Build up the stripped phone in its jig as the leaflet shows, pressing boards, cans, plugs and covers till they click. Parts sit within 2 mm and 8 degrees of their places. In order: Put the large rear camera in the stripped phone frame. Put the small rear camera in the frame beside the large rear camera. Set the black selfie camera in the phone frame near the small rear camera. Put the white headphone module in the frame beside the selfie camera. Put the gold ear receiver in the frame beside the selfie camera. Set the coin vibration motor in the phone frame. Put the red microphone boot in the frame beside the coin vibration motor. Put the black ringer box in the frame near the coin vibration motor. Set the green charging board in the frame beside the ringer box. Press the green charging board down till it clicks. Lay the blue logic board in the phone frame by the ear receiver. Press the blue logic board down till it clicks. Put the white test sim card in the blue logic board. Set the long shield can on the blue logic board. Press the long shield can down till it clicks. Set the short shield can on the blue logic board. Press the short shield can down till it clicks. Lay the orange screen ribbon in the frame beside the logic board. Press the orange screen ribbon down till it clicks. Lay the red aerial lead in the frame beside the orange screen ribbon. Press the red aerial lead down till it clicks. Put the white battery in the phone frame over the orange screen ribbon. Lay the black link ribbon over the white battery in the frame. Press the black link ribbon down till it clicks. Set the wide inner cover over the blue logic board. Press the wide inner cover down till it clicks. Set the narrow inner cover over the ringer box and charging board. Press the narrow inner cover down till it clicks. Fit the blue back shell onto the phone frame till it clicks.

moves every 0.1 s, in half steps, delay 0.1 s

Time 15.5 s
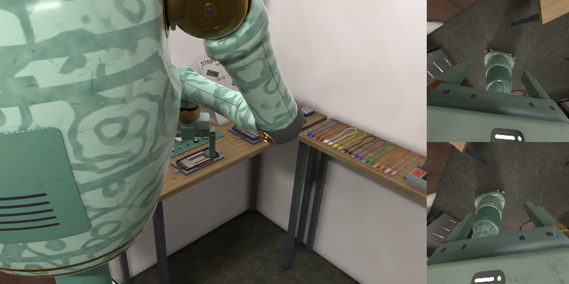C530 R481643471500600500600500504110e529584417 L407644478500600500600500503110e383593409

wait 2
B502498500
B504497499
B505495499
L502500502 B507494499
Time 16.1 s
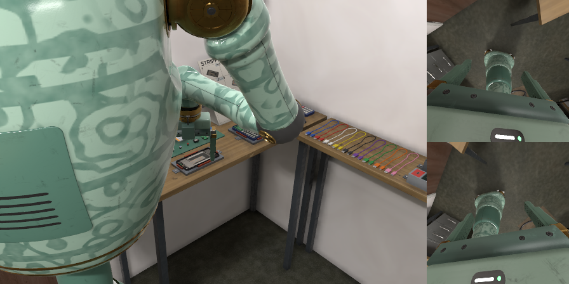C530 R482643472500600500600500503110e530584418 L408644479500600500600500503110e384593411

B509492498
B511490498
B512488497
B514487497
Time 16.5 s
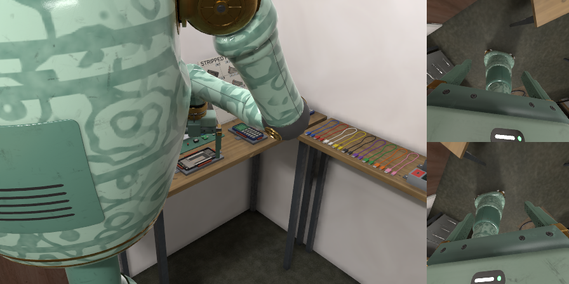C530 R486643476500600500600500503110e534584422 L412644484500600500600500503110e389593415

B515486497
B517484497
B519482496
B520481496
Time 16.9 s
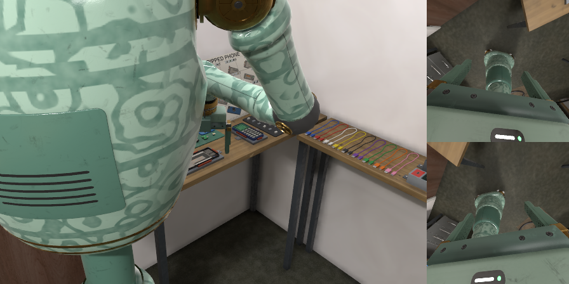C530 R493643482500600500600500502110e539584426 L418644490500600500600500502110e393593421

B521480496
B523479496
B524478495
B526476495
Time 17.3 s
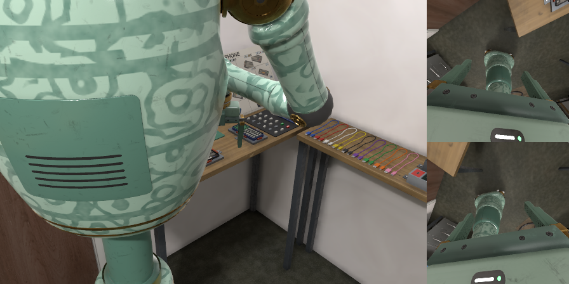C530 R503643492500600500600500501110e550584436 L429644501500600500600500500110e404593433

B527475495
B528474494
B528473494
R500498498 B529472494
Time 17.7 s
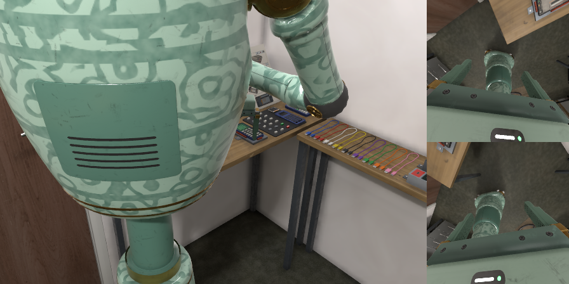C530 R514643502500600500600500499110e558584444 L440644512500600500600500499110e412593442

B530472494
B531471494
B532471494
B533470494
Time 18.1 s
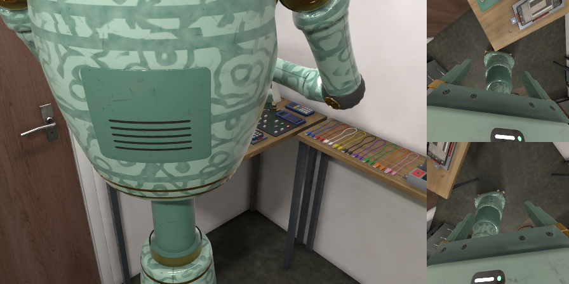C530 R529643515500600500600500497110e574584457 L456644526500600500600500497110e428593459

B533469493
B533468493
B534468493
B534469493
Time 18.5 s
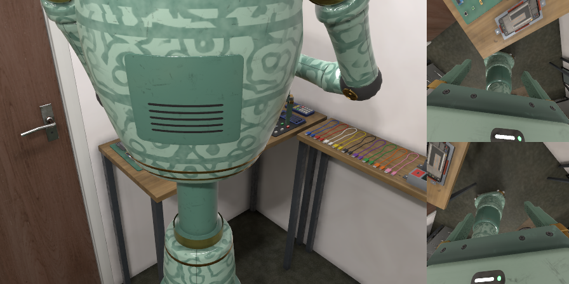C530 R545643527500600500600500495110e588584469 L471644540500600500600500495110e442593474

B534469493
B534468494
B534468494
B534468493
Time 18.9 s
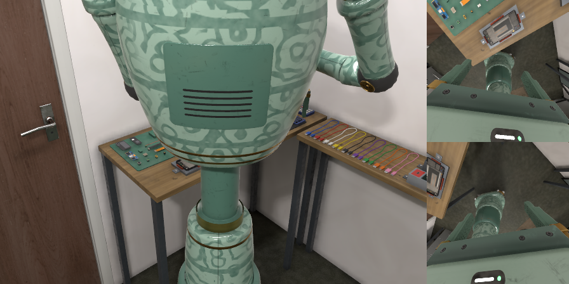C530 R558643538500600500600500494110e599584478 L485644553500600500600500493110e453593485

B534468493
B534468493
B533470494
B532470494
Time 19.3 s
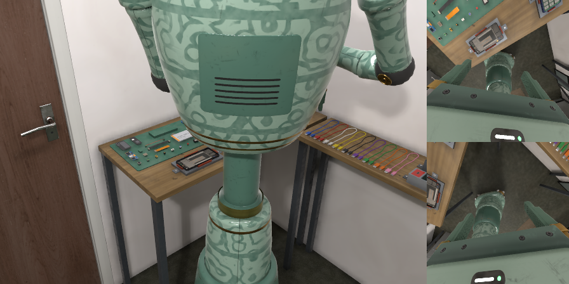C530 R574643550500600500600500491110e613584489 L502644566500600500600500491110e468593499

B531470494
B531471493
B531472494
B530473494
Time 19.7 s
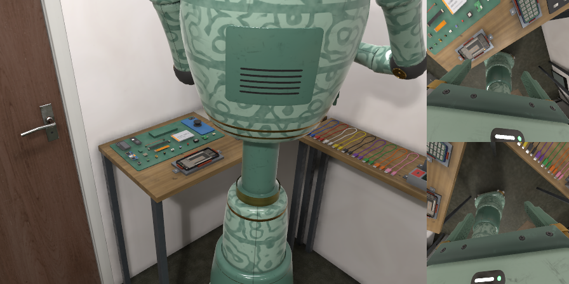C530 R591643563500600500599500489110e631584502 L518644580500600500599500489110e486593515

B528473494
B527474494
B526475495
B525477495
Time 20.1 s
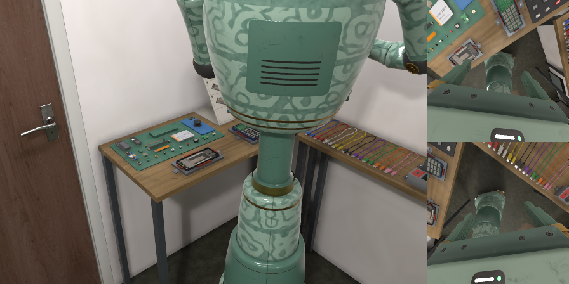C530 R603643571500600500599500488110e640584509 L530644590500600500599500488110e495593524

B524478495
B523479496
B522480496
B520481496
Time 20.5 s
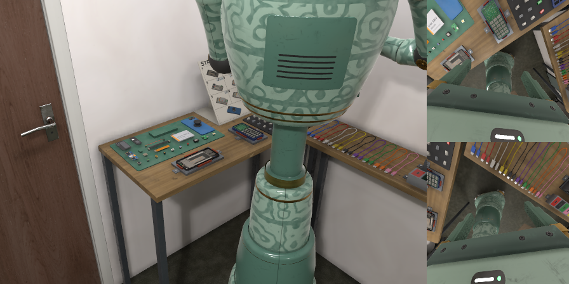C530 R614643579500600500599500487110e651584516 L542644598500600500599500487110e506593533

B518483496
B517484497
B515486497
B513488497
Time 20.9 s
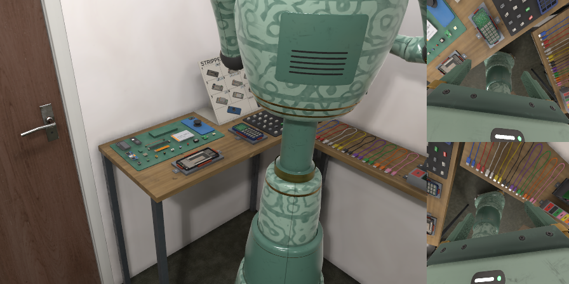C530 R623643585500600500599500486110e659584522 L551644605500600500599500485110e515593541

B512489498
B511490498
B509492498
B506494499
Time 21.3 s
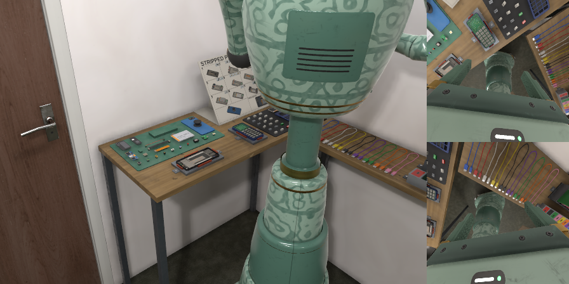C530 R629643589500600500599500485110e665584526 L557644609500600500599500485110e521593545

B505496499
B503497499
hold
hold
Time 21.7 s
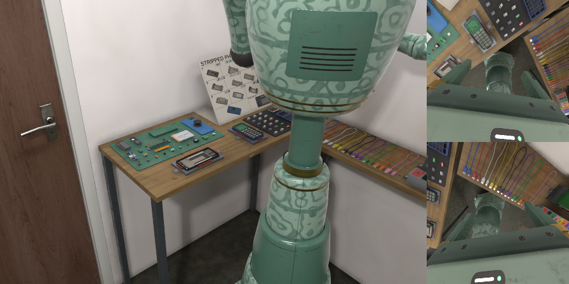C530 R631643590500600500599500485110e668584527 L559644611500600500599500484110e523593548

hold
hold
L498498505502500499500
L497498514506498500500e480500510
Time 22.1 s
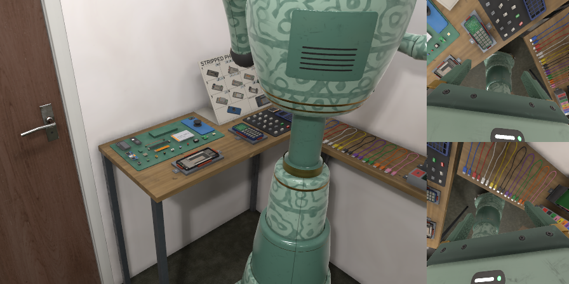C530 R631643590500600500599500485110e668584527 L559644611500600501599500484110e523593548

L495496526513498499500e462498519
L489496532516496498500e445496525
L483498534518496495500e430492531
L475504531519496495500e417488534
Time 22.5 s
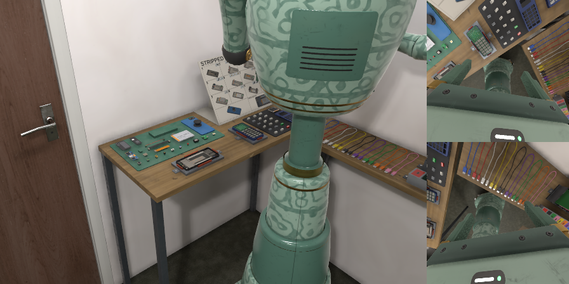C530 R631643590500600500599500485110e668584527 L558643616501600510599500487110e517592551

L466512524517496494500e404480535
L454520513512494493500e394470536
L435530499509492495500e387460535
L414540484502488495500e382448528
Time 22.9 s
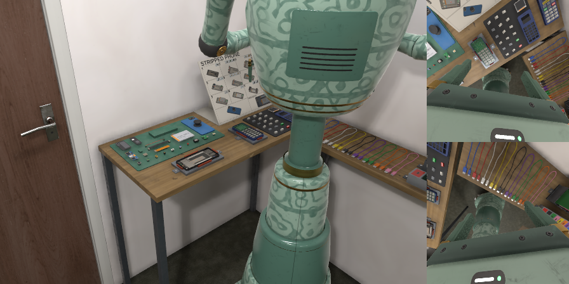C530 R631643590500600500599500485110e667584527 L550646620504598520600498490110e498588558

L392546469496482495500e382438522
L370548456490476495500e383428513
L351546441484470498500e387422502
L341538432482464498500e396420493
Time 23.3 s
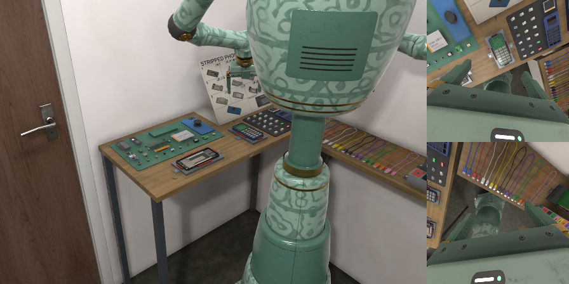C530 R631643590500600500599500485110e667584527 L522657612503599516600496508110e468572563

L339528427482460498500e406420485
L344516423484458498500e419424478
L359506423485458499500e432428473
L378500429487460501500e447440473
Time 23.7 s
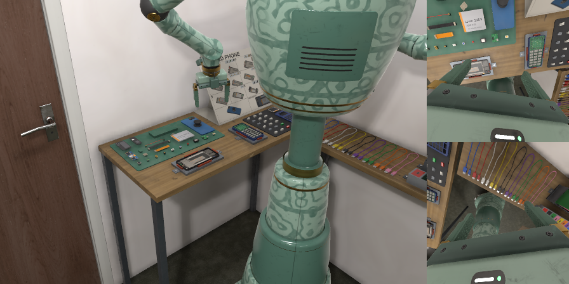C530 R631643590500600500599500485110e667584527 L490662596501600505593497537110e451556559

L404498440490466502500e461452476
L431496454494474500500e472464483
L457496472496484500500
L482498486498492501500
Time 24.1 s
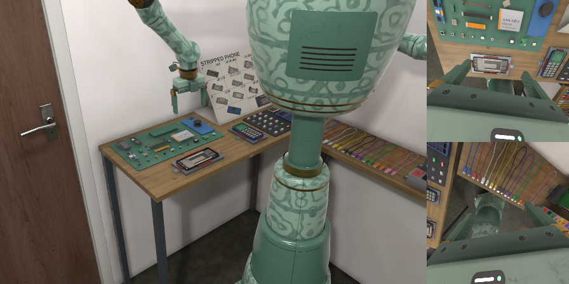C530 R631643590500600500599500485110e667584527 L475661587501600501584499555110e444548555

L494498496
hold
hold
hold
hold
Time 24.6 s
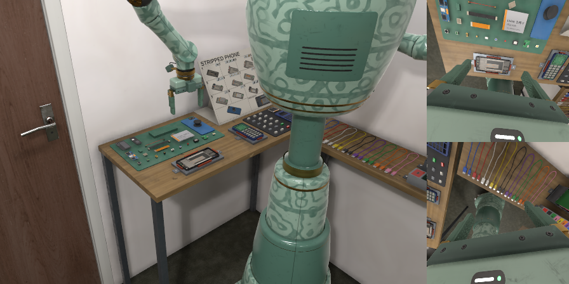C530 R631643590500600500599500485110e668584527 L474661586500600500583500556110e444548554

Re506494504
Re524476519
Re540460532
Re542452537
Re538450539
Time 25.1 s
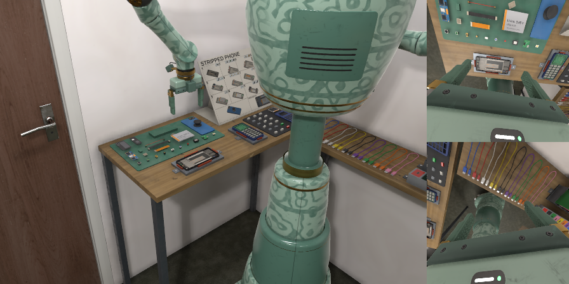C530 R630643590500600500599500485110e672580531 L474661586500600500583500556110e444548554

Re532448539
Re528448539
Re522450541
Re518450540
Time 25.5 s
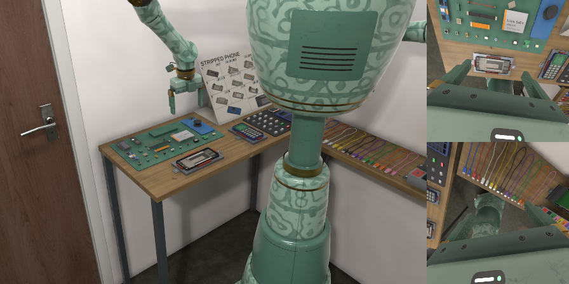C530 R630643590500600500599500485110e679569539 L474661586500600500583500556110e444548554

Re513450540
Re509448539
Re504452537
R500498500
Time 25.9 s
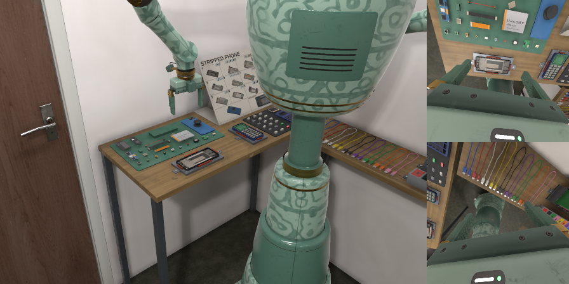C530 R631643590500600500599500485110e682556549 L474661586500600500583500556110e444548554

hold
hold
hold
hold
L500498500
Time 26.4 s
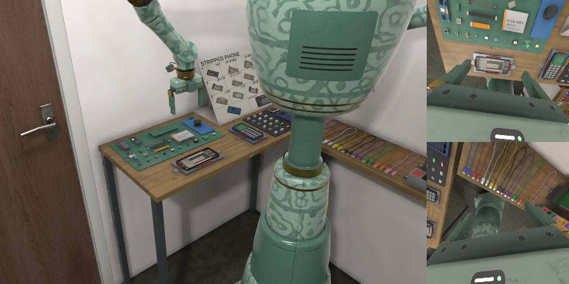C530 R631643590500600500599500485110e682555550 L474661586500600500583500556110e444548554

Re504498505 Le497502499
hold
R502498499e505504502 Le494506496
Re506508500 Le494506496
Re507510502 Le492508495
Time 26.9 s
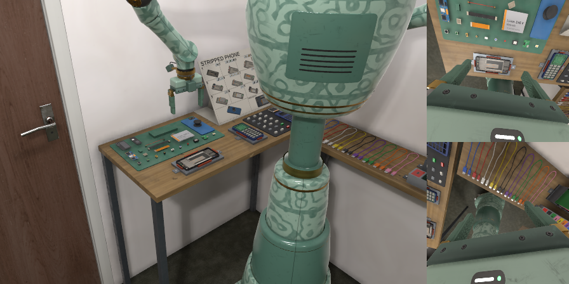C530 R631643590500600500599500485110e683555550 L474661586500600500583500556110e443548554

Re507510502 Le492506495
Re507512502 Le491508493
R500498500e507514502 L500498500e491510493
Re509514501 Le490510491
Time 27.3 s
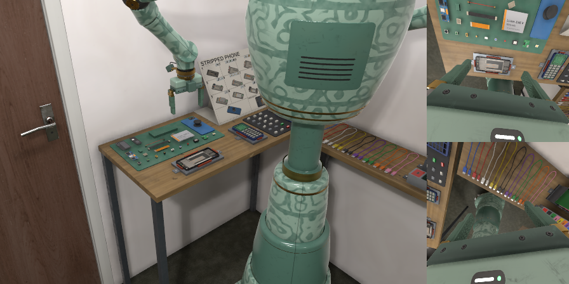C530 R631643590500600500599500485110e685558550 L474661586500600500583500556110e441551552

Re509516501 Le490512491
Re509516501 Le489514489
Re509518501 Le489516489
R499498498e509518501 Le489516487
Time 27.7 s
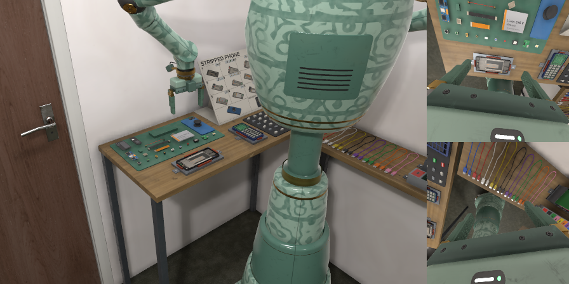C530 R631642590500600500599500485110e686561550 L474661586500600500583500556110e439553551

Re510518503 Le489516487
Re510520503 Le489518487
Re510522503 Le490520485
Re507522502 Le489522483
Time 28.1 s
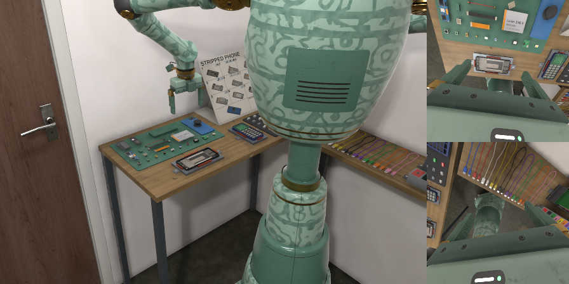C530 R631642590500600500599500485110e689566551 L474661586500600500583500556110e437557547

Re507520502 Le492520484
Re506518504 Le492518486
Re506520504 L500498500e492520486
Re508520503 Le494524483
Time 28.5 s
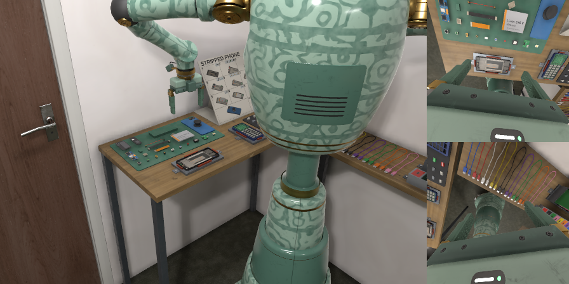C530 R631642590500600500599500485110e690569551 L474661586500600500583500556110e435560545

Re508520503 Le494526483
Re506522504 Le494526483
Re505522502 Le496526484
Re505520502 Le496524484
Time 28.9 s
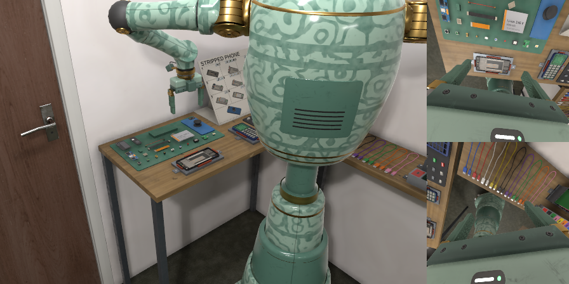C530 R631642590500600500599500485110e691574552 L474660586500600500583500556110e434565541

Re503516503 Le497524486
R500500500e504516505 Le498522488
Re504516505 Le498524488
Re504520505 Le497526486
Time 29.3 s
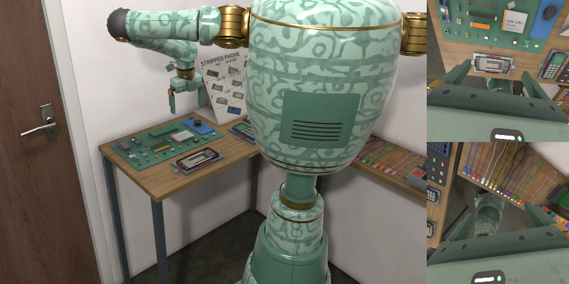C530 R631642590500600500599500485110e692577552 L474660587500600501583500556110e433570538

Re504520505 L500500500e498530484
Re504520505 Le498532484
Re503520503 Le500530483
Re503520503 Le499530487
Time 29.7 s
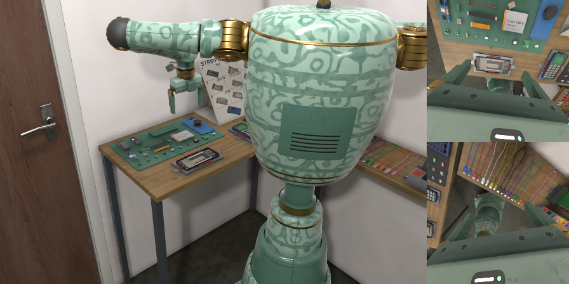C530 R631642590500600500599500485110e693581553 L474661586500600500583500556110e432576535

Re501516504 Le500526489
Re501514504 Le501524491
R499502498e501514504 Le501524491
Re501516504 Le501524491
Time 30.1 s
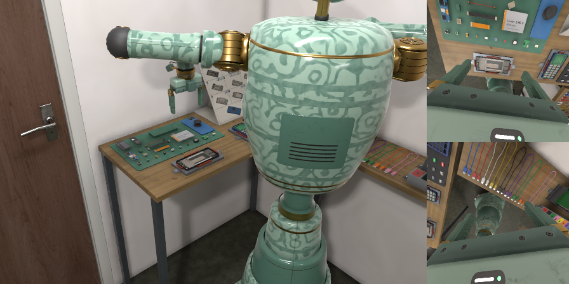C530 R631642590500600500599500485110e694585553 L474660586500600500583500556110e432581532

R500500500e501514504 Le501524491
Re501514504 L501502497e502522493
Re501512502 Le502520495
Re501508502 Le503516497
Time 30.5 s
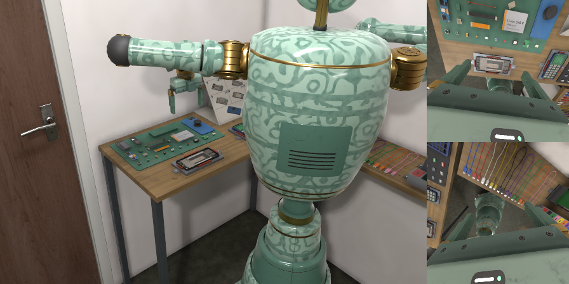C530 R631642590500600500599500485110e694588554 L474661586500600500583500556110e433587530

hold
R500502500e501508502 Le501512497
hold
Re501506502 L500502500e500508500
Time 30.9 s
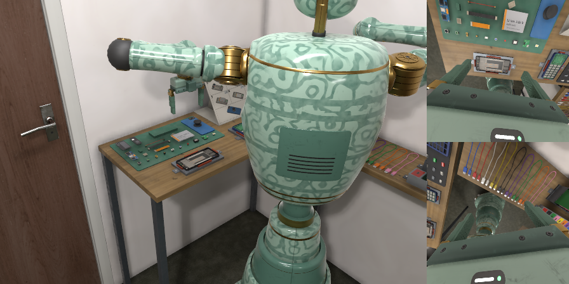C530 R631642590500600500599500485110e694589554 L474661586500600500583500556110e433588529

Re500502500 Le500504500
R499502498
hold
hold
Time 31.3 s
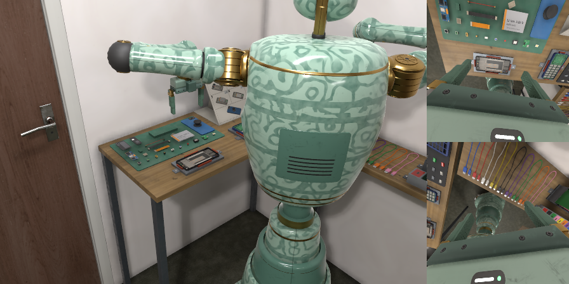C530 R631643590500600500599500485110e694590555 L474661586500600500583500556110e433590529

L489510494500510500475
L478522487500522500460
L459538477500540500460
L444550470500554500464
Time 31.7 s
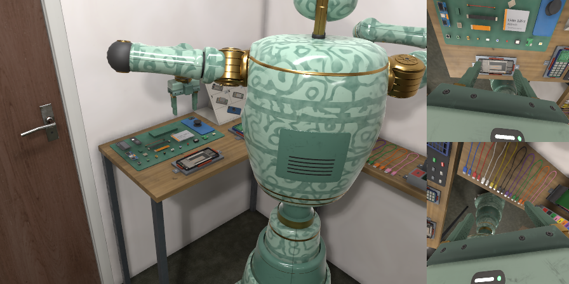C530 R631643590500600500599500485110e694590555 L471664585500600500589500546062e433589527

L433558464500562500500
L433560464500564500485e506498466
L435560465498566501500e504504471
L435558465498566501500e503508473
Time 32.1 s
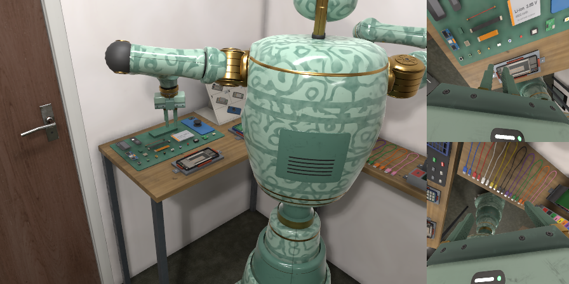C530 R631643590500600500599500485110e694590555 L458676578501600500600499504020e434587519

L435558465500566500500e502504482
L433558464500564500500e501504487
L433560464501564502500
L435558465501564502500
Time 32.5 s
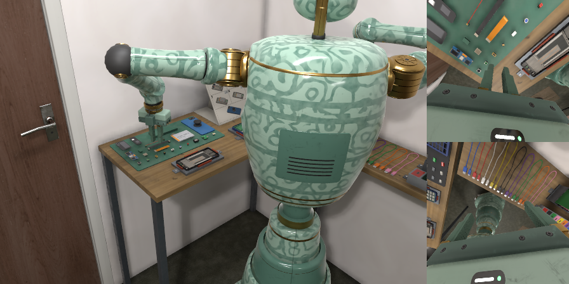C530 R631643590500600500599500485110e694590555 L444689570501600499591499459020e434588515

L441552469501560502500
L449546473500552500500
L462532478500538500500
L475520486499524503500e498510501
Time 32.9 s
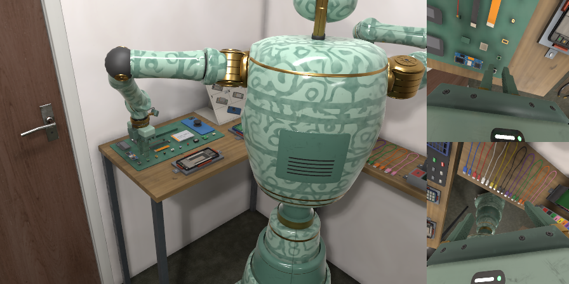C530 R631643590500600500599500485110e694590555 L432700564501600499568499427020e434591516

L489508494499512503500
hold
hold
hold
hold
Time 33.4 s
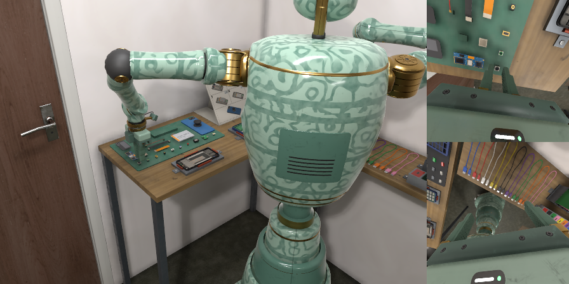C530 R631643590500600500599500485110e694590555 L430701563500600499562499422020e434592516

L502508499
L502516499502500499500
L503518501
L501514502
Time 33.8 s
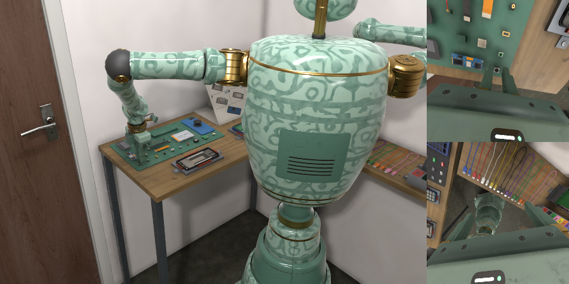C530 R631643590500600500599500485110e694590555 L430703563500600499562500422020e433592517

L500510500
L499506498
hold
hold
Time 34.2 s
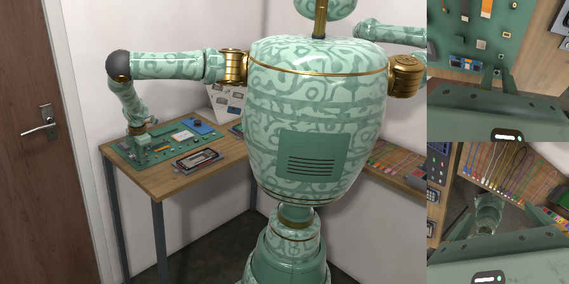C530 R631643590500600500599500485110e694590555 L430705563500600500562500422020e433593519

L500500500500500500490
hold
hold
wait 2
L500498500500500500496
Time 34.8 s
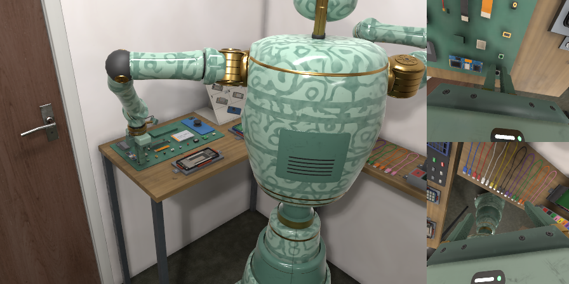C530 R631643590500600500599500485110e694590555 L430706563500600500562500422011e433593519

L500498500500500500509
hold
hold
hold
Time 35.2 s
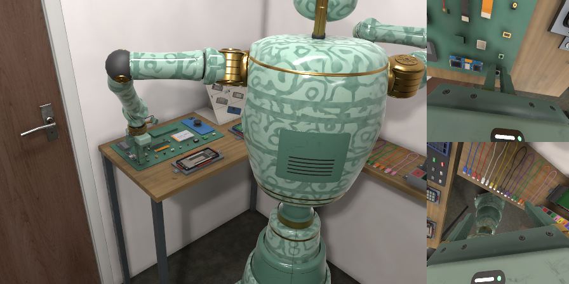C530 R631643590500600500599500485110e694590555 L430705563500600499562500422012e433593519

hold
L500490500
L504480499
L516476498501500502500
L536478499503498503500
L565486501506498504500e504496481
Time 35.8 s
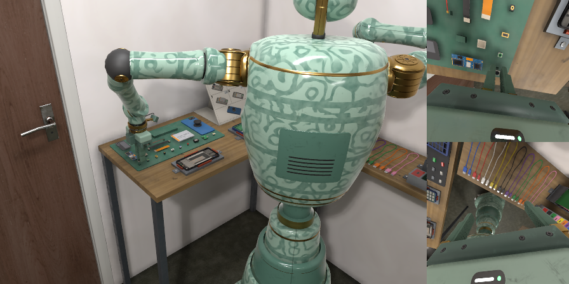C530 R631643590500600500599500485110e694590555 L431702563500600500562500422012e433592517

L591496502507498506500e501506491
L606500502509500507500e499512503
L606500502508500505500e497518514
L598500503508498505500
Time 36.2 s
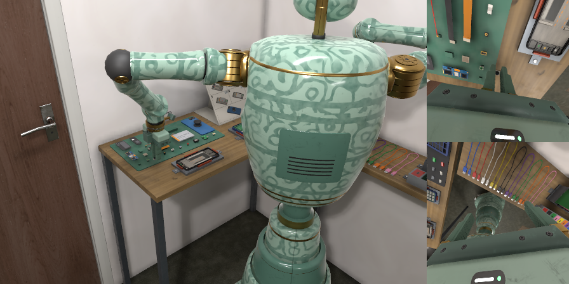C530 R631643590500600500599500485110e694590555 L451701563494600506563508422012e434593516

L584500502507498506500
L560506501506498504500e493510550
L539512500e494506547
L519516499e497504536
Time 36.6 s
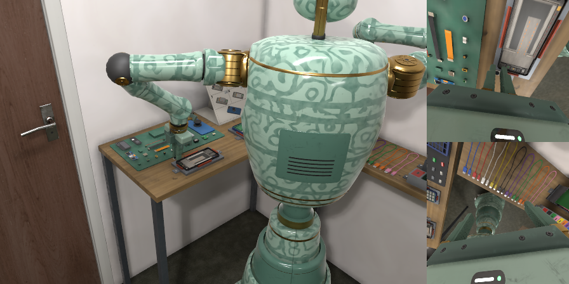C530 R631643590500600500599500485110e694590555 L465701564491599510563514423012e433596522

L506516500e499506526
hold
hold
hold
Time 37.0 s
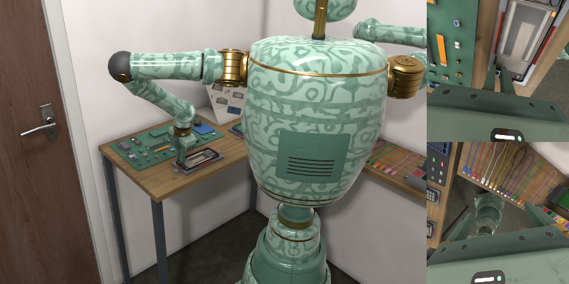C530 R631643590500600500599500485110e694590555 L468704564491599510563514424012e432597528

L499500498
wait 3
L501500497
L501502497
hold
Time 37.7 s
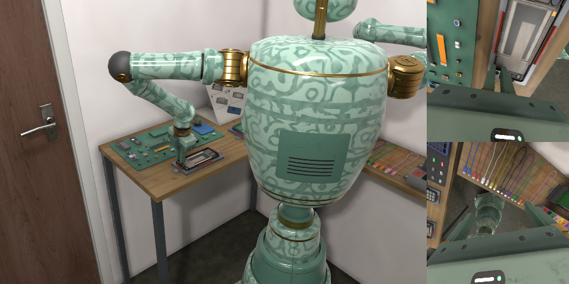C530 R631643590500600500599500485110e694590555 L468704563491599510563514424012e432597528

hold
L500500500
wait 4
L500500500500502500500
hold
L500498500
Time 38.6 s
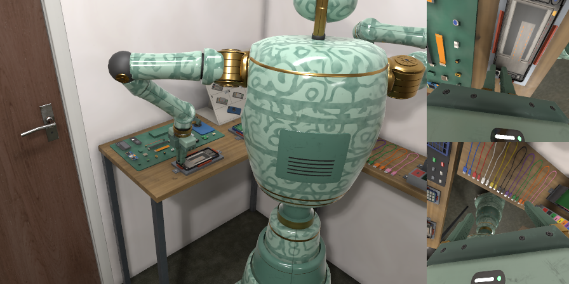C530 R631643590500600500599500485110e694590555 L468704564491599510563514423012e432597528

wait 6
L500500500500500500510
L500500500500500500504
hold
hold
hold
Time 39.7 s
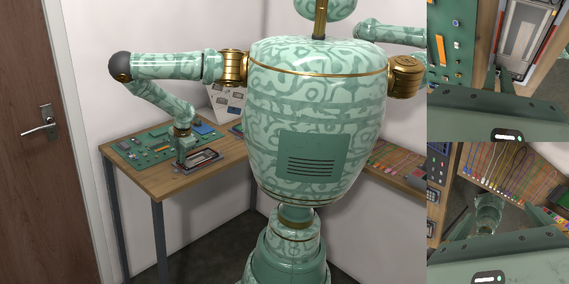C530 R631643590500600500599500485110e694590555 L468704564491599510563514423012e432597528

hold
hold
hold
L500492500
L497484499
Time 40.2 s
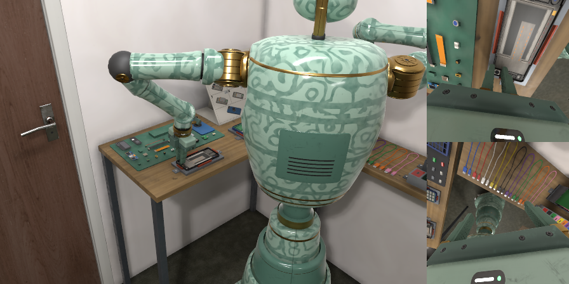C530 R631643590500600500599500485110e694590555 L468704564491599510563514423016e432597528

L482480503499500498500
L459482505497500497500
L425490512492500495500
L398496518488502492500e503476480
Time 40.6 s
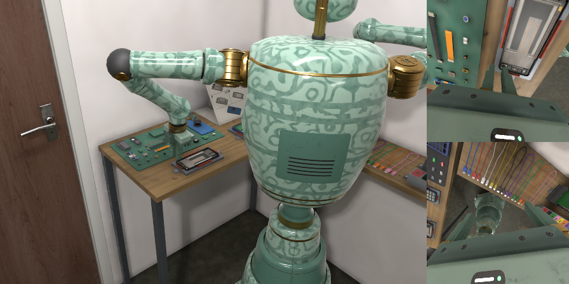C530 R631643590500600500599500485110e694590555 L462701565493599508563511423016e433594524

L392500520489502489500e502484489
L402500518492502490500e501494502
L431502511493502494500e499498509
L458502508e499504509
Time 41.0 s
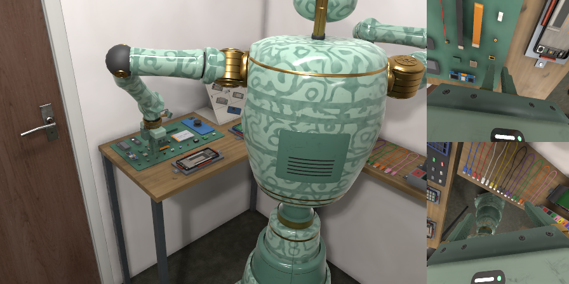C530 R631643590500600500599500485110e694590555 L441701569499600501562501422016e433590522

L480502503497500499500
hold
hold
hold
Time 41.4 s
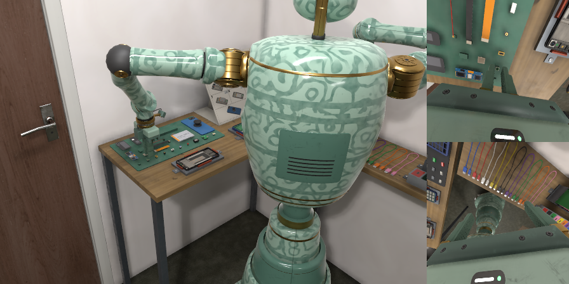C530 R631643590500600500599500485110e694590555 L437701569501600499562499422016e433591523

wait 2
L499508498
L499516498
L499518498
L502516499
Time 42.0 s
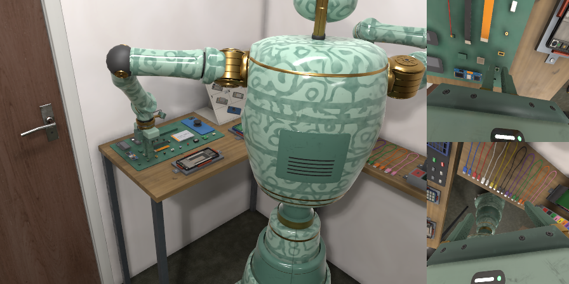C530 R631643590500600500599500485110e694590555 L437703569500600499562499422016e433592524

L502510499
L500506500
hold
hold
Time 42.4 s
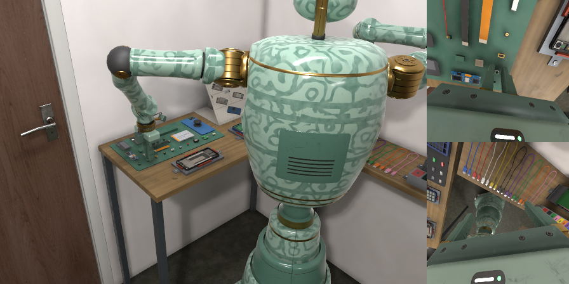C530 R631643590500600500599500485110e694590555 L437705569500600499562499422016e433593526

hold
L502500499500500500493
hold
hold
hold
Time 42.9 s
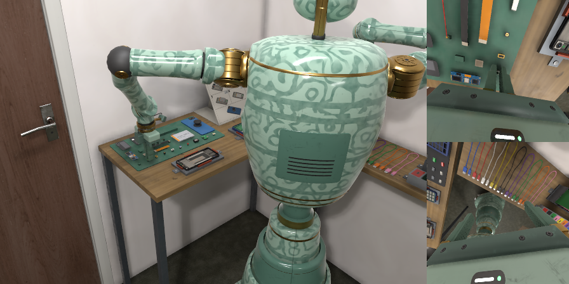C530 R631643590500600500599500485110e694590555 L437706569500600499562499422009e433593526

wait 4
L499488498
L501478497
L514474497503500501500
L531478492503500503500
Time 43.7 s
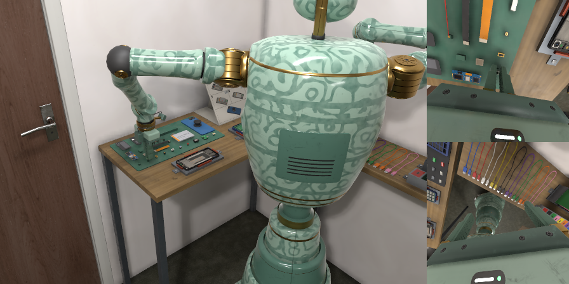C530 R631643590500600500599500485110e694590555 L437703569500600499562499422009e433592524

L555486487504500505500
L578494481506498504500e501502487
L590500478508498505500e500510494
L590500478508498505500e498514501
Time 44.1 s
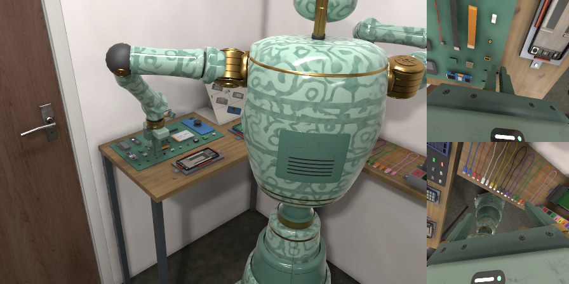C530 R631643590500600500599500485110e694590555 L448700566498600502563503422009e433590521

L582500479506498504500
L573500483506498504500
L553506486
L533512492503500501500
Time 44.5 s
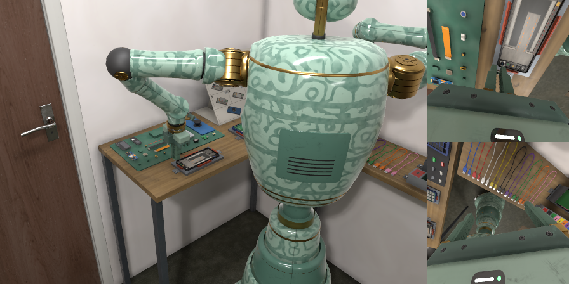C530 R631643590500600500599500485110e694590555 L465700562494599508563510423009e433593523

L516516496
L506514498
L499510498
hold
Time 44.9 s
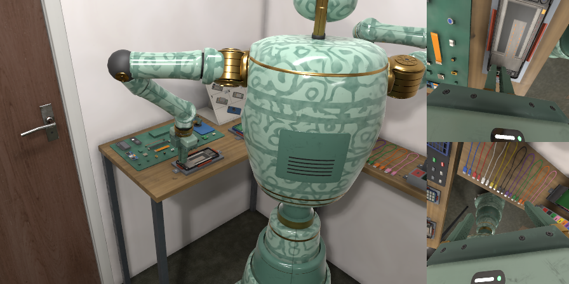C530 R631643590500600500599500485110e694590555 L469703561493599509563512423009e432596528

L500500500
hold
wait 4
L500502500
L500504500
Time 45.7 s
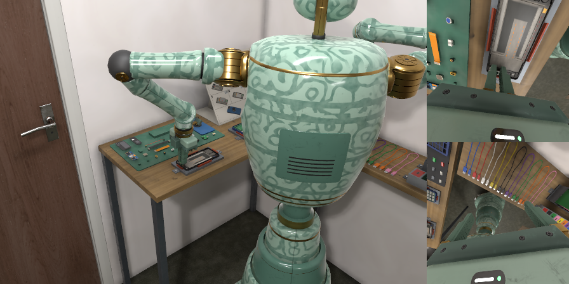C530 R631643590500600500599500485110e694590555 L469704561493599509563511423009e432596528

hold
hold
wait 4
L500500500500500500504
hold
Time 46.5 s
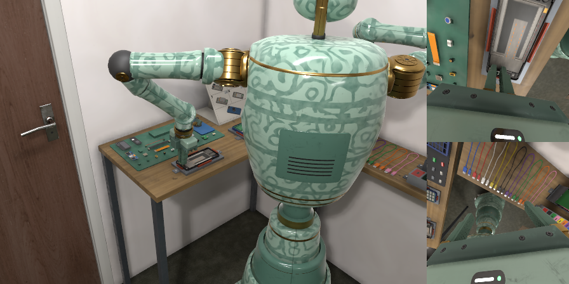C530 R631643590500600500599500485110e694590555 L469704561493599509563511423009e432597528

hold
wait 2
L499492498
L498484501
L489480511499500498500
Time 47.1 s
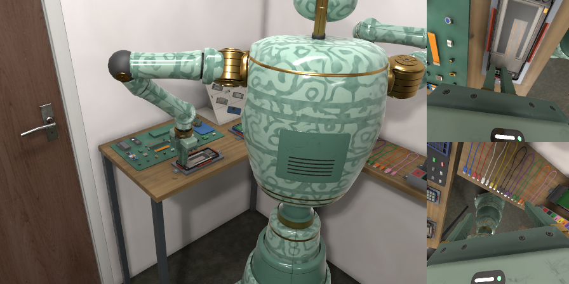C530 R631643590500600500599500485110e694590555 L469704561493599509563511423013e432596528

L477482524497500497503
L456488547494502496500
L439496564491502493500e500500511
L437498569491502493500e499512515
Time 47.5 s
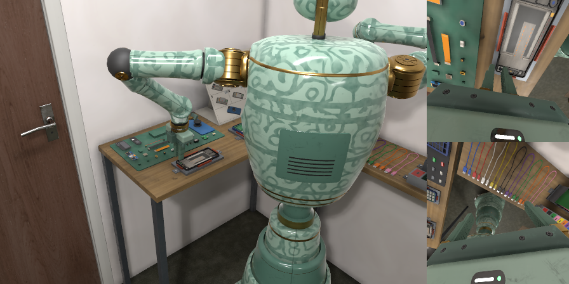C530 R631643590500600500599500485110e694590555 L463701568495600506563507422016e432594527

L445498562492502495500e499514520
L459500544494500496500e500512522
L474504527497500497500e500508517
L488504513499500498500e500502511
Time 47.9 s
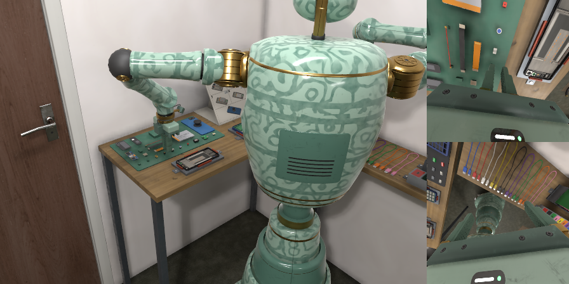C530 R631643590500600500599500485110e694590555 L452701579500600500563500422016e432597531

hold
hold
hold
hold
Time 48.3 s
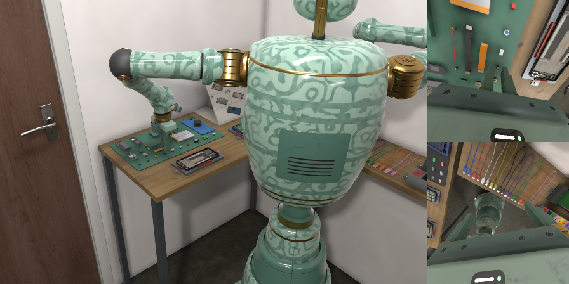C530 R631643590500600500599500485110e694590555 L451701581500600500562500422016e432597531

hold
L499508498
L499514498
L500516500
L500514500
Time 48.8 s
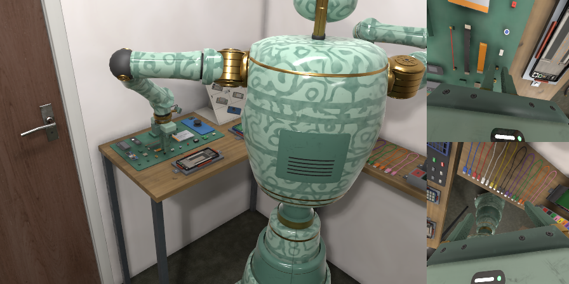C530 R631643590500600500599500485110e694590555 L451703580500600500562500422016e432597532

L500510500
L500506500
hold
hold
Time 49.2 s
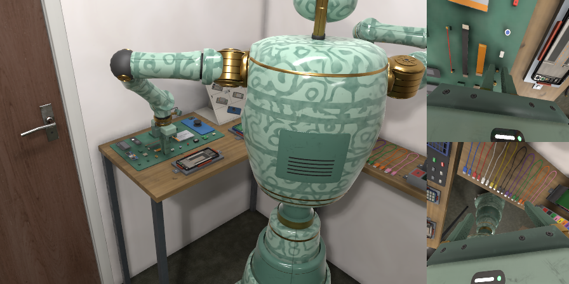C530 R631643590500600500599500485110e694590555 L451705581500600500562500422016e432598534

L502500499500500500492
hold
hold
hold
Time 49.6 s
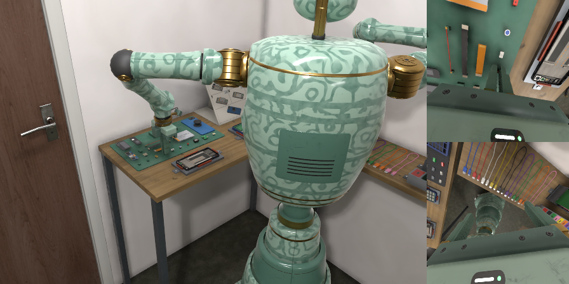C530 R631643590500600500599500485110e694590555 L452705580500600500562500422007e433598534

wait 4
L500488500
L501478497
L511474485
L528478466
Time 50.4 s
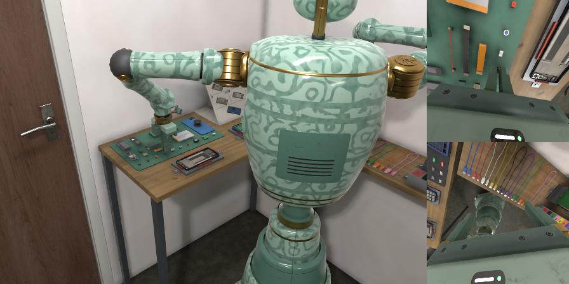C530 R631643590500600500599500485110e694590555 L452703580500600500562500422007e432597533

L553486437
L572496415500498500500
L577500410e500490472
L569500422e502502482
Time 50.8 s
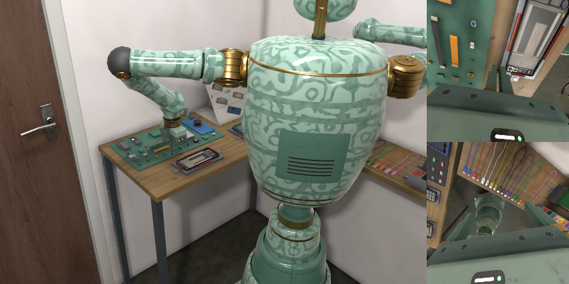C530 R631643590500600500599500485110e694590555 L463700566500600500563500422007e433594527

L549506445
L533512464
L516516481
L504516494
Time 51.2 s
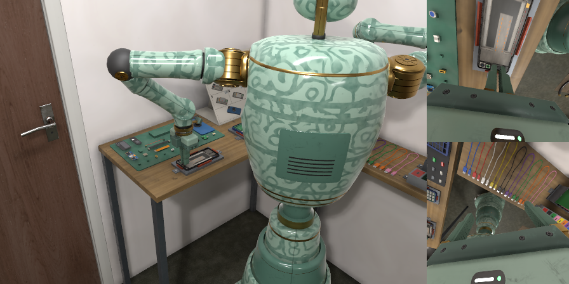C530 R631643590500600500599500485110e694590555 L473702555500600500563500422007e432595526

L499510498
hold
hold
hold
hold
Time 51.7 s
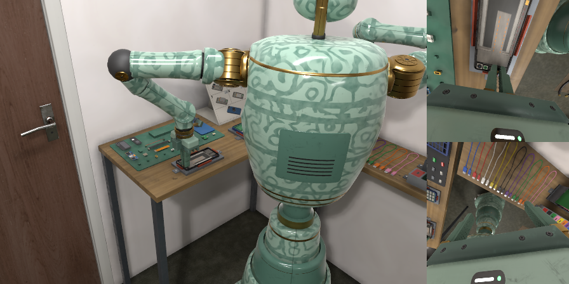C530 R631643590500600500599500485110e694590555 L473704555500600500563500423007e432595527

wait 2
L500504500
L500506500
L500506500500498500500
L500502500
hold
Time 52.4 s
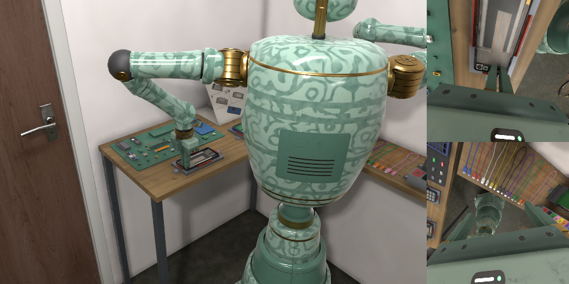C530 R631643590500600500599500485110e694590555 L473705555500600500564500423007e432596528

hold
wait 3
L500500500500500500505
hold
hold
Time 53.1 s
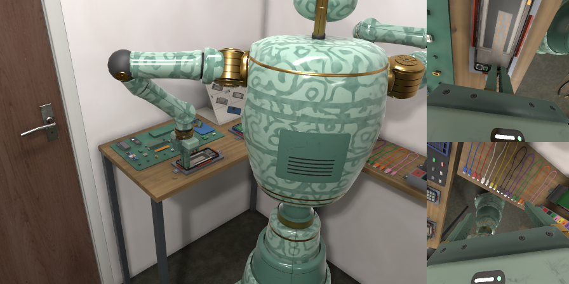C530 R631643590500600500599500485110e694590555 L473705555500600500564500423012e432596528

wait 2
L500490500
L498482501500500500503
L495478510
L490480530
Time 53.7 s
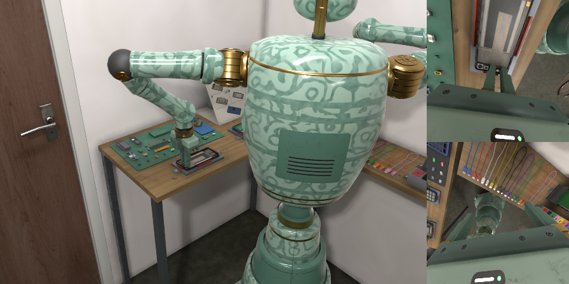C530 R631643590500600500599500485110e694590555 L473703556500600500564500423015e432595527

L478488555
L468496579500502500500
L463498589
L465498588
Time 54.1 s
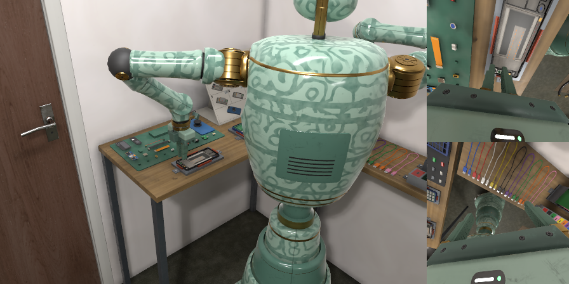C530 R631643590500600500599500485110e694590555 L469701566500600500563500423015e432595529

L469498582
L474500572500502500500
L479502551
L486504531
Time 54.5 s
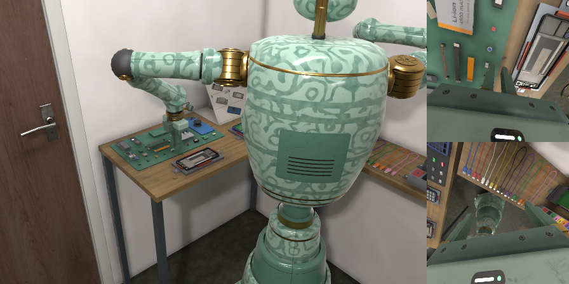C530 R631643590500600500599500485110e694590555 L462700583501600499563499422015e433599537

L493502515
hold
L500500500
hold
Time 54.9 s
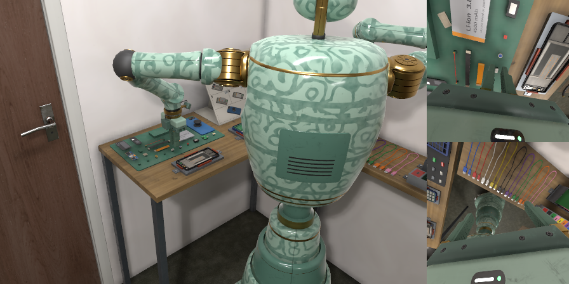C530 R631643590500600500599500485110e694590555 L460701588500600499562499422015e433600539

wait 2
L500508500
L499514498
L499516498
L499514498
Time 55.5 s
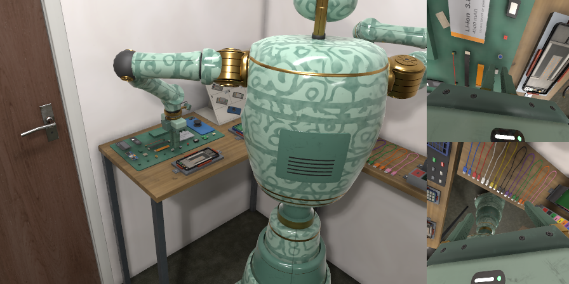C530 R631643590500600500599500485110e694590555 L460703588500600500562499422015e433601540

L502510499
L500506500
L500502500
hold
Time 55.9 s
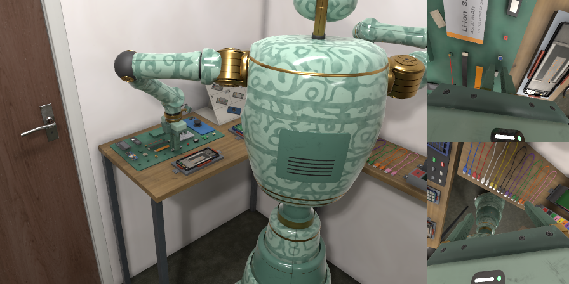C530 R631643590500600500599500485110e694590555 L460705588500600499562499422015e433601541

L502500499500500500493
hold
hold
hold
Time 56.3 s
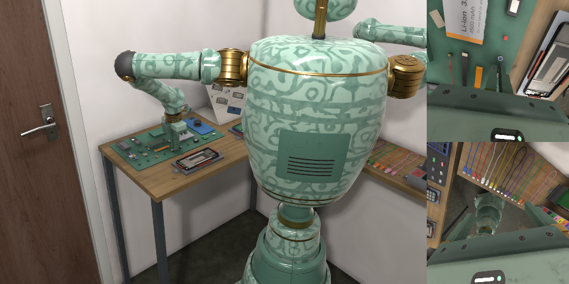C530 R631643590500600500599500485110e694590555 L461705588500600499562499422006e433601542

hold
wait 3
L499488498
L500478496
L506476487
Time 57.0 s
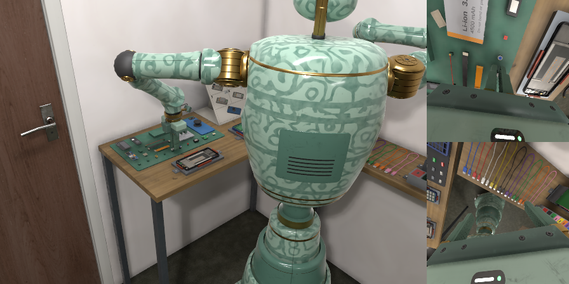C530 R631643590500600500599500485110e694590555 L460703587500600499562499422007e433601540

L515478471497500497500
L528486444494500496500e496490467
L538494421492500495500e495490464
L545500410491498493500
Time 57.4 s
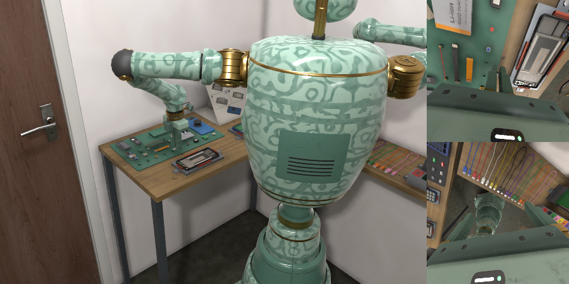C530 R631643590500600500599500485110e694590555 L465700579502600497562496422007e433599536

L546500407492498490500
L542502413491498493500
L537500428492500495500
L526506449494500496500
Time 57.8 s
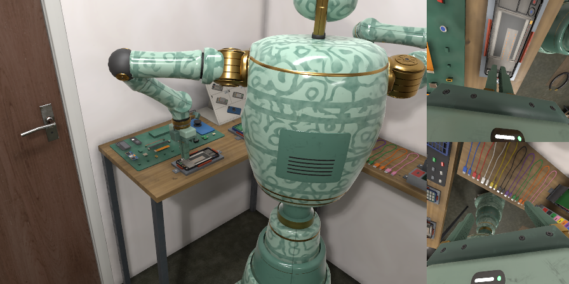C530 R631643590500600500599500485110e694590555 L474700560507599490563488423007e432595529

L517512466
L508514482
L502514495499500498500
L500510500
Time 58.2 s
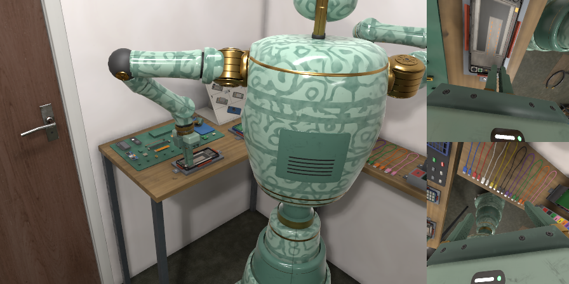C530 R631643590500600500599500485110e694590555 L476703555509599489563486423007e432596530

hold
hold
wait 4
L500502500
hold
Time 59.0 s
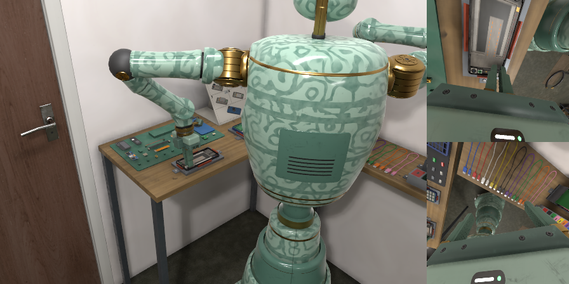C530 R631643590500600500599500485110e694590555 L476704555509599489563486424007e432596530

L500502500
hold
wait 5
L500500500500500500505
hold
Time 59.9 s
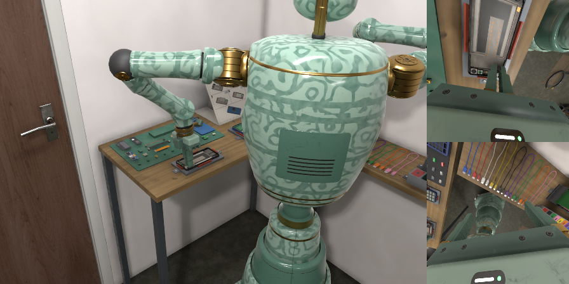C530 R631643590500600500599500485110e694590555 L476704555509599489563486424007e432596531

hold
hold
hold
L500492500
L498484501500500500505
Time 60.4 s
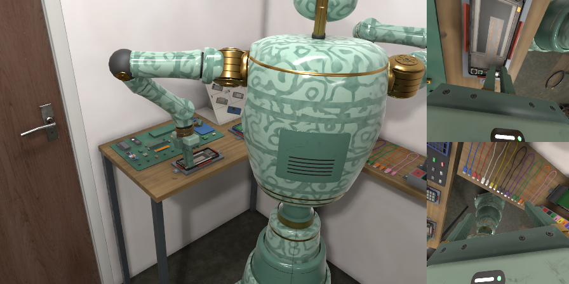C530 R631643590500600500599500485110e694590555 L476704555509599489563486424012e432597531

L486480508503500501500
L470482518503500503505
L445490534504500505500e500490478
L424496548507502506500e501496480
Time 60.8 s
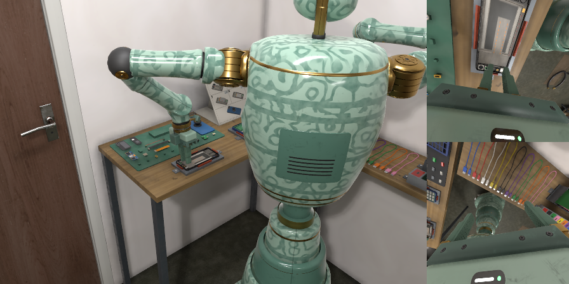C530 R631643590500600500599500485110e694590555 L472700558508599490563488423021e432594527

L414498554509502507500
L412498555509502507500
L419500550507500508500
L431500544507500508500
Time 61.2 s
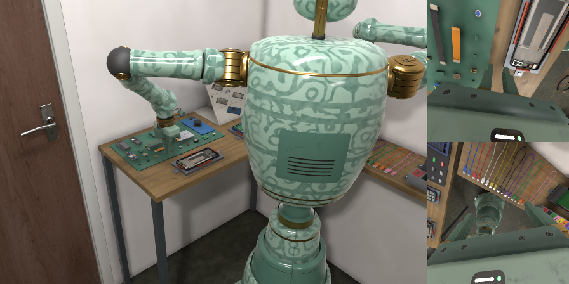C530 R631643590500600500599500485110e694590555 L455700569504600496562495422021e433593525

L450502532
L467504521503500503500
L484504508
L494500502503500501500
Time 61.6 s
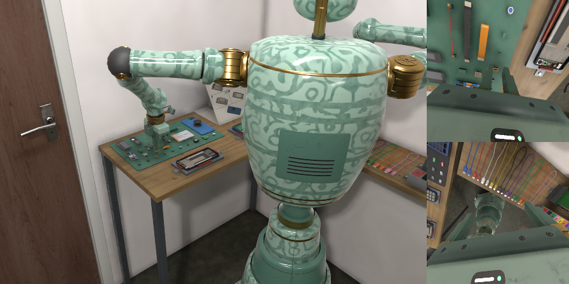C530 R631643590500600500599500485110e694590555 L445701576501600499563499422021e432594527

hold
hold
hold
L500508500
L499516498
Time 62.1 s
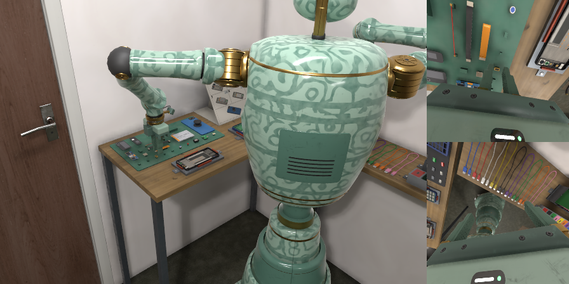C530 R631643590500600500599500485110e694590555 L445701576500600500562500422021e432594527

L501518497
L500516500
L500510500
L500506500
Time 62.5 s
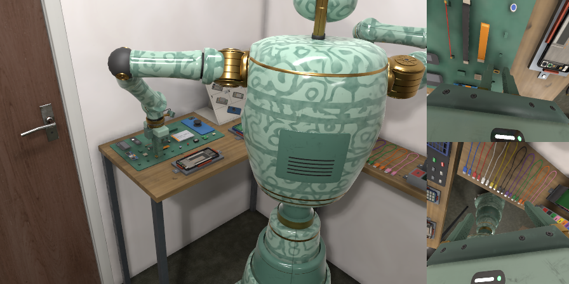C530 R631643590500600500599500485110e694590555 L445705575500600500562500422021e432595529

hold
hold
L500500500500500500490
hold
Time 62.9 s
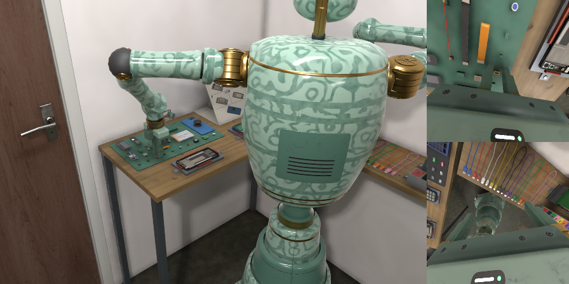C530 R631643590500600500599500485110e694590555 L445705575500600500562500422021e432595530

hold
hold
hold
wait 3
L500488500
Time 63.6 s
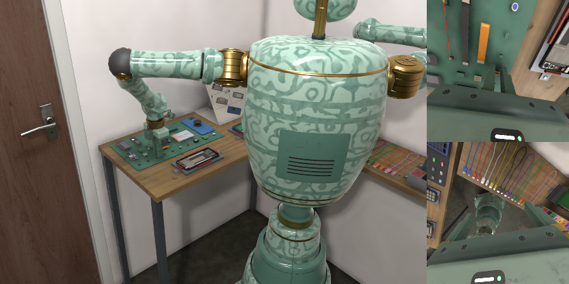C530 R631643590500600500599500485110e694590555 L445705575500600500562500422013e432596530

L503478497
L517474487501500497500e501494470
L522482485503500497500e501494476
Le501498485
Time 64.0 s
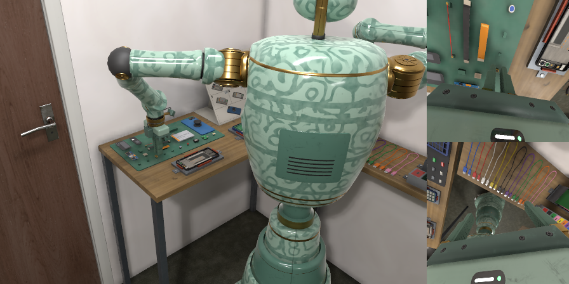C530 R631643590500600500599500485110e694590555 L446702575501600500562499422011e432594527

L504498499
hold
hold
hold
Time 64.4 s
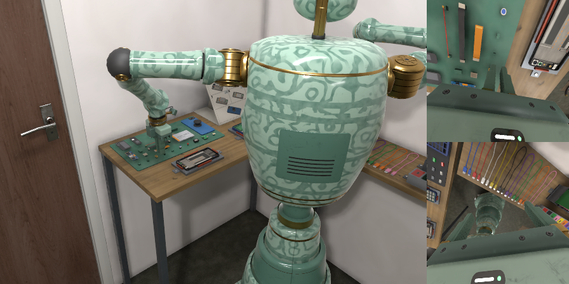C530 R631643590500600500599500485110e694590555 L448701574502600501562500422011e433594525

L493496503498500501510
L488496507
L486500509499500503500
L488504507499500503500
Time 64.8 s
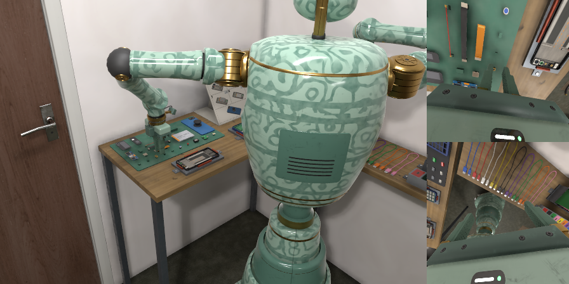C530 R631643590500600500599500485110e694590555 L447701574501600500562499422021e433594525

L491502505
L496500501
hold
hold
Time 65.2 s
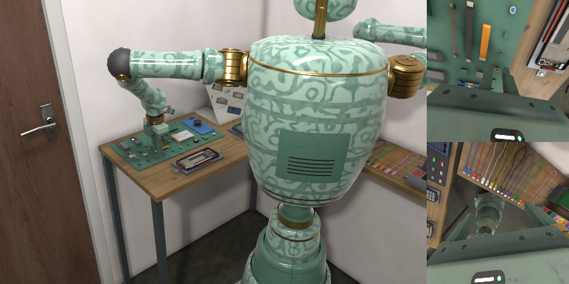C530 R631643590500600500599500485110e694590555 L445701576500600500562500422021e432594526

hold
L499508498
L499516498
L500518500
L500516500
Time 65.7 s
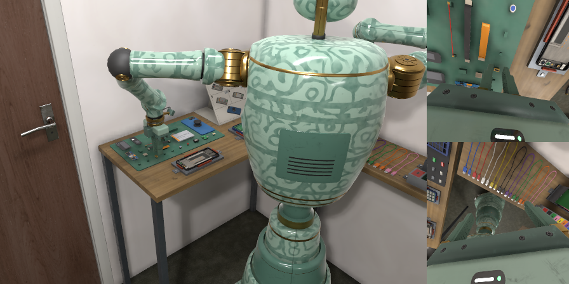C530 R631643590500600500599500485110e694590555 L445703575500600500562500422021e432595527

L500512500
L502506499
L502502499
hold
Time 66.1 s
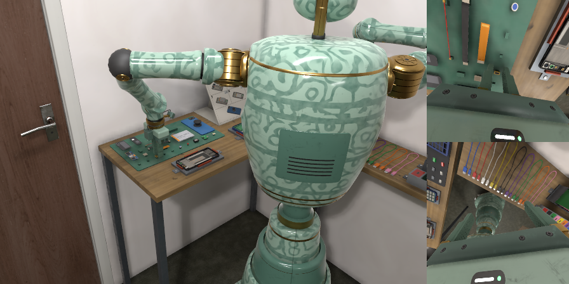C530 R631643590500600500599500485110e694590555 L445705575500600500562500422021e432596529

hold
L500500500500500500490
hold
hold
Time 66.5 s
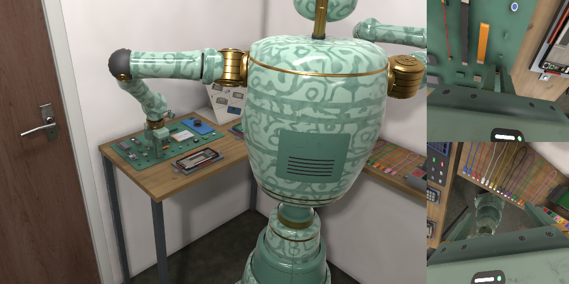C530 R631643590500600500599500485110e694590555 L445706575500600500562500422013e432596529

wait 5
L499488498
L503476497
L515472490501500497500
L534478478505500496500
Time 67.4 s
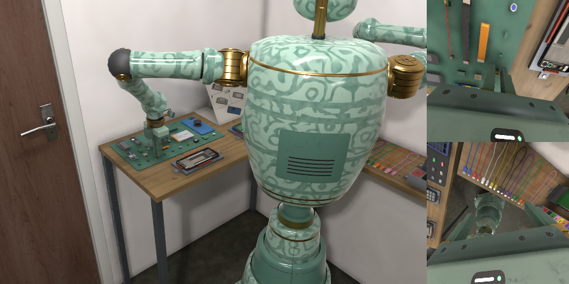C530 R631643590500600500599500485110e694590555 L445703575500600500562500422013e432595528

L565488458507498491500e503490458
L589496442510498488500e504490455
L596498442511498485500e505492464
L586500446510498488500e504494471
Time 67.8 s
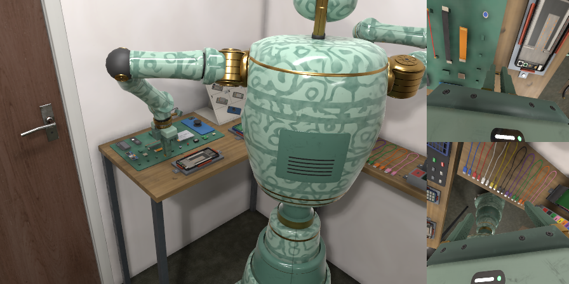C530 R631643590500600500599500485110e694590555 L460700566507600506563500422013e433592518

L562504461507498491500e503504480
L540508476504500494500
L519512488502500495500
L507514495
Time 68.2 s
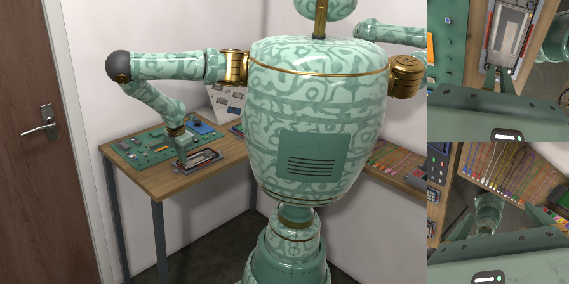C530 R631643590500600500599500485110e694590555 L471701559512599511564500423013e434593516

L500510500e498502518
L500504500
hold
hold
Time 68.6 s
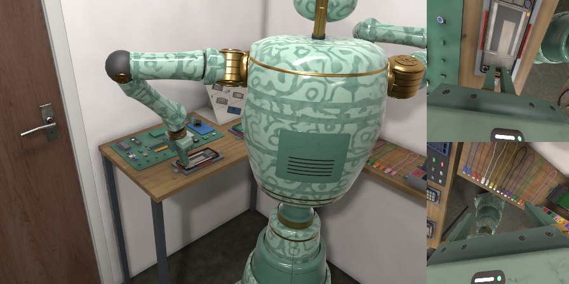C530 R631643590500600500599500485110e694590555 L472703559514598511564500423013e433593518

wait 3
L500502500
L500504500
hold
hold
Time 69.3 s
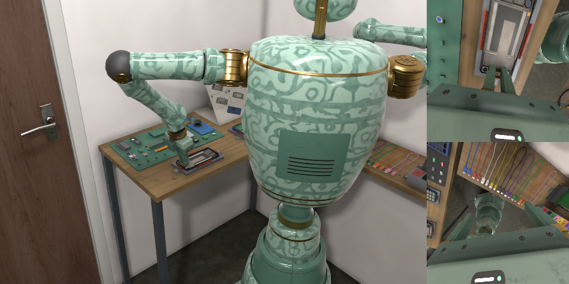C530 R631643590500600500599500485110e694590555 L472704559514598511564500423013e433594519

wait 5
L500500500500500500504
hold
hold
hold
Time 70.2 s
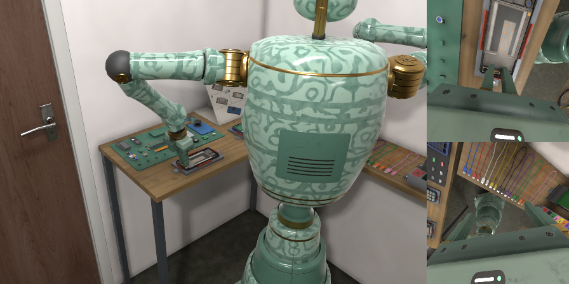C530 R631643590500600500599500485110e694590555 L472704559514598511564500423017e433594519

hold
L500492500
L500484500500498500500
L498482507499490503500
L496484517499478503500
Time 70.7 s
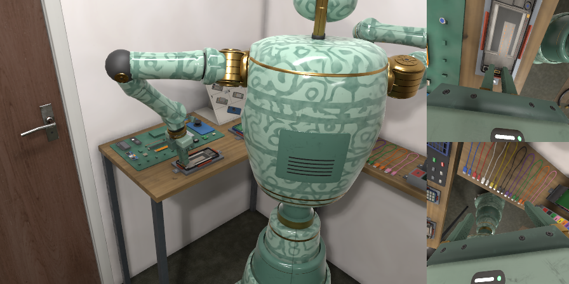C530 R631643590500600500599500485110e694590555 L472701559513599511566500425017e433593517

L492490531497460503500
L489496543495444504500
L488500552495434504500e496530529
L488500552494432502500
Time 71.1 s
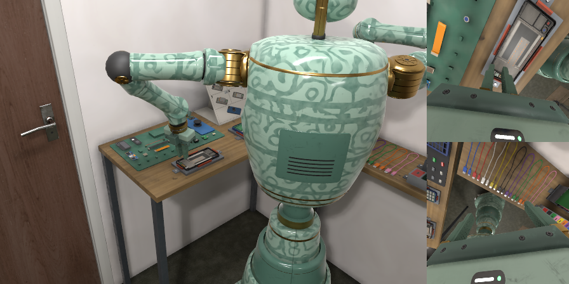C530 R631643590500600500599500485110e694590555 L470700567506599511588500453017e433596521

L489500549493432503500
L489500549492434501500
L491500550494434500500
L491498549494434500500
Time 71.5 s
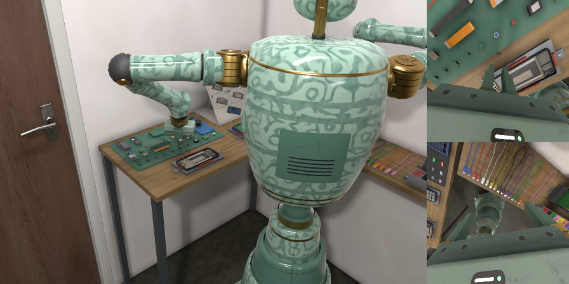C530 R631643590500600500599500485110e694590555 L467701578500600507600500500017e432600530

L491498549493432498500
L491498549493434498500
L491500544493440498500
L493500539495448498500
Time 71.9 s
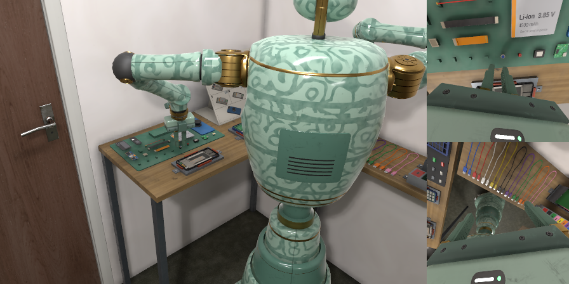C530 R631643590500600500599500485110e694590555 L466701588499600501589500545017e433602540

L496502529497462497500
L498504518497476499500
L498504507500488500500
hold
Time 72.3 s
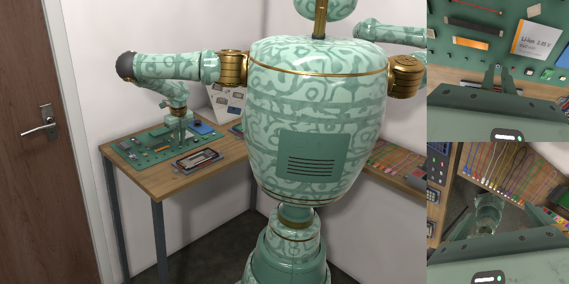C530 R631643590500600500599500485110e694590555 L465701592500600499578501562017e434603544

hold
hold
hold
L500506500
L499516498
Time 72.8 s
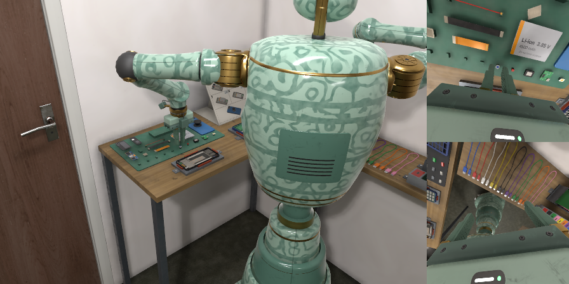C530 R631643590500600500599500485110e694590555 L465701592500600500578500562017e434603544

L499518498
L500514500
L502510499
L501506497
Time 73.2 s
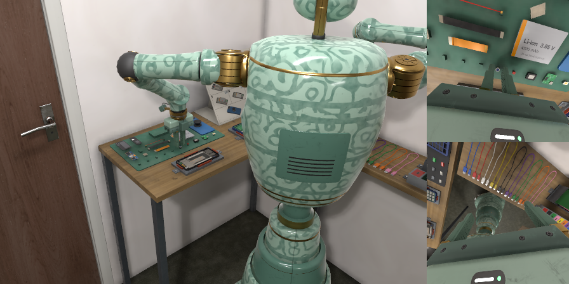C530 R631643590500600500599500485110e694590555 L465705592500600500578500562017e434603546

L499504498
hold
hold
L500498500500500500492
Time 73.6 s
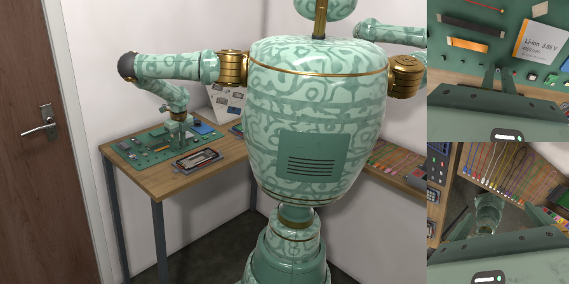C530 R631643590500600500599500485110e694590555 L465706592500600500578500562017e435604546

hold
hold
hold
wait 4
L500488500
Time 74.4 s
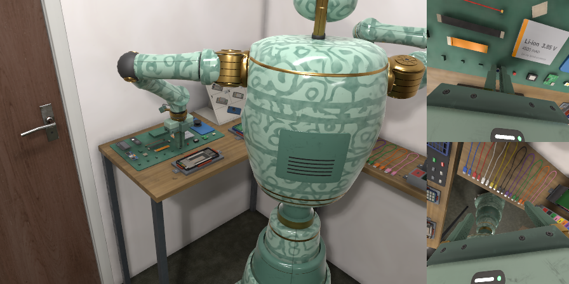C530 R631643590500600500599500485110e694590555 L465706592500600500578500562009e435604546

L504478499
L516474492
L531476482
L559486469
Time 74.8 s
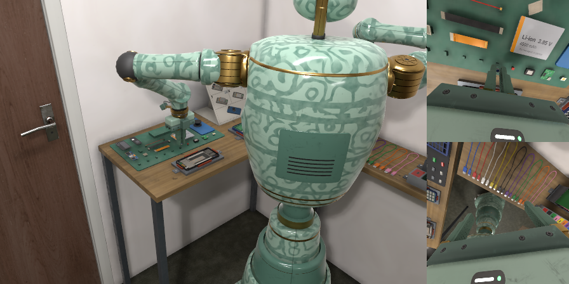C530 R631643590500600500599500485110e694590555 L467701591500600500578500562009e434603544

L582496456500498500500
L596500448
L596500448
L589500453e516516554
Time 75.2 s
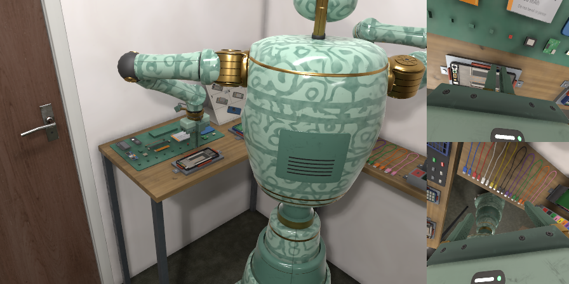C530 R631643590500600500599500485110e694590555 L486700581499600500578500563009e435605549

L577500460499498498500e519514555
L556504472e516516543
L535512480e515516533
L517516489e510512522
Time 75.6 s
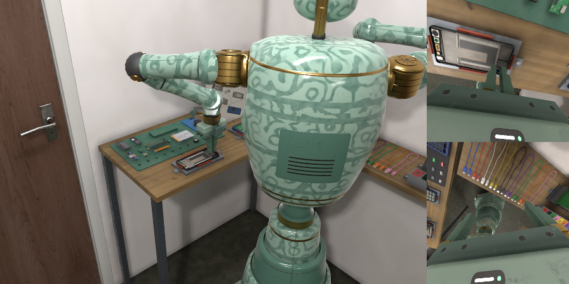C530 R631643590500600500599500485110e694590555 L498701574500600500577500563009e438607557

L506516498
hold
hold
hold
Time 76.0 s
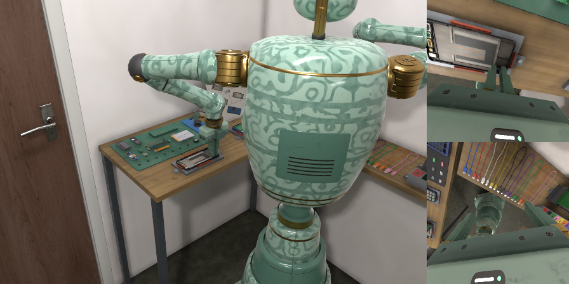C530 R631643590500600500599500485110e694590555 L499704574500600500577500563009e440609560

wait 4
L500504500
L500508500
hold
hold
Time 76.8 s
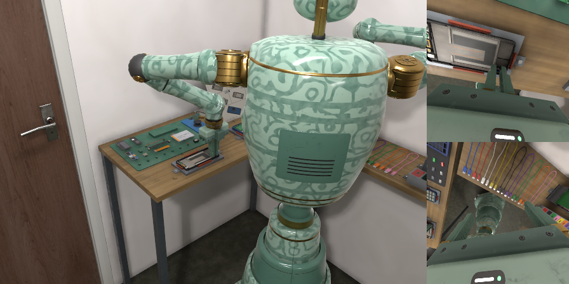C530 R631643590500600500599500485110e694590555 L499705574500600500577500563009e440610561

hold
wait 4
L499500498500500500505
hold
L500500500
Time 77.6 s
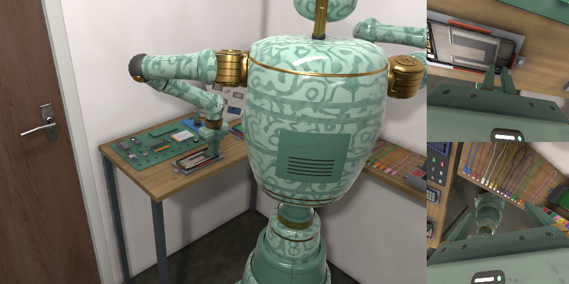C530 R631643590500600500599500485110e694590555 L499705574500600500577500563014e440610560

hold
hold
L500490500
L500482500500502500500
L493478505500510500500
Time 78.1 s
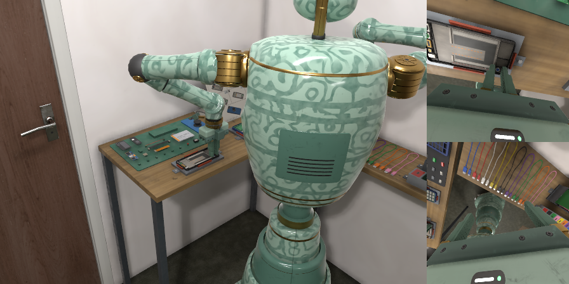C530 R631643590500600500599500485110e694590555 L499704574500600499577500563014e440610560

L486480509500522500500
L474486521500542500500
L464494529500558500500
L459500533500566500500
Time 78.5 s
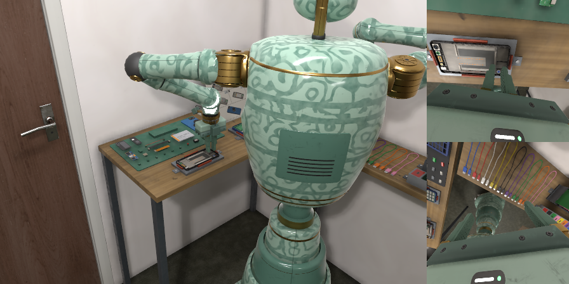C530 R631643590500600500599500485110e694590555 L494700578500600499592500540014e437606555

L458500531501568502500
L457500534501570502500
L457498534500570500500
L459500533500568500500
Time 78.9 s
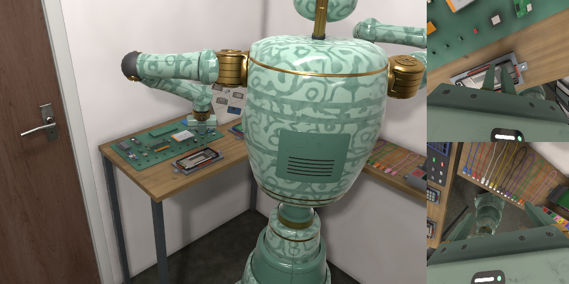C530 R631643590500600500599500485110e694590555 L486700584500600499600500498014e436605552

L459500533500568500500
L459500533500568500500
L459498533500568500500
L462498530501564502500
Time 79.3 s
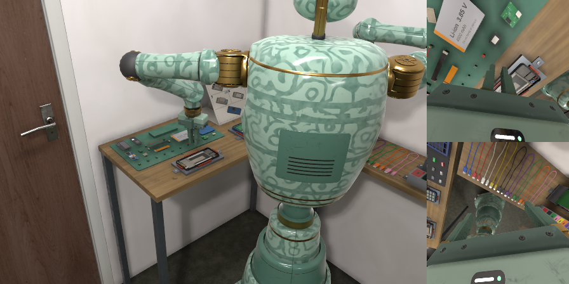C530 R631643590500600500599500485110e694590555 L478701591500600499587499451014e435604550

L466500524501556502500
L475502518500540500500
L483504513500524500500
L493504505500512500500
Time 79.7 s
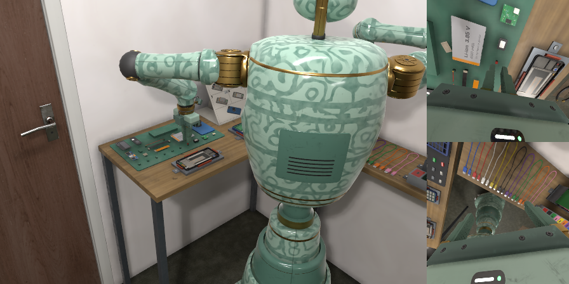C530 R631643590500600500599500485110e694590555 L472701596500600499564499423014e435604550

hold
hold
hold
L500498500
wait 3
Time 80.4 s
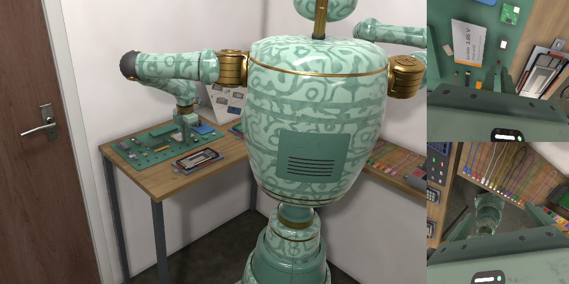C530 R631643590500600500599500485110e694590555 L471701597500600499562499422014e435604550

L500508500
L500516500
L499518498
L500514500
L500510500
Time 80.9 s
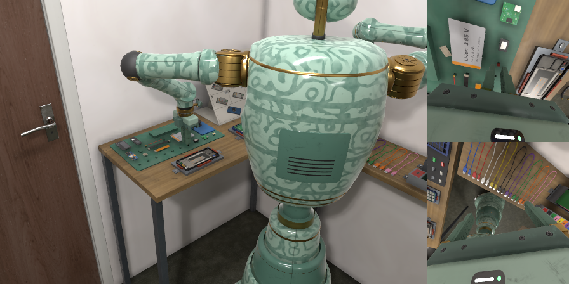C530 R631643590500600500599500485110e694590555 L471704597500600499562499422014e436605551

L500506500
hold
hold
L502500499500500500493
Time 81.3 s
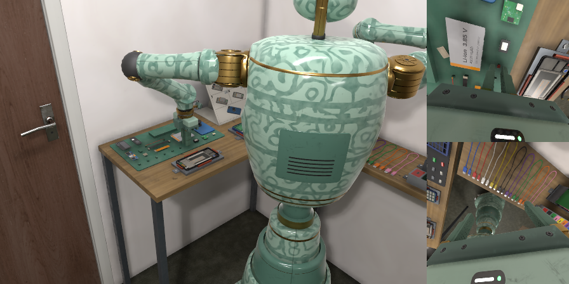C530 R631643590500600500599500485110e694590555 L471705597500600499563499422014e436605552

hold
hold
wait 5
L499488498
L501478497
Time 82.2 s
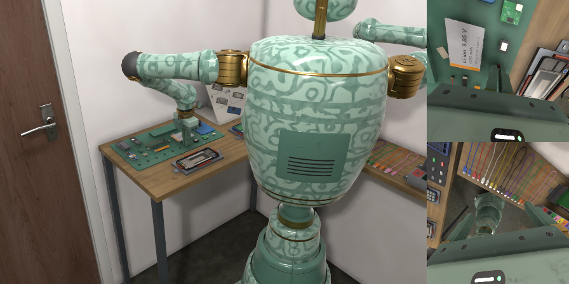C530 R631643590500600500599500485110e694590555 L471705597500600499562499422006e436605552

L512474491499500498500
L526478479497500497500
L551486461493500494500
L572494447490498491500
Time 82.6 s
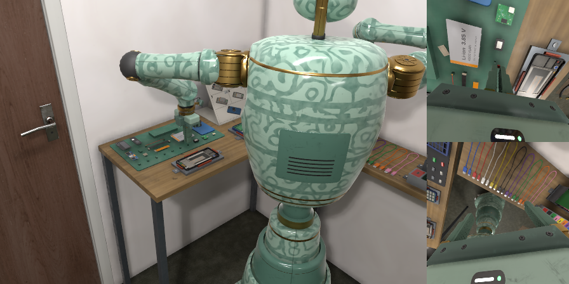C530 R631643590500600500599500485110e694590555 L474701595501600498562498422006e435604550

L581500439488498490500
L580500441488500490500e509504529
L574500446488500492500
L566500453490500491500
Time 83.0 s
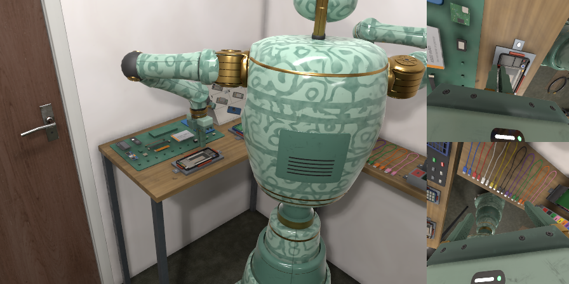C530 R631643590500600500599500485110e694590555 L489700583507599491563488423006e437605553

L550506462493498492500
L529510476496500495500
L515514488497500499500
L505516496
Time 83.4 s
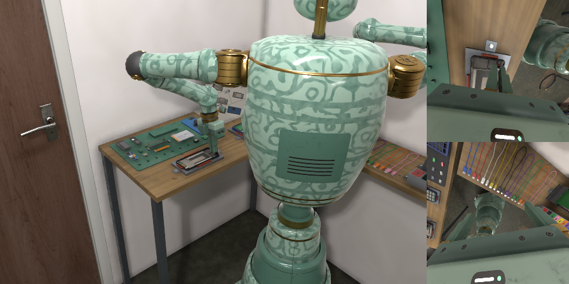C530 R631643590500600500599500485110e694590555 L500702575512598485562481424006e439607559

hold
hold
hold
L500500500
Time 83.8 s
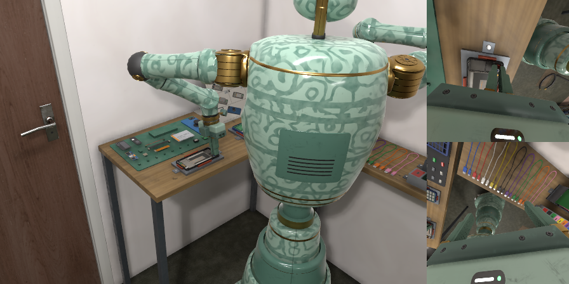C530 R631643590500600500599500485110e694590555 L500704575512598485562481424006e439608560

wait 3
L500502500
L500504500
hold
hold
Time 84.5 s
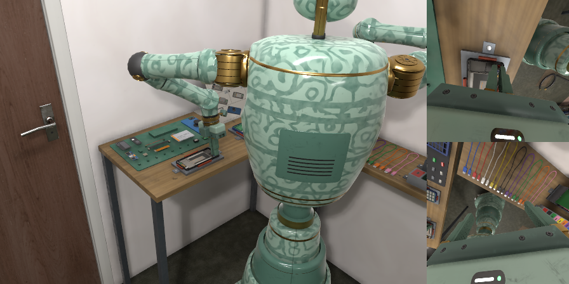C530 R631643590500600500599500485110e694590555 L500704575512598485562481424006e440608560

hold
hold
hold
hold
hold
hold
L498500501500502500500
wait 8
L501498497500498500500
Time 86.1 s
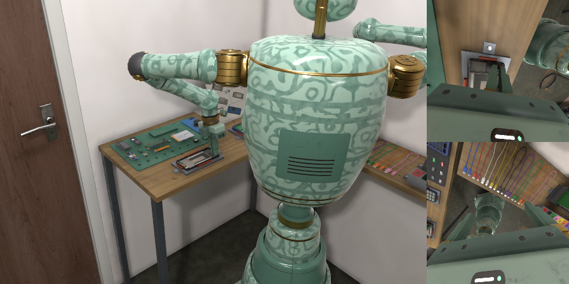C530 R631643590500600500599500485110e694590555 L500704575512598485562481424006e440608560

hold
hold
L500500500
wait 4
L500500500500500500506
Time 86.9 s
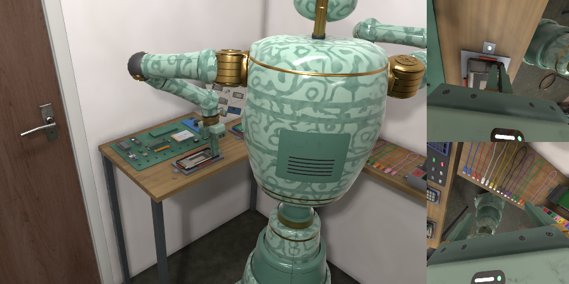C530 R631643590500600500599500485110e694590555 L500704575512598485562481424006e440608560

hold
hold
hold
hold
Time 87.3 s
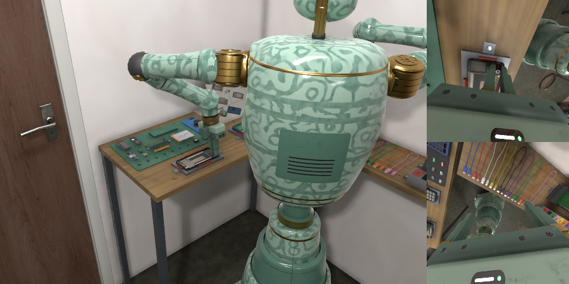C530 R631643590500600500599500485110e694590555 L500704575512598485562481424012e440608560

L500492500
L498484501500500500507
L492480512503500501500
L482480526503500503506
L465488550507500506500
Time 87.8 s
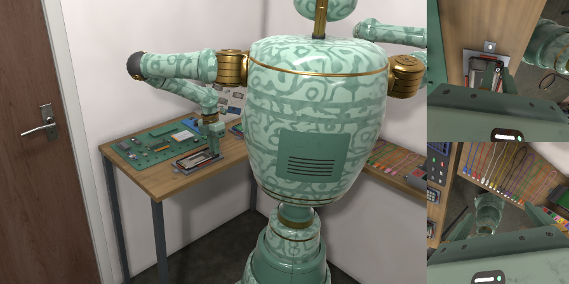C530 R631643590500600500599500485110e694590555 L500702576511598486562482424019e439607558

L452496570510502509500
L445500581512502510500
L445498581512502510500
L450498575512500508500
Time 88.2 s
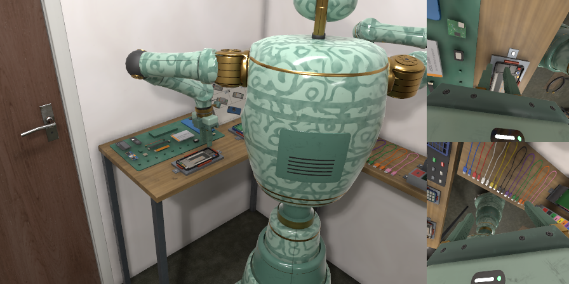C530 R631643590500600500599500485110e694590555 L491701589506599492562490423025e439606558

L454500565510500509500
L468502546507500506500
L481504529506500504500
L490504512
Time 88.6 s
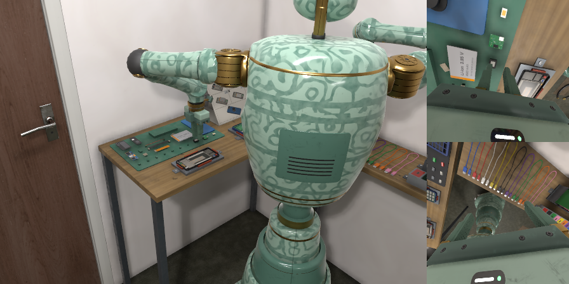C530 R631643590500600500599500485110e694590555 L482701602501600498563498422025e439606560

hold
L500498500
hold
hold
hold
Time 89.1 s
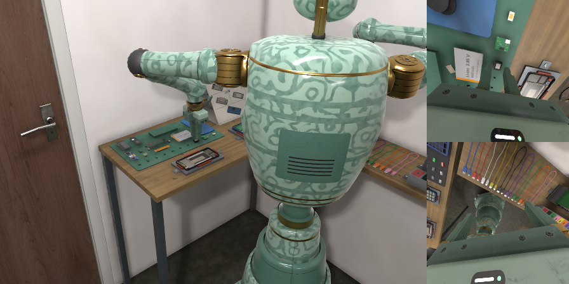C530 R631643590500600500599500485110e694590555 L481701604500600500563500422025e440606560

L499508498e503496507
L500516500
L500516500
L501514497
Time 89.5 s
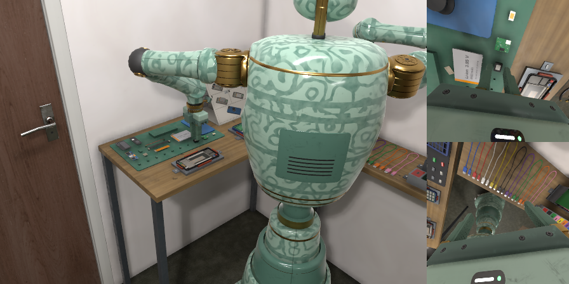C530 R631643590500600500599500485110e694590555 L481703604500600500563500422025e440605562

L502510499
L500506500
hold
hold
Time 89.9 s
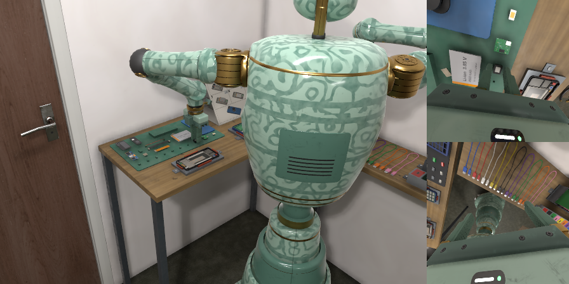C530 R631643590500600500599500485110e694590555 L481705604500600500563500422025e441606563

L500500500500500500490
hold
hold
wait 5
L500490500
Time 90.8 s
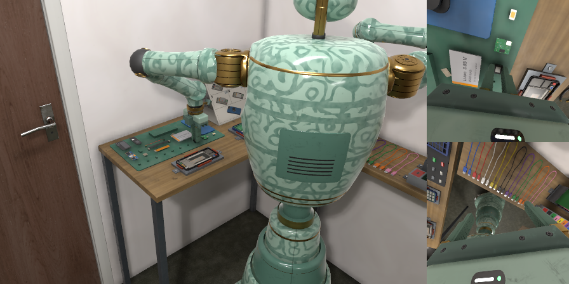C530 R631643590500600500599500485110e694590555 L481705604500600500563500422017e441606563

L501480497
L511474483
L522476464497500499500
L543486434497500497500
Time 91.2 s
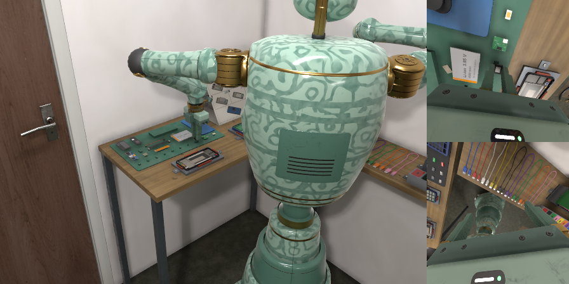C530 R631643590500600500599500485110e694590555 L482701602500600500563500422017e440605561

L557496409494500496500
L562500404493498494500
L554500417494498496500
L541506439497498497500
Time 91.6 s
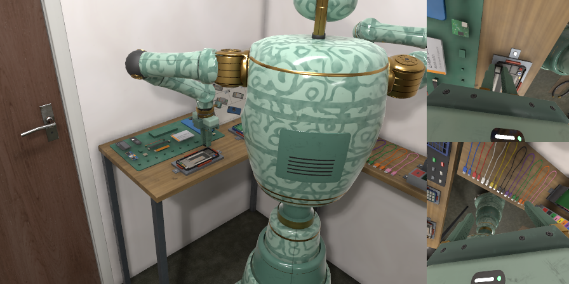C530 R631643590500600500599500485110e694590555 L493700585503600496563495423017e438606558

L525512460497500497500
L512516480
L503516492
hold
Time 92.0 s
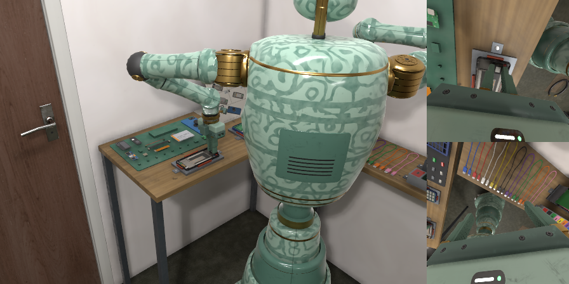C530 R631643590500600500599500485110e694590555 L498703578504600494563493423017e439608559

L500502500
hold
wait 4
L500504500
L500506500
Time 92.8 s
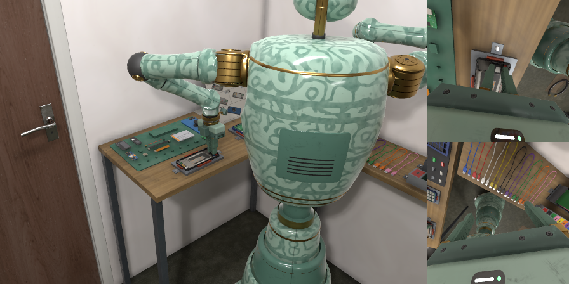C530 R631643590500600500599500485110e694590555 L498704578504600494563493423017e439608559

hold
hold
L499500498
hold
hold
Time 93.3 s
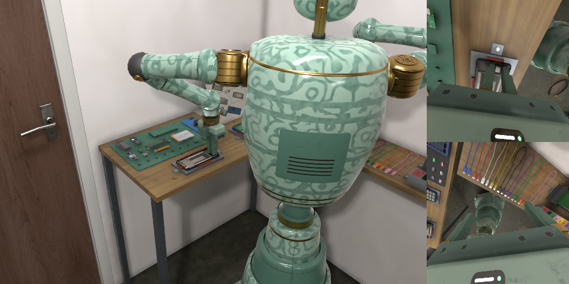C530 R631643590500600500599500485110e694590555 L498705578504600494563493423017e440609560

hold
hold
L500500500500498500500
hold
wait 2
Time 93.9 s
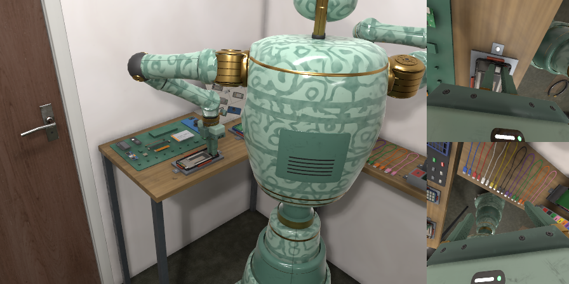C530 R631643590500600500599500485110e694590555 L498705578504600494564493423017e440609560

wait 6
L502498499500502500500
hold
hold
L500500500
hold
hold
hold
hold
L500500500500500500505
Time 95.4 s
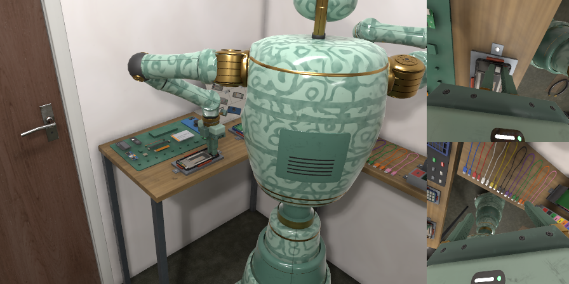C530 R631643590500600500599500485110e694590555 L498705578504600494563493423017e440609560

hold
hold
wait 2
L499490498
L499482503500500500497
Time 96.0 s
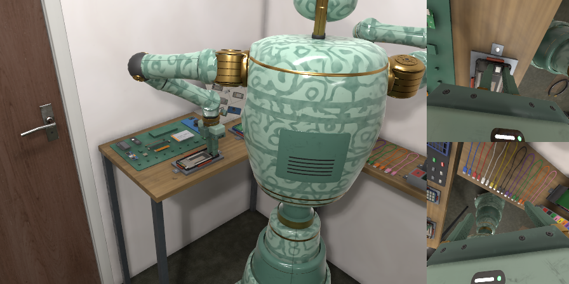C530 R631643590500600500599500485110e694590555 L498705578504600494563493423022e440609560

L496478519
L490482542503500501497
L484488581504500505500e511490530
L479494613506502504500e522494547
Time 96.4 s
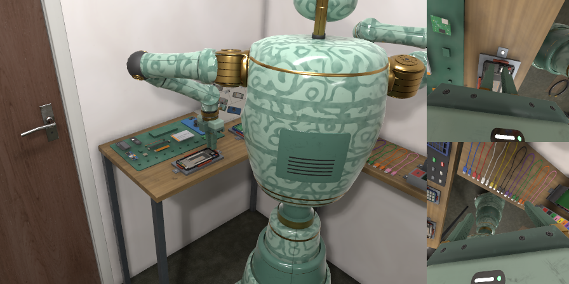C530 R631643590500600500599500485110e694590555 L497701584504600495563494423017e439607559

L477498620506502504500e523492549
L480500604506502504500
L484502575
L490504547503500503500
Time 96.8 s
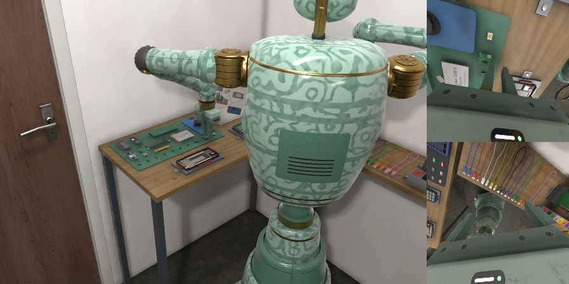C530 R631643590500600500599500485110e694590555 L492701607501600499562499422017e444606569

L496502523
L498500507
hold
hold
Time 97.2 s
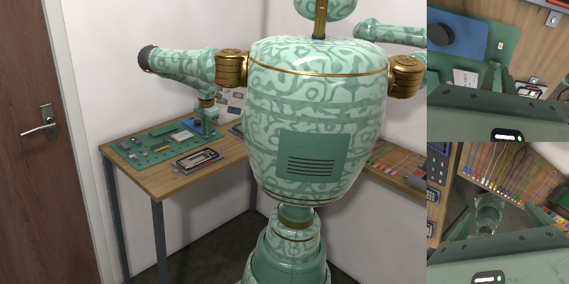C530 R631643590500600500599500485110e694590555 L492701611500600500562500422017e446606572

hold
L499508498
L499516498
L499518498
L500514500
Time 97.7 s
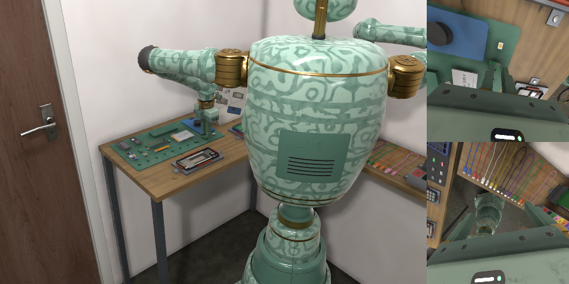C530 R631643590500600500599500485110e694590555 L491703611500600500563500422017e446607572

L500510500
hold
L499502498
L500500500500500500492
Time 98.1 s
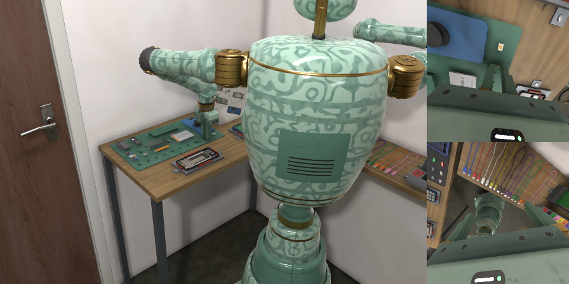C530 R631643590500600500599500485110e694590555 L491705611500600500562500422017e447608573

L500500500
hold
L501500497500500500497
hold
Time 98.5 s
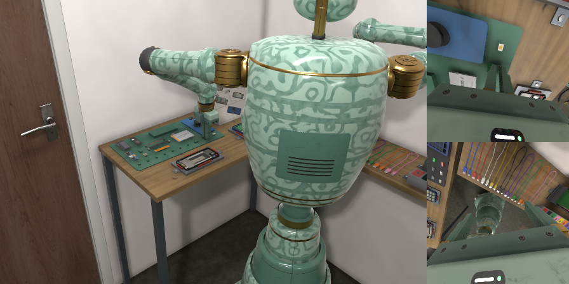C530 R631643590500600500599500485110e694590555 L491705611500600500562500422009e447608573

hold
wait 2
L500488500
L499478498
L502474482
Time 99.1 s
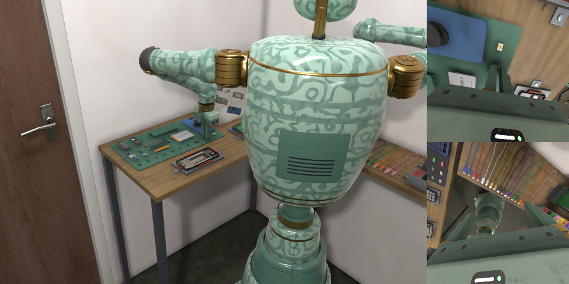C530 R631643590500600500599500485110e694590555 L492704611500600500562500422008e446607572

L507478461
L511486427
L513496401500498500500
L515500394
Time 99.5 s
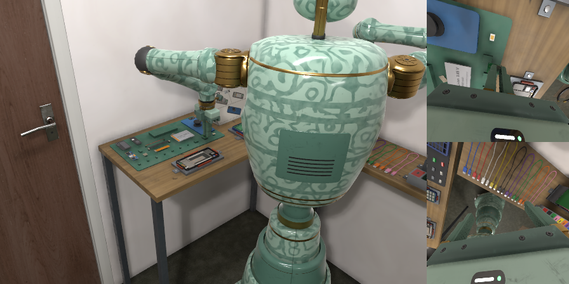C530 R631643590500600500599500485110e694590555 L493700603500600500562500422008e443606568

L513500405
L510506432
L507512457
L503516480
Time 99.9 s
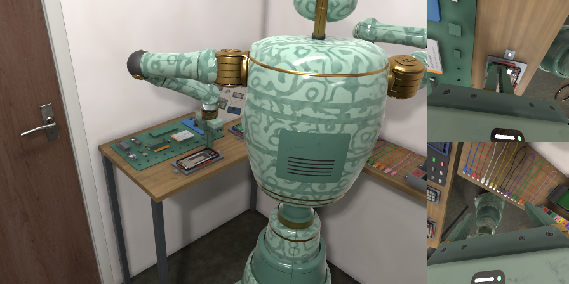C530 R631643590500600500599500485110e694590555 L495701583500600500563500423008e439607559

L500516494
hold
hold
hold
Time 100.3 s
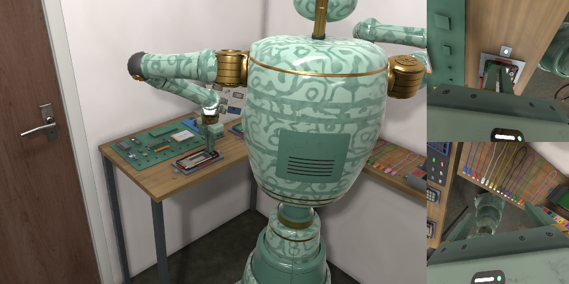C530 R631643590500600500599500485110e694590555 L495704581500600500563500423008e439608560

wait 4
L500502500
L500504500
hold
hold
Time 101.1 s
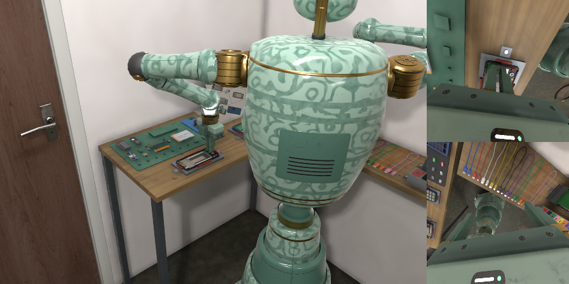C530 R631643590500600500599500485110e694590555 L495704581500600500563500423008e440608560

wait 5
L500500500500500500506
hold
hold
hold
hold
L500496500
L500492500500500500486
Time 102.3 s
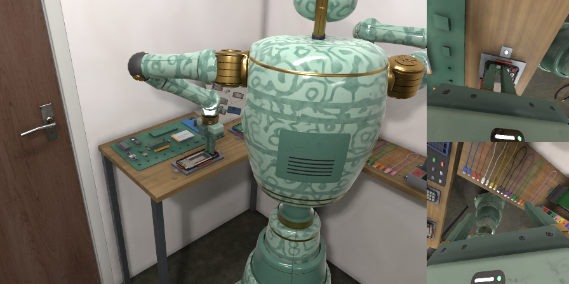C530 R631643590500600500599500485110e694590555 L495704581500600500563500423014e440608560

L497492503
L493498505
L495504504
L498506501
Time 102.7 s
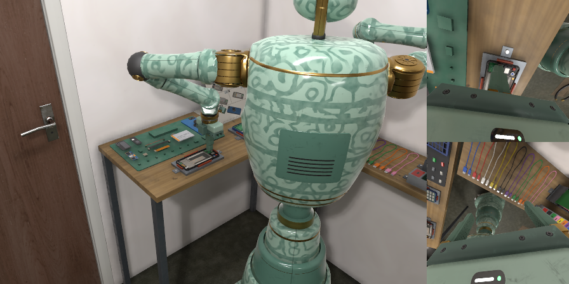C530 R631643590500600500599500485110e694590555 L495703582500600500563500423000e439608559

L500508500
L499508498
L499508498
L497512499
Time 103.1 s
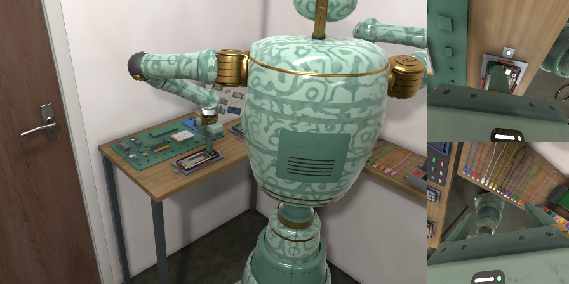C530 R631643590500600500599500485110e694590555 L495704582500600500563500423000e439608560

L497516499
L497516499
L497518499
hold
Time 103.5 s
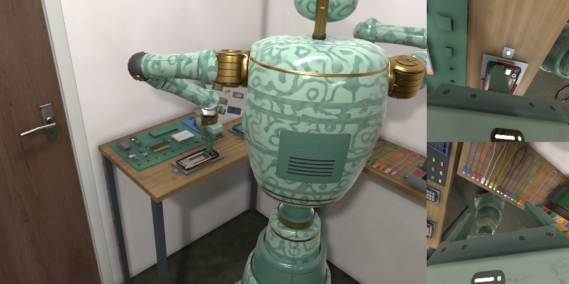C530 R631643590500600500599500485110e694590555 L495705582500600500563500422000e440608560

hold
L497520499
L497522499
L497524499
hold
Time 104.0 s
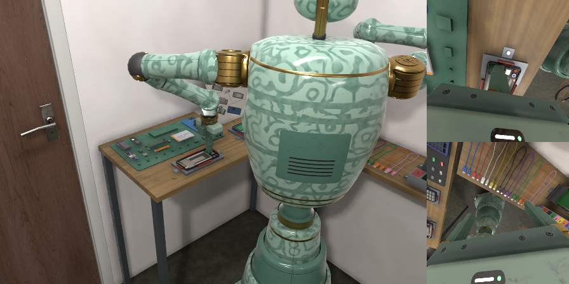C530 R631643589500600500599500485110e694590555 L495705582500600500563500422000e440608560

hold
L497514499
L497506499
L497496499
L496484500500498500513
L484476498500490500500
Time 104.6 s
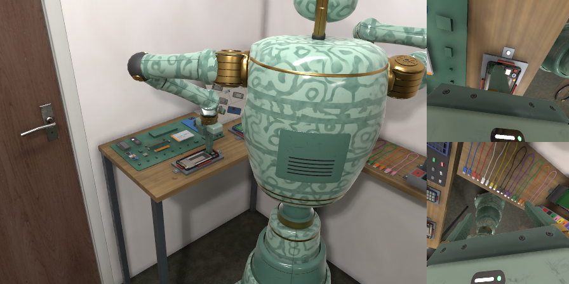C530 R631643590500600500599500485110e694590555 L495704582500600500563500422000e439608559

L464478495500478500522
L431488492500458500500
L401496489500442500500
L388498487500434500500
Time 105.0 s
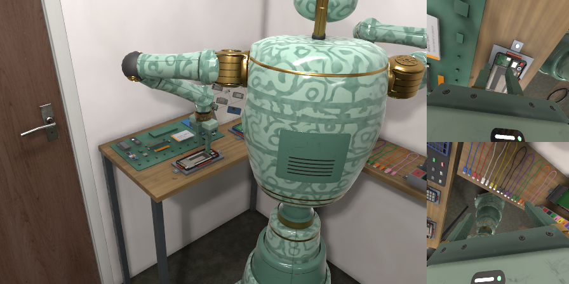C530 R631643590500600500599500485110e694590555 L484701581500600500579499438034e434604545

Re499500498 L385500486501434502500e487482411
L388500487501434502500e491486422
L388500487500432500500e498492432
L388500487500434500500e501492446
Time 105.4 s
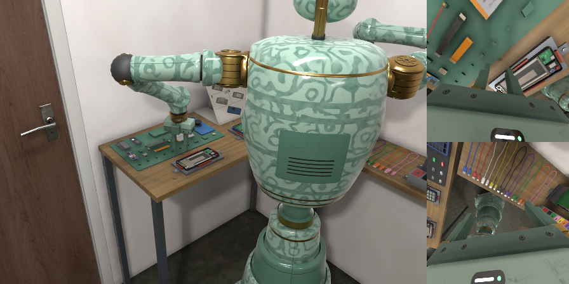C530 R631643590500600500599500485110e694590555 L464701579500600500597500476034e432601532

L386500488500434500500e502492461
L387498490501434502500e502498467
L391498488499434503500
L399500489498440501500
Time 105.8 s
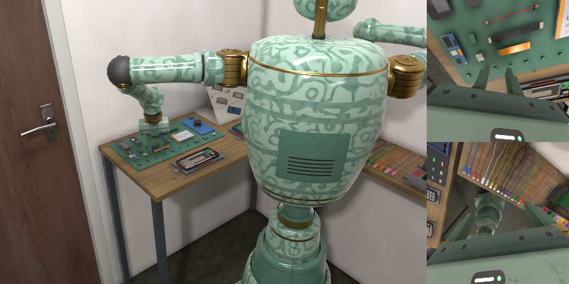C530 R631643590500600500599500485110e694590555 L440701577501600500597499524034e433599522

L411500491500448500500
L435502493501462502500
L460504496501476502500
L482504498501488502500
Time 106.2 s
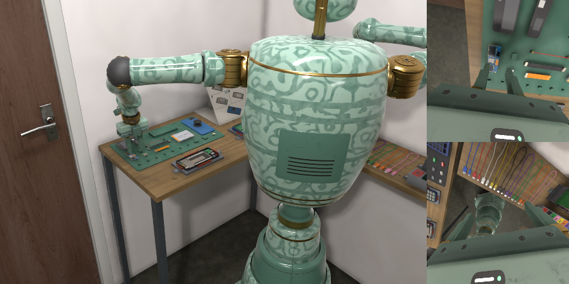C530 R631643590500600500599500485110e694590555 L421701575500600499580500560034e433599522

hold
L499500498500500500500
hold
hold
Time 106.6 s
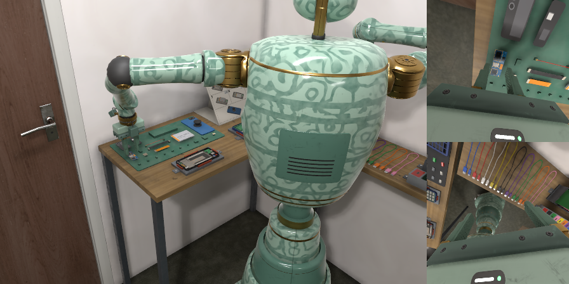C530 R631643590500600500599500485110e694590555 L419701575500600500578500563034e433599522

hold
L500508500
L500518500
L500520500
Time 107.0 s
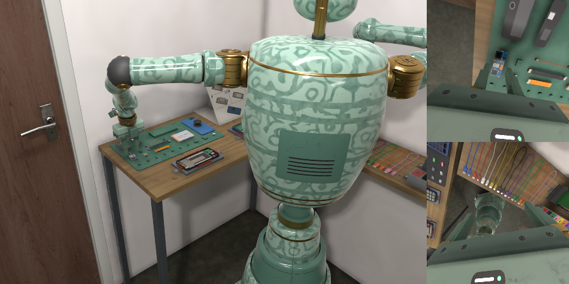C530 R631643590500600500599500485110e694590555 L419703575500600500578500562034e433599522

L500516500
L502512499
Le498508501
L500504500
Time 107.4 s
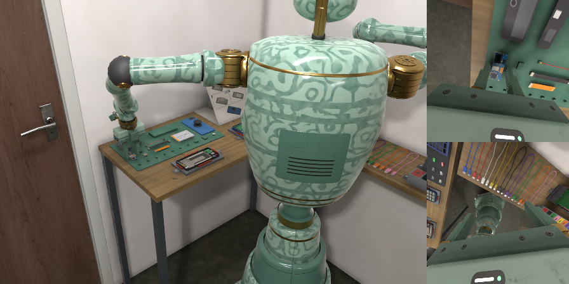C530 R631643590500600500599500485110e694590555 L419706575500600500578500562034e432600525

hold
hold
hold
L501498497500500500490
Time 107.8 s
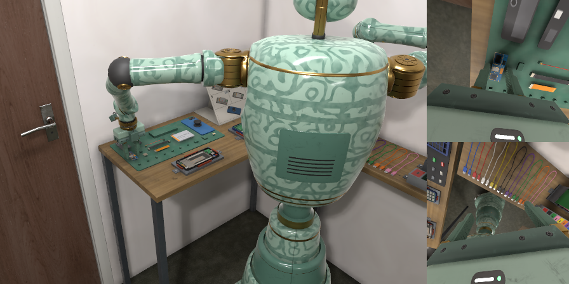C530 R631643590500600500599500485110e694590555 L419706575500600500578500562034e432601525

hold
L500500500
hold
hold
hold
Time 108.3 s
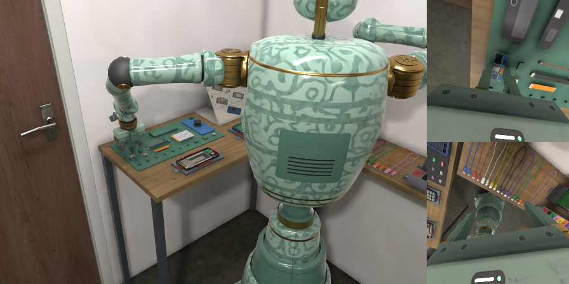C530 R631643590500600500599500485110e694590555 L419706575500600500578500563026e432601525

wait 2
L500486500
L504472499
L519470493
L541476489
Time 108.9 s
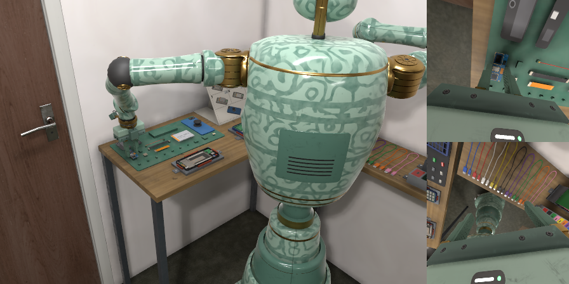C530 R631643590500600500599500485110e694590555 L420703575500600500578500563026e433600521

L574486480e504492471
L603494473e504490471
L619500469e503490480
L622500466e502492493
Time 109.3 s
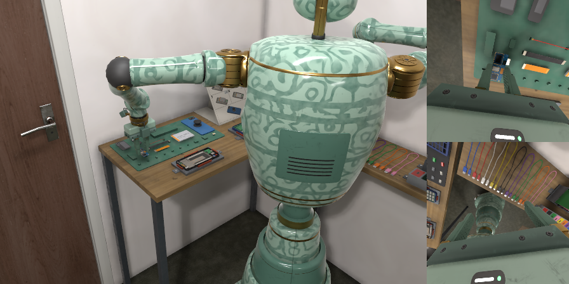C530 R631643590500600500599500485110e694590555 L434700572500600500578500562026e433598517

L620500467499498498500e501500502
L619500469e497504510
L611500470e498506533
L596500476e496502551
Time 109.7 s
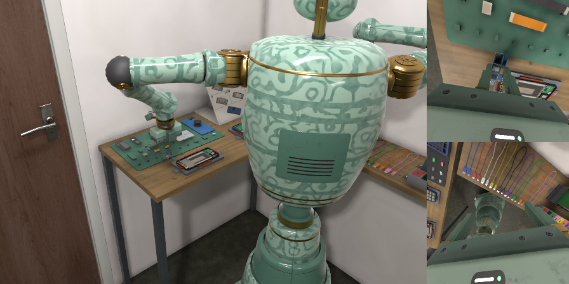C530 R631643590500600500599500485110e694590555 L458700565500600500578500563026e433597516

L570506482e495498553
L545512489500498500500e495500549
L523516493e498504539
L507516497
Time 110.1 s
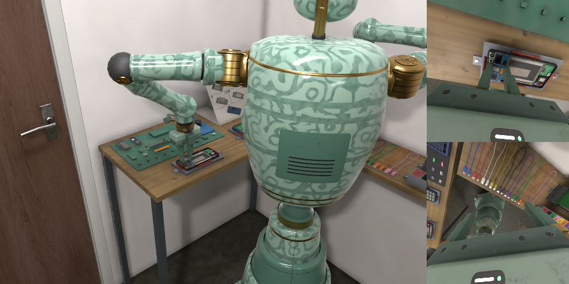C530 R631643590500600500599500485110e694590555 L474701561500600500577500563026e432598527

hold
L499504498499500498500
hold
hold
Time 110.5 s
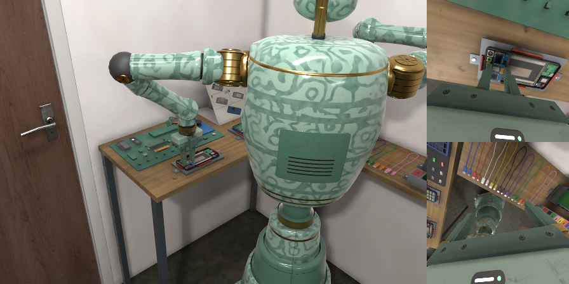C530 R631643590500600500599500485110e694590555 L475704560500600500577500564026e432598530

hold
L500502500
hold
L500502500
L500500500500500500505
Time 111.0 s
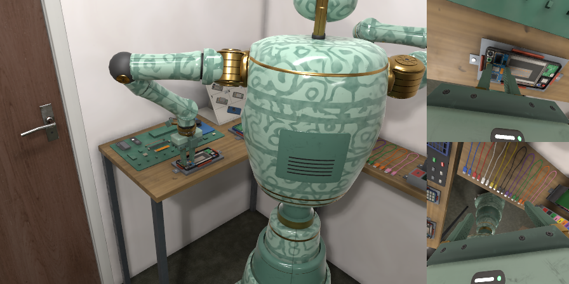C530 R631643590500600500599500485110e694590555 L475704560500600499577500564026e432599530

L500500500
hold
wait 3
L500498500
L500496500500500500469
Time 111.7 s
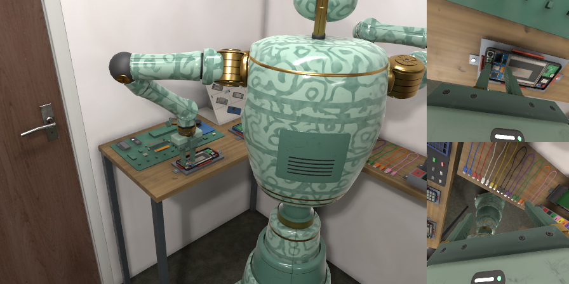C530 R631643590500600500599500485110e694590555 L475704560500600499577500564031e432599530

L498496501
L497498503
L497504503
L499508503
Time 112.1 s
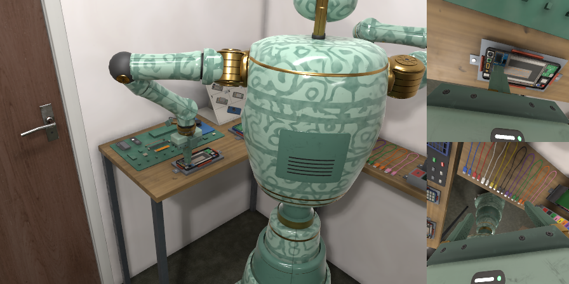C530 R631643590500600500599500485110e694590555 L474704561500600499577500564000e432599530

L500508500
L500506500
L499508498
L499510498
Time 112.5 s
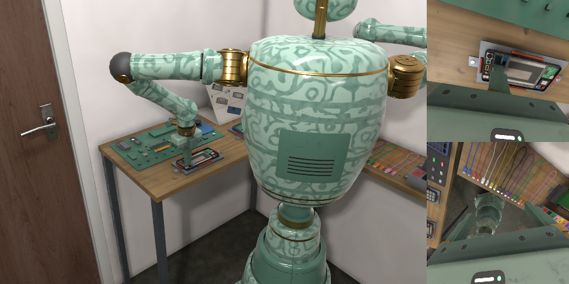C530 R631643590500600500599500485110e694590555 L474705561500600499577500564000e432599531

L499512498
L499514498
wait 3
L499518498
L499520498
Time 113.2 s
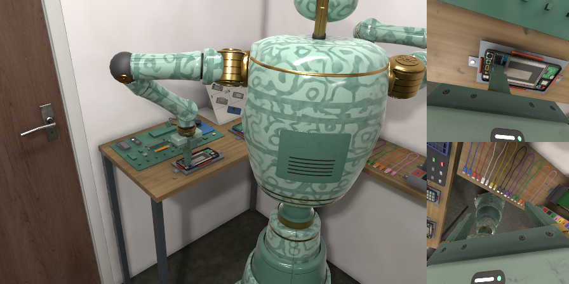C530 R631643590500600500599500485110e694590555 L474705561500600500577500563000e432599531

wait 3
L500510500
L499502498
L499492498
L501480502500502500510
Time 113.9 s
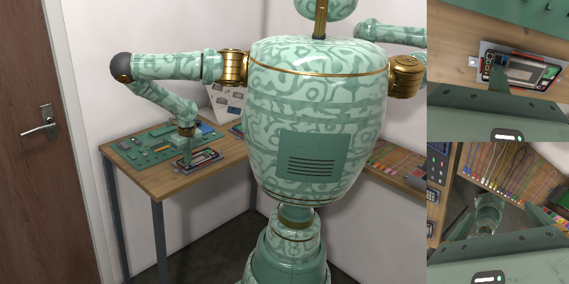C530 R631643590500600500599500485110e694590555 L474705561500600499577500564000e432599532

L507474512500510500509
L513478527500522500517
L523488555500542500500
L532496578500558500500
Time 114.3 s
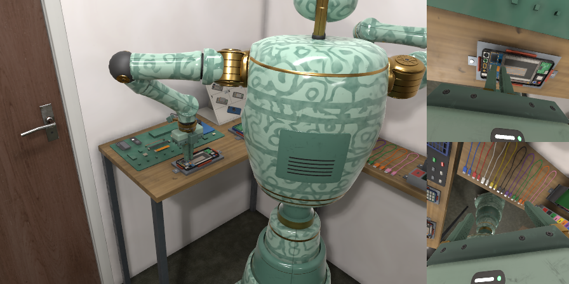C530 R631643590500600500599500485110e694590555 L476701565500600499584500555017e432599534

L537498586500566500500
L537498586500568500500
L537500586500568500500
L537500586500568500500
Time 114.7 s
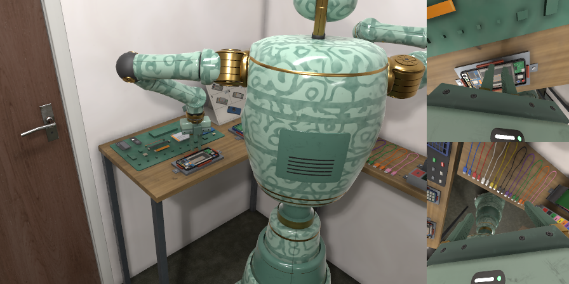C530 R631643590500600500599500485110e694590555 L484700583500600499599500510017e436605550

L538498588502568499500
L537498586502568499500e533512575
L537500586500568500500
L537498584500568500500
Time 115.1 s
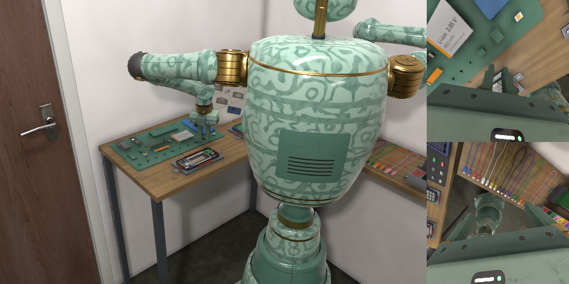C530 R631643590500600500599500485110e694590555 L491701599500600499595500467017e441608562

L534500577500562500500
L530500568502554499500
L521502550502540499500
L513504529502524499500
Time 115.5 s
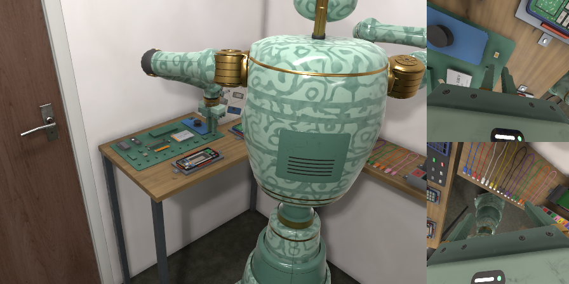C530 R631643590500600500599500485110e694590555 L499701616500600499568499427017e450611577

L505502513502512499500
L501500504
hold
hold
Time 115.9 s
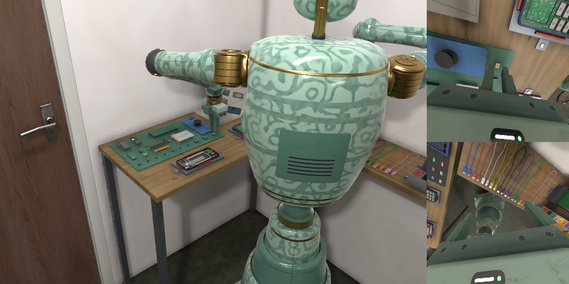C530 R631643590500600500599500485110e694590555 L500701619500600500562500422017e451611578

hold
L500510500
L499518498
L499520498
L499518498
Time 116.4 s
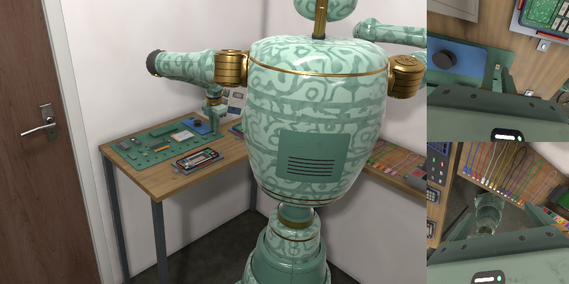C530 R631643590500600500599500485110e694590555 L500703619500600500562500422017e452612578

L500512500
L500506500501500502500
L500502500
hold
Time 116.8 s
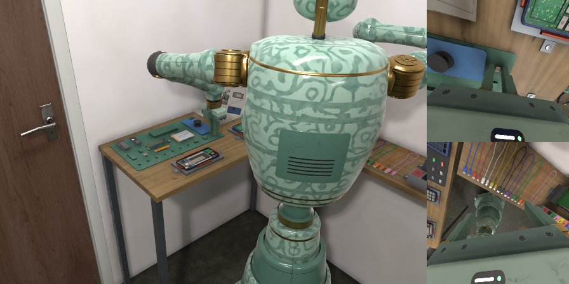C530 R631643590500600500599500485110e694590555 L499706619500600500562500422017e452614579

L500500500
L500500500500500500491
hold
hold
hold
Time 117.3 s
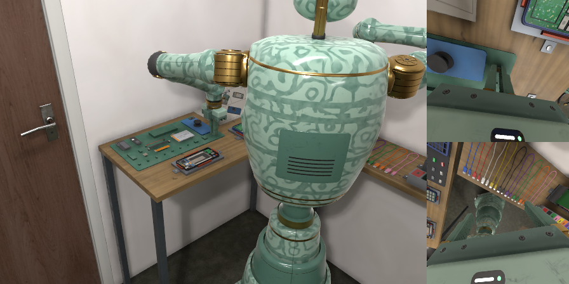C530 R631643590500600500599500485110e694590555 L500706619499600500562500422008e453614579

hold
hold
L499500498500500500496
L499500498500500500497
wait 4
L500486500
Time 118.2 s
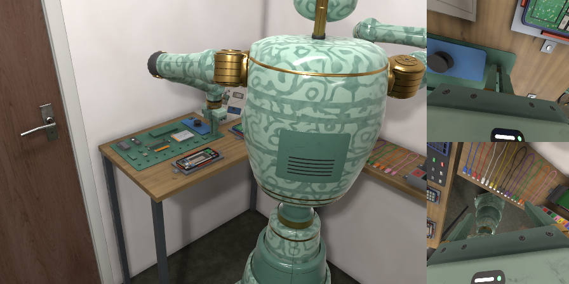C530 R631643590500600500599500485110e694590555 L500706619499600500562500422008e453614579

L499472496
L494468483
L485476465
L473486435
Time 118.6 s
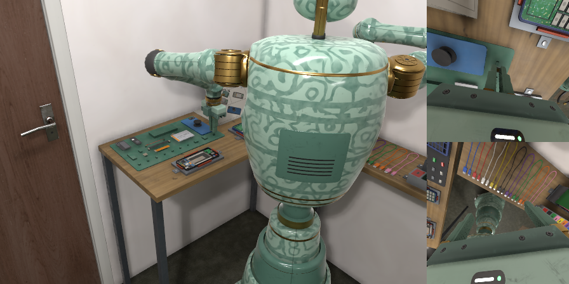C530 R631643590500600500599500485110e694590555 L498701616499600500562500422008e449611575

L461494410500498500500
L455500393
L454500391
L455500393
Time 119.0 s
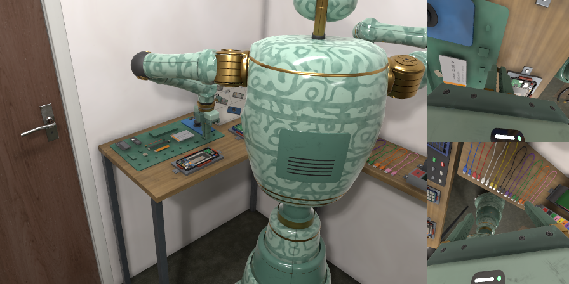C530 R631643590500600500599500485110e694590555 L490700598500600501563501422008e441609564

L455500395
L455500395497498499500
L455500395
L458500402e486468413
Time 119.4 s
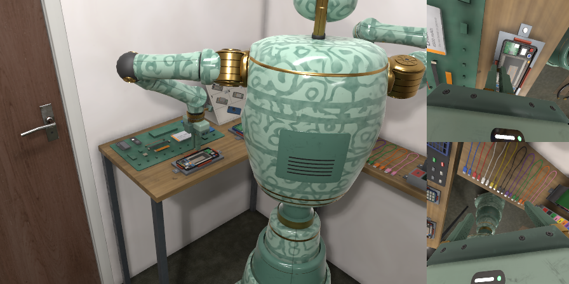C530 R631643590500600500599500485110e694590555 L481700577500600500564500423008e434603545

L465500415e494470423
L475506439e498482445
L483512461
L491516482
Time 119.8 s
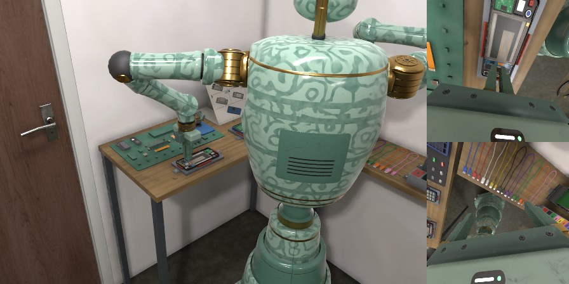C530 R631643590500600500599500485110e694590555 L474701561500600500564500423008e432597529

L498516494
L500510500
hold
hold
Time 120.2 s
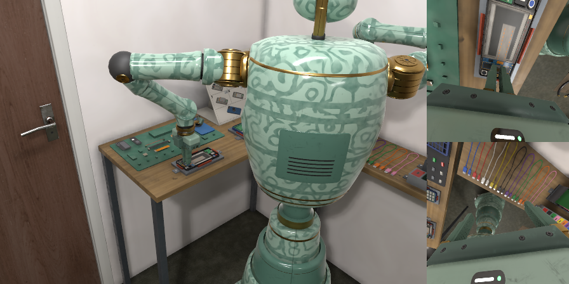C530 R631643590500600500599500485110e694590555 L474704560500600499564499423008e432598529

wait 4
L500504500
L500508500
hold
hold
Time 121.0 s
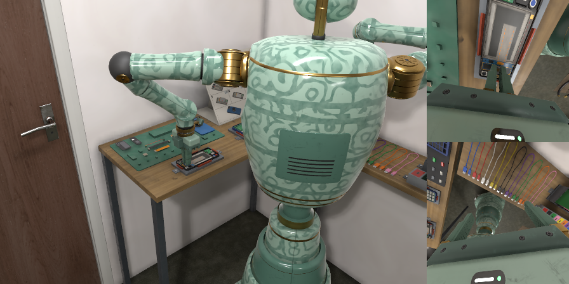C530 R631643590500600500599500485110e694590555 L474705560500600499564499423008e432598530

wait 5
L502500499
L502502499500502500500
hold
hold
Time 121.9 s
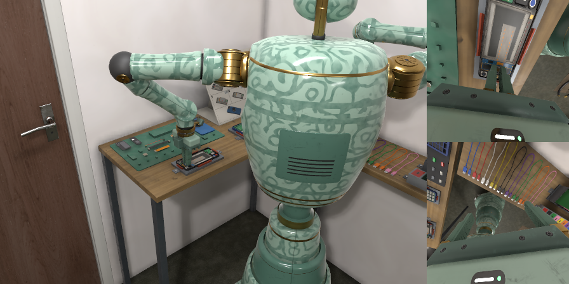C530 R631643590500600500599500485110e694590555 L474705560500600499563499422008e432598531

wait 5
L500498500
L498498501501498502500
hold
hold
hold
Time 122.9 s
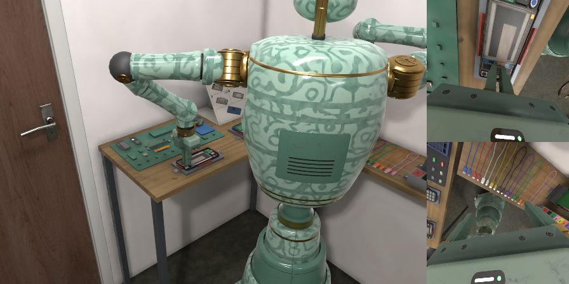C530 R631643590500600500599500485110e694590555 L474705560499600500564500423008e432598531

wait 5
L502500499499502498500
hold
hold
L499498498
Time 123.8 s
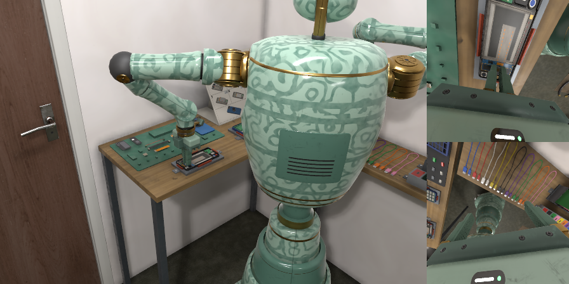C530 R631643590500600500599500485110e694590555 L474705560500600499563499422008e432598531

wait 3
L500500500
hold
hold
L500500500500500500506
hold
hold
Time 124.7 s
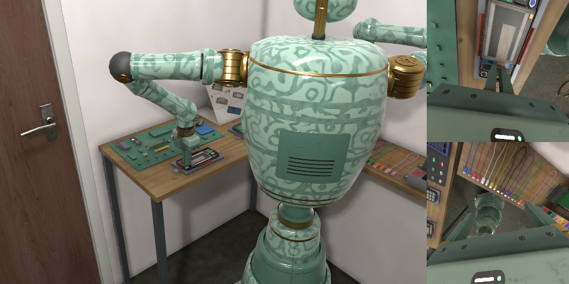C530 R631643590500600500599500485110e694590555 L474705560500600499563499422009e432598531

hold
hold
L499490498
L498482501500502500513
L495478515500510500500
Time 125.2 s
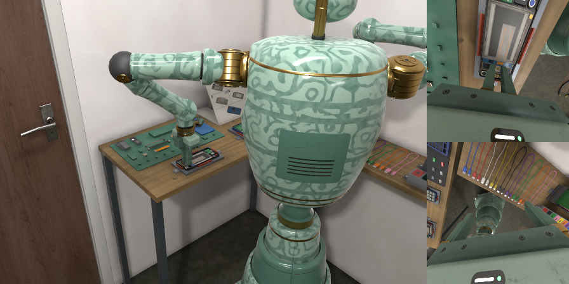C530 R631643590500600500599500485110e694590555 L474704560500600499563499422015e432598530

L488480535500520500522
L478486564500538500500
L468494589500554500500
L464498602500562500500
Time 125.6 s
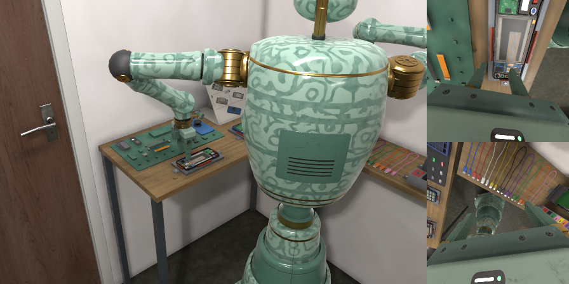C530 R631643590500600500599500485110e694590555 L469700572500600499541499409049e432598532

L462500602502564499500
L462498602503564501500
L462498602503564501500
L465498603500564500500
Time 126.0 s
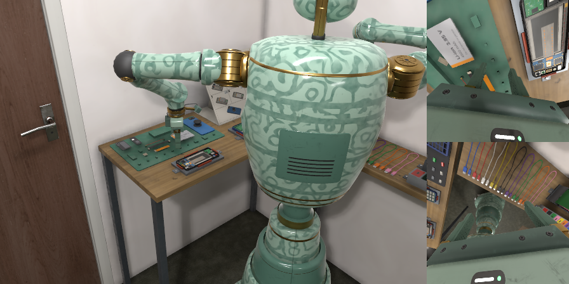C530 R631643590500600500599500485110e694590555 L463700591500600499502499400049e433601540

L464498602500564500500
L467498592503558501500
L471500580503550501500e518514553
L477506558501538502500e517508545
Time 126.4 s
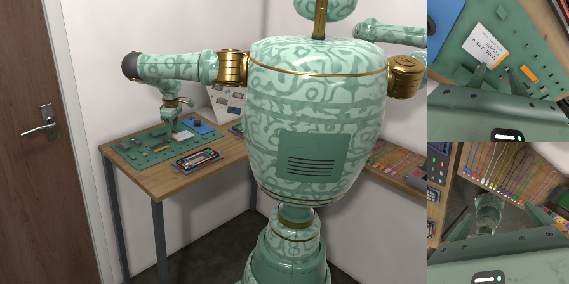C530 R631643590500600500599500485110e694590555 L456700611500600499460500408049e436606552

L485508538501524502500
L493508515501512502500
hold
hold
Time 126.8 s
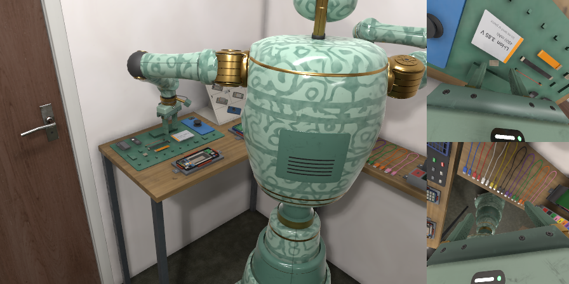C530 R631643590500600500599500485110e694590555 L453702618500600499446499416049e439607559

hold
L500500500
hold
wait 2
L499510498
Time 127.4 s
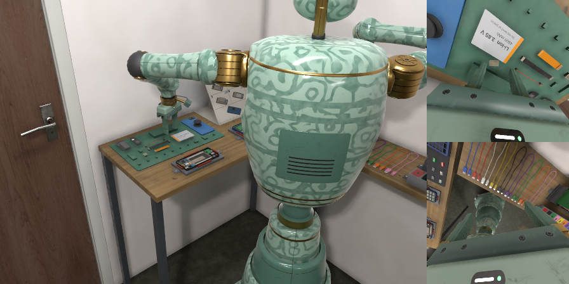C530 R631643590500600500599500485110e694590555 L453702618500600500447499415049e439607559

L499520498
L500524500
L498520501
L500512500
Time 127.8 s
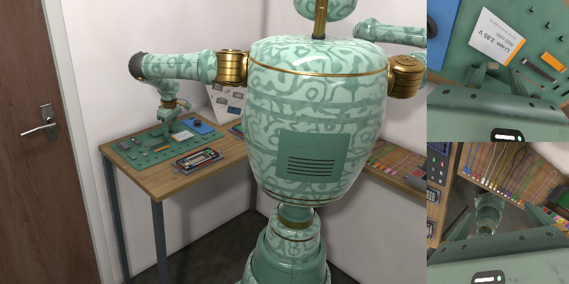C530 R631643590500600500599500485110e694590555 L453706618500600499447499415049e440609561

L499508498
L499504498
hold
hold
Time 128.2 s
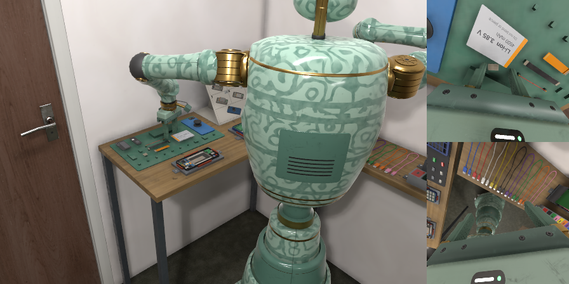C530 R631643590500600500599500485110e694590555 L453707618500600500447499415049e441609562

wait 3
L500500500502500499496
L500502500502500499491
hold
hold
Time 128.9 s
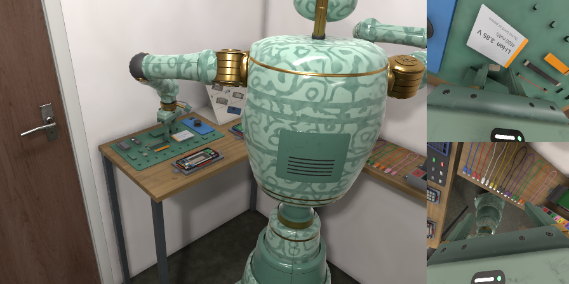C530 R631643590500600500599500485110e694590555 L453708618500600500447500415040e440609561

L499500498500500500494
hold
hold
L500500500500500500495
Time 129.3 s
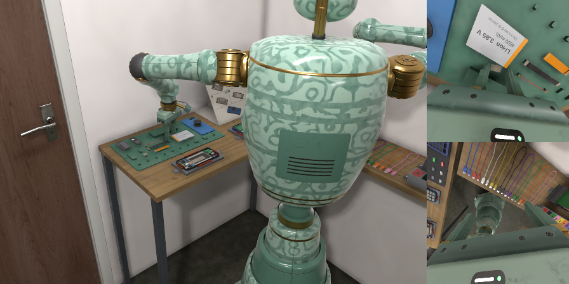C530 R631643590500600500599500485110e694590555 L453708618500600500447500415034e440609561

hold
hold
hold
L501500502500500500494
hold
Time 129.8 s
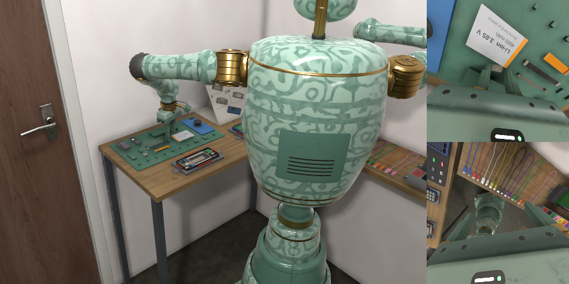C530 R631643590500600500599500485110e694590555 L453708618500600500447500415023e440610561

hold
hold
hold
hold
L499500498500500500497
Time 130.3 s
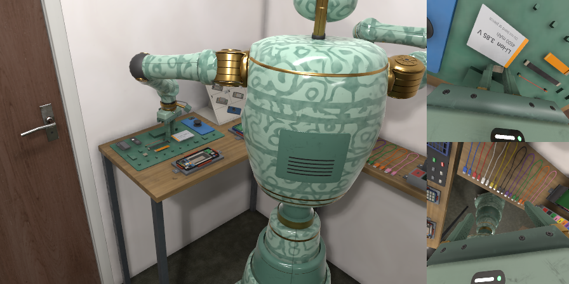C530 R631643590500600500599500485110e694590555 L453708619500600500447500415023e441610562

hold
hold
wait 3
L500492500
L500482500
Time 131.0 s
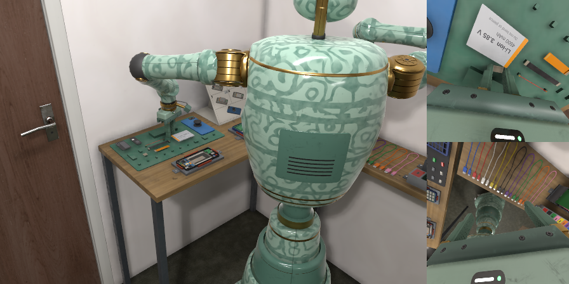C530 R631643590500600500599500485110e694590555 L453708618500600500447500415022e440610562

L500474500
L500472496
L505472485500492500500
L511476468502478499500
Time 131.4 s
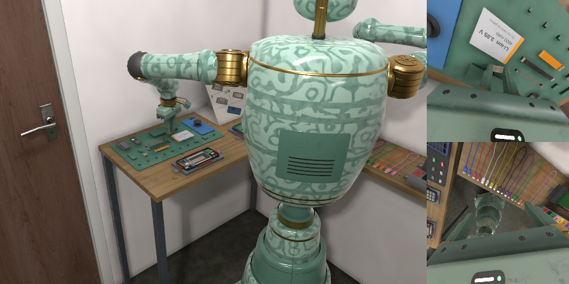C530 R631643590500600500599500485110e694590555 L453703618500600500447500415022e439608560

L520486441502460499500
L526496417501446497500
L530500405504438499500
L532500404504436499500
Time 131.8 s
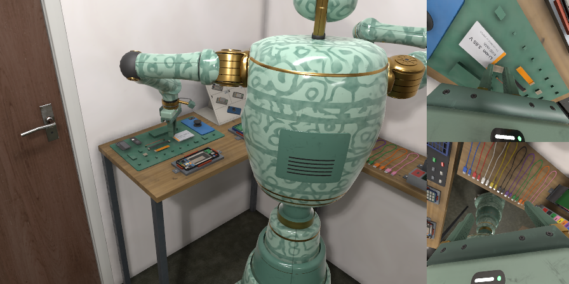C530 R631643590500600500599500485110e694590555 L458700602500600502481502402022e435603547

L531500402504436499500
L529500403502436499500
L532500404502434499500e494484446
L530502405502436499500e496486450
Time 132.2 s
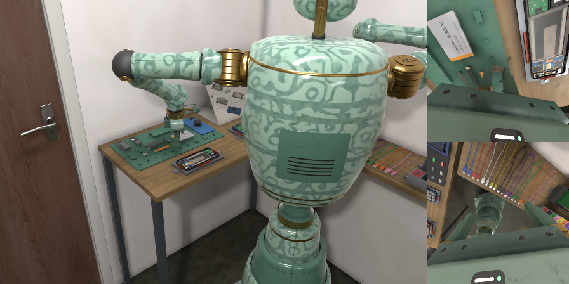C530 R631643590500600500599500485110e694590555 L464700582498600505527505404022e433599535

L527500413503442501500e498486456
L525500424503448501500e500490468
L519508443500462500500
L512512465500476500500
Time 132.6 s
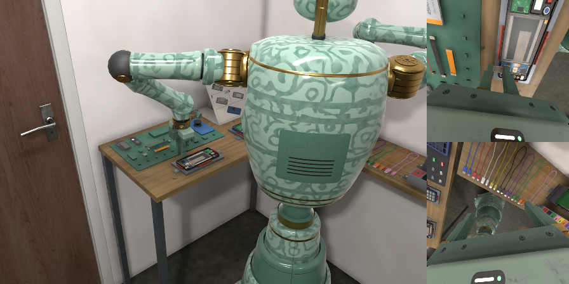C530 R631643590500600500599500485110e694590555 L469701567496600506557507418022e432597528

L504514483500488500500
L500514494
L499510498
hold
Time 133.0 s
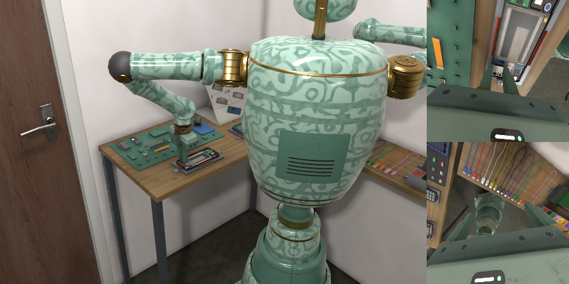C530 R631643590500600500599500485110e694590555 L470703564496600505564507423022e432597528

L500500500
hold
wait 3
L500502500
hold
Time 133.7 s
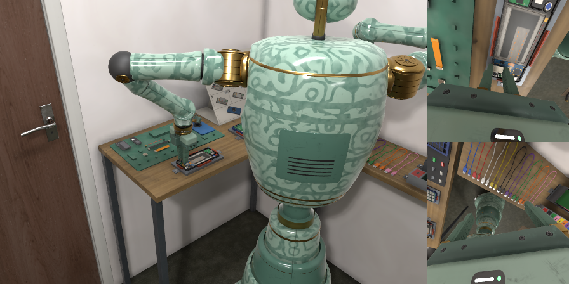C530 R631643590500600500599500485110e694590555 L470704564496600505563507423022e432598529

L502502499
hold
hold
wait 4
L500500500500500500505
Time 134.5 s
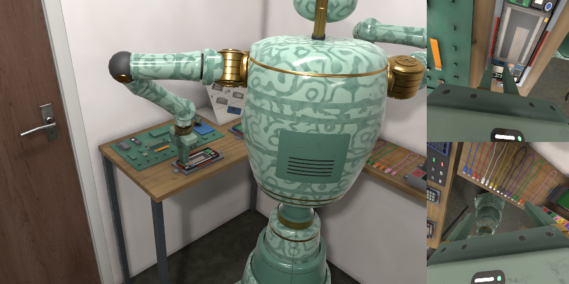C530 R631643590500600500599500485110e694590555 L470704564496600505563507423022e432598529

hold
hold
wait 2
L500496500
L500494500
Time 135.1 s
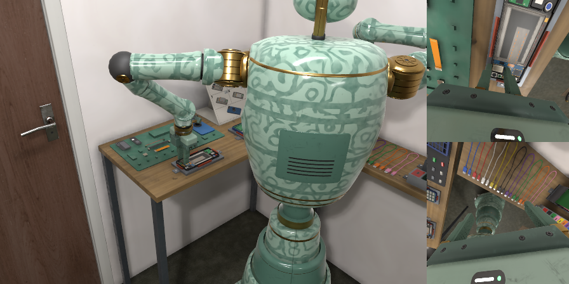C530 R631643590500600500599500485110e694590555 L470704564496600505563507423027e432598530

L502494499494500496500
L502496499490500491473
L501498502491500493500
L501500502
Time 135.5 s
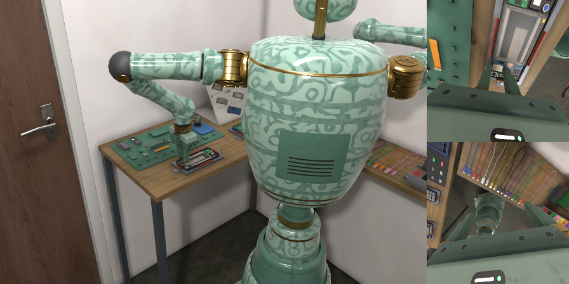C530 R631643590500600500599500485110e694590555 L470703564499600501564501423009e432597529

hold
L500502500
L500504500
L500508500
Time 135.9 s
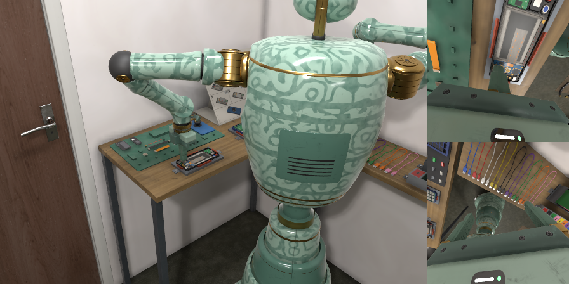C530 R631643590500600500599500485110e694590555 L470703565500600500564500423000e432598530

L500508500
L500508500
L500508500
L499510498
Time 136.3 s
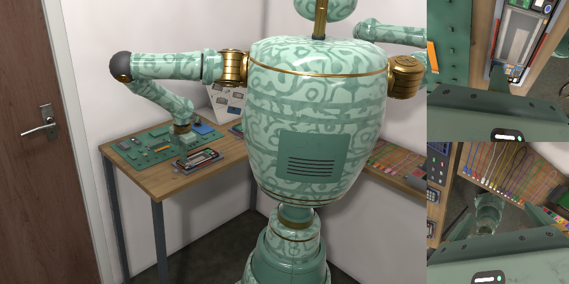C530 R631643590500600500599500485110e694590555 L470705565500600500564500423000e432598531

hold
hold
hold
L500494500
L498482501499498498511
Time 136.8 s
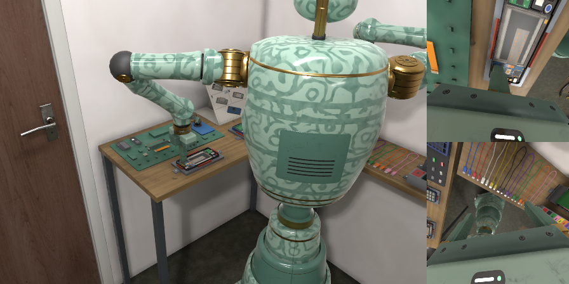C530 R631643590500600500599500485110e694590555 L470705565500600500564500423000e432598531

L493476503500490500500
L482476505500478500523
L466486511500460500500
L449494517500442500500
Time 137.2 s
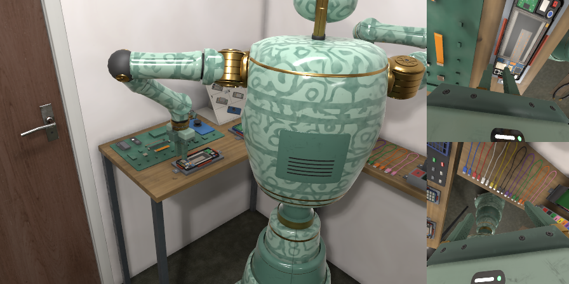C530 R631643590500600500599500485110e694590555 L468701565500600500572500430023e432596527

L443500520500434500500e500500478
L441500518502434499500
L443500518502434499500
L443498518501434502500
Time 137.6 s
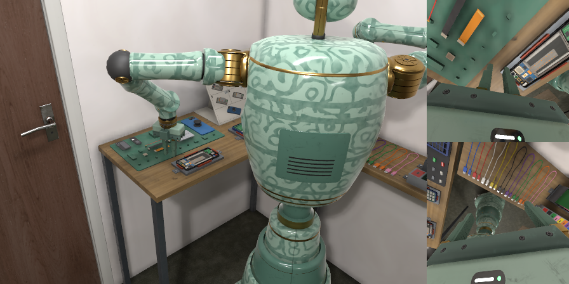C530 R631643590500600500599500485110e694590555 L456701570500600500595500470023e433595523

L443498520501434502500
L443498520500434500500
L443500520500434500500
L443500518500436500500e500508504
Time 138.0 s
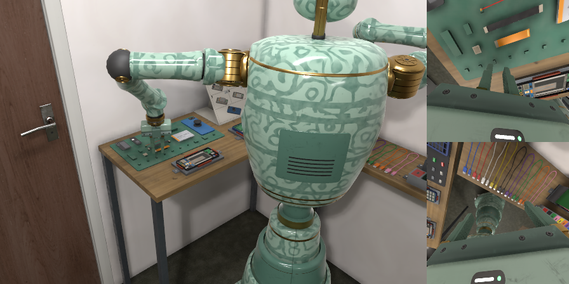C530 R631643590500600500599500485110e694590555 L443701574500600500597500524023e433595524

L447500518500440500500e499508503
L454498515500448500500
L468502510500462500500
L481504505501476502500
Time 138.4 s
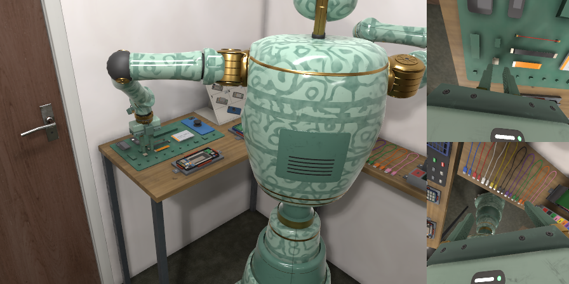C530 R631643590500600500599500485110e694590555 L433701578501600500581500558023e432596525

L490504502501488502500
hold
hold
hold
hold
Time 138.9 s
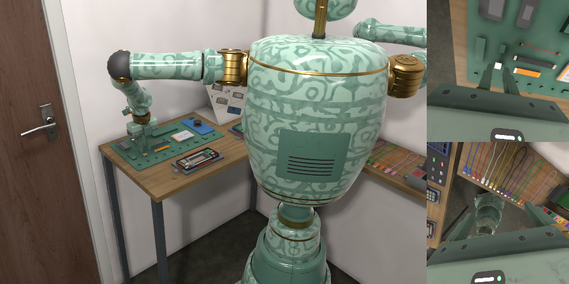C530 R631643590500600500599500485110e694590555 L432701578500600500578500562023e432596526

L500508500
L502516499
L502518499
L500516500
L500510500
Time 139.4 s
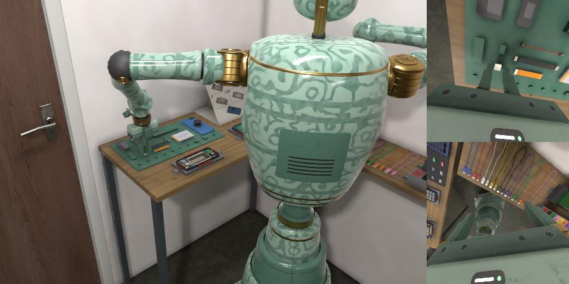C530 R631643590500600500599500485110e694590555 L432704578500600500578500562023e432597527

L500506500
hold
L500502500
hold
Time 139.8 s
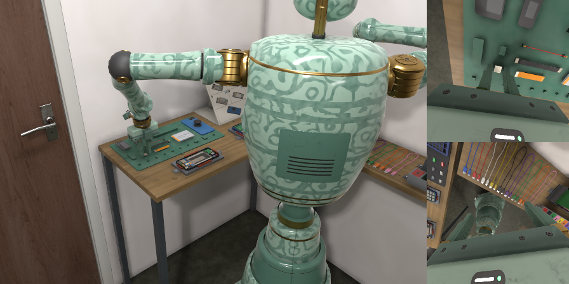C530 R631643590500600500599500485110e694590555 L432706578500600500578500562023e432597529

L500500500500500500490
hold
hold
hold
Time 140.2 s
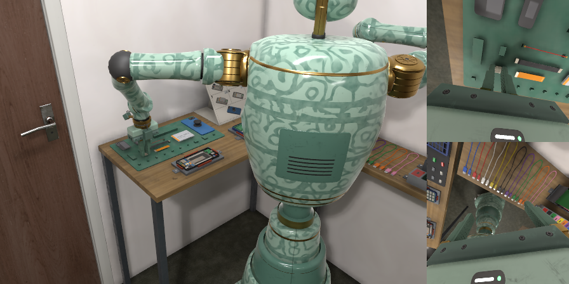C530 R631643590500600500599500485110e694590555 L432706578500600500578500562015e432597529

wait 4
L500486500
L503476497
L516472492
L532476483
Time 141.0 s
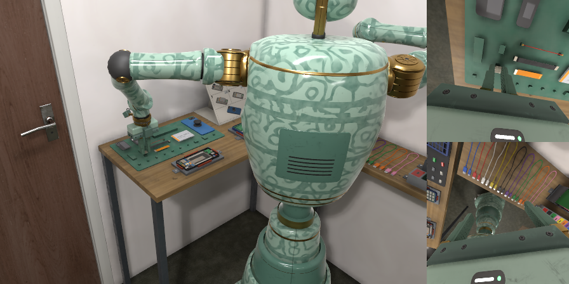C530 R631643590500600500599500485110e694590555 L433702577500600500578500562015e432596526

L560484473e503492473
L585494459e503492473
L597500452e502494484
L599500451e502496493
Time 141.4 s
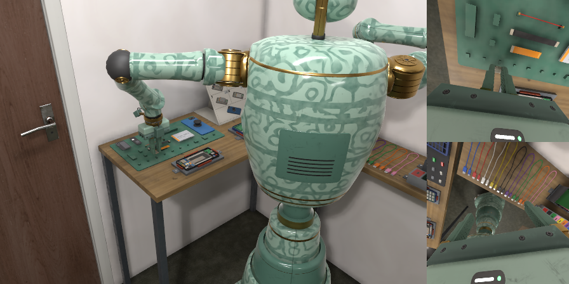C530 R631643590500600500599500485110e694590555 L449700570499600500578500562015e433594521

L598500454499498498500e500500500
L596500455e499506509
L591500457e498512511
L578500464
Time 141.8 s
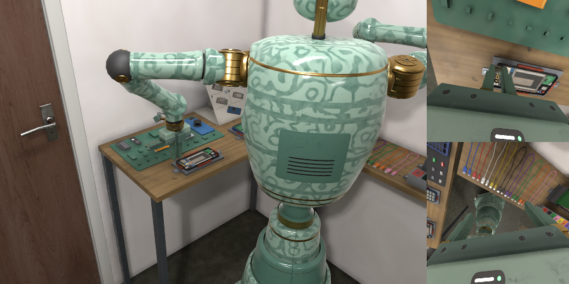C530 R631643590500600500599500485110e694590555 L468700560500600500578500563015e433595522

L556506472
L536512482e498508535
L518516491e499506537
L507516497e499506524
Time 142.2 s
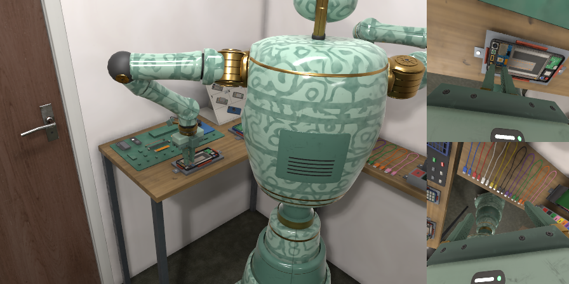C530 R631643590500600500599500485110e694590555 L477702556500600500578500563015e432597526

L500510500
L499504498
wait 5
L500502500
L500504500
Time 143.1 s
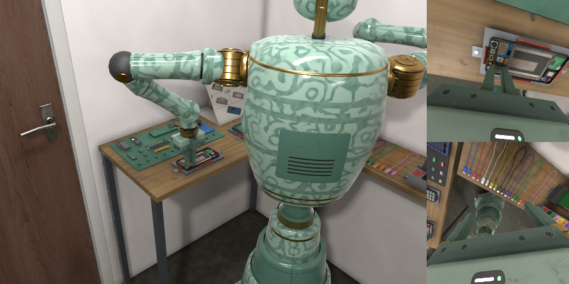C530 R631643590500600500599500485110e694590555 L477704556500600500578500563015e432598530

hold
hold
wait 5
L500500500500500500506
hold
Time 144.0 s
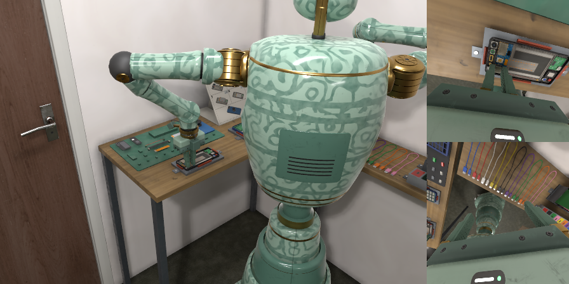C530 R631643590500600500599500485110e694590555 L477704556500600500578500563015e432598530

hold
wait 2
L500496500
L500494500500500500479
hold
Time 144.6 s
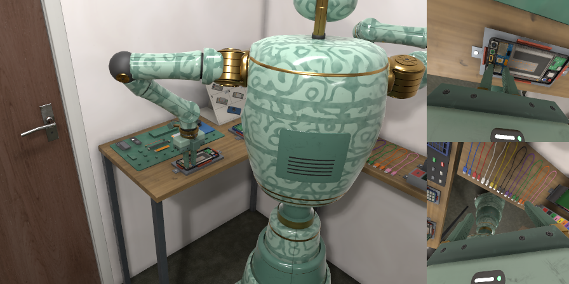C530 R631643590500600500599500485110e694590555 L477704556500600500578500563021e432598530

L500498500
L500502500
L500506500
L500508500
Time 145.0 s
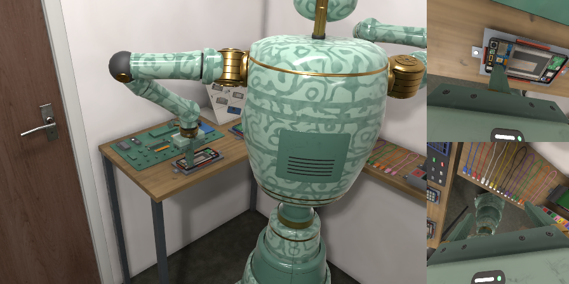C530 R631643590500600500599500485110e694590555 L477704556500600500578500563000e432598530

L500508500
L500508500
L500510500
hold
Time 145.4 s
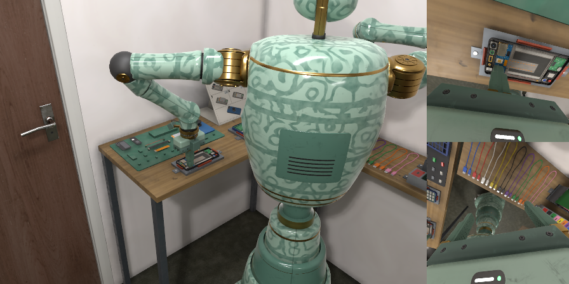C530 R631643590500600500599500485110e694590555 L477705556500600500578500563000e432599531

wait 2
L500494500
L498482501500502500511
L492476507500510500500
L483478513500522500519
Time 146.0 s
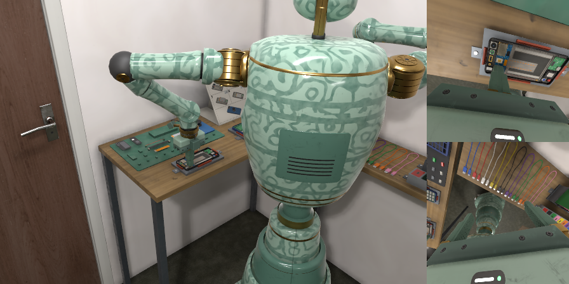C530 R631643590500600500599500485110e694590555 L477703557500600499578500562011e432597529

L469486525500542500500
L454494537500558500500
L446500542500566500500
L446500544500568500500
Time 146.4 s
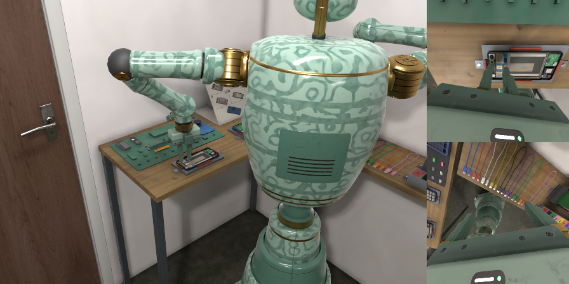C530 R631643590500600500599500485110e694590555 L471700561500600499592500539022e432595527

L447498542500568500500
L447498542500568500500
L447500542500570500500
L448500543500570500500
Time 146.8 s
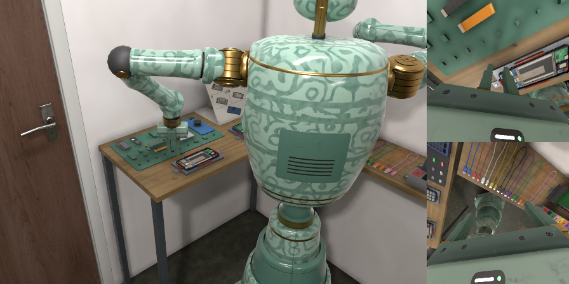C530 R631643590500600500599500485110e694590555 L458700572500600499599500486022e432593529

L448498543501568502500
L447498542501568502500
L452500538500564500500
L458500531500556500500
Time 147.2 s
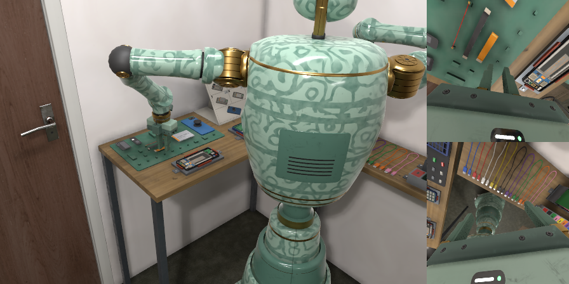C530 R631643590500600500599500485110e694590555 L449700580500600499584500446022e432594531

L468502523500540500500
L480504516500526500500
L492504507
L496500501503504501500
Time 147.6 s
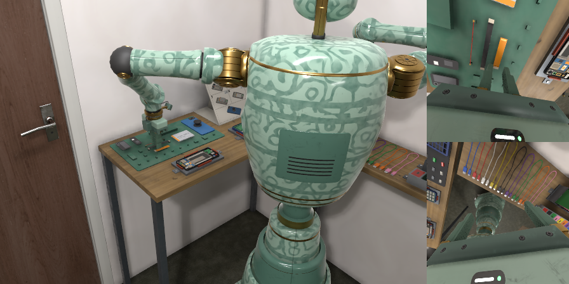C530 R631643590500600500599500485110e694590555 L442701585501600499564499423022e433596534

hold
hold
hold
L502508499
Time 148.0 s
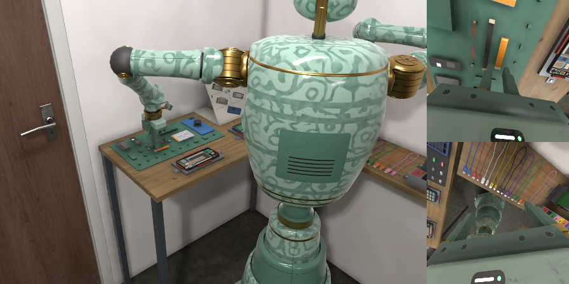C530 R631643590500600500599500485110e694590555 L442701585500600500562500422022e433596534

L501518497
L499520498
L500516500
L500510500
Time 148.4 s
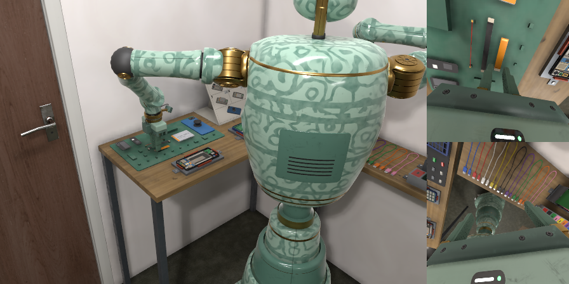C530 R631643590500600500599500485110e694590555 L442704585500600500562500422022e433597536

L500506500
hold
L502502499
L501500497500500500490
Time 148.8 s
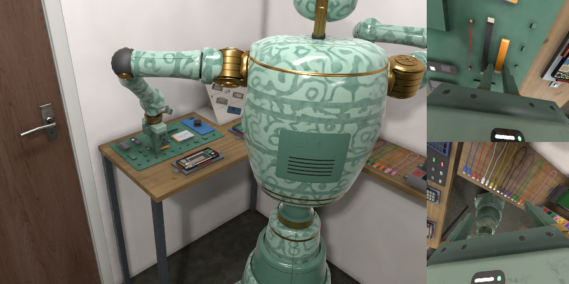C530 R631643590500600500599500485110e694590555 L442706585500600500562500422022e433598537

hold
hold
L500500500
hold
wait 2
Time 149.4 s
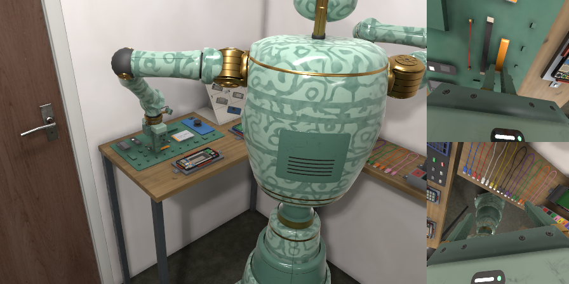C530 R631643590500600500599500485110e694590555 L442706585500600500562500422014e433598537

hold
L500486500
L502474499
L515472490
L533476479e499492475
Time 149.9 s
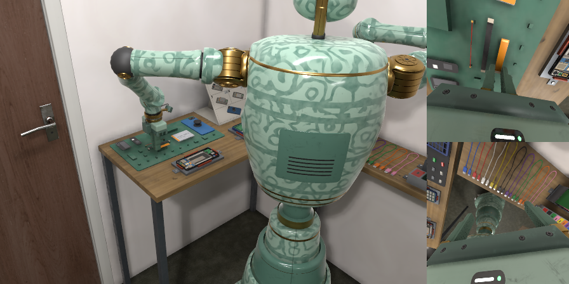C530 R631643590500600500599500485110e694590555 L443702584500600500563500422014e433596534

L562486461
L587494447
L600500436
L600500438498498501500
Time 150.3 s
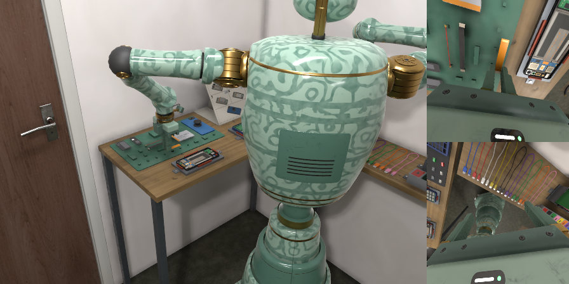C530 R631643590500600500599500485110e694590555 L456700576500600500563500422014e432594531

L594500443
L579502450499498498500
L558506463
L538512475
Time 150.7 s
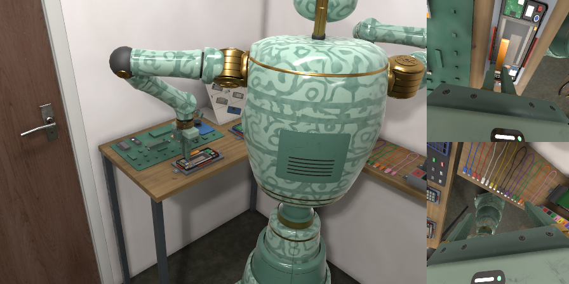C530 R631643590500600500599500485110e694590555 L474700565500600500563500423014e432595532

L519516488
L507516495
L500510500
hold
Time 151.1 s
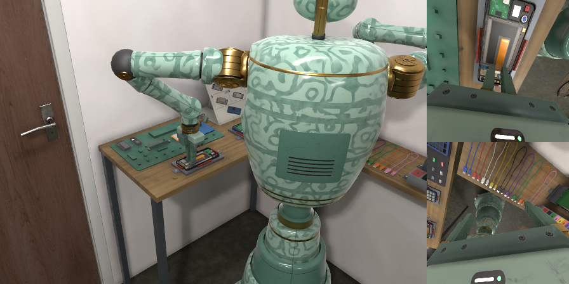C530 R631643590500600500599500485110e694590555 L478704562500600500563500423014e433598536

hold
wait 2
L500504500
L500508500
hold
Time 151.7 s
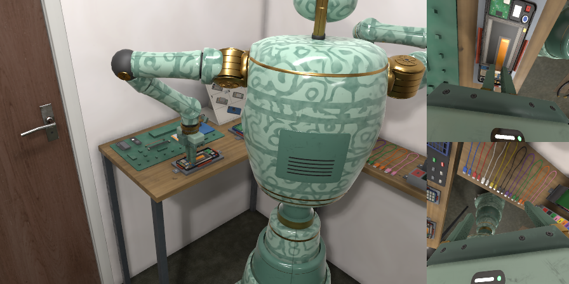C530 R631643590500600500599500485110e694590555 L478704563500600500563500423014e433599536

L499502498500500500505
hold
hold
L500498500
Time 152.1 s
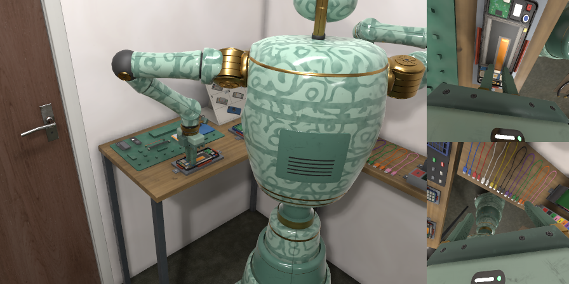C530 R631643590500600500599500485110e694590555 L478705562500600499563499423019e433599537

hold
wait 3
L500496500
L500492500500500500481
L500492500
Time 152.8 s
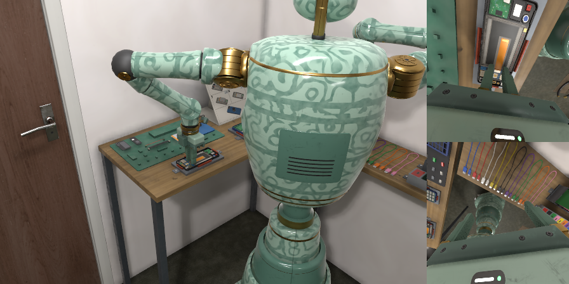C530 R631643590500600500599500485110e694590555 L478704563500600499563499423011e433599536

hold
L500504500
L500508500
L499508498
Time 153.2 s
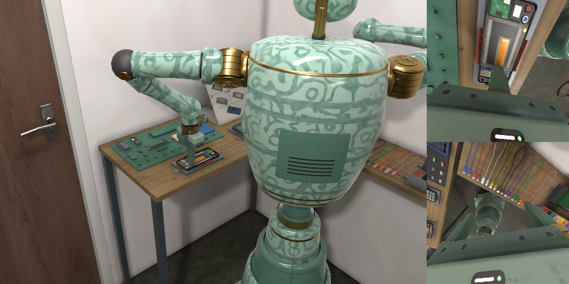C530 R631643590500600500599500485110e694590555 L478704563500600499563499423000e433599536

L499506498
L500506500
L500506500
L500508500
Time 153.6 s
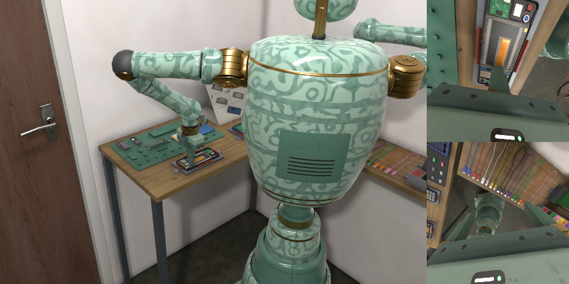C530 R631643590500600500599500485110e694590555 L478705563500600500563500423000e433599537

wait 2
L499494498
L498482501500498500513
L491474510500490500500
L480476521500478500525e496488474
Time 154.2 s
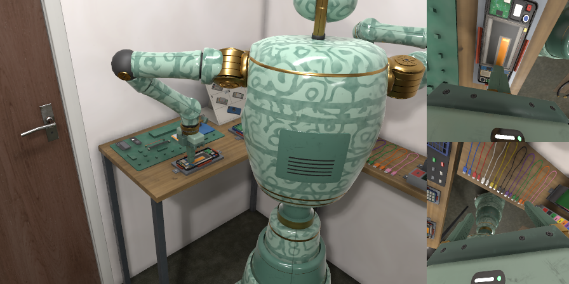C530 R631643590500600500599500485110e694590555 L477704563500600499564500423012e433598536

L462486536500460500500e498492479
L447496552502442499525
L439500558500434500500
L439498560500432500525
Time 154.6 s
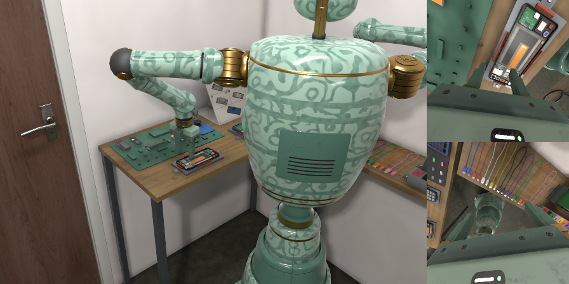C530 R631643590500600500599500485110e694590555 L469701571500600500585500448063e432596533

L439498560500434500500
L439498560501434502510
L439500560501434502500
L441500559501434502500
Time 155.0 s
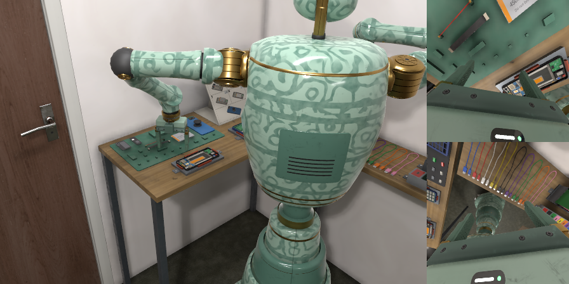C530 R631643590500600500599500485110e694590555 L456700584500600499600500494098e433598536

L439498560500434500500
L441498559500434500500
L444498554501440502500
L451500546501448502500
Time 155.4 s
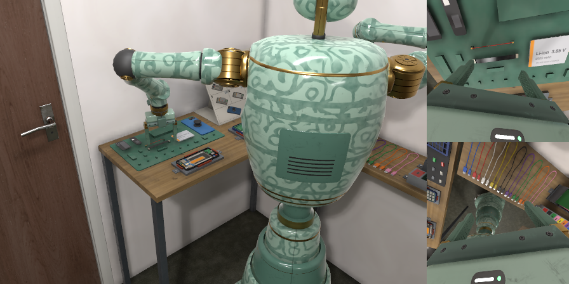C530 R631643590500600500599500485110e694590555 L445700595500600499593500536098e433600541

L466502534503462501500
L478504521503476501500
L488502509
L496500501500498500500
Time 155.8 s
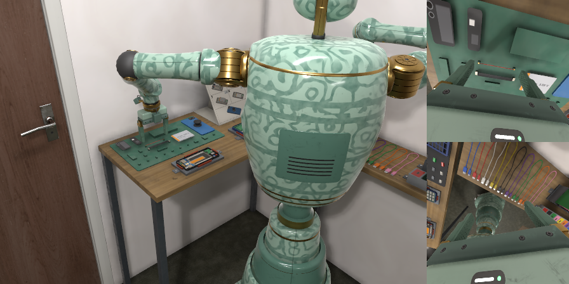C530 R631643590500600500599500485110e694590555 L438701603500600499579500561098e434602545

L500500500
L500500500500500500500
hold
hold
L501508497
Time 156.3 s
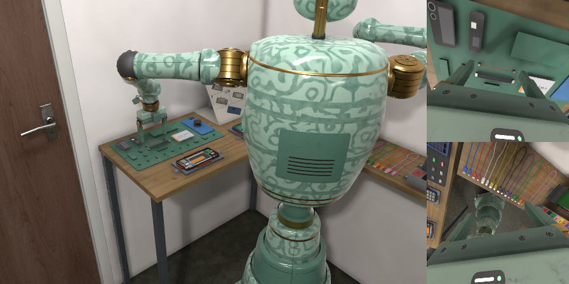C530 R631643590500600500599500485110e694590555 L437701603500600499578500562098e434603546

L501518497
L502520499
L500516500
L500510500
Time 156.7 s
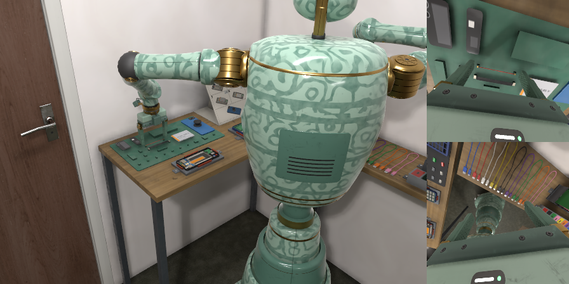C530 R631643590500600500599500485110e694590555 L437705603500600499578500562098e435604547

L500508500
hold
hold
hold
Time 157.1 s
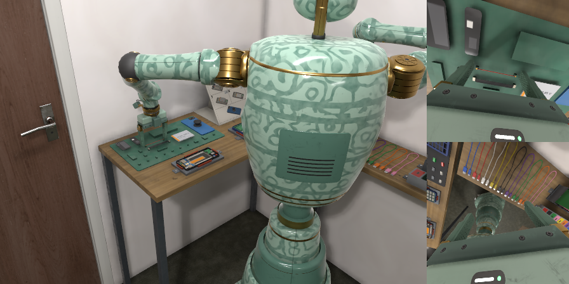C530 R631643590500600500599500485110e694590555 L437706603500600499578500562098e435605548

L501500497500500500490
hold
hold
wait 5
L500486500
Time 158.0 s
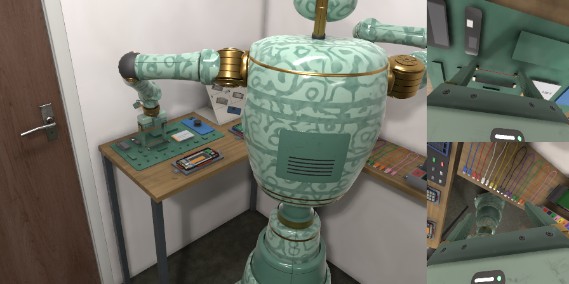C530 R631643590500600500599500485110e694590555 L437706603500600499578500562090e435605548

L501474497
L513470489
L530474478
L557484459
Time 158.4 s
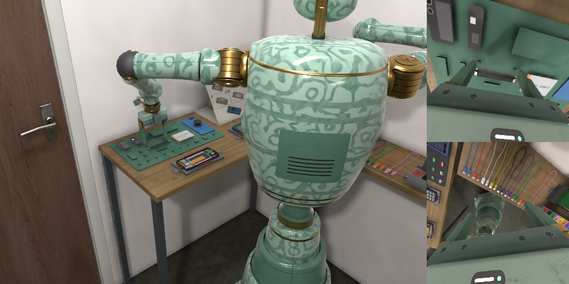C530 R631643590500600500599500485110e694590555 L439702601500600499578500562090e434603545

L578494442500498500500
L588500434
L590500433e496494478
L591500431e498498484
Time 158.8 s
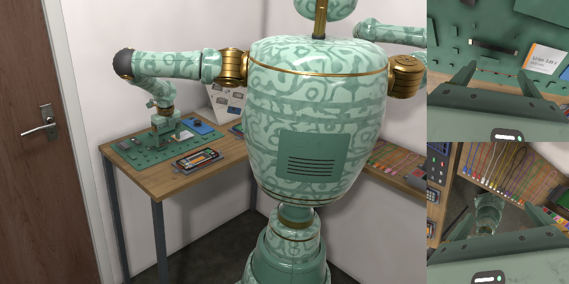C530 R631643590500600500599500485110e694590555 L455700590500600500578500563090e433599539

L591500431e498502494
L592500433499498498500e501504504
L590502433e502510512
L583502438e505518519
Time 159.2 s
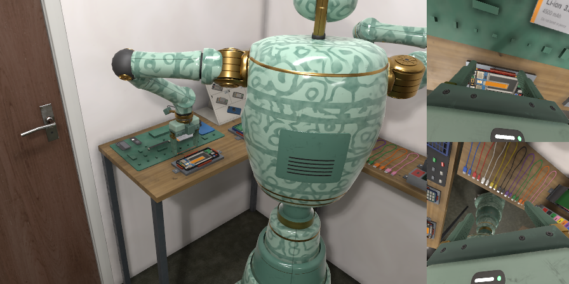C530 R631643590500600500599500485110e694590555 L474700575500600500577500563090e433599537

L572500447
L553506460500498500500
L535512474
L517516487
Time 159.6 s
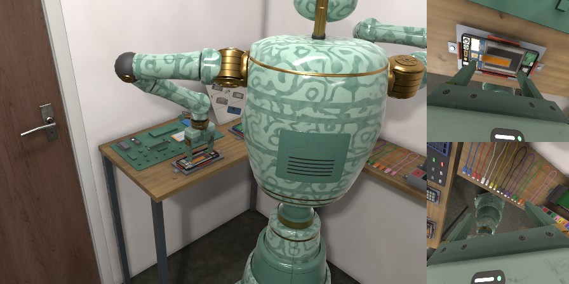C530 R631643590500600500599500485110e694590555 L488702565500600500577500564090e434604543

L505514496
L500510500
hold
hold
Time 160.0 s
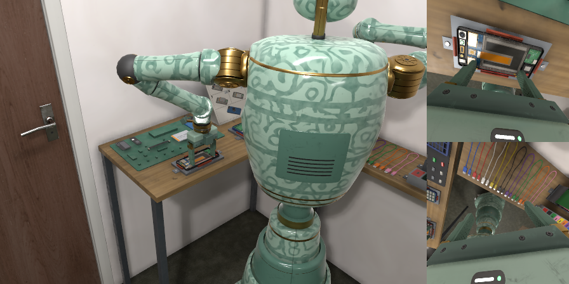C530 R631643590500600500599500485110e694590555 L488704565500600500577500564090e434605544

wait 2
L499500498
L499502498
hold
L500502500500500500505
L500500500
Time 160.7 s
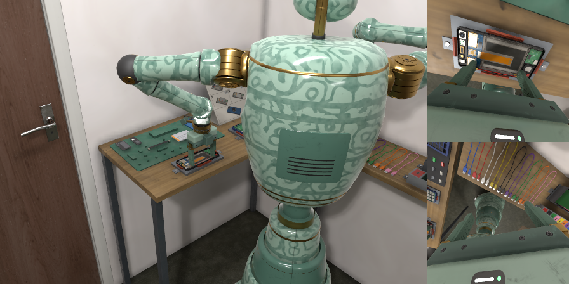C530 R631643590500600500599500485110e694590555 L488704564500600500577500564090e434605545

hold
hold
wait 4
L499496498
L500494500500500500460
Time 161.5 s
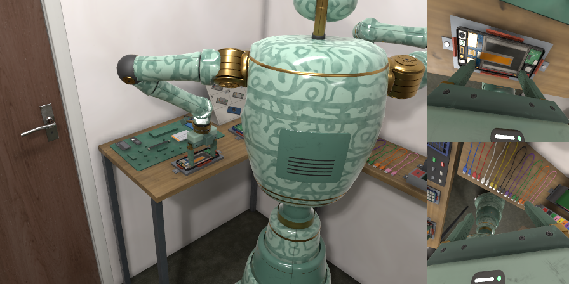C530 R631643590500600500599500485110e694590555 L488704565500600500577500564095e434605545

L500496500500500500460
L500498500500500500460
L500500500500500500460
L500500500500500500460
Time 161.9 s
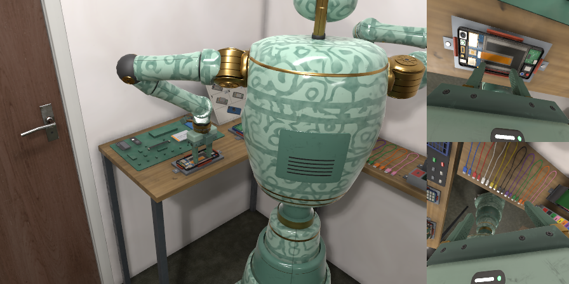C530 R631643590500600500599500485110e694590555 L488703565500600500577500564022e434605544

L500500500500500500478
hold
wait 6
L498502501
L498506501
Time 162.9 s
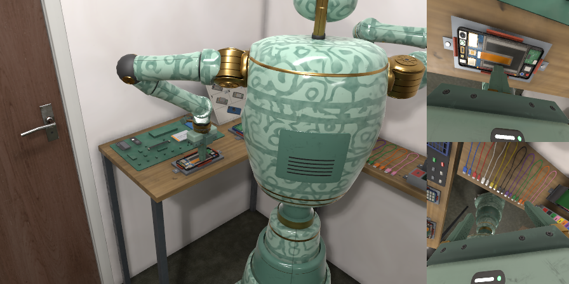C530 R631643590500600500599500485110e694590555 L488704565500600500577500564000e434605544

L500508500
L501508497
hold
hold
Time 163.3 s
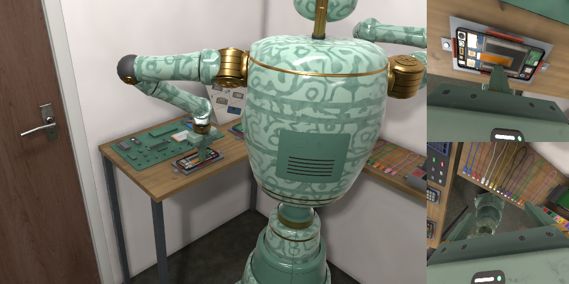C530 R631643590500600500599500485110e694590555 L488705565500600500577500564000e434605545

hold
L500492500
L499482503498500501513
L493476515
L483480534500502500528
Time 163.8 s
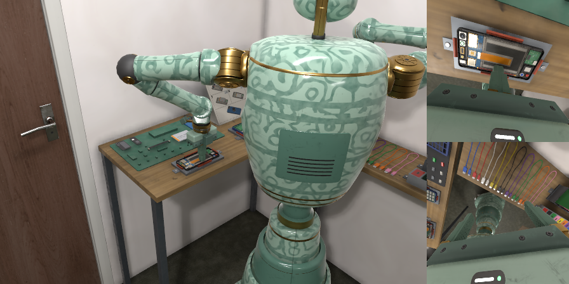C530 R631643590500600500599500485110e694590555 L488703565500600499577501564013e434604544

L468488568
L456496596500500500525
L450498609500500500500
L449498612500502500525
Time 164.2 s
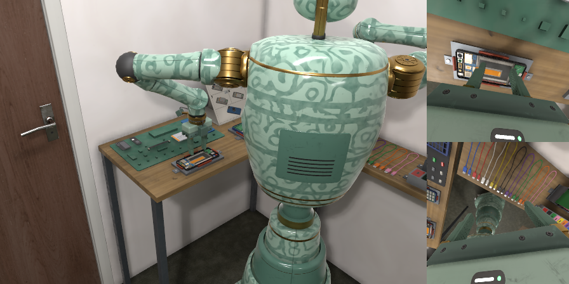C530 R631643590500600500599500485110e694590555 L482701578500600499577501564063e434603544

L450498611
L452498608
L454498599
L460500586e516510543
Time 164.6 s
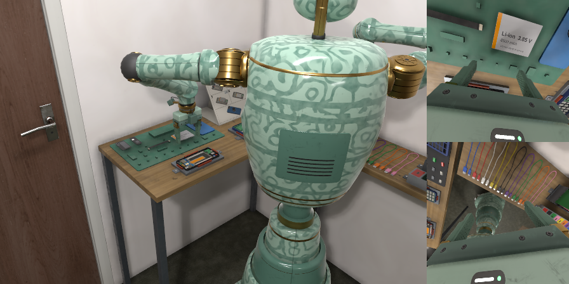C530 R631643590500600500599500485110e694590555 L472701601500600499578501563088e436606552

L470502563503502501500e514504535
L481504539503502501503e509502524
L489504517e504504511
L498500505500500500500e503506503
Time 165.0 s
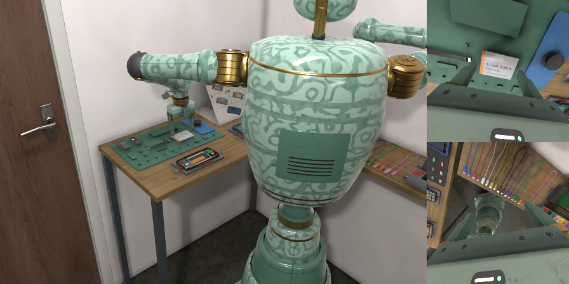C530 R631643590500600500599500485110e694590555 L465701615500600499578500562088e439608559

Le500500500
L499500498
hold
hold
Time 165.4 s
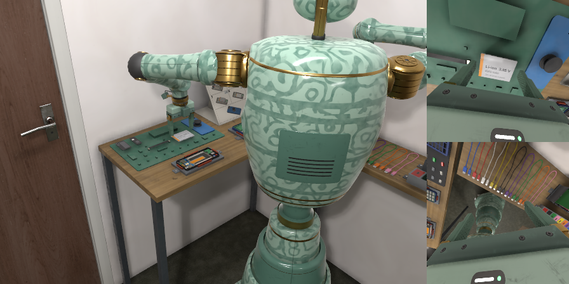C530 R631643590500600500599500485110e694590555 L465701616500600499578500562091e440608560

hold
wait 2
L499508498
L499516498
L501518497
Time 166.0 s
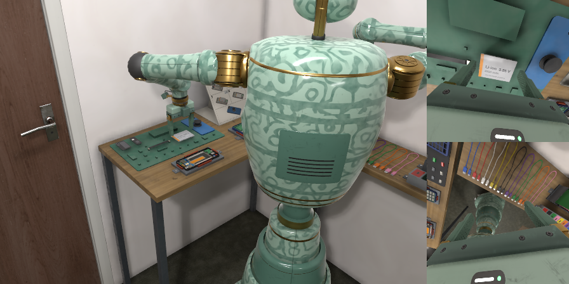C530 R631643590500600500599500485110e694590555 L465702616500600499578500562091e440609560

L502514499
L500510500
L500506500
hold
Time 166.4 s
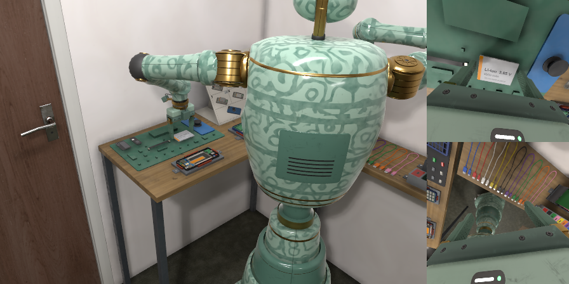C530 R631643590500600500599500485110e694590555 L465705616500600499578500562091e440610561

hold
L500500500500500500488
hold
hold
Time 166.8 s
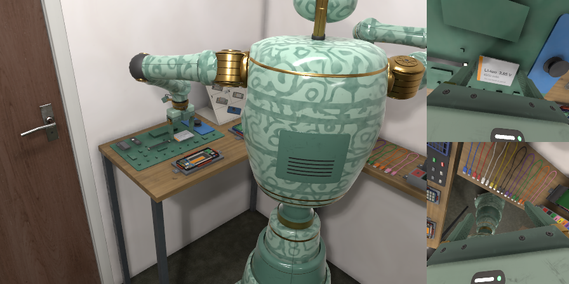C530 R631643590500600500599500485110e694590555 L465705616500600499578501562089e440610561

hold
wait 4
L499488498
L500478496
L508474482
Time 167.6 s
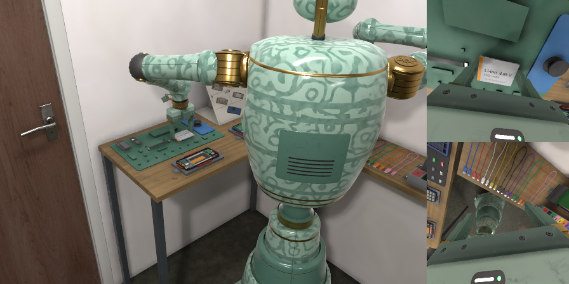C530 R631643590500600500599500485110e694590555 L465704616500600499578501562082e440610561

L518476459
L533484423
L545494393500498500500
L554500379
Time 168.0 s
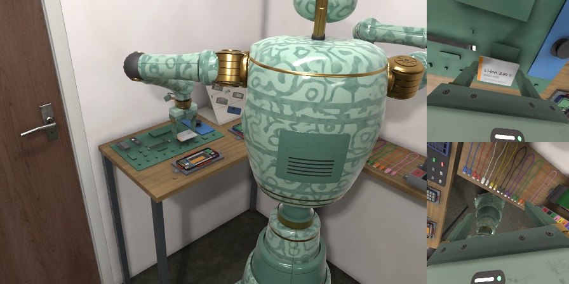C530 R631643590500600500599500485110e694590555 L471700601500600500578500563082e436606552

L554500379
L550500389
L544502402498498501500
L532506428
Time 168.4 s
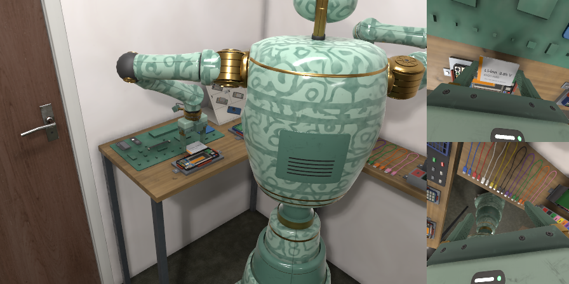C530 R631643590500600500599500485110e694590555 L481700578499600500577501563082e434603544

L519512454
L509516479499500498500
L503516492
hold
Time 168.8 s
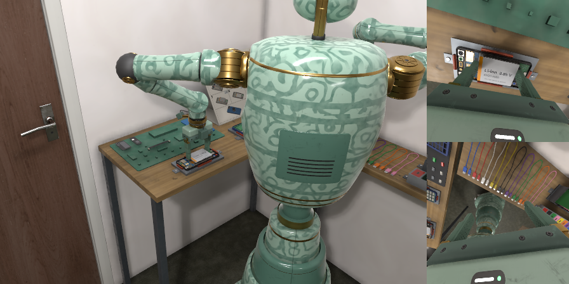C530 R631643590500600500599500485110e694590555 L484703572500600499577501564082e434604544

L500502500
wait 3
L500502500
L500506500
hold
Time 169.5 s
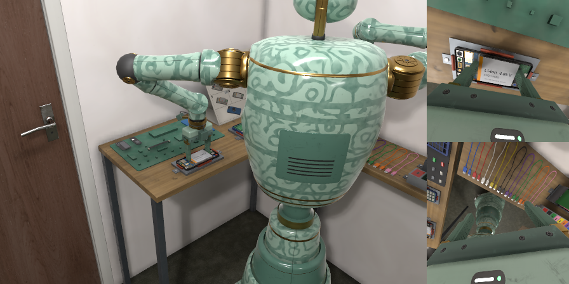C530 R631643590500600500599500485110e694590555 L484704572500600499577500564082e434604544

L499502498500500500505
hold
hold
hold
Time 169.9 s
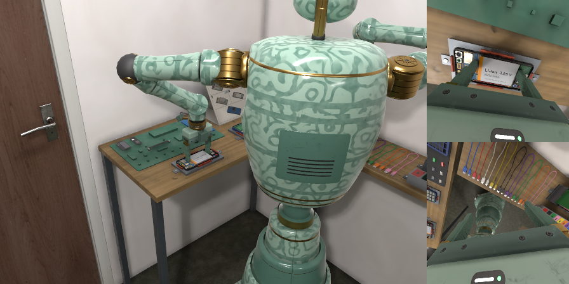C530 R631643590500600500599500485110e694590555 L484705572500600499577501564087e434605545

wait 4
L500492500
L498484501500502500488
L491478505500510500500
L481480512500522500474
L463488521500542500500
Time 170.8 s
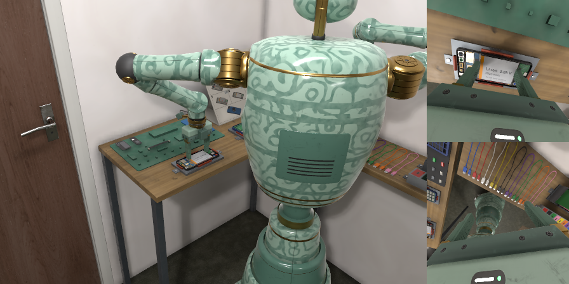C530 R631643590500600500599500485110e694590555 L483702573500600499579501561075e434603543

L447496529500558500476
L438498534500566500500
L439498536500568500494
L439498536500570500500
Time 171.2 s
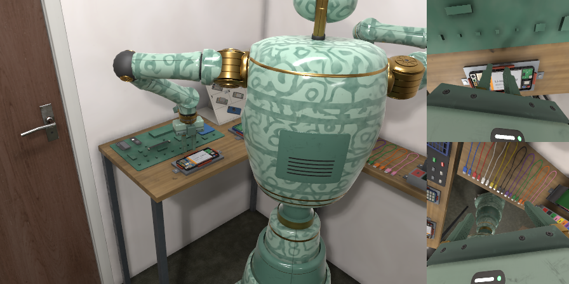C530 R631643590500600500599500485110e694590555 L473701578500600499596500529025e433600539

L440500534500570500500
L438500534500570500500
L438498534502570499500
L438498534501570502500
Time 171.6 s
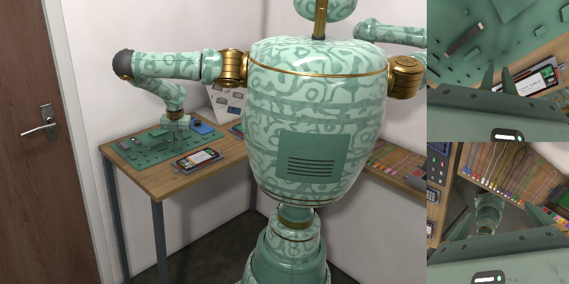C530 R631643590500600500599500485110e694590555 L459701587500600499596499474018e433599538

L440500534501568502500
L446500532500562500500
L452500527500556500500
L465502520501542502500
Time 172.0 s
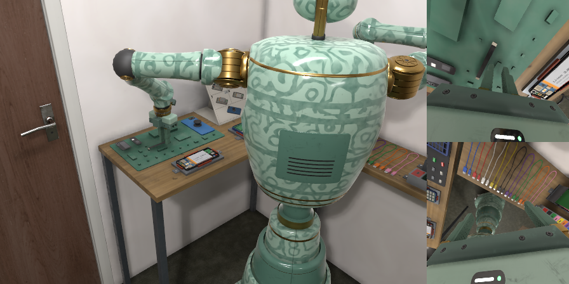C530 R631643590500600500599500485110e694590555 L449701593500600499578499437018e433600539

L479504512501526502500
L490502506500512500500
hold
hold
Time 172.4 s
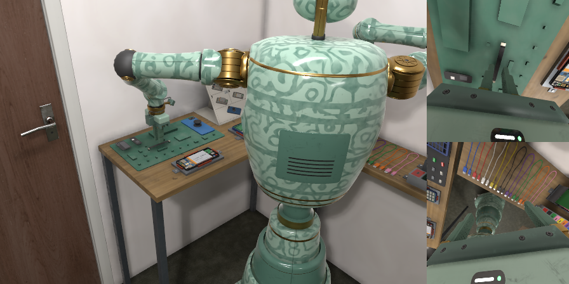C530 R631643590500600500599500485110e694590555 L443701596500600499562499422018e433601541

hold
hold
L499508498
L501516497
L501518497
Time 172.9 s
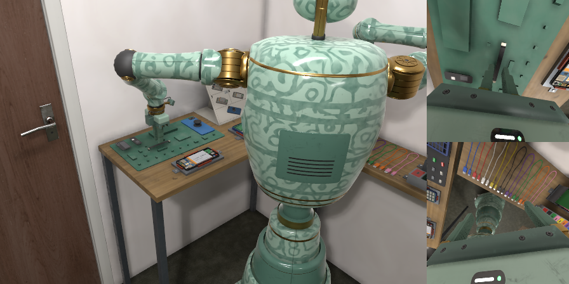C530 R631643590500600500599500485110e694590555 L443702596500600499562499422018e434601542

L500514500
L500510500
L500506500
hold
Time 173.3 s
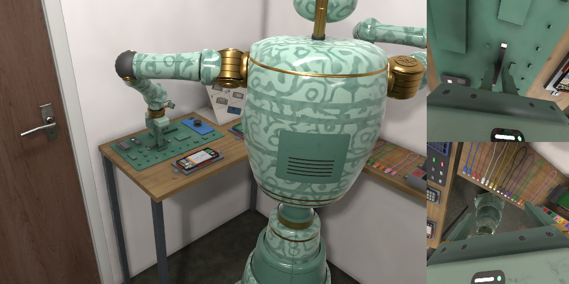C530 R631643590500600500599500485110e694590555 L443705596500600499562499422018e434602543

hold
L502500499502500499491
hold
L499500498
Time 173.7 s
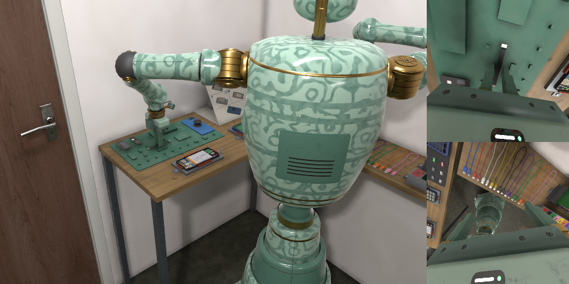C530 R631643590500600500599500485110e694590555 L443706596500600500562500422009e434602543

L499500498500500500497
hold
L500498500
hold
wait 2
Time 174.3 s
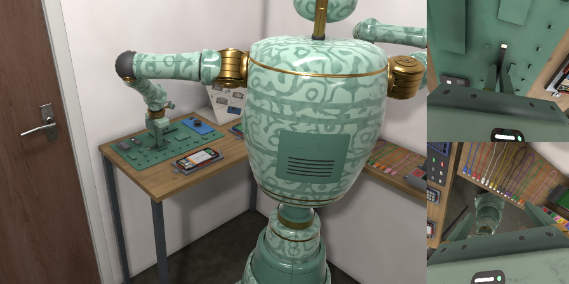C530 R631643590500600500599500485110e694590555 L443705596500600500562500422009e434602543

hold
L500490500
L503478497
L517474489
L537476479
L569486461
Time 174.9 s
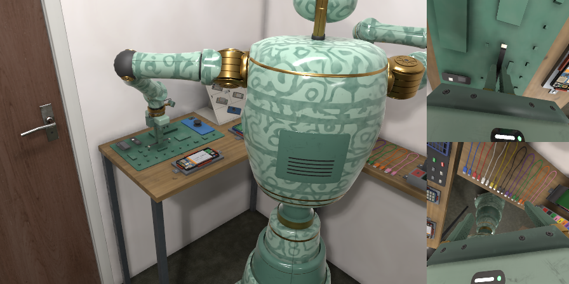C530 R631643590500600500599500485110e694590555 L445702595500600500562500422009e433600541

L594496445498498501500
L611500436
L611500438500498500500
L603500444
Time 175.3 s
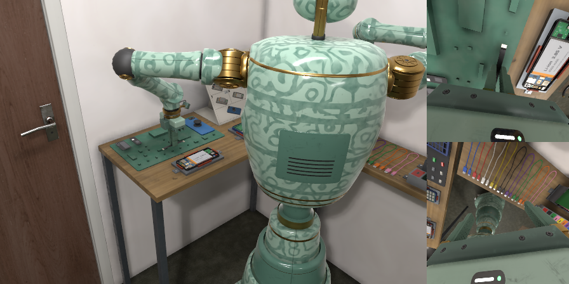C530 R631643590500600500599500485110e694590555 L462700585500600499563500422009e433599538

L590502449
L565506462
L540512476
L519516488
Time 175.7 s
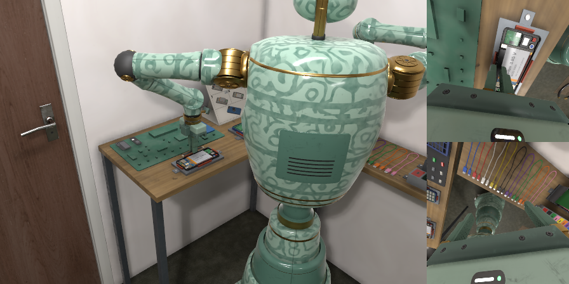C530 R631643590500600500599500485110e694590555 L480701575500600500563500423009e433602542

L507516495
hold
hold
hold
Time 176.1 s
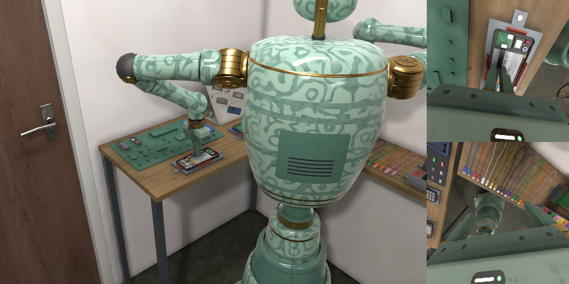C530 R631643590500600500599500485110e694590555 L483704573500600500563500423009e434604544

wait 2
L500502500500498500500
L500504500
hold
L500500500500500500506
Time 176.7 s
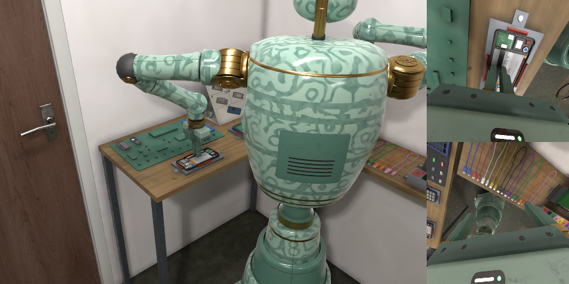C530 R631643590500600500599500485110e694590555 L483704573500600500564500423009e434604544

hold
hold
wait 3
L500496500
L500492500500500500485
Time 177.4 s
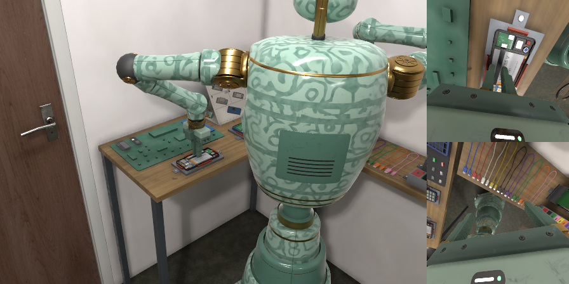C530 R631643590500600500599500485110e694590555 L483704573500600500564500423015e434604544

L499492498
hold
L500502500
L500508500
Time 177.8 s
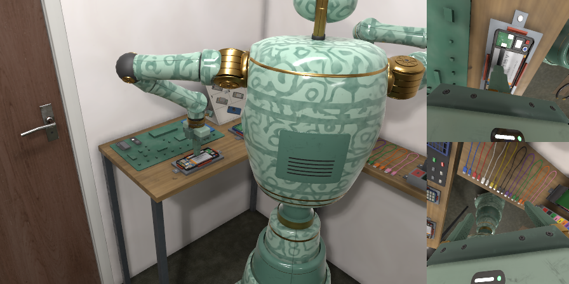C530 R631643590500600500599500485110e694590555 L483703573500600500564500423000e434604544

L500508500
L501508497
hold
hold
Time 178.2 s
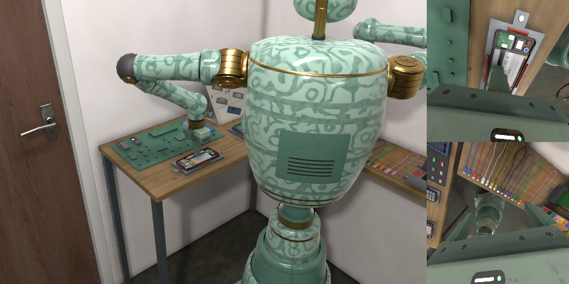C530 R631643590500600500599500485110e694590555 L483704573500600500564500423000e434604544

hold
L501494497
L497486499499500498513
L482480505500492500500
L461480511500478500535
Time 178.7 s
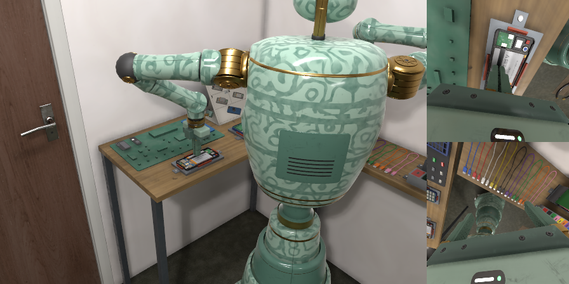C530 R631643590500600500599500485110e694590555 L482703573500600500565500424013e434604544

L429488521500458500500
L402494529500442500511
L386498533500436500500
L384500532500434500500
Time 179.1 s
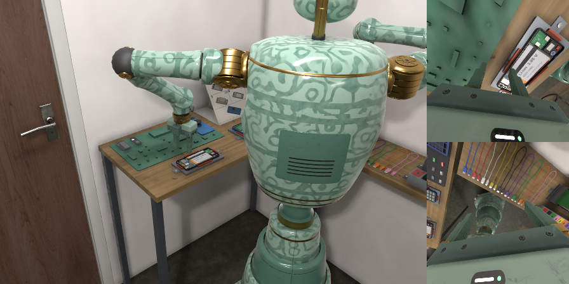C530 R631643590500600500599500485110e694590555 L466701578500600499586499448049e433597538

L384500532501434502500
L386498531501434502500
L386498533501434502500
L386498533500434500500
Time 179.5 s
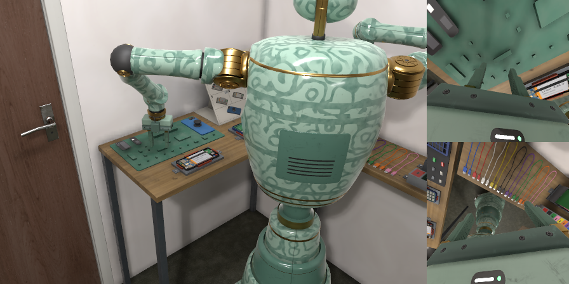C530 R631643590500600500599500485110e694590555 L442701585500600499600500494049e433594535

L386500531500434500500
L387500530501434502500
L395500527501438502500
L409500524501448502500
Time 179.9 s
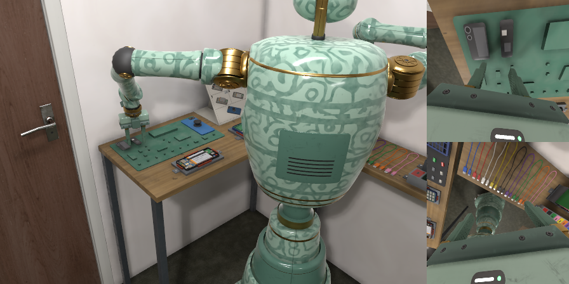C530 R631643590500600500599500485110e694590555 L416701593501600499589500546049e433599540

L434502519501462502500
L459504511501476502500
L481504505501488502500
hold
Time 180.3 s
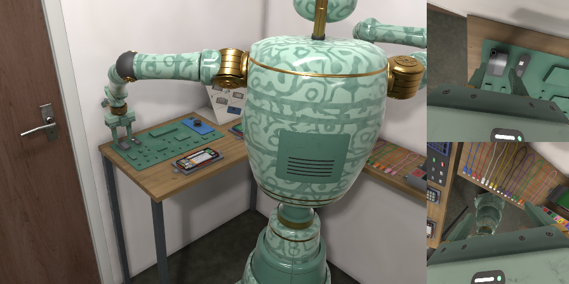C530 R631643590500600500599500485110e694590555 L406701596500600500578500563049e434603545

hold
hold
hold
L499510498
L499518498
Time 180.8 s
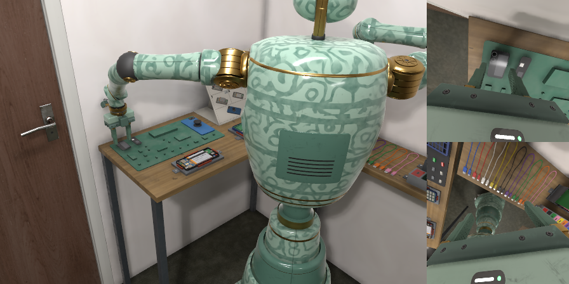C530 R631643590500600500599500485110e694590555 L406701596500600500578500562049e434603545

L500522500
L500518500
L500512500
L502508499
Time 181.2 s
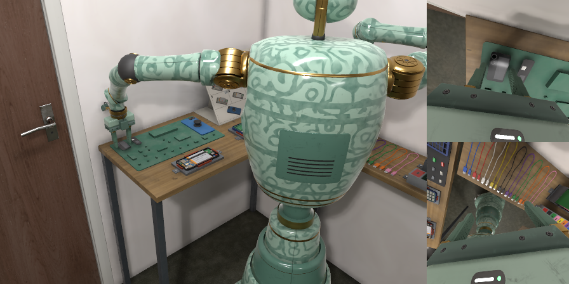C530 R631643590500600500599500485110e694590555 L406705596500600500578500562049e435606547

hold
hold
hold
L499500498500500500489
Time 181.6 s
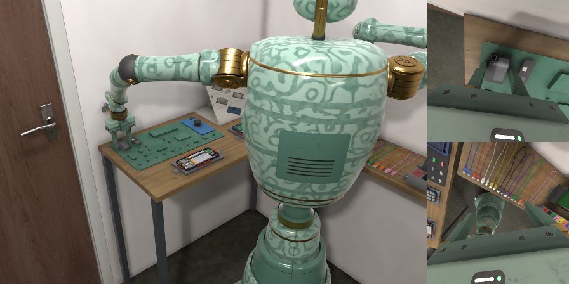C530 R631643590500600500599500485110e694590555 L406707596500600500578500562049e435606547

hold
L500500500
hold
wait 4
L500484500
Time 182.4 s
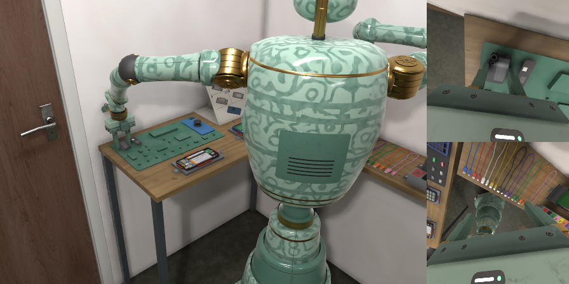C530 R631643590500600500599500485110e694590555 L406707596500600500578500562040e435606547

L502470499
L514466491
L533474481
L562486466
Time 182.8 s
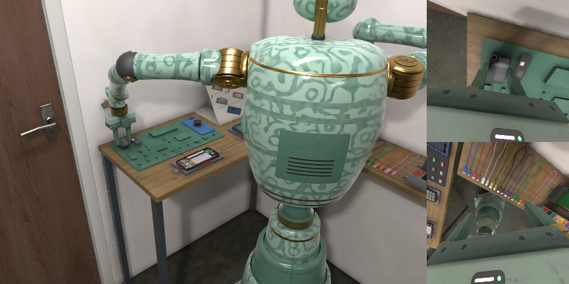C530 R631643590500600500599500485110e694590555 L408702595500600500578500562040e434603544

L585494454e492466452
L600498447
L601500446499498498500
L601502444
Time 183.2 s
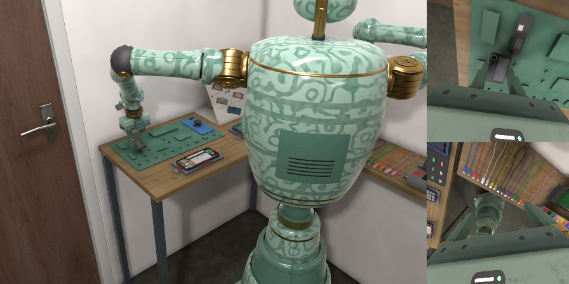C530 R631643590500600500599500485110e694590555 L426700585499600500578501562040e433595535

L601500446
L601500446
L601500444e501490487
L601500444e500498489
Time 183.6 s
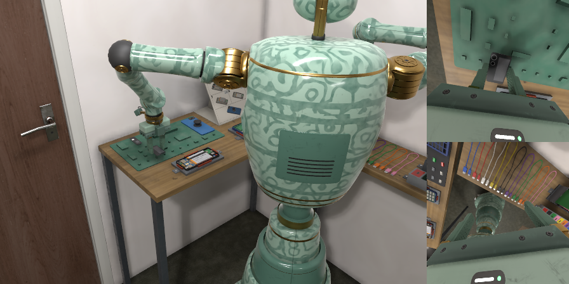C530 R631643590500600500599500485110e694590555 L446700574500600500578501563040e433590530

L600500447499498498500e500508496
L591502452
L579502459
L556504468
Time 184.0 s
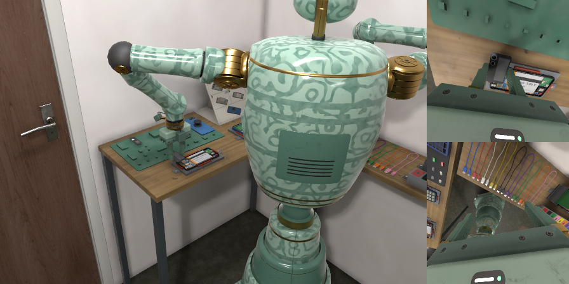C530 R631643590500600500599500485110e694590555 L466700563500600500577500564040e433590529

L537508479
L517514489
L507516495
hold
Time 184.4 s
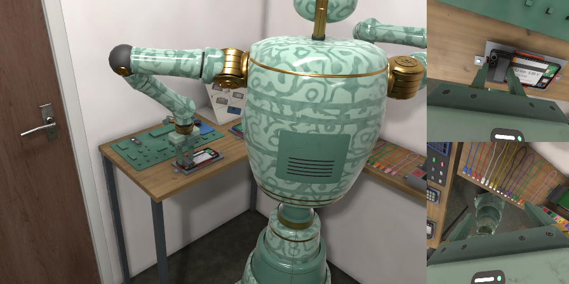C530 R631643590500600500599500485110e694590555 L473703559500600499577500564040e433594532

hold
L498500501
hold
hold
hold
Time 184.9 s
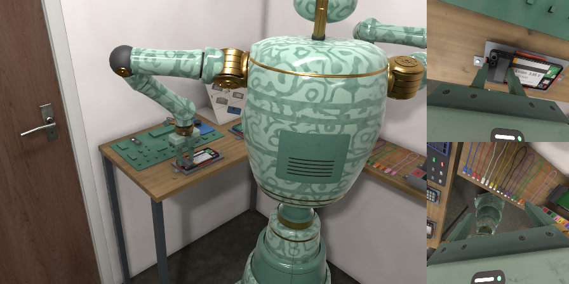C530 R631643590500600500599500485110e694590555 L473703560500600499577500564040e433594533

L499500498
L499502498
hold
L500502500500500500506
hold
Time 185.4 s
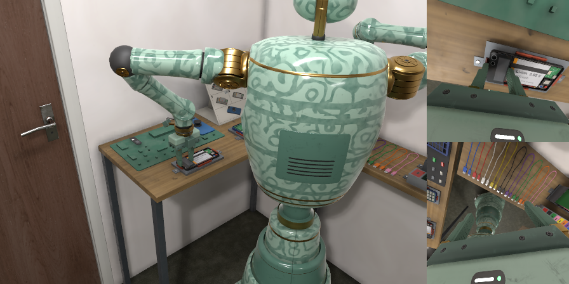C530 R631643590500600500599500485110e694590555 L472704559500600499577500564040e433594533

hold
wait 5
L500494500
L500490500500500500460
L500492500500500500460
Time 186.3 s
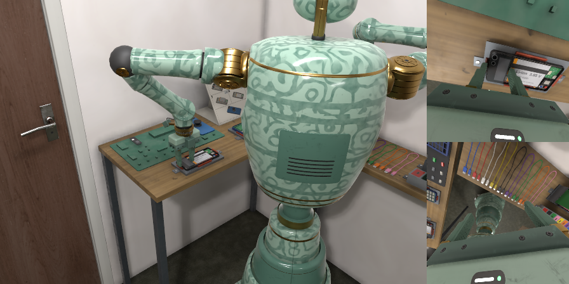C530 R631643590500600500599500485110e694590555 L473703560500600499577500564046e433594532

L500498500501500502462
hold
L500500500500500500500
hold
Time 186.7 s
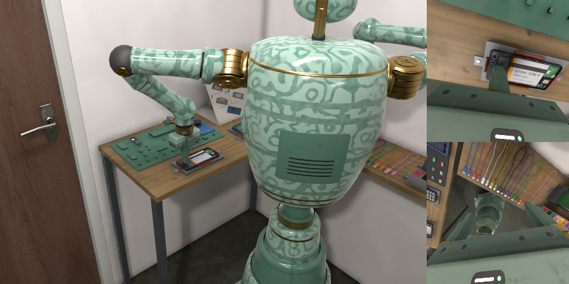C530 R631643590500600500599500485110e694590555 L473703560500600499577501564000e433594532

hold
L499502498
L499506498
L502508499
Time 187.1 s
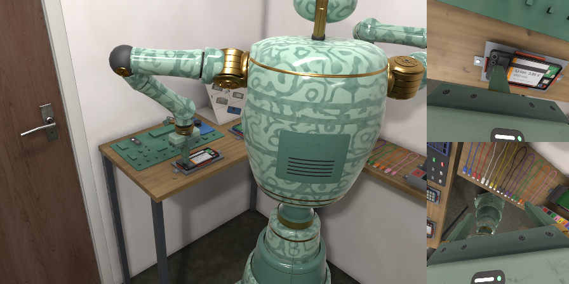C530 R631643590500600500599500485110e694590555 L472703559500600499577500564000e433594533

L502508499
L502508499
L500512500
L500514500
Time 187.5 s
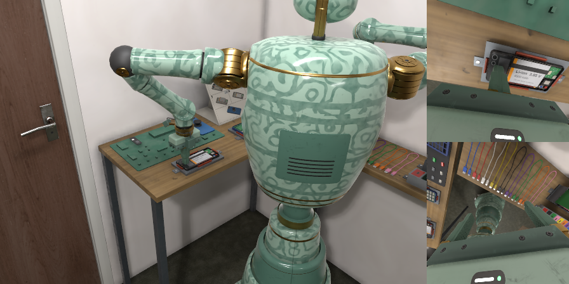C530 R631643590500600500599500485110e694590555 L472704559500600500577501564000e433595533

L500518500
hold
hold
hold
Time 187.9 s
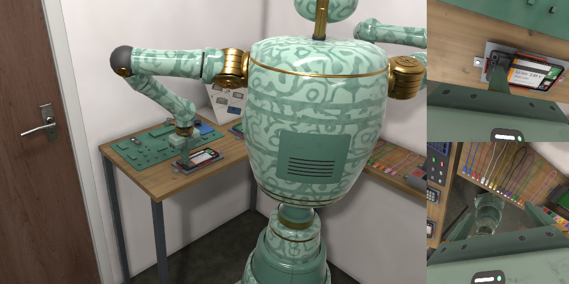C530 R631643590500600500599500485110e694590555 L472704559500600500577501564000e433595533

L502502499
L499488503499500498513
L487480511
L469478525500500500524
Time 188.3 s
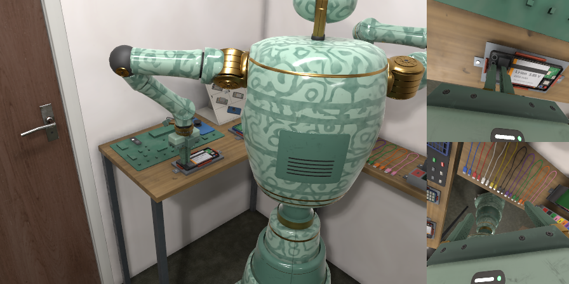C530 R630643590500600500599500485110e694590555 L472703560500600499577500564013e433594533

L441486548
L415494569
L404500580
L400500581500502500500e499514513
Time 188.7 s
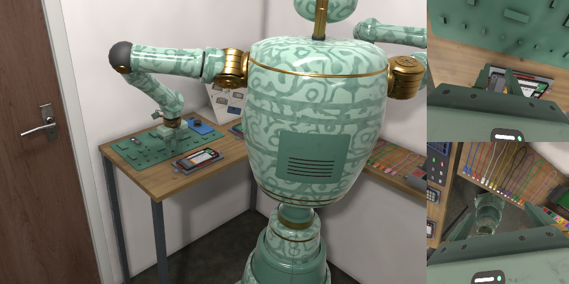C530 R631643590500600500599500485110e694590555 L458701571500600499577501564033e433591531

L402498580e499522520
L402498578e500528528
L403500578
L405498577503502501500
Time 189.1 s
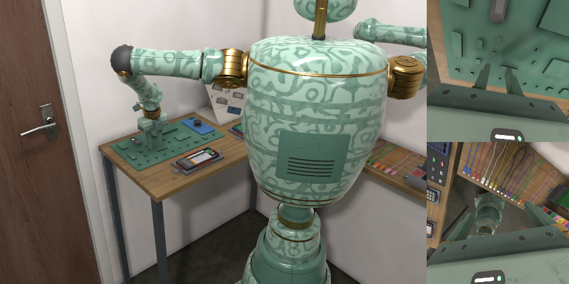C530 R631643590500600500599500485110e694590555 L436701590501600499577500563033e433597537

L412498572
L421500562
L444504545
L466506528
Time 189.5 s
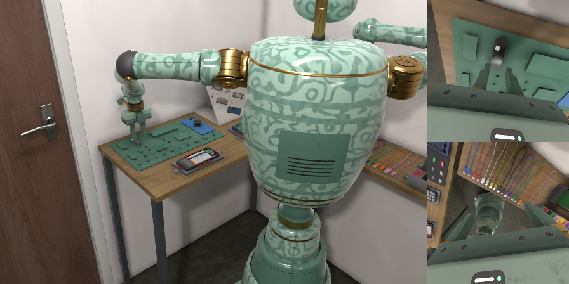C530 R631643590500600500599500485110e694590555 L421701603501600500578499563033e434602544

L483504513
hold
hold
hold
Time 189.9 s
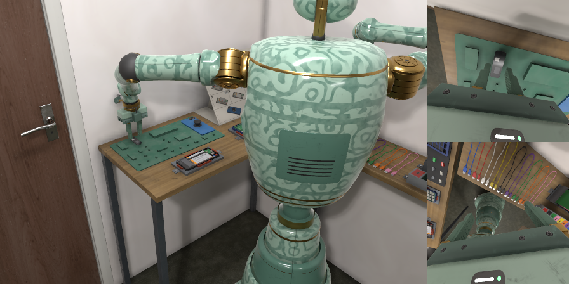C530 R631643590500600500599500485110e694590555 L418701605500600500578500563033e435605548

hold
L499510498
L499520498
L499522498
L499518498
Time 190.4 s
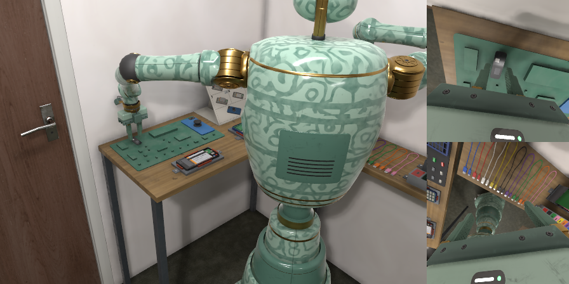C530 R631643590500600500599500485110e694590555 L418704605500600500578500562033e436607549

L500512500
L502508499
hold
L500502500
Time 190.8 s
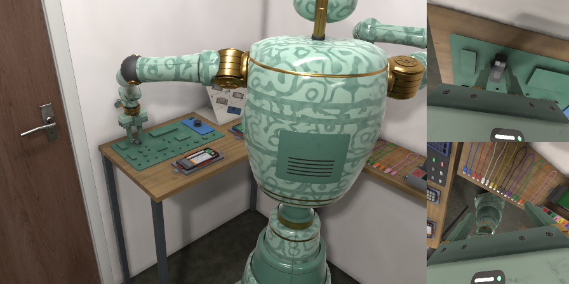C530 R631643590500600500599500485110e694590555 L418706605500600500578500563033e436608550

hold
L500500500500500500489
hold
hold
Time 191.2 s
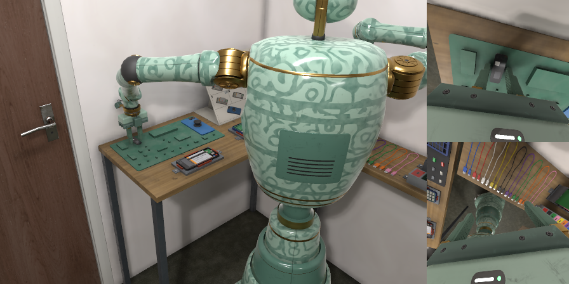C530 R631643590500600500599500485110e694590555 L418707605500600500578500562028e436608550

hold
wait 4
L499484498
L503468497
L519466493
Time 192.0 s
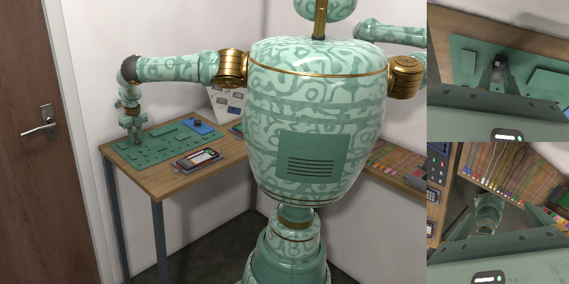C530 R631643590500600500599500485110e694590555 L418706605500600500578500562024e436607550

L541474489
L573486478
L601494468
L616498462
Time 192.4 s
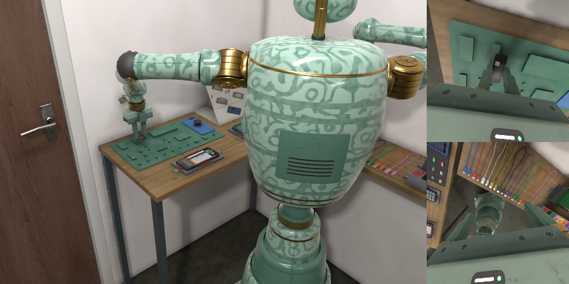C530 R631643590500600500599500485110e694590555 L426700602500600500578500563024e434602545

L621500462
L620500461497498499500
L618500461
L619500463
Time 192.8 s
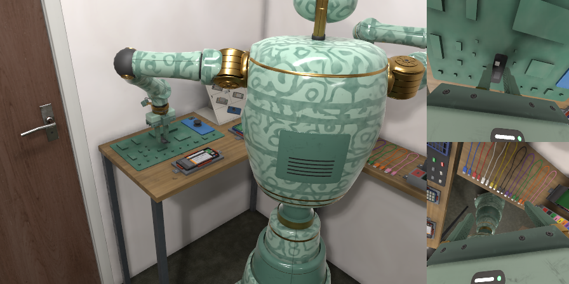C530 R631643590500600500599500485110e694590555 L450700594499600500578501563024e433599541

L621502462
L621500462
L618500461499498498500
L607500466
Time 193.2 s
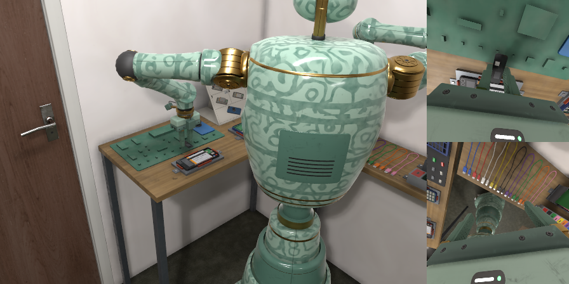C530 R631643590500600500599500485110e694590555 L478700585499600499578501563024e435605546

L594502471e514538542
L569504478
L544508487
L521514492
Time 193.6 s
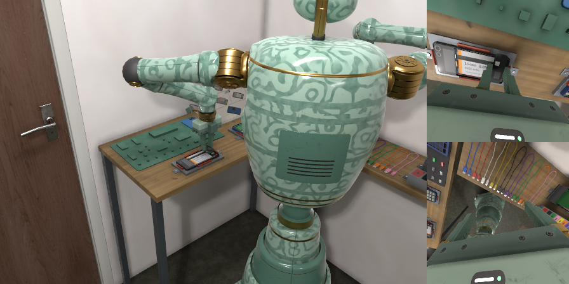C530 R631643590500600500599500485110e694590555 L494700580500600499577501564024e437611553

L506514498
L499510498
hold
hold
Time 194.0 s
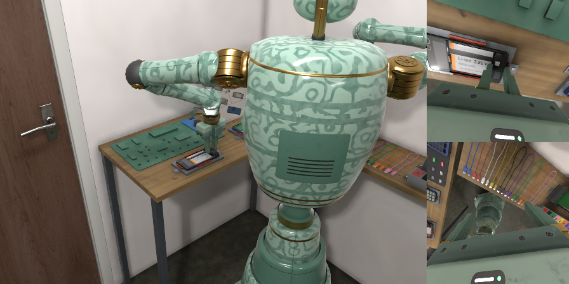C530 R631643590500600500599500485110e694590555 L497703579500600499577501564024e438613555

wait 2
L500500500
L501502502
hold
L500502500502498499506
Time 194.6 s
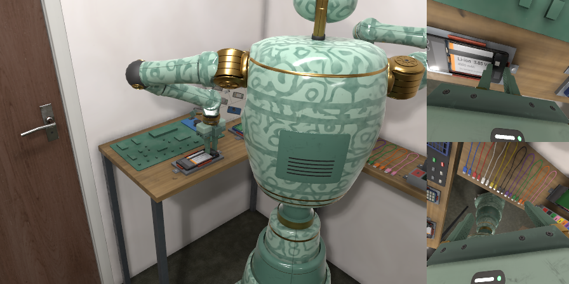C530 R631643590500600500599500485110e694590555 L497704580500600499577501564024e438613555

hold
L499500498500500500500
hold
hold
hold
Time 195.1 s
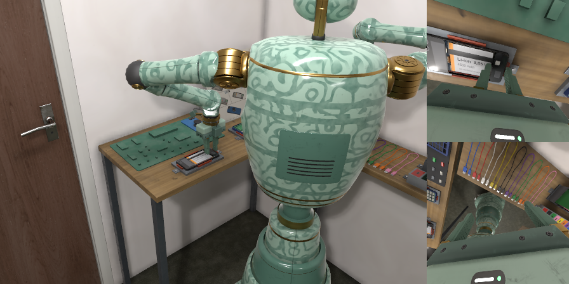C530 R631643590500600500599500485110e694590555 L496704579500600499577500564030e438614555

hold
hold
L500494500
L500490500500500500470
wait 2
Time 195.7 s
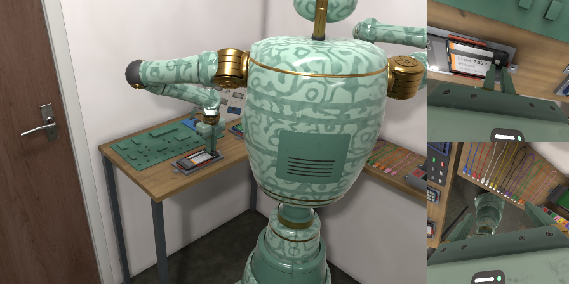C530 R631643590500600500599500485110e694590555 L497703580500600499577500564000e438613554

L500504500
L502508499
L501508497
L499508498
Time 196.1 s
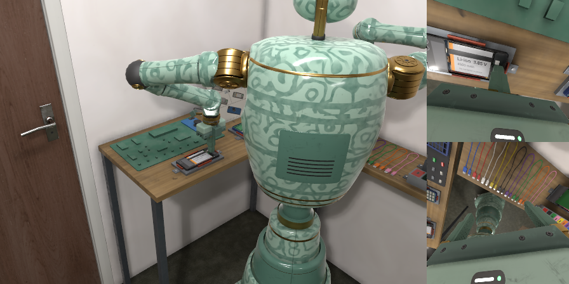C530 R631643590500600500599500485110e694590555 L497704580500600499577500564000e438614555

L499510498
L499514498
L499516498
L499518498
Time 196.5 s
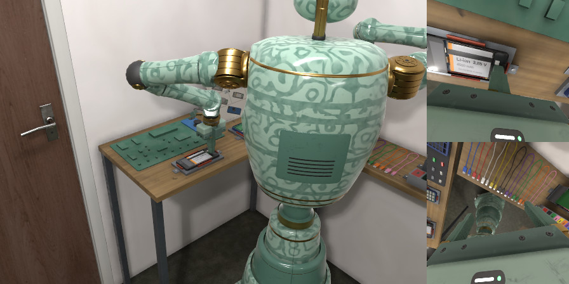C530 R631643590500600500599500485110e694590555 L497704580500600500577500564000e438614555

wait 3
L499512498
L499506498
L499496498
L498486501500502500513
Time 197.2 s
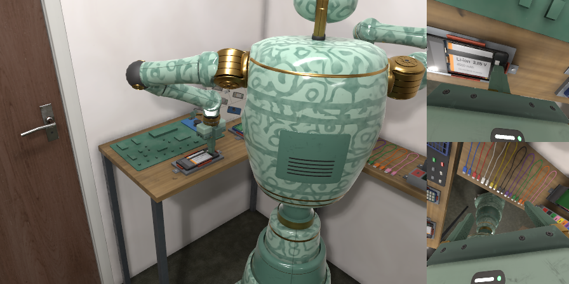C530 R631643590500600500599500485110e694590555 L497704580500600499577500564000e438614555

L498474511500510500500
L495470526500522500524
L488472547500540500500
L481476567500558500507
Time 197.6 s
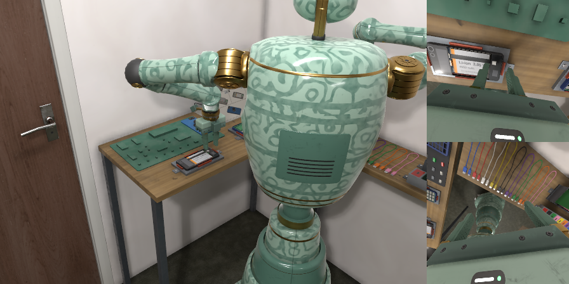C530 R631643590500600500599500485110e694590555 L496699583500600499583500555038e438612554

L480484576500566500500
L479492579500566500500
L478498577500566500500
L480500576500568500500
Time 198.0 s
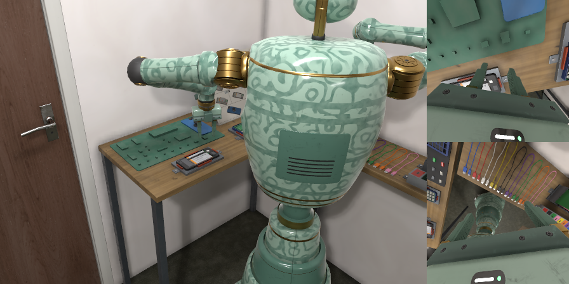C530 R631643590500600500599500485110e694590555 L491697601500600499600500506045e440612559

L481500578502568499500
L481500578503566501500e521508537
L480500576501566502500
L480498576500568500500
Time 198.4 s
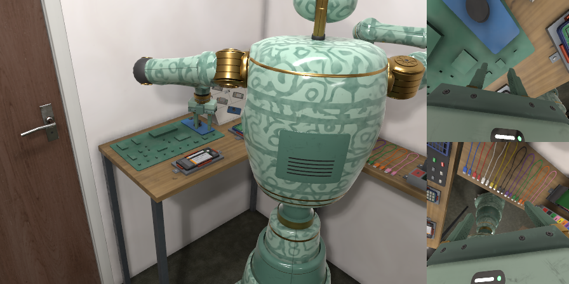C530 R631643590500600500599500485110e694590555 L488697615500600499594500465045e443614564

L478498577502568499500
L480498576502566499500
L482500569503560501500
L484500560501554502500
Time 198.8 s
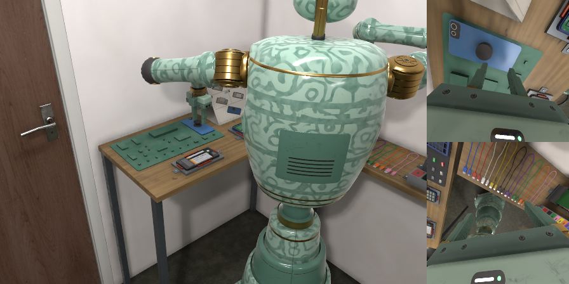C530 R631643590500600500599500485110e694590555 L483697633500600499563499423045e449617574

L489502543501540502500
L494504528502526499500
L496504512
hold
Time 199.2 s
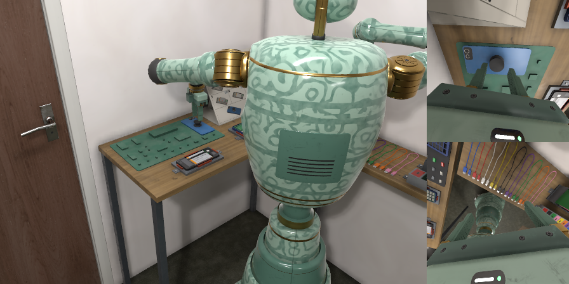C530 R631643590500600500599500485110e694590555 L481697640501600499546499411045e453619577

L499500498501500502500
hold
L500500500
hold
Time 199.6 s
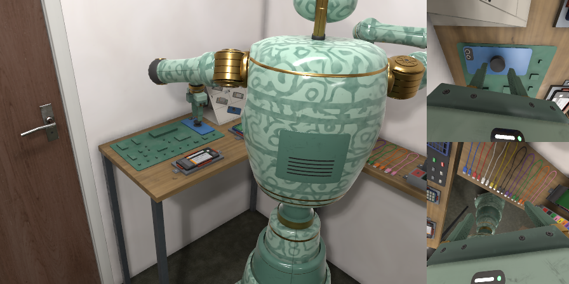C530 R631643590500600500599500485110e694590555 L481698640500600500546500411045e453619578

hold
hold
L500516500
L500532500
L500536500
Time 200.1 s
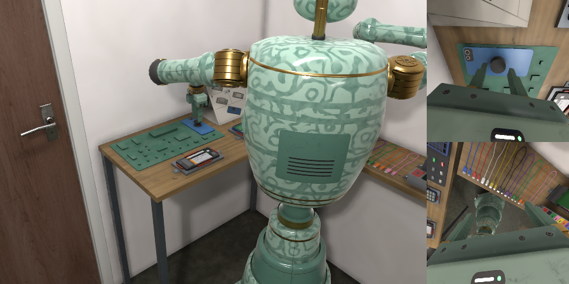C530 R631643590500600500599500485110e694590555 L481700640500600500546500411045e453620578

L500528500
L499520498
L501512497
L500506500
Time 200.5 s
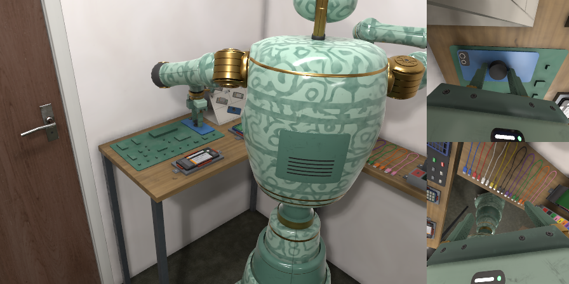C530 R631643590500600500599500485110e694590555 L481705640500600500546500411045e455623578

L500504500
hold
hold
L499498498500500500488
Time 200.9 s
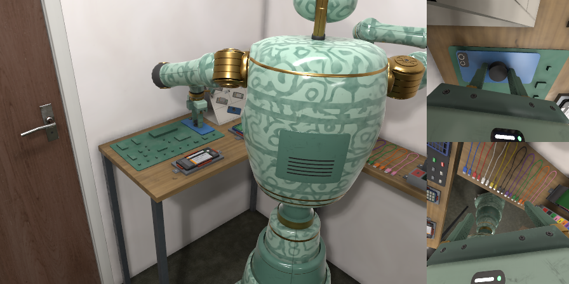C530 R631643590500600500599500485110e694590555 L481706640500600500546500411045e456623579

hold
hold
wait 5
L500492500
L501484497500498500500
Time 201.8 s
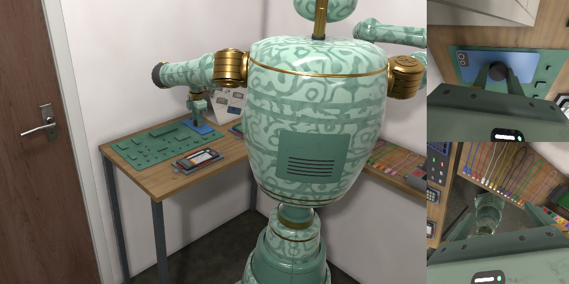C530 R631643590500600500599500485110e694590555 L481706640500600500546500411037e455623578

L501476485500490500500
L502470465500478500500
L502472433500458500500
L503480407500442500500
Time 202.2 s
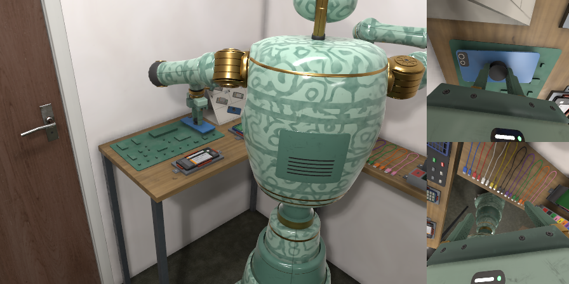C530 R631643590500600500599500485110e694590555 L482701635500600500555500417035e450619573

L504488393500432500500
L506496393499430498500
L505500391499430498500
L505502391497432499500
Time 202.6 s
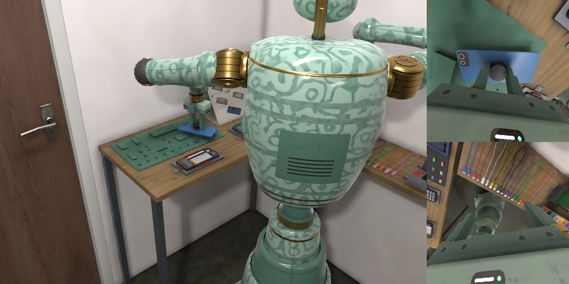C530 R631643590500600500599500485110e694590555 L482699614500600501588500452035e440613560

L505500391497432499500
L504500393499432498500
L503500392500432500500
L504500393498432501500
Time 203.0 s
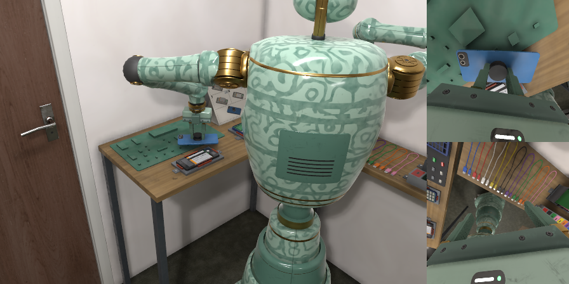C530 R631643590500600500599500485110e694590555 L483699594500600500600500493035e436608552

L505500402497436499500
L504502415499446498500
L504506437500460500500
L502508461500474500500
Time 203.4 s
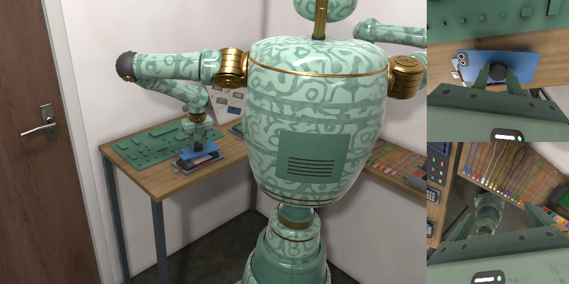C530 R631643590500600500599500485110e694590555 L484699574500600500593500537035e434602543

L501512480497488499500
L500514494
L500510500
L500504500500500500500
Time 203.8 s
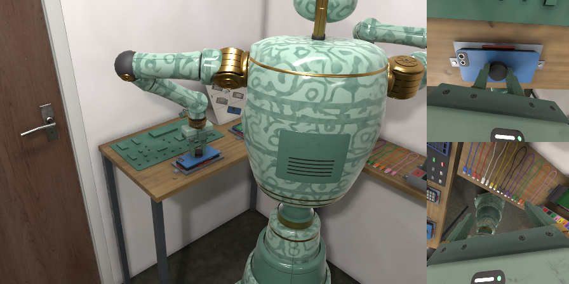C530 R631643590500600500599500485110e694590555 L484701569500600499588500547035e434602542

hold
hold
hold
L500504500
L500506500
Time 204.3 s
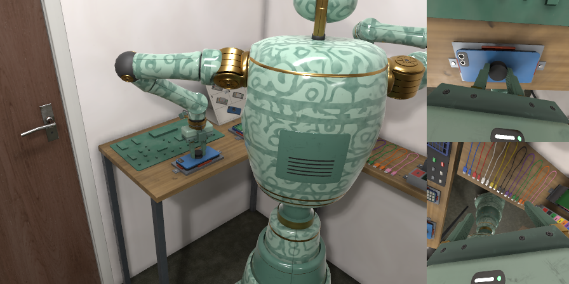C530 R631643590500600500599500485110e694590555 L484702569500600499588500547035e434602542

hold
L500502500
L500504500
L500506500
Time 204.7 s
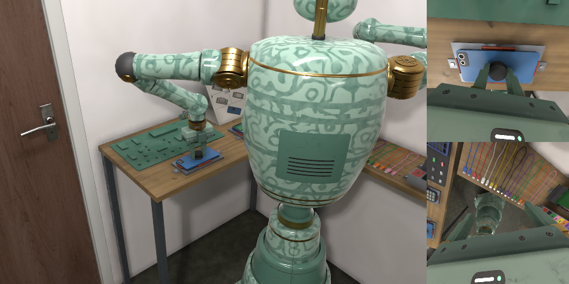C530 R631643590500600500599500485110e694590555 L484703569500600499588500547035e434603543

L500508500
L500512500
L500514500
L500516500
L500518500
L500520500
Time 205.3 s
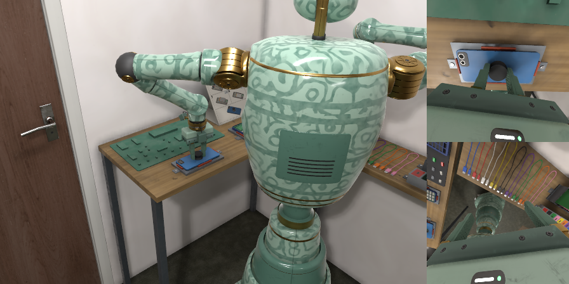C530 R631643590500600500599500485110e694590555 L484703569500600499588500547035e434603543

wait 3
L500516500
L500510500
L500504500
L500500500500500500512
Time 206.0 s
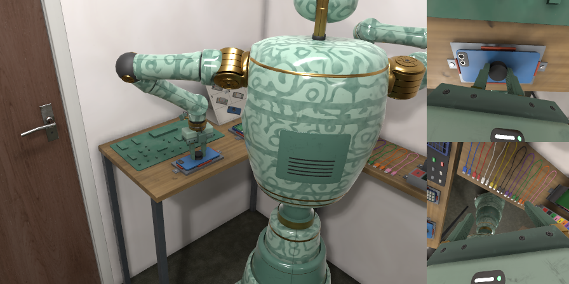C530 R631643590500600500599500485110e694590555 L484703569500600500588500547035e434603543

L500498500
hold
hold
L500496500
L500476500
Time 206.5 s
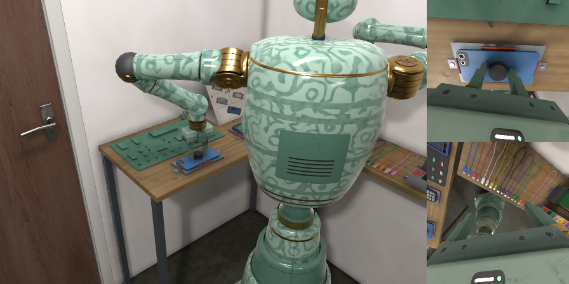C530 R631643590500600500599500485110e694590555 L484703569500600499588500547047e434603543

L499452503
L487432516e495464465
L474422532
L469426537
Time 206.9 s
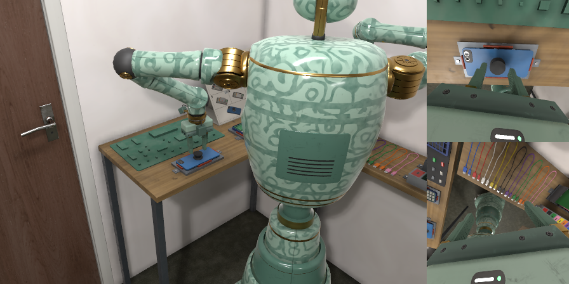C530 R631643590500600500599500485110e694590555 L483695570500600500588500547047e433598539

L474438532
L484462519
hold
L498498501
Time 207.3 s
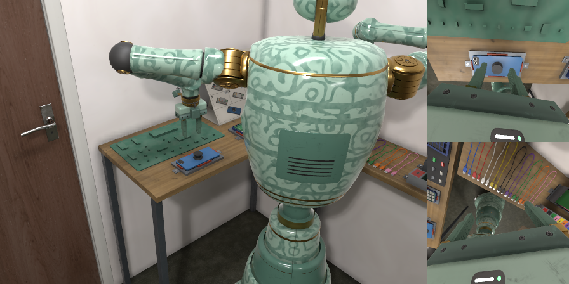C530 R631643590500600500599500485110e694590555 L478682577500600500588500547047e433592532

hold
hold
L500500500
hold
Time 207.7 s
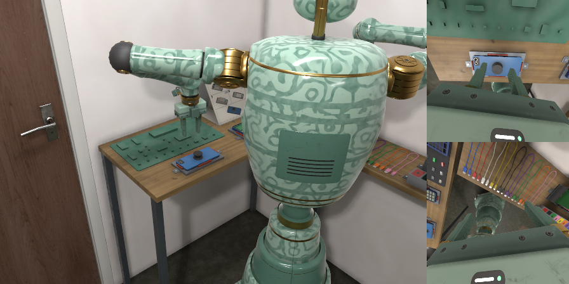C530 R631643590500600500599500485110e694590555 L478682577500600500588500547047e433592532

hold
hold
hold
hold
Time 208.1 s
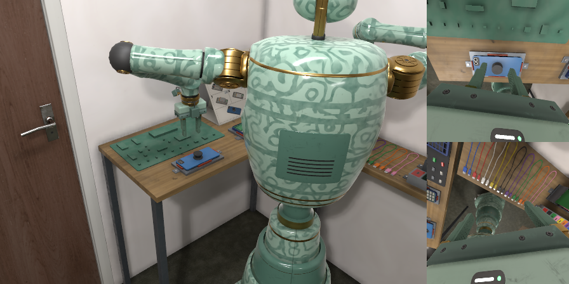C530 R631643590500600500599500485110e694590555 L478682577500600500588500547047e433592532

done
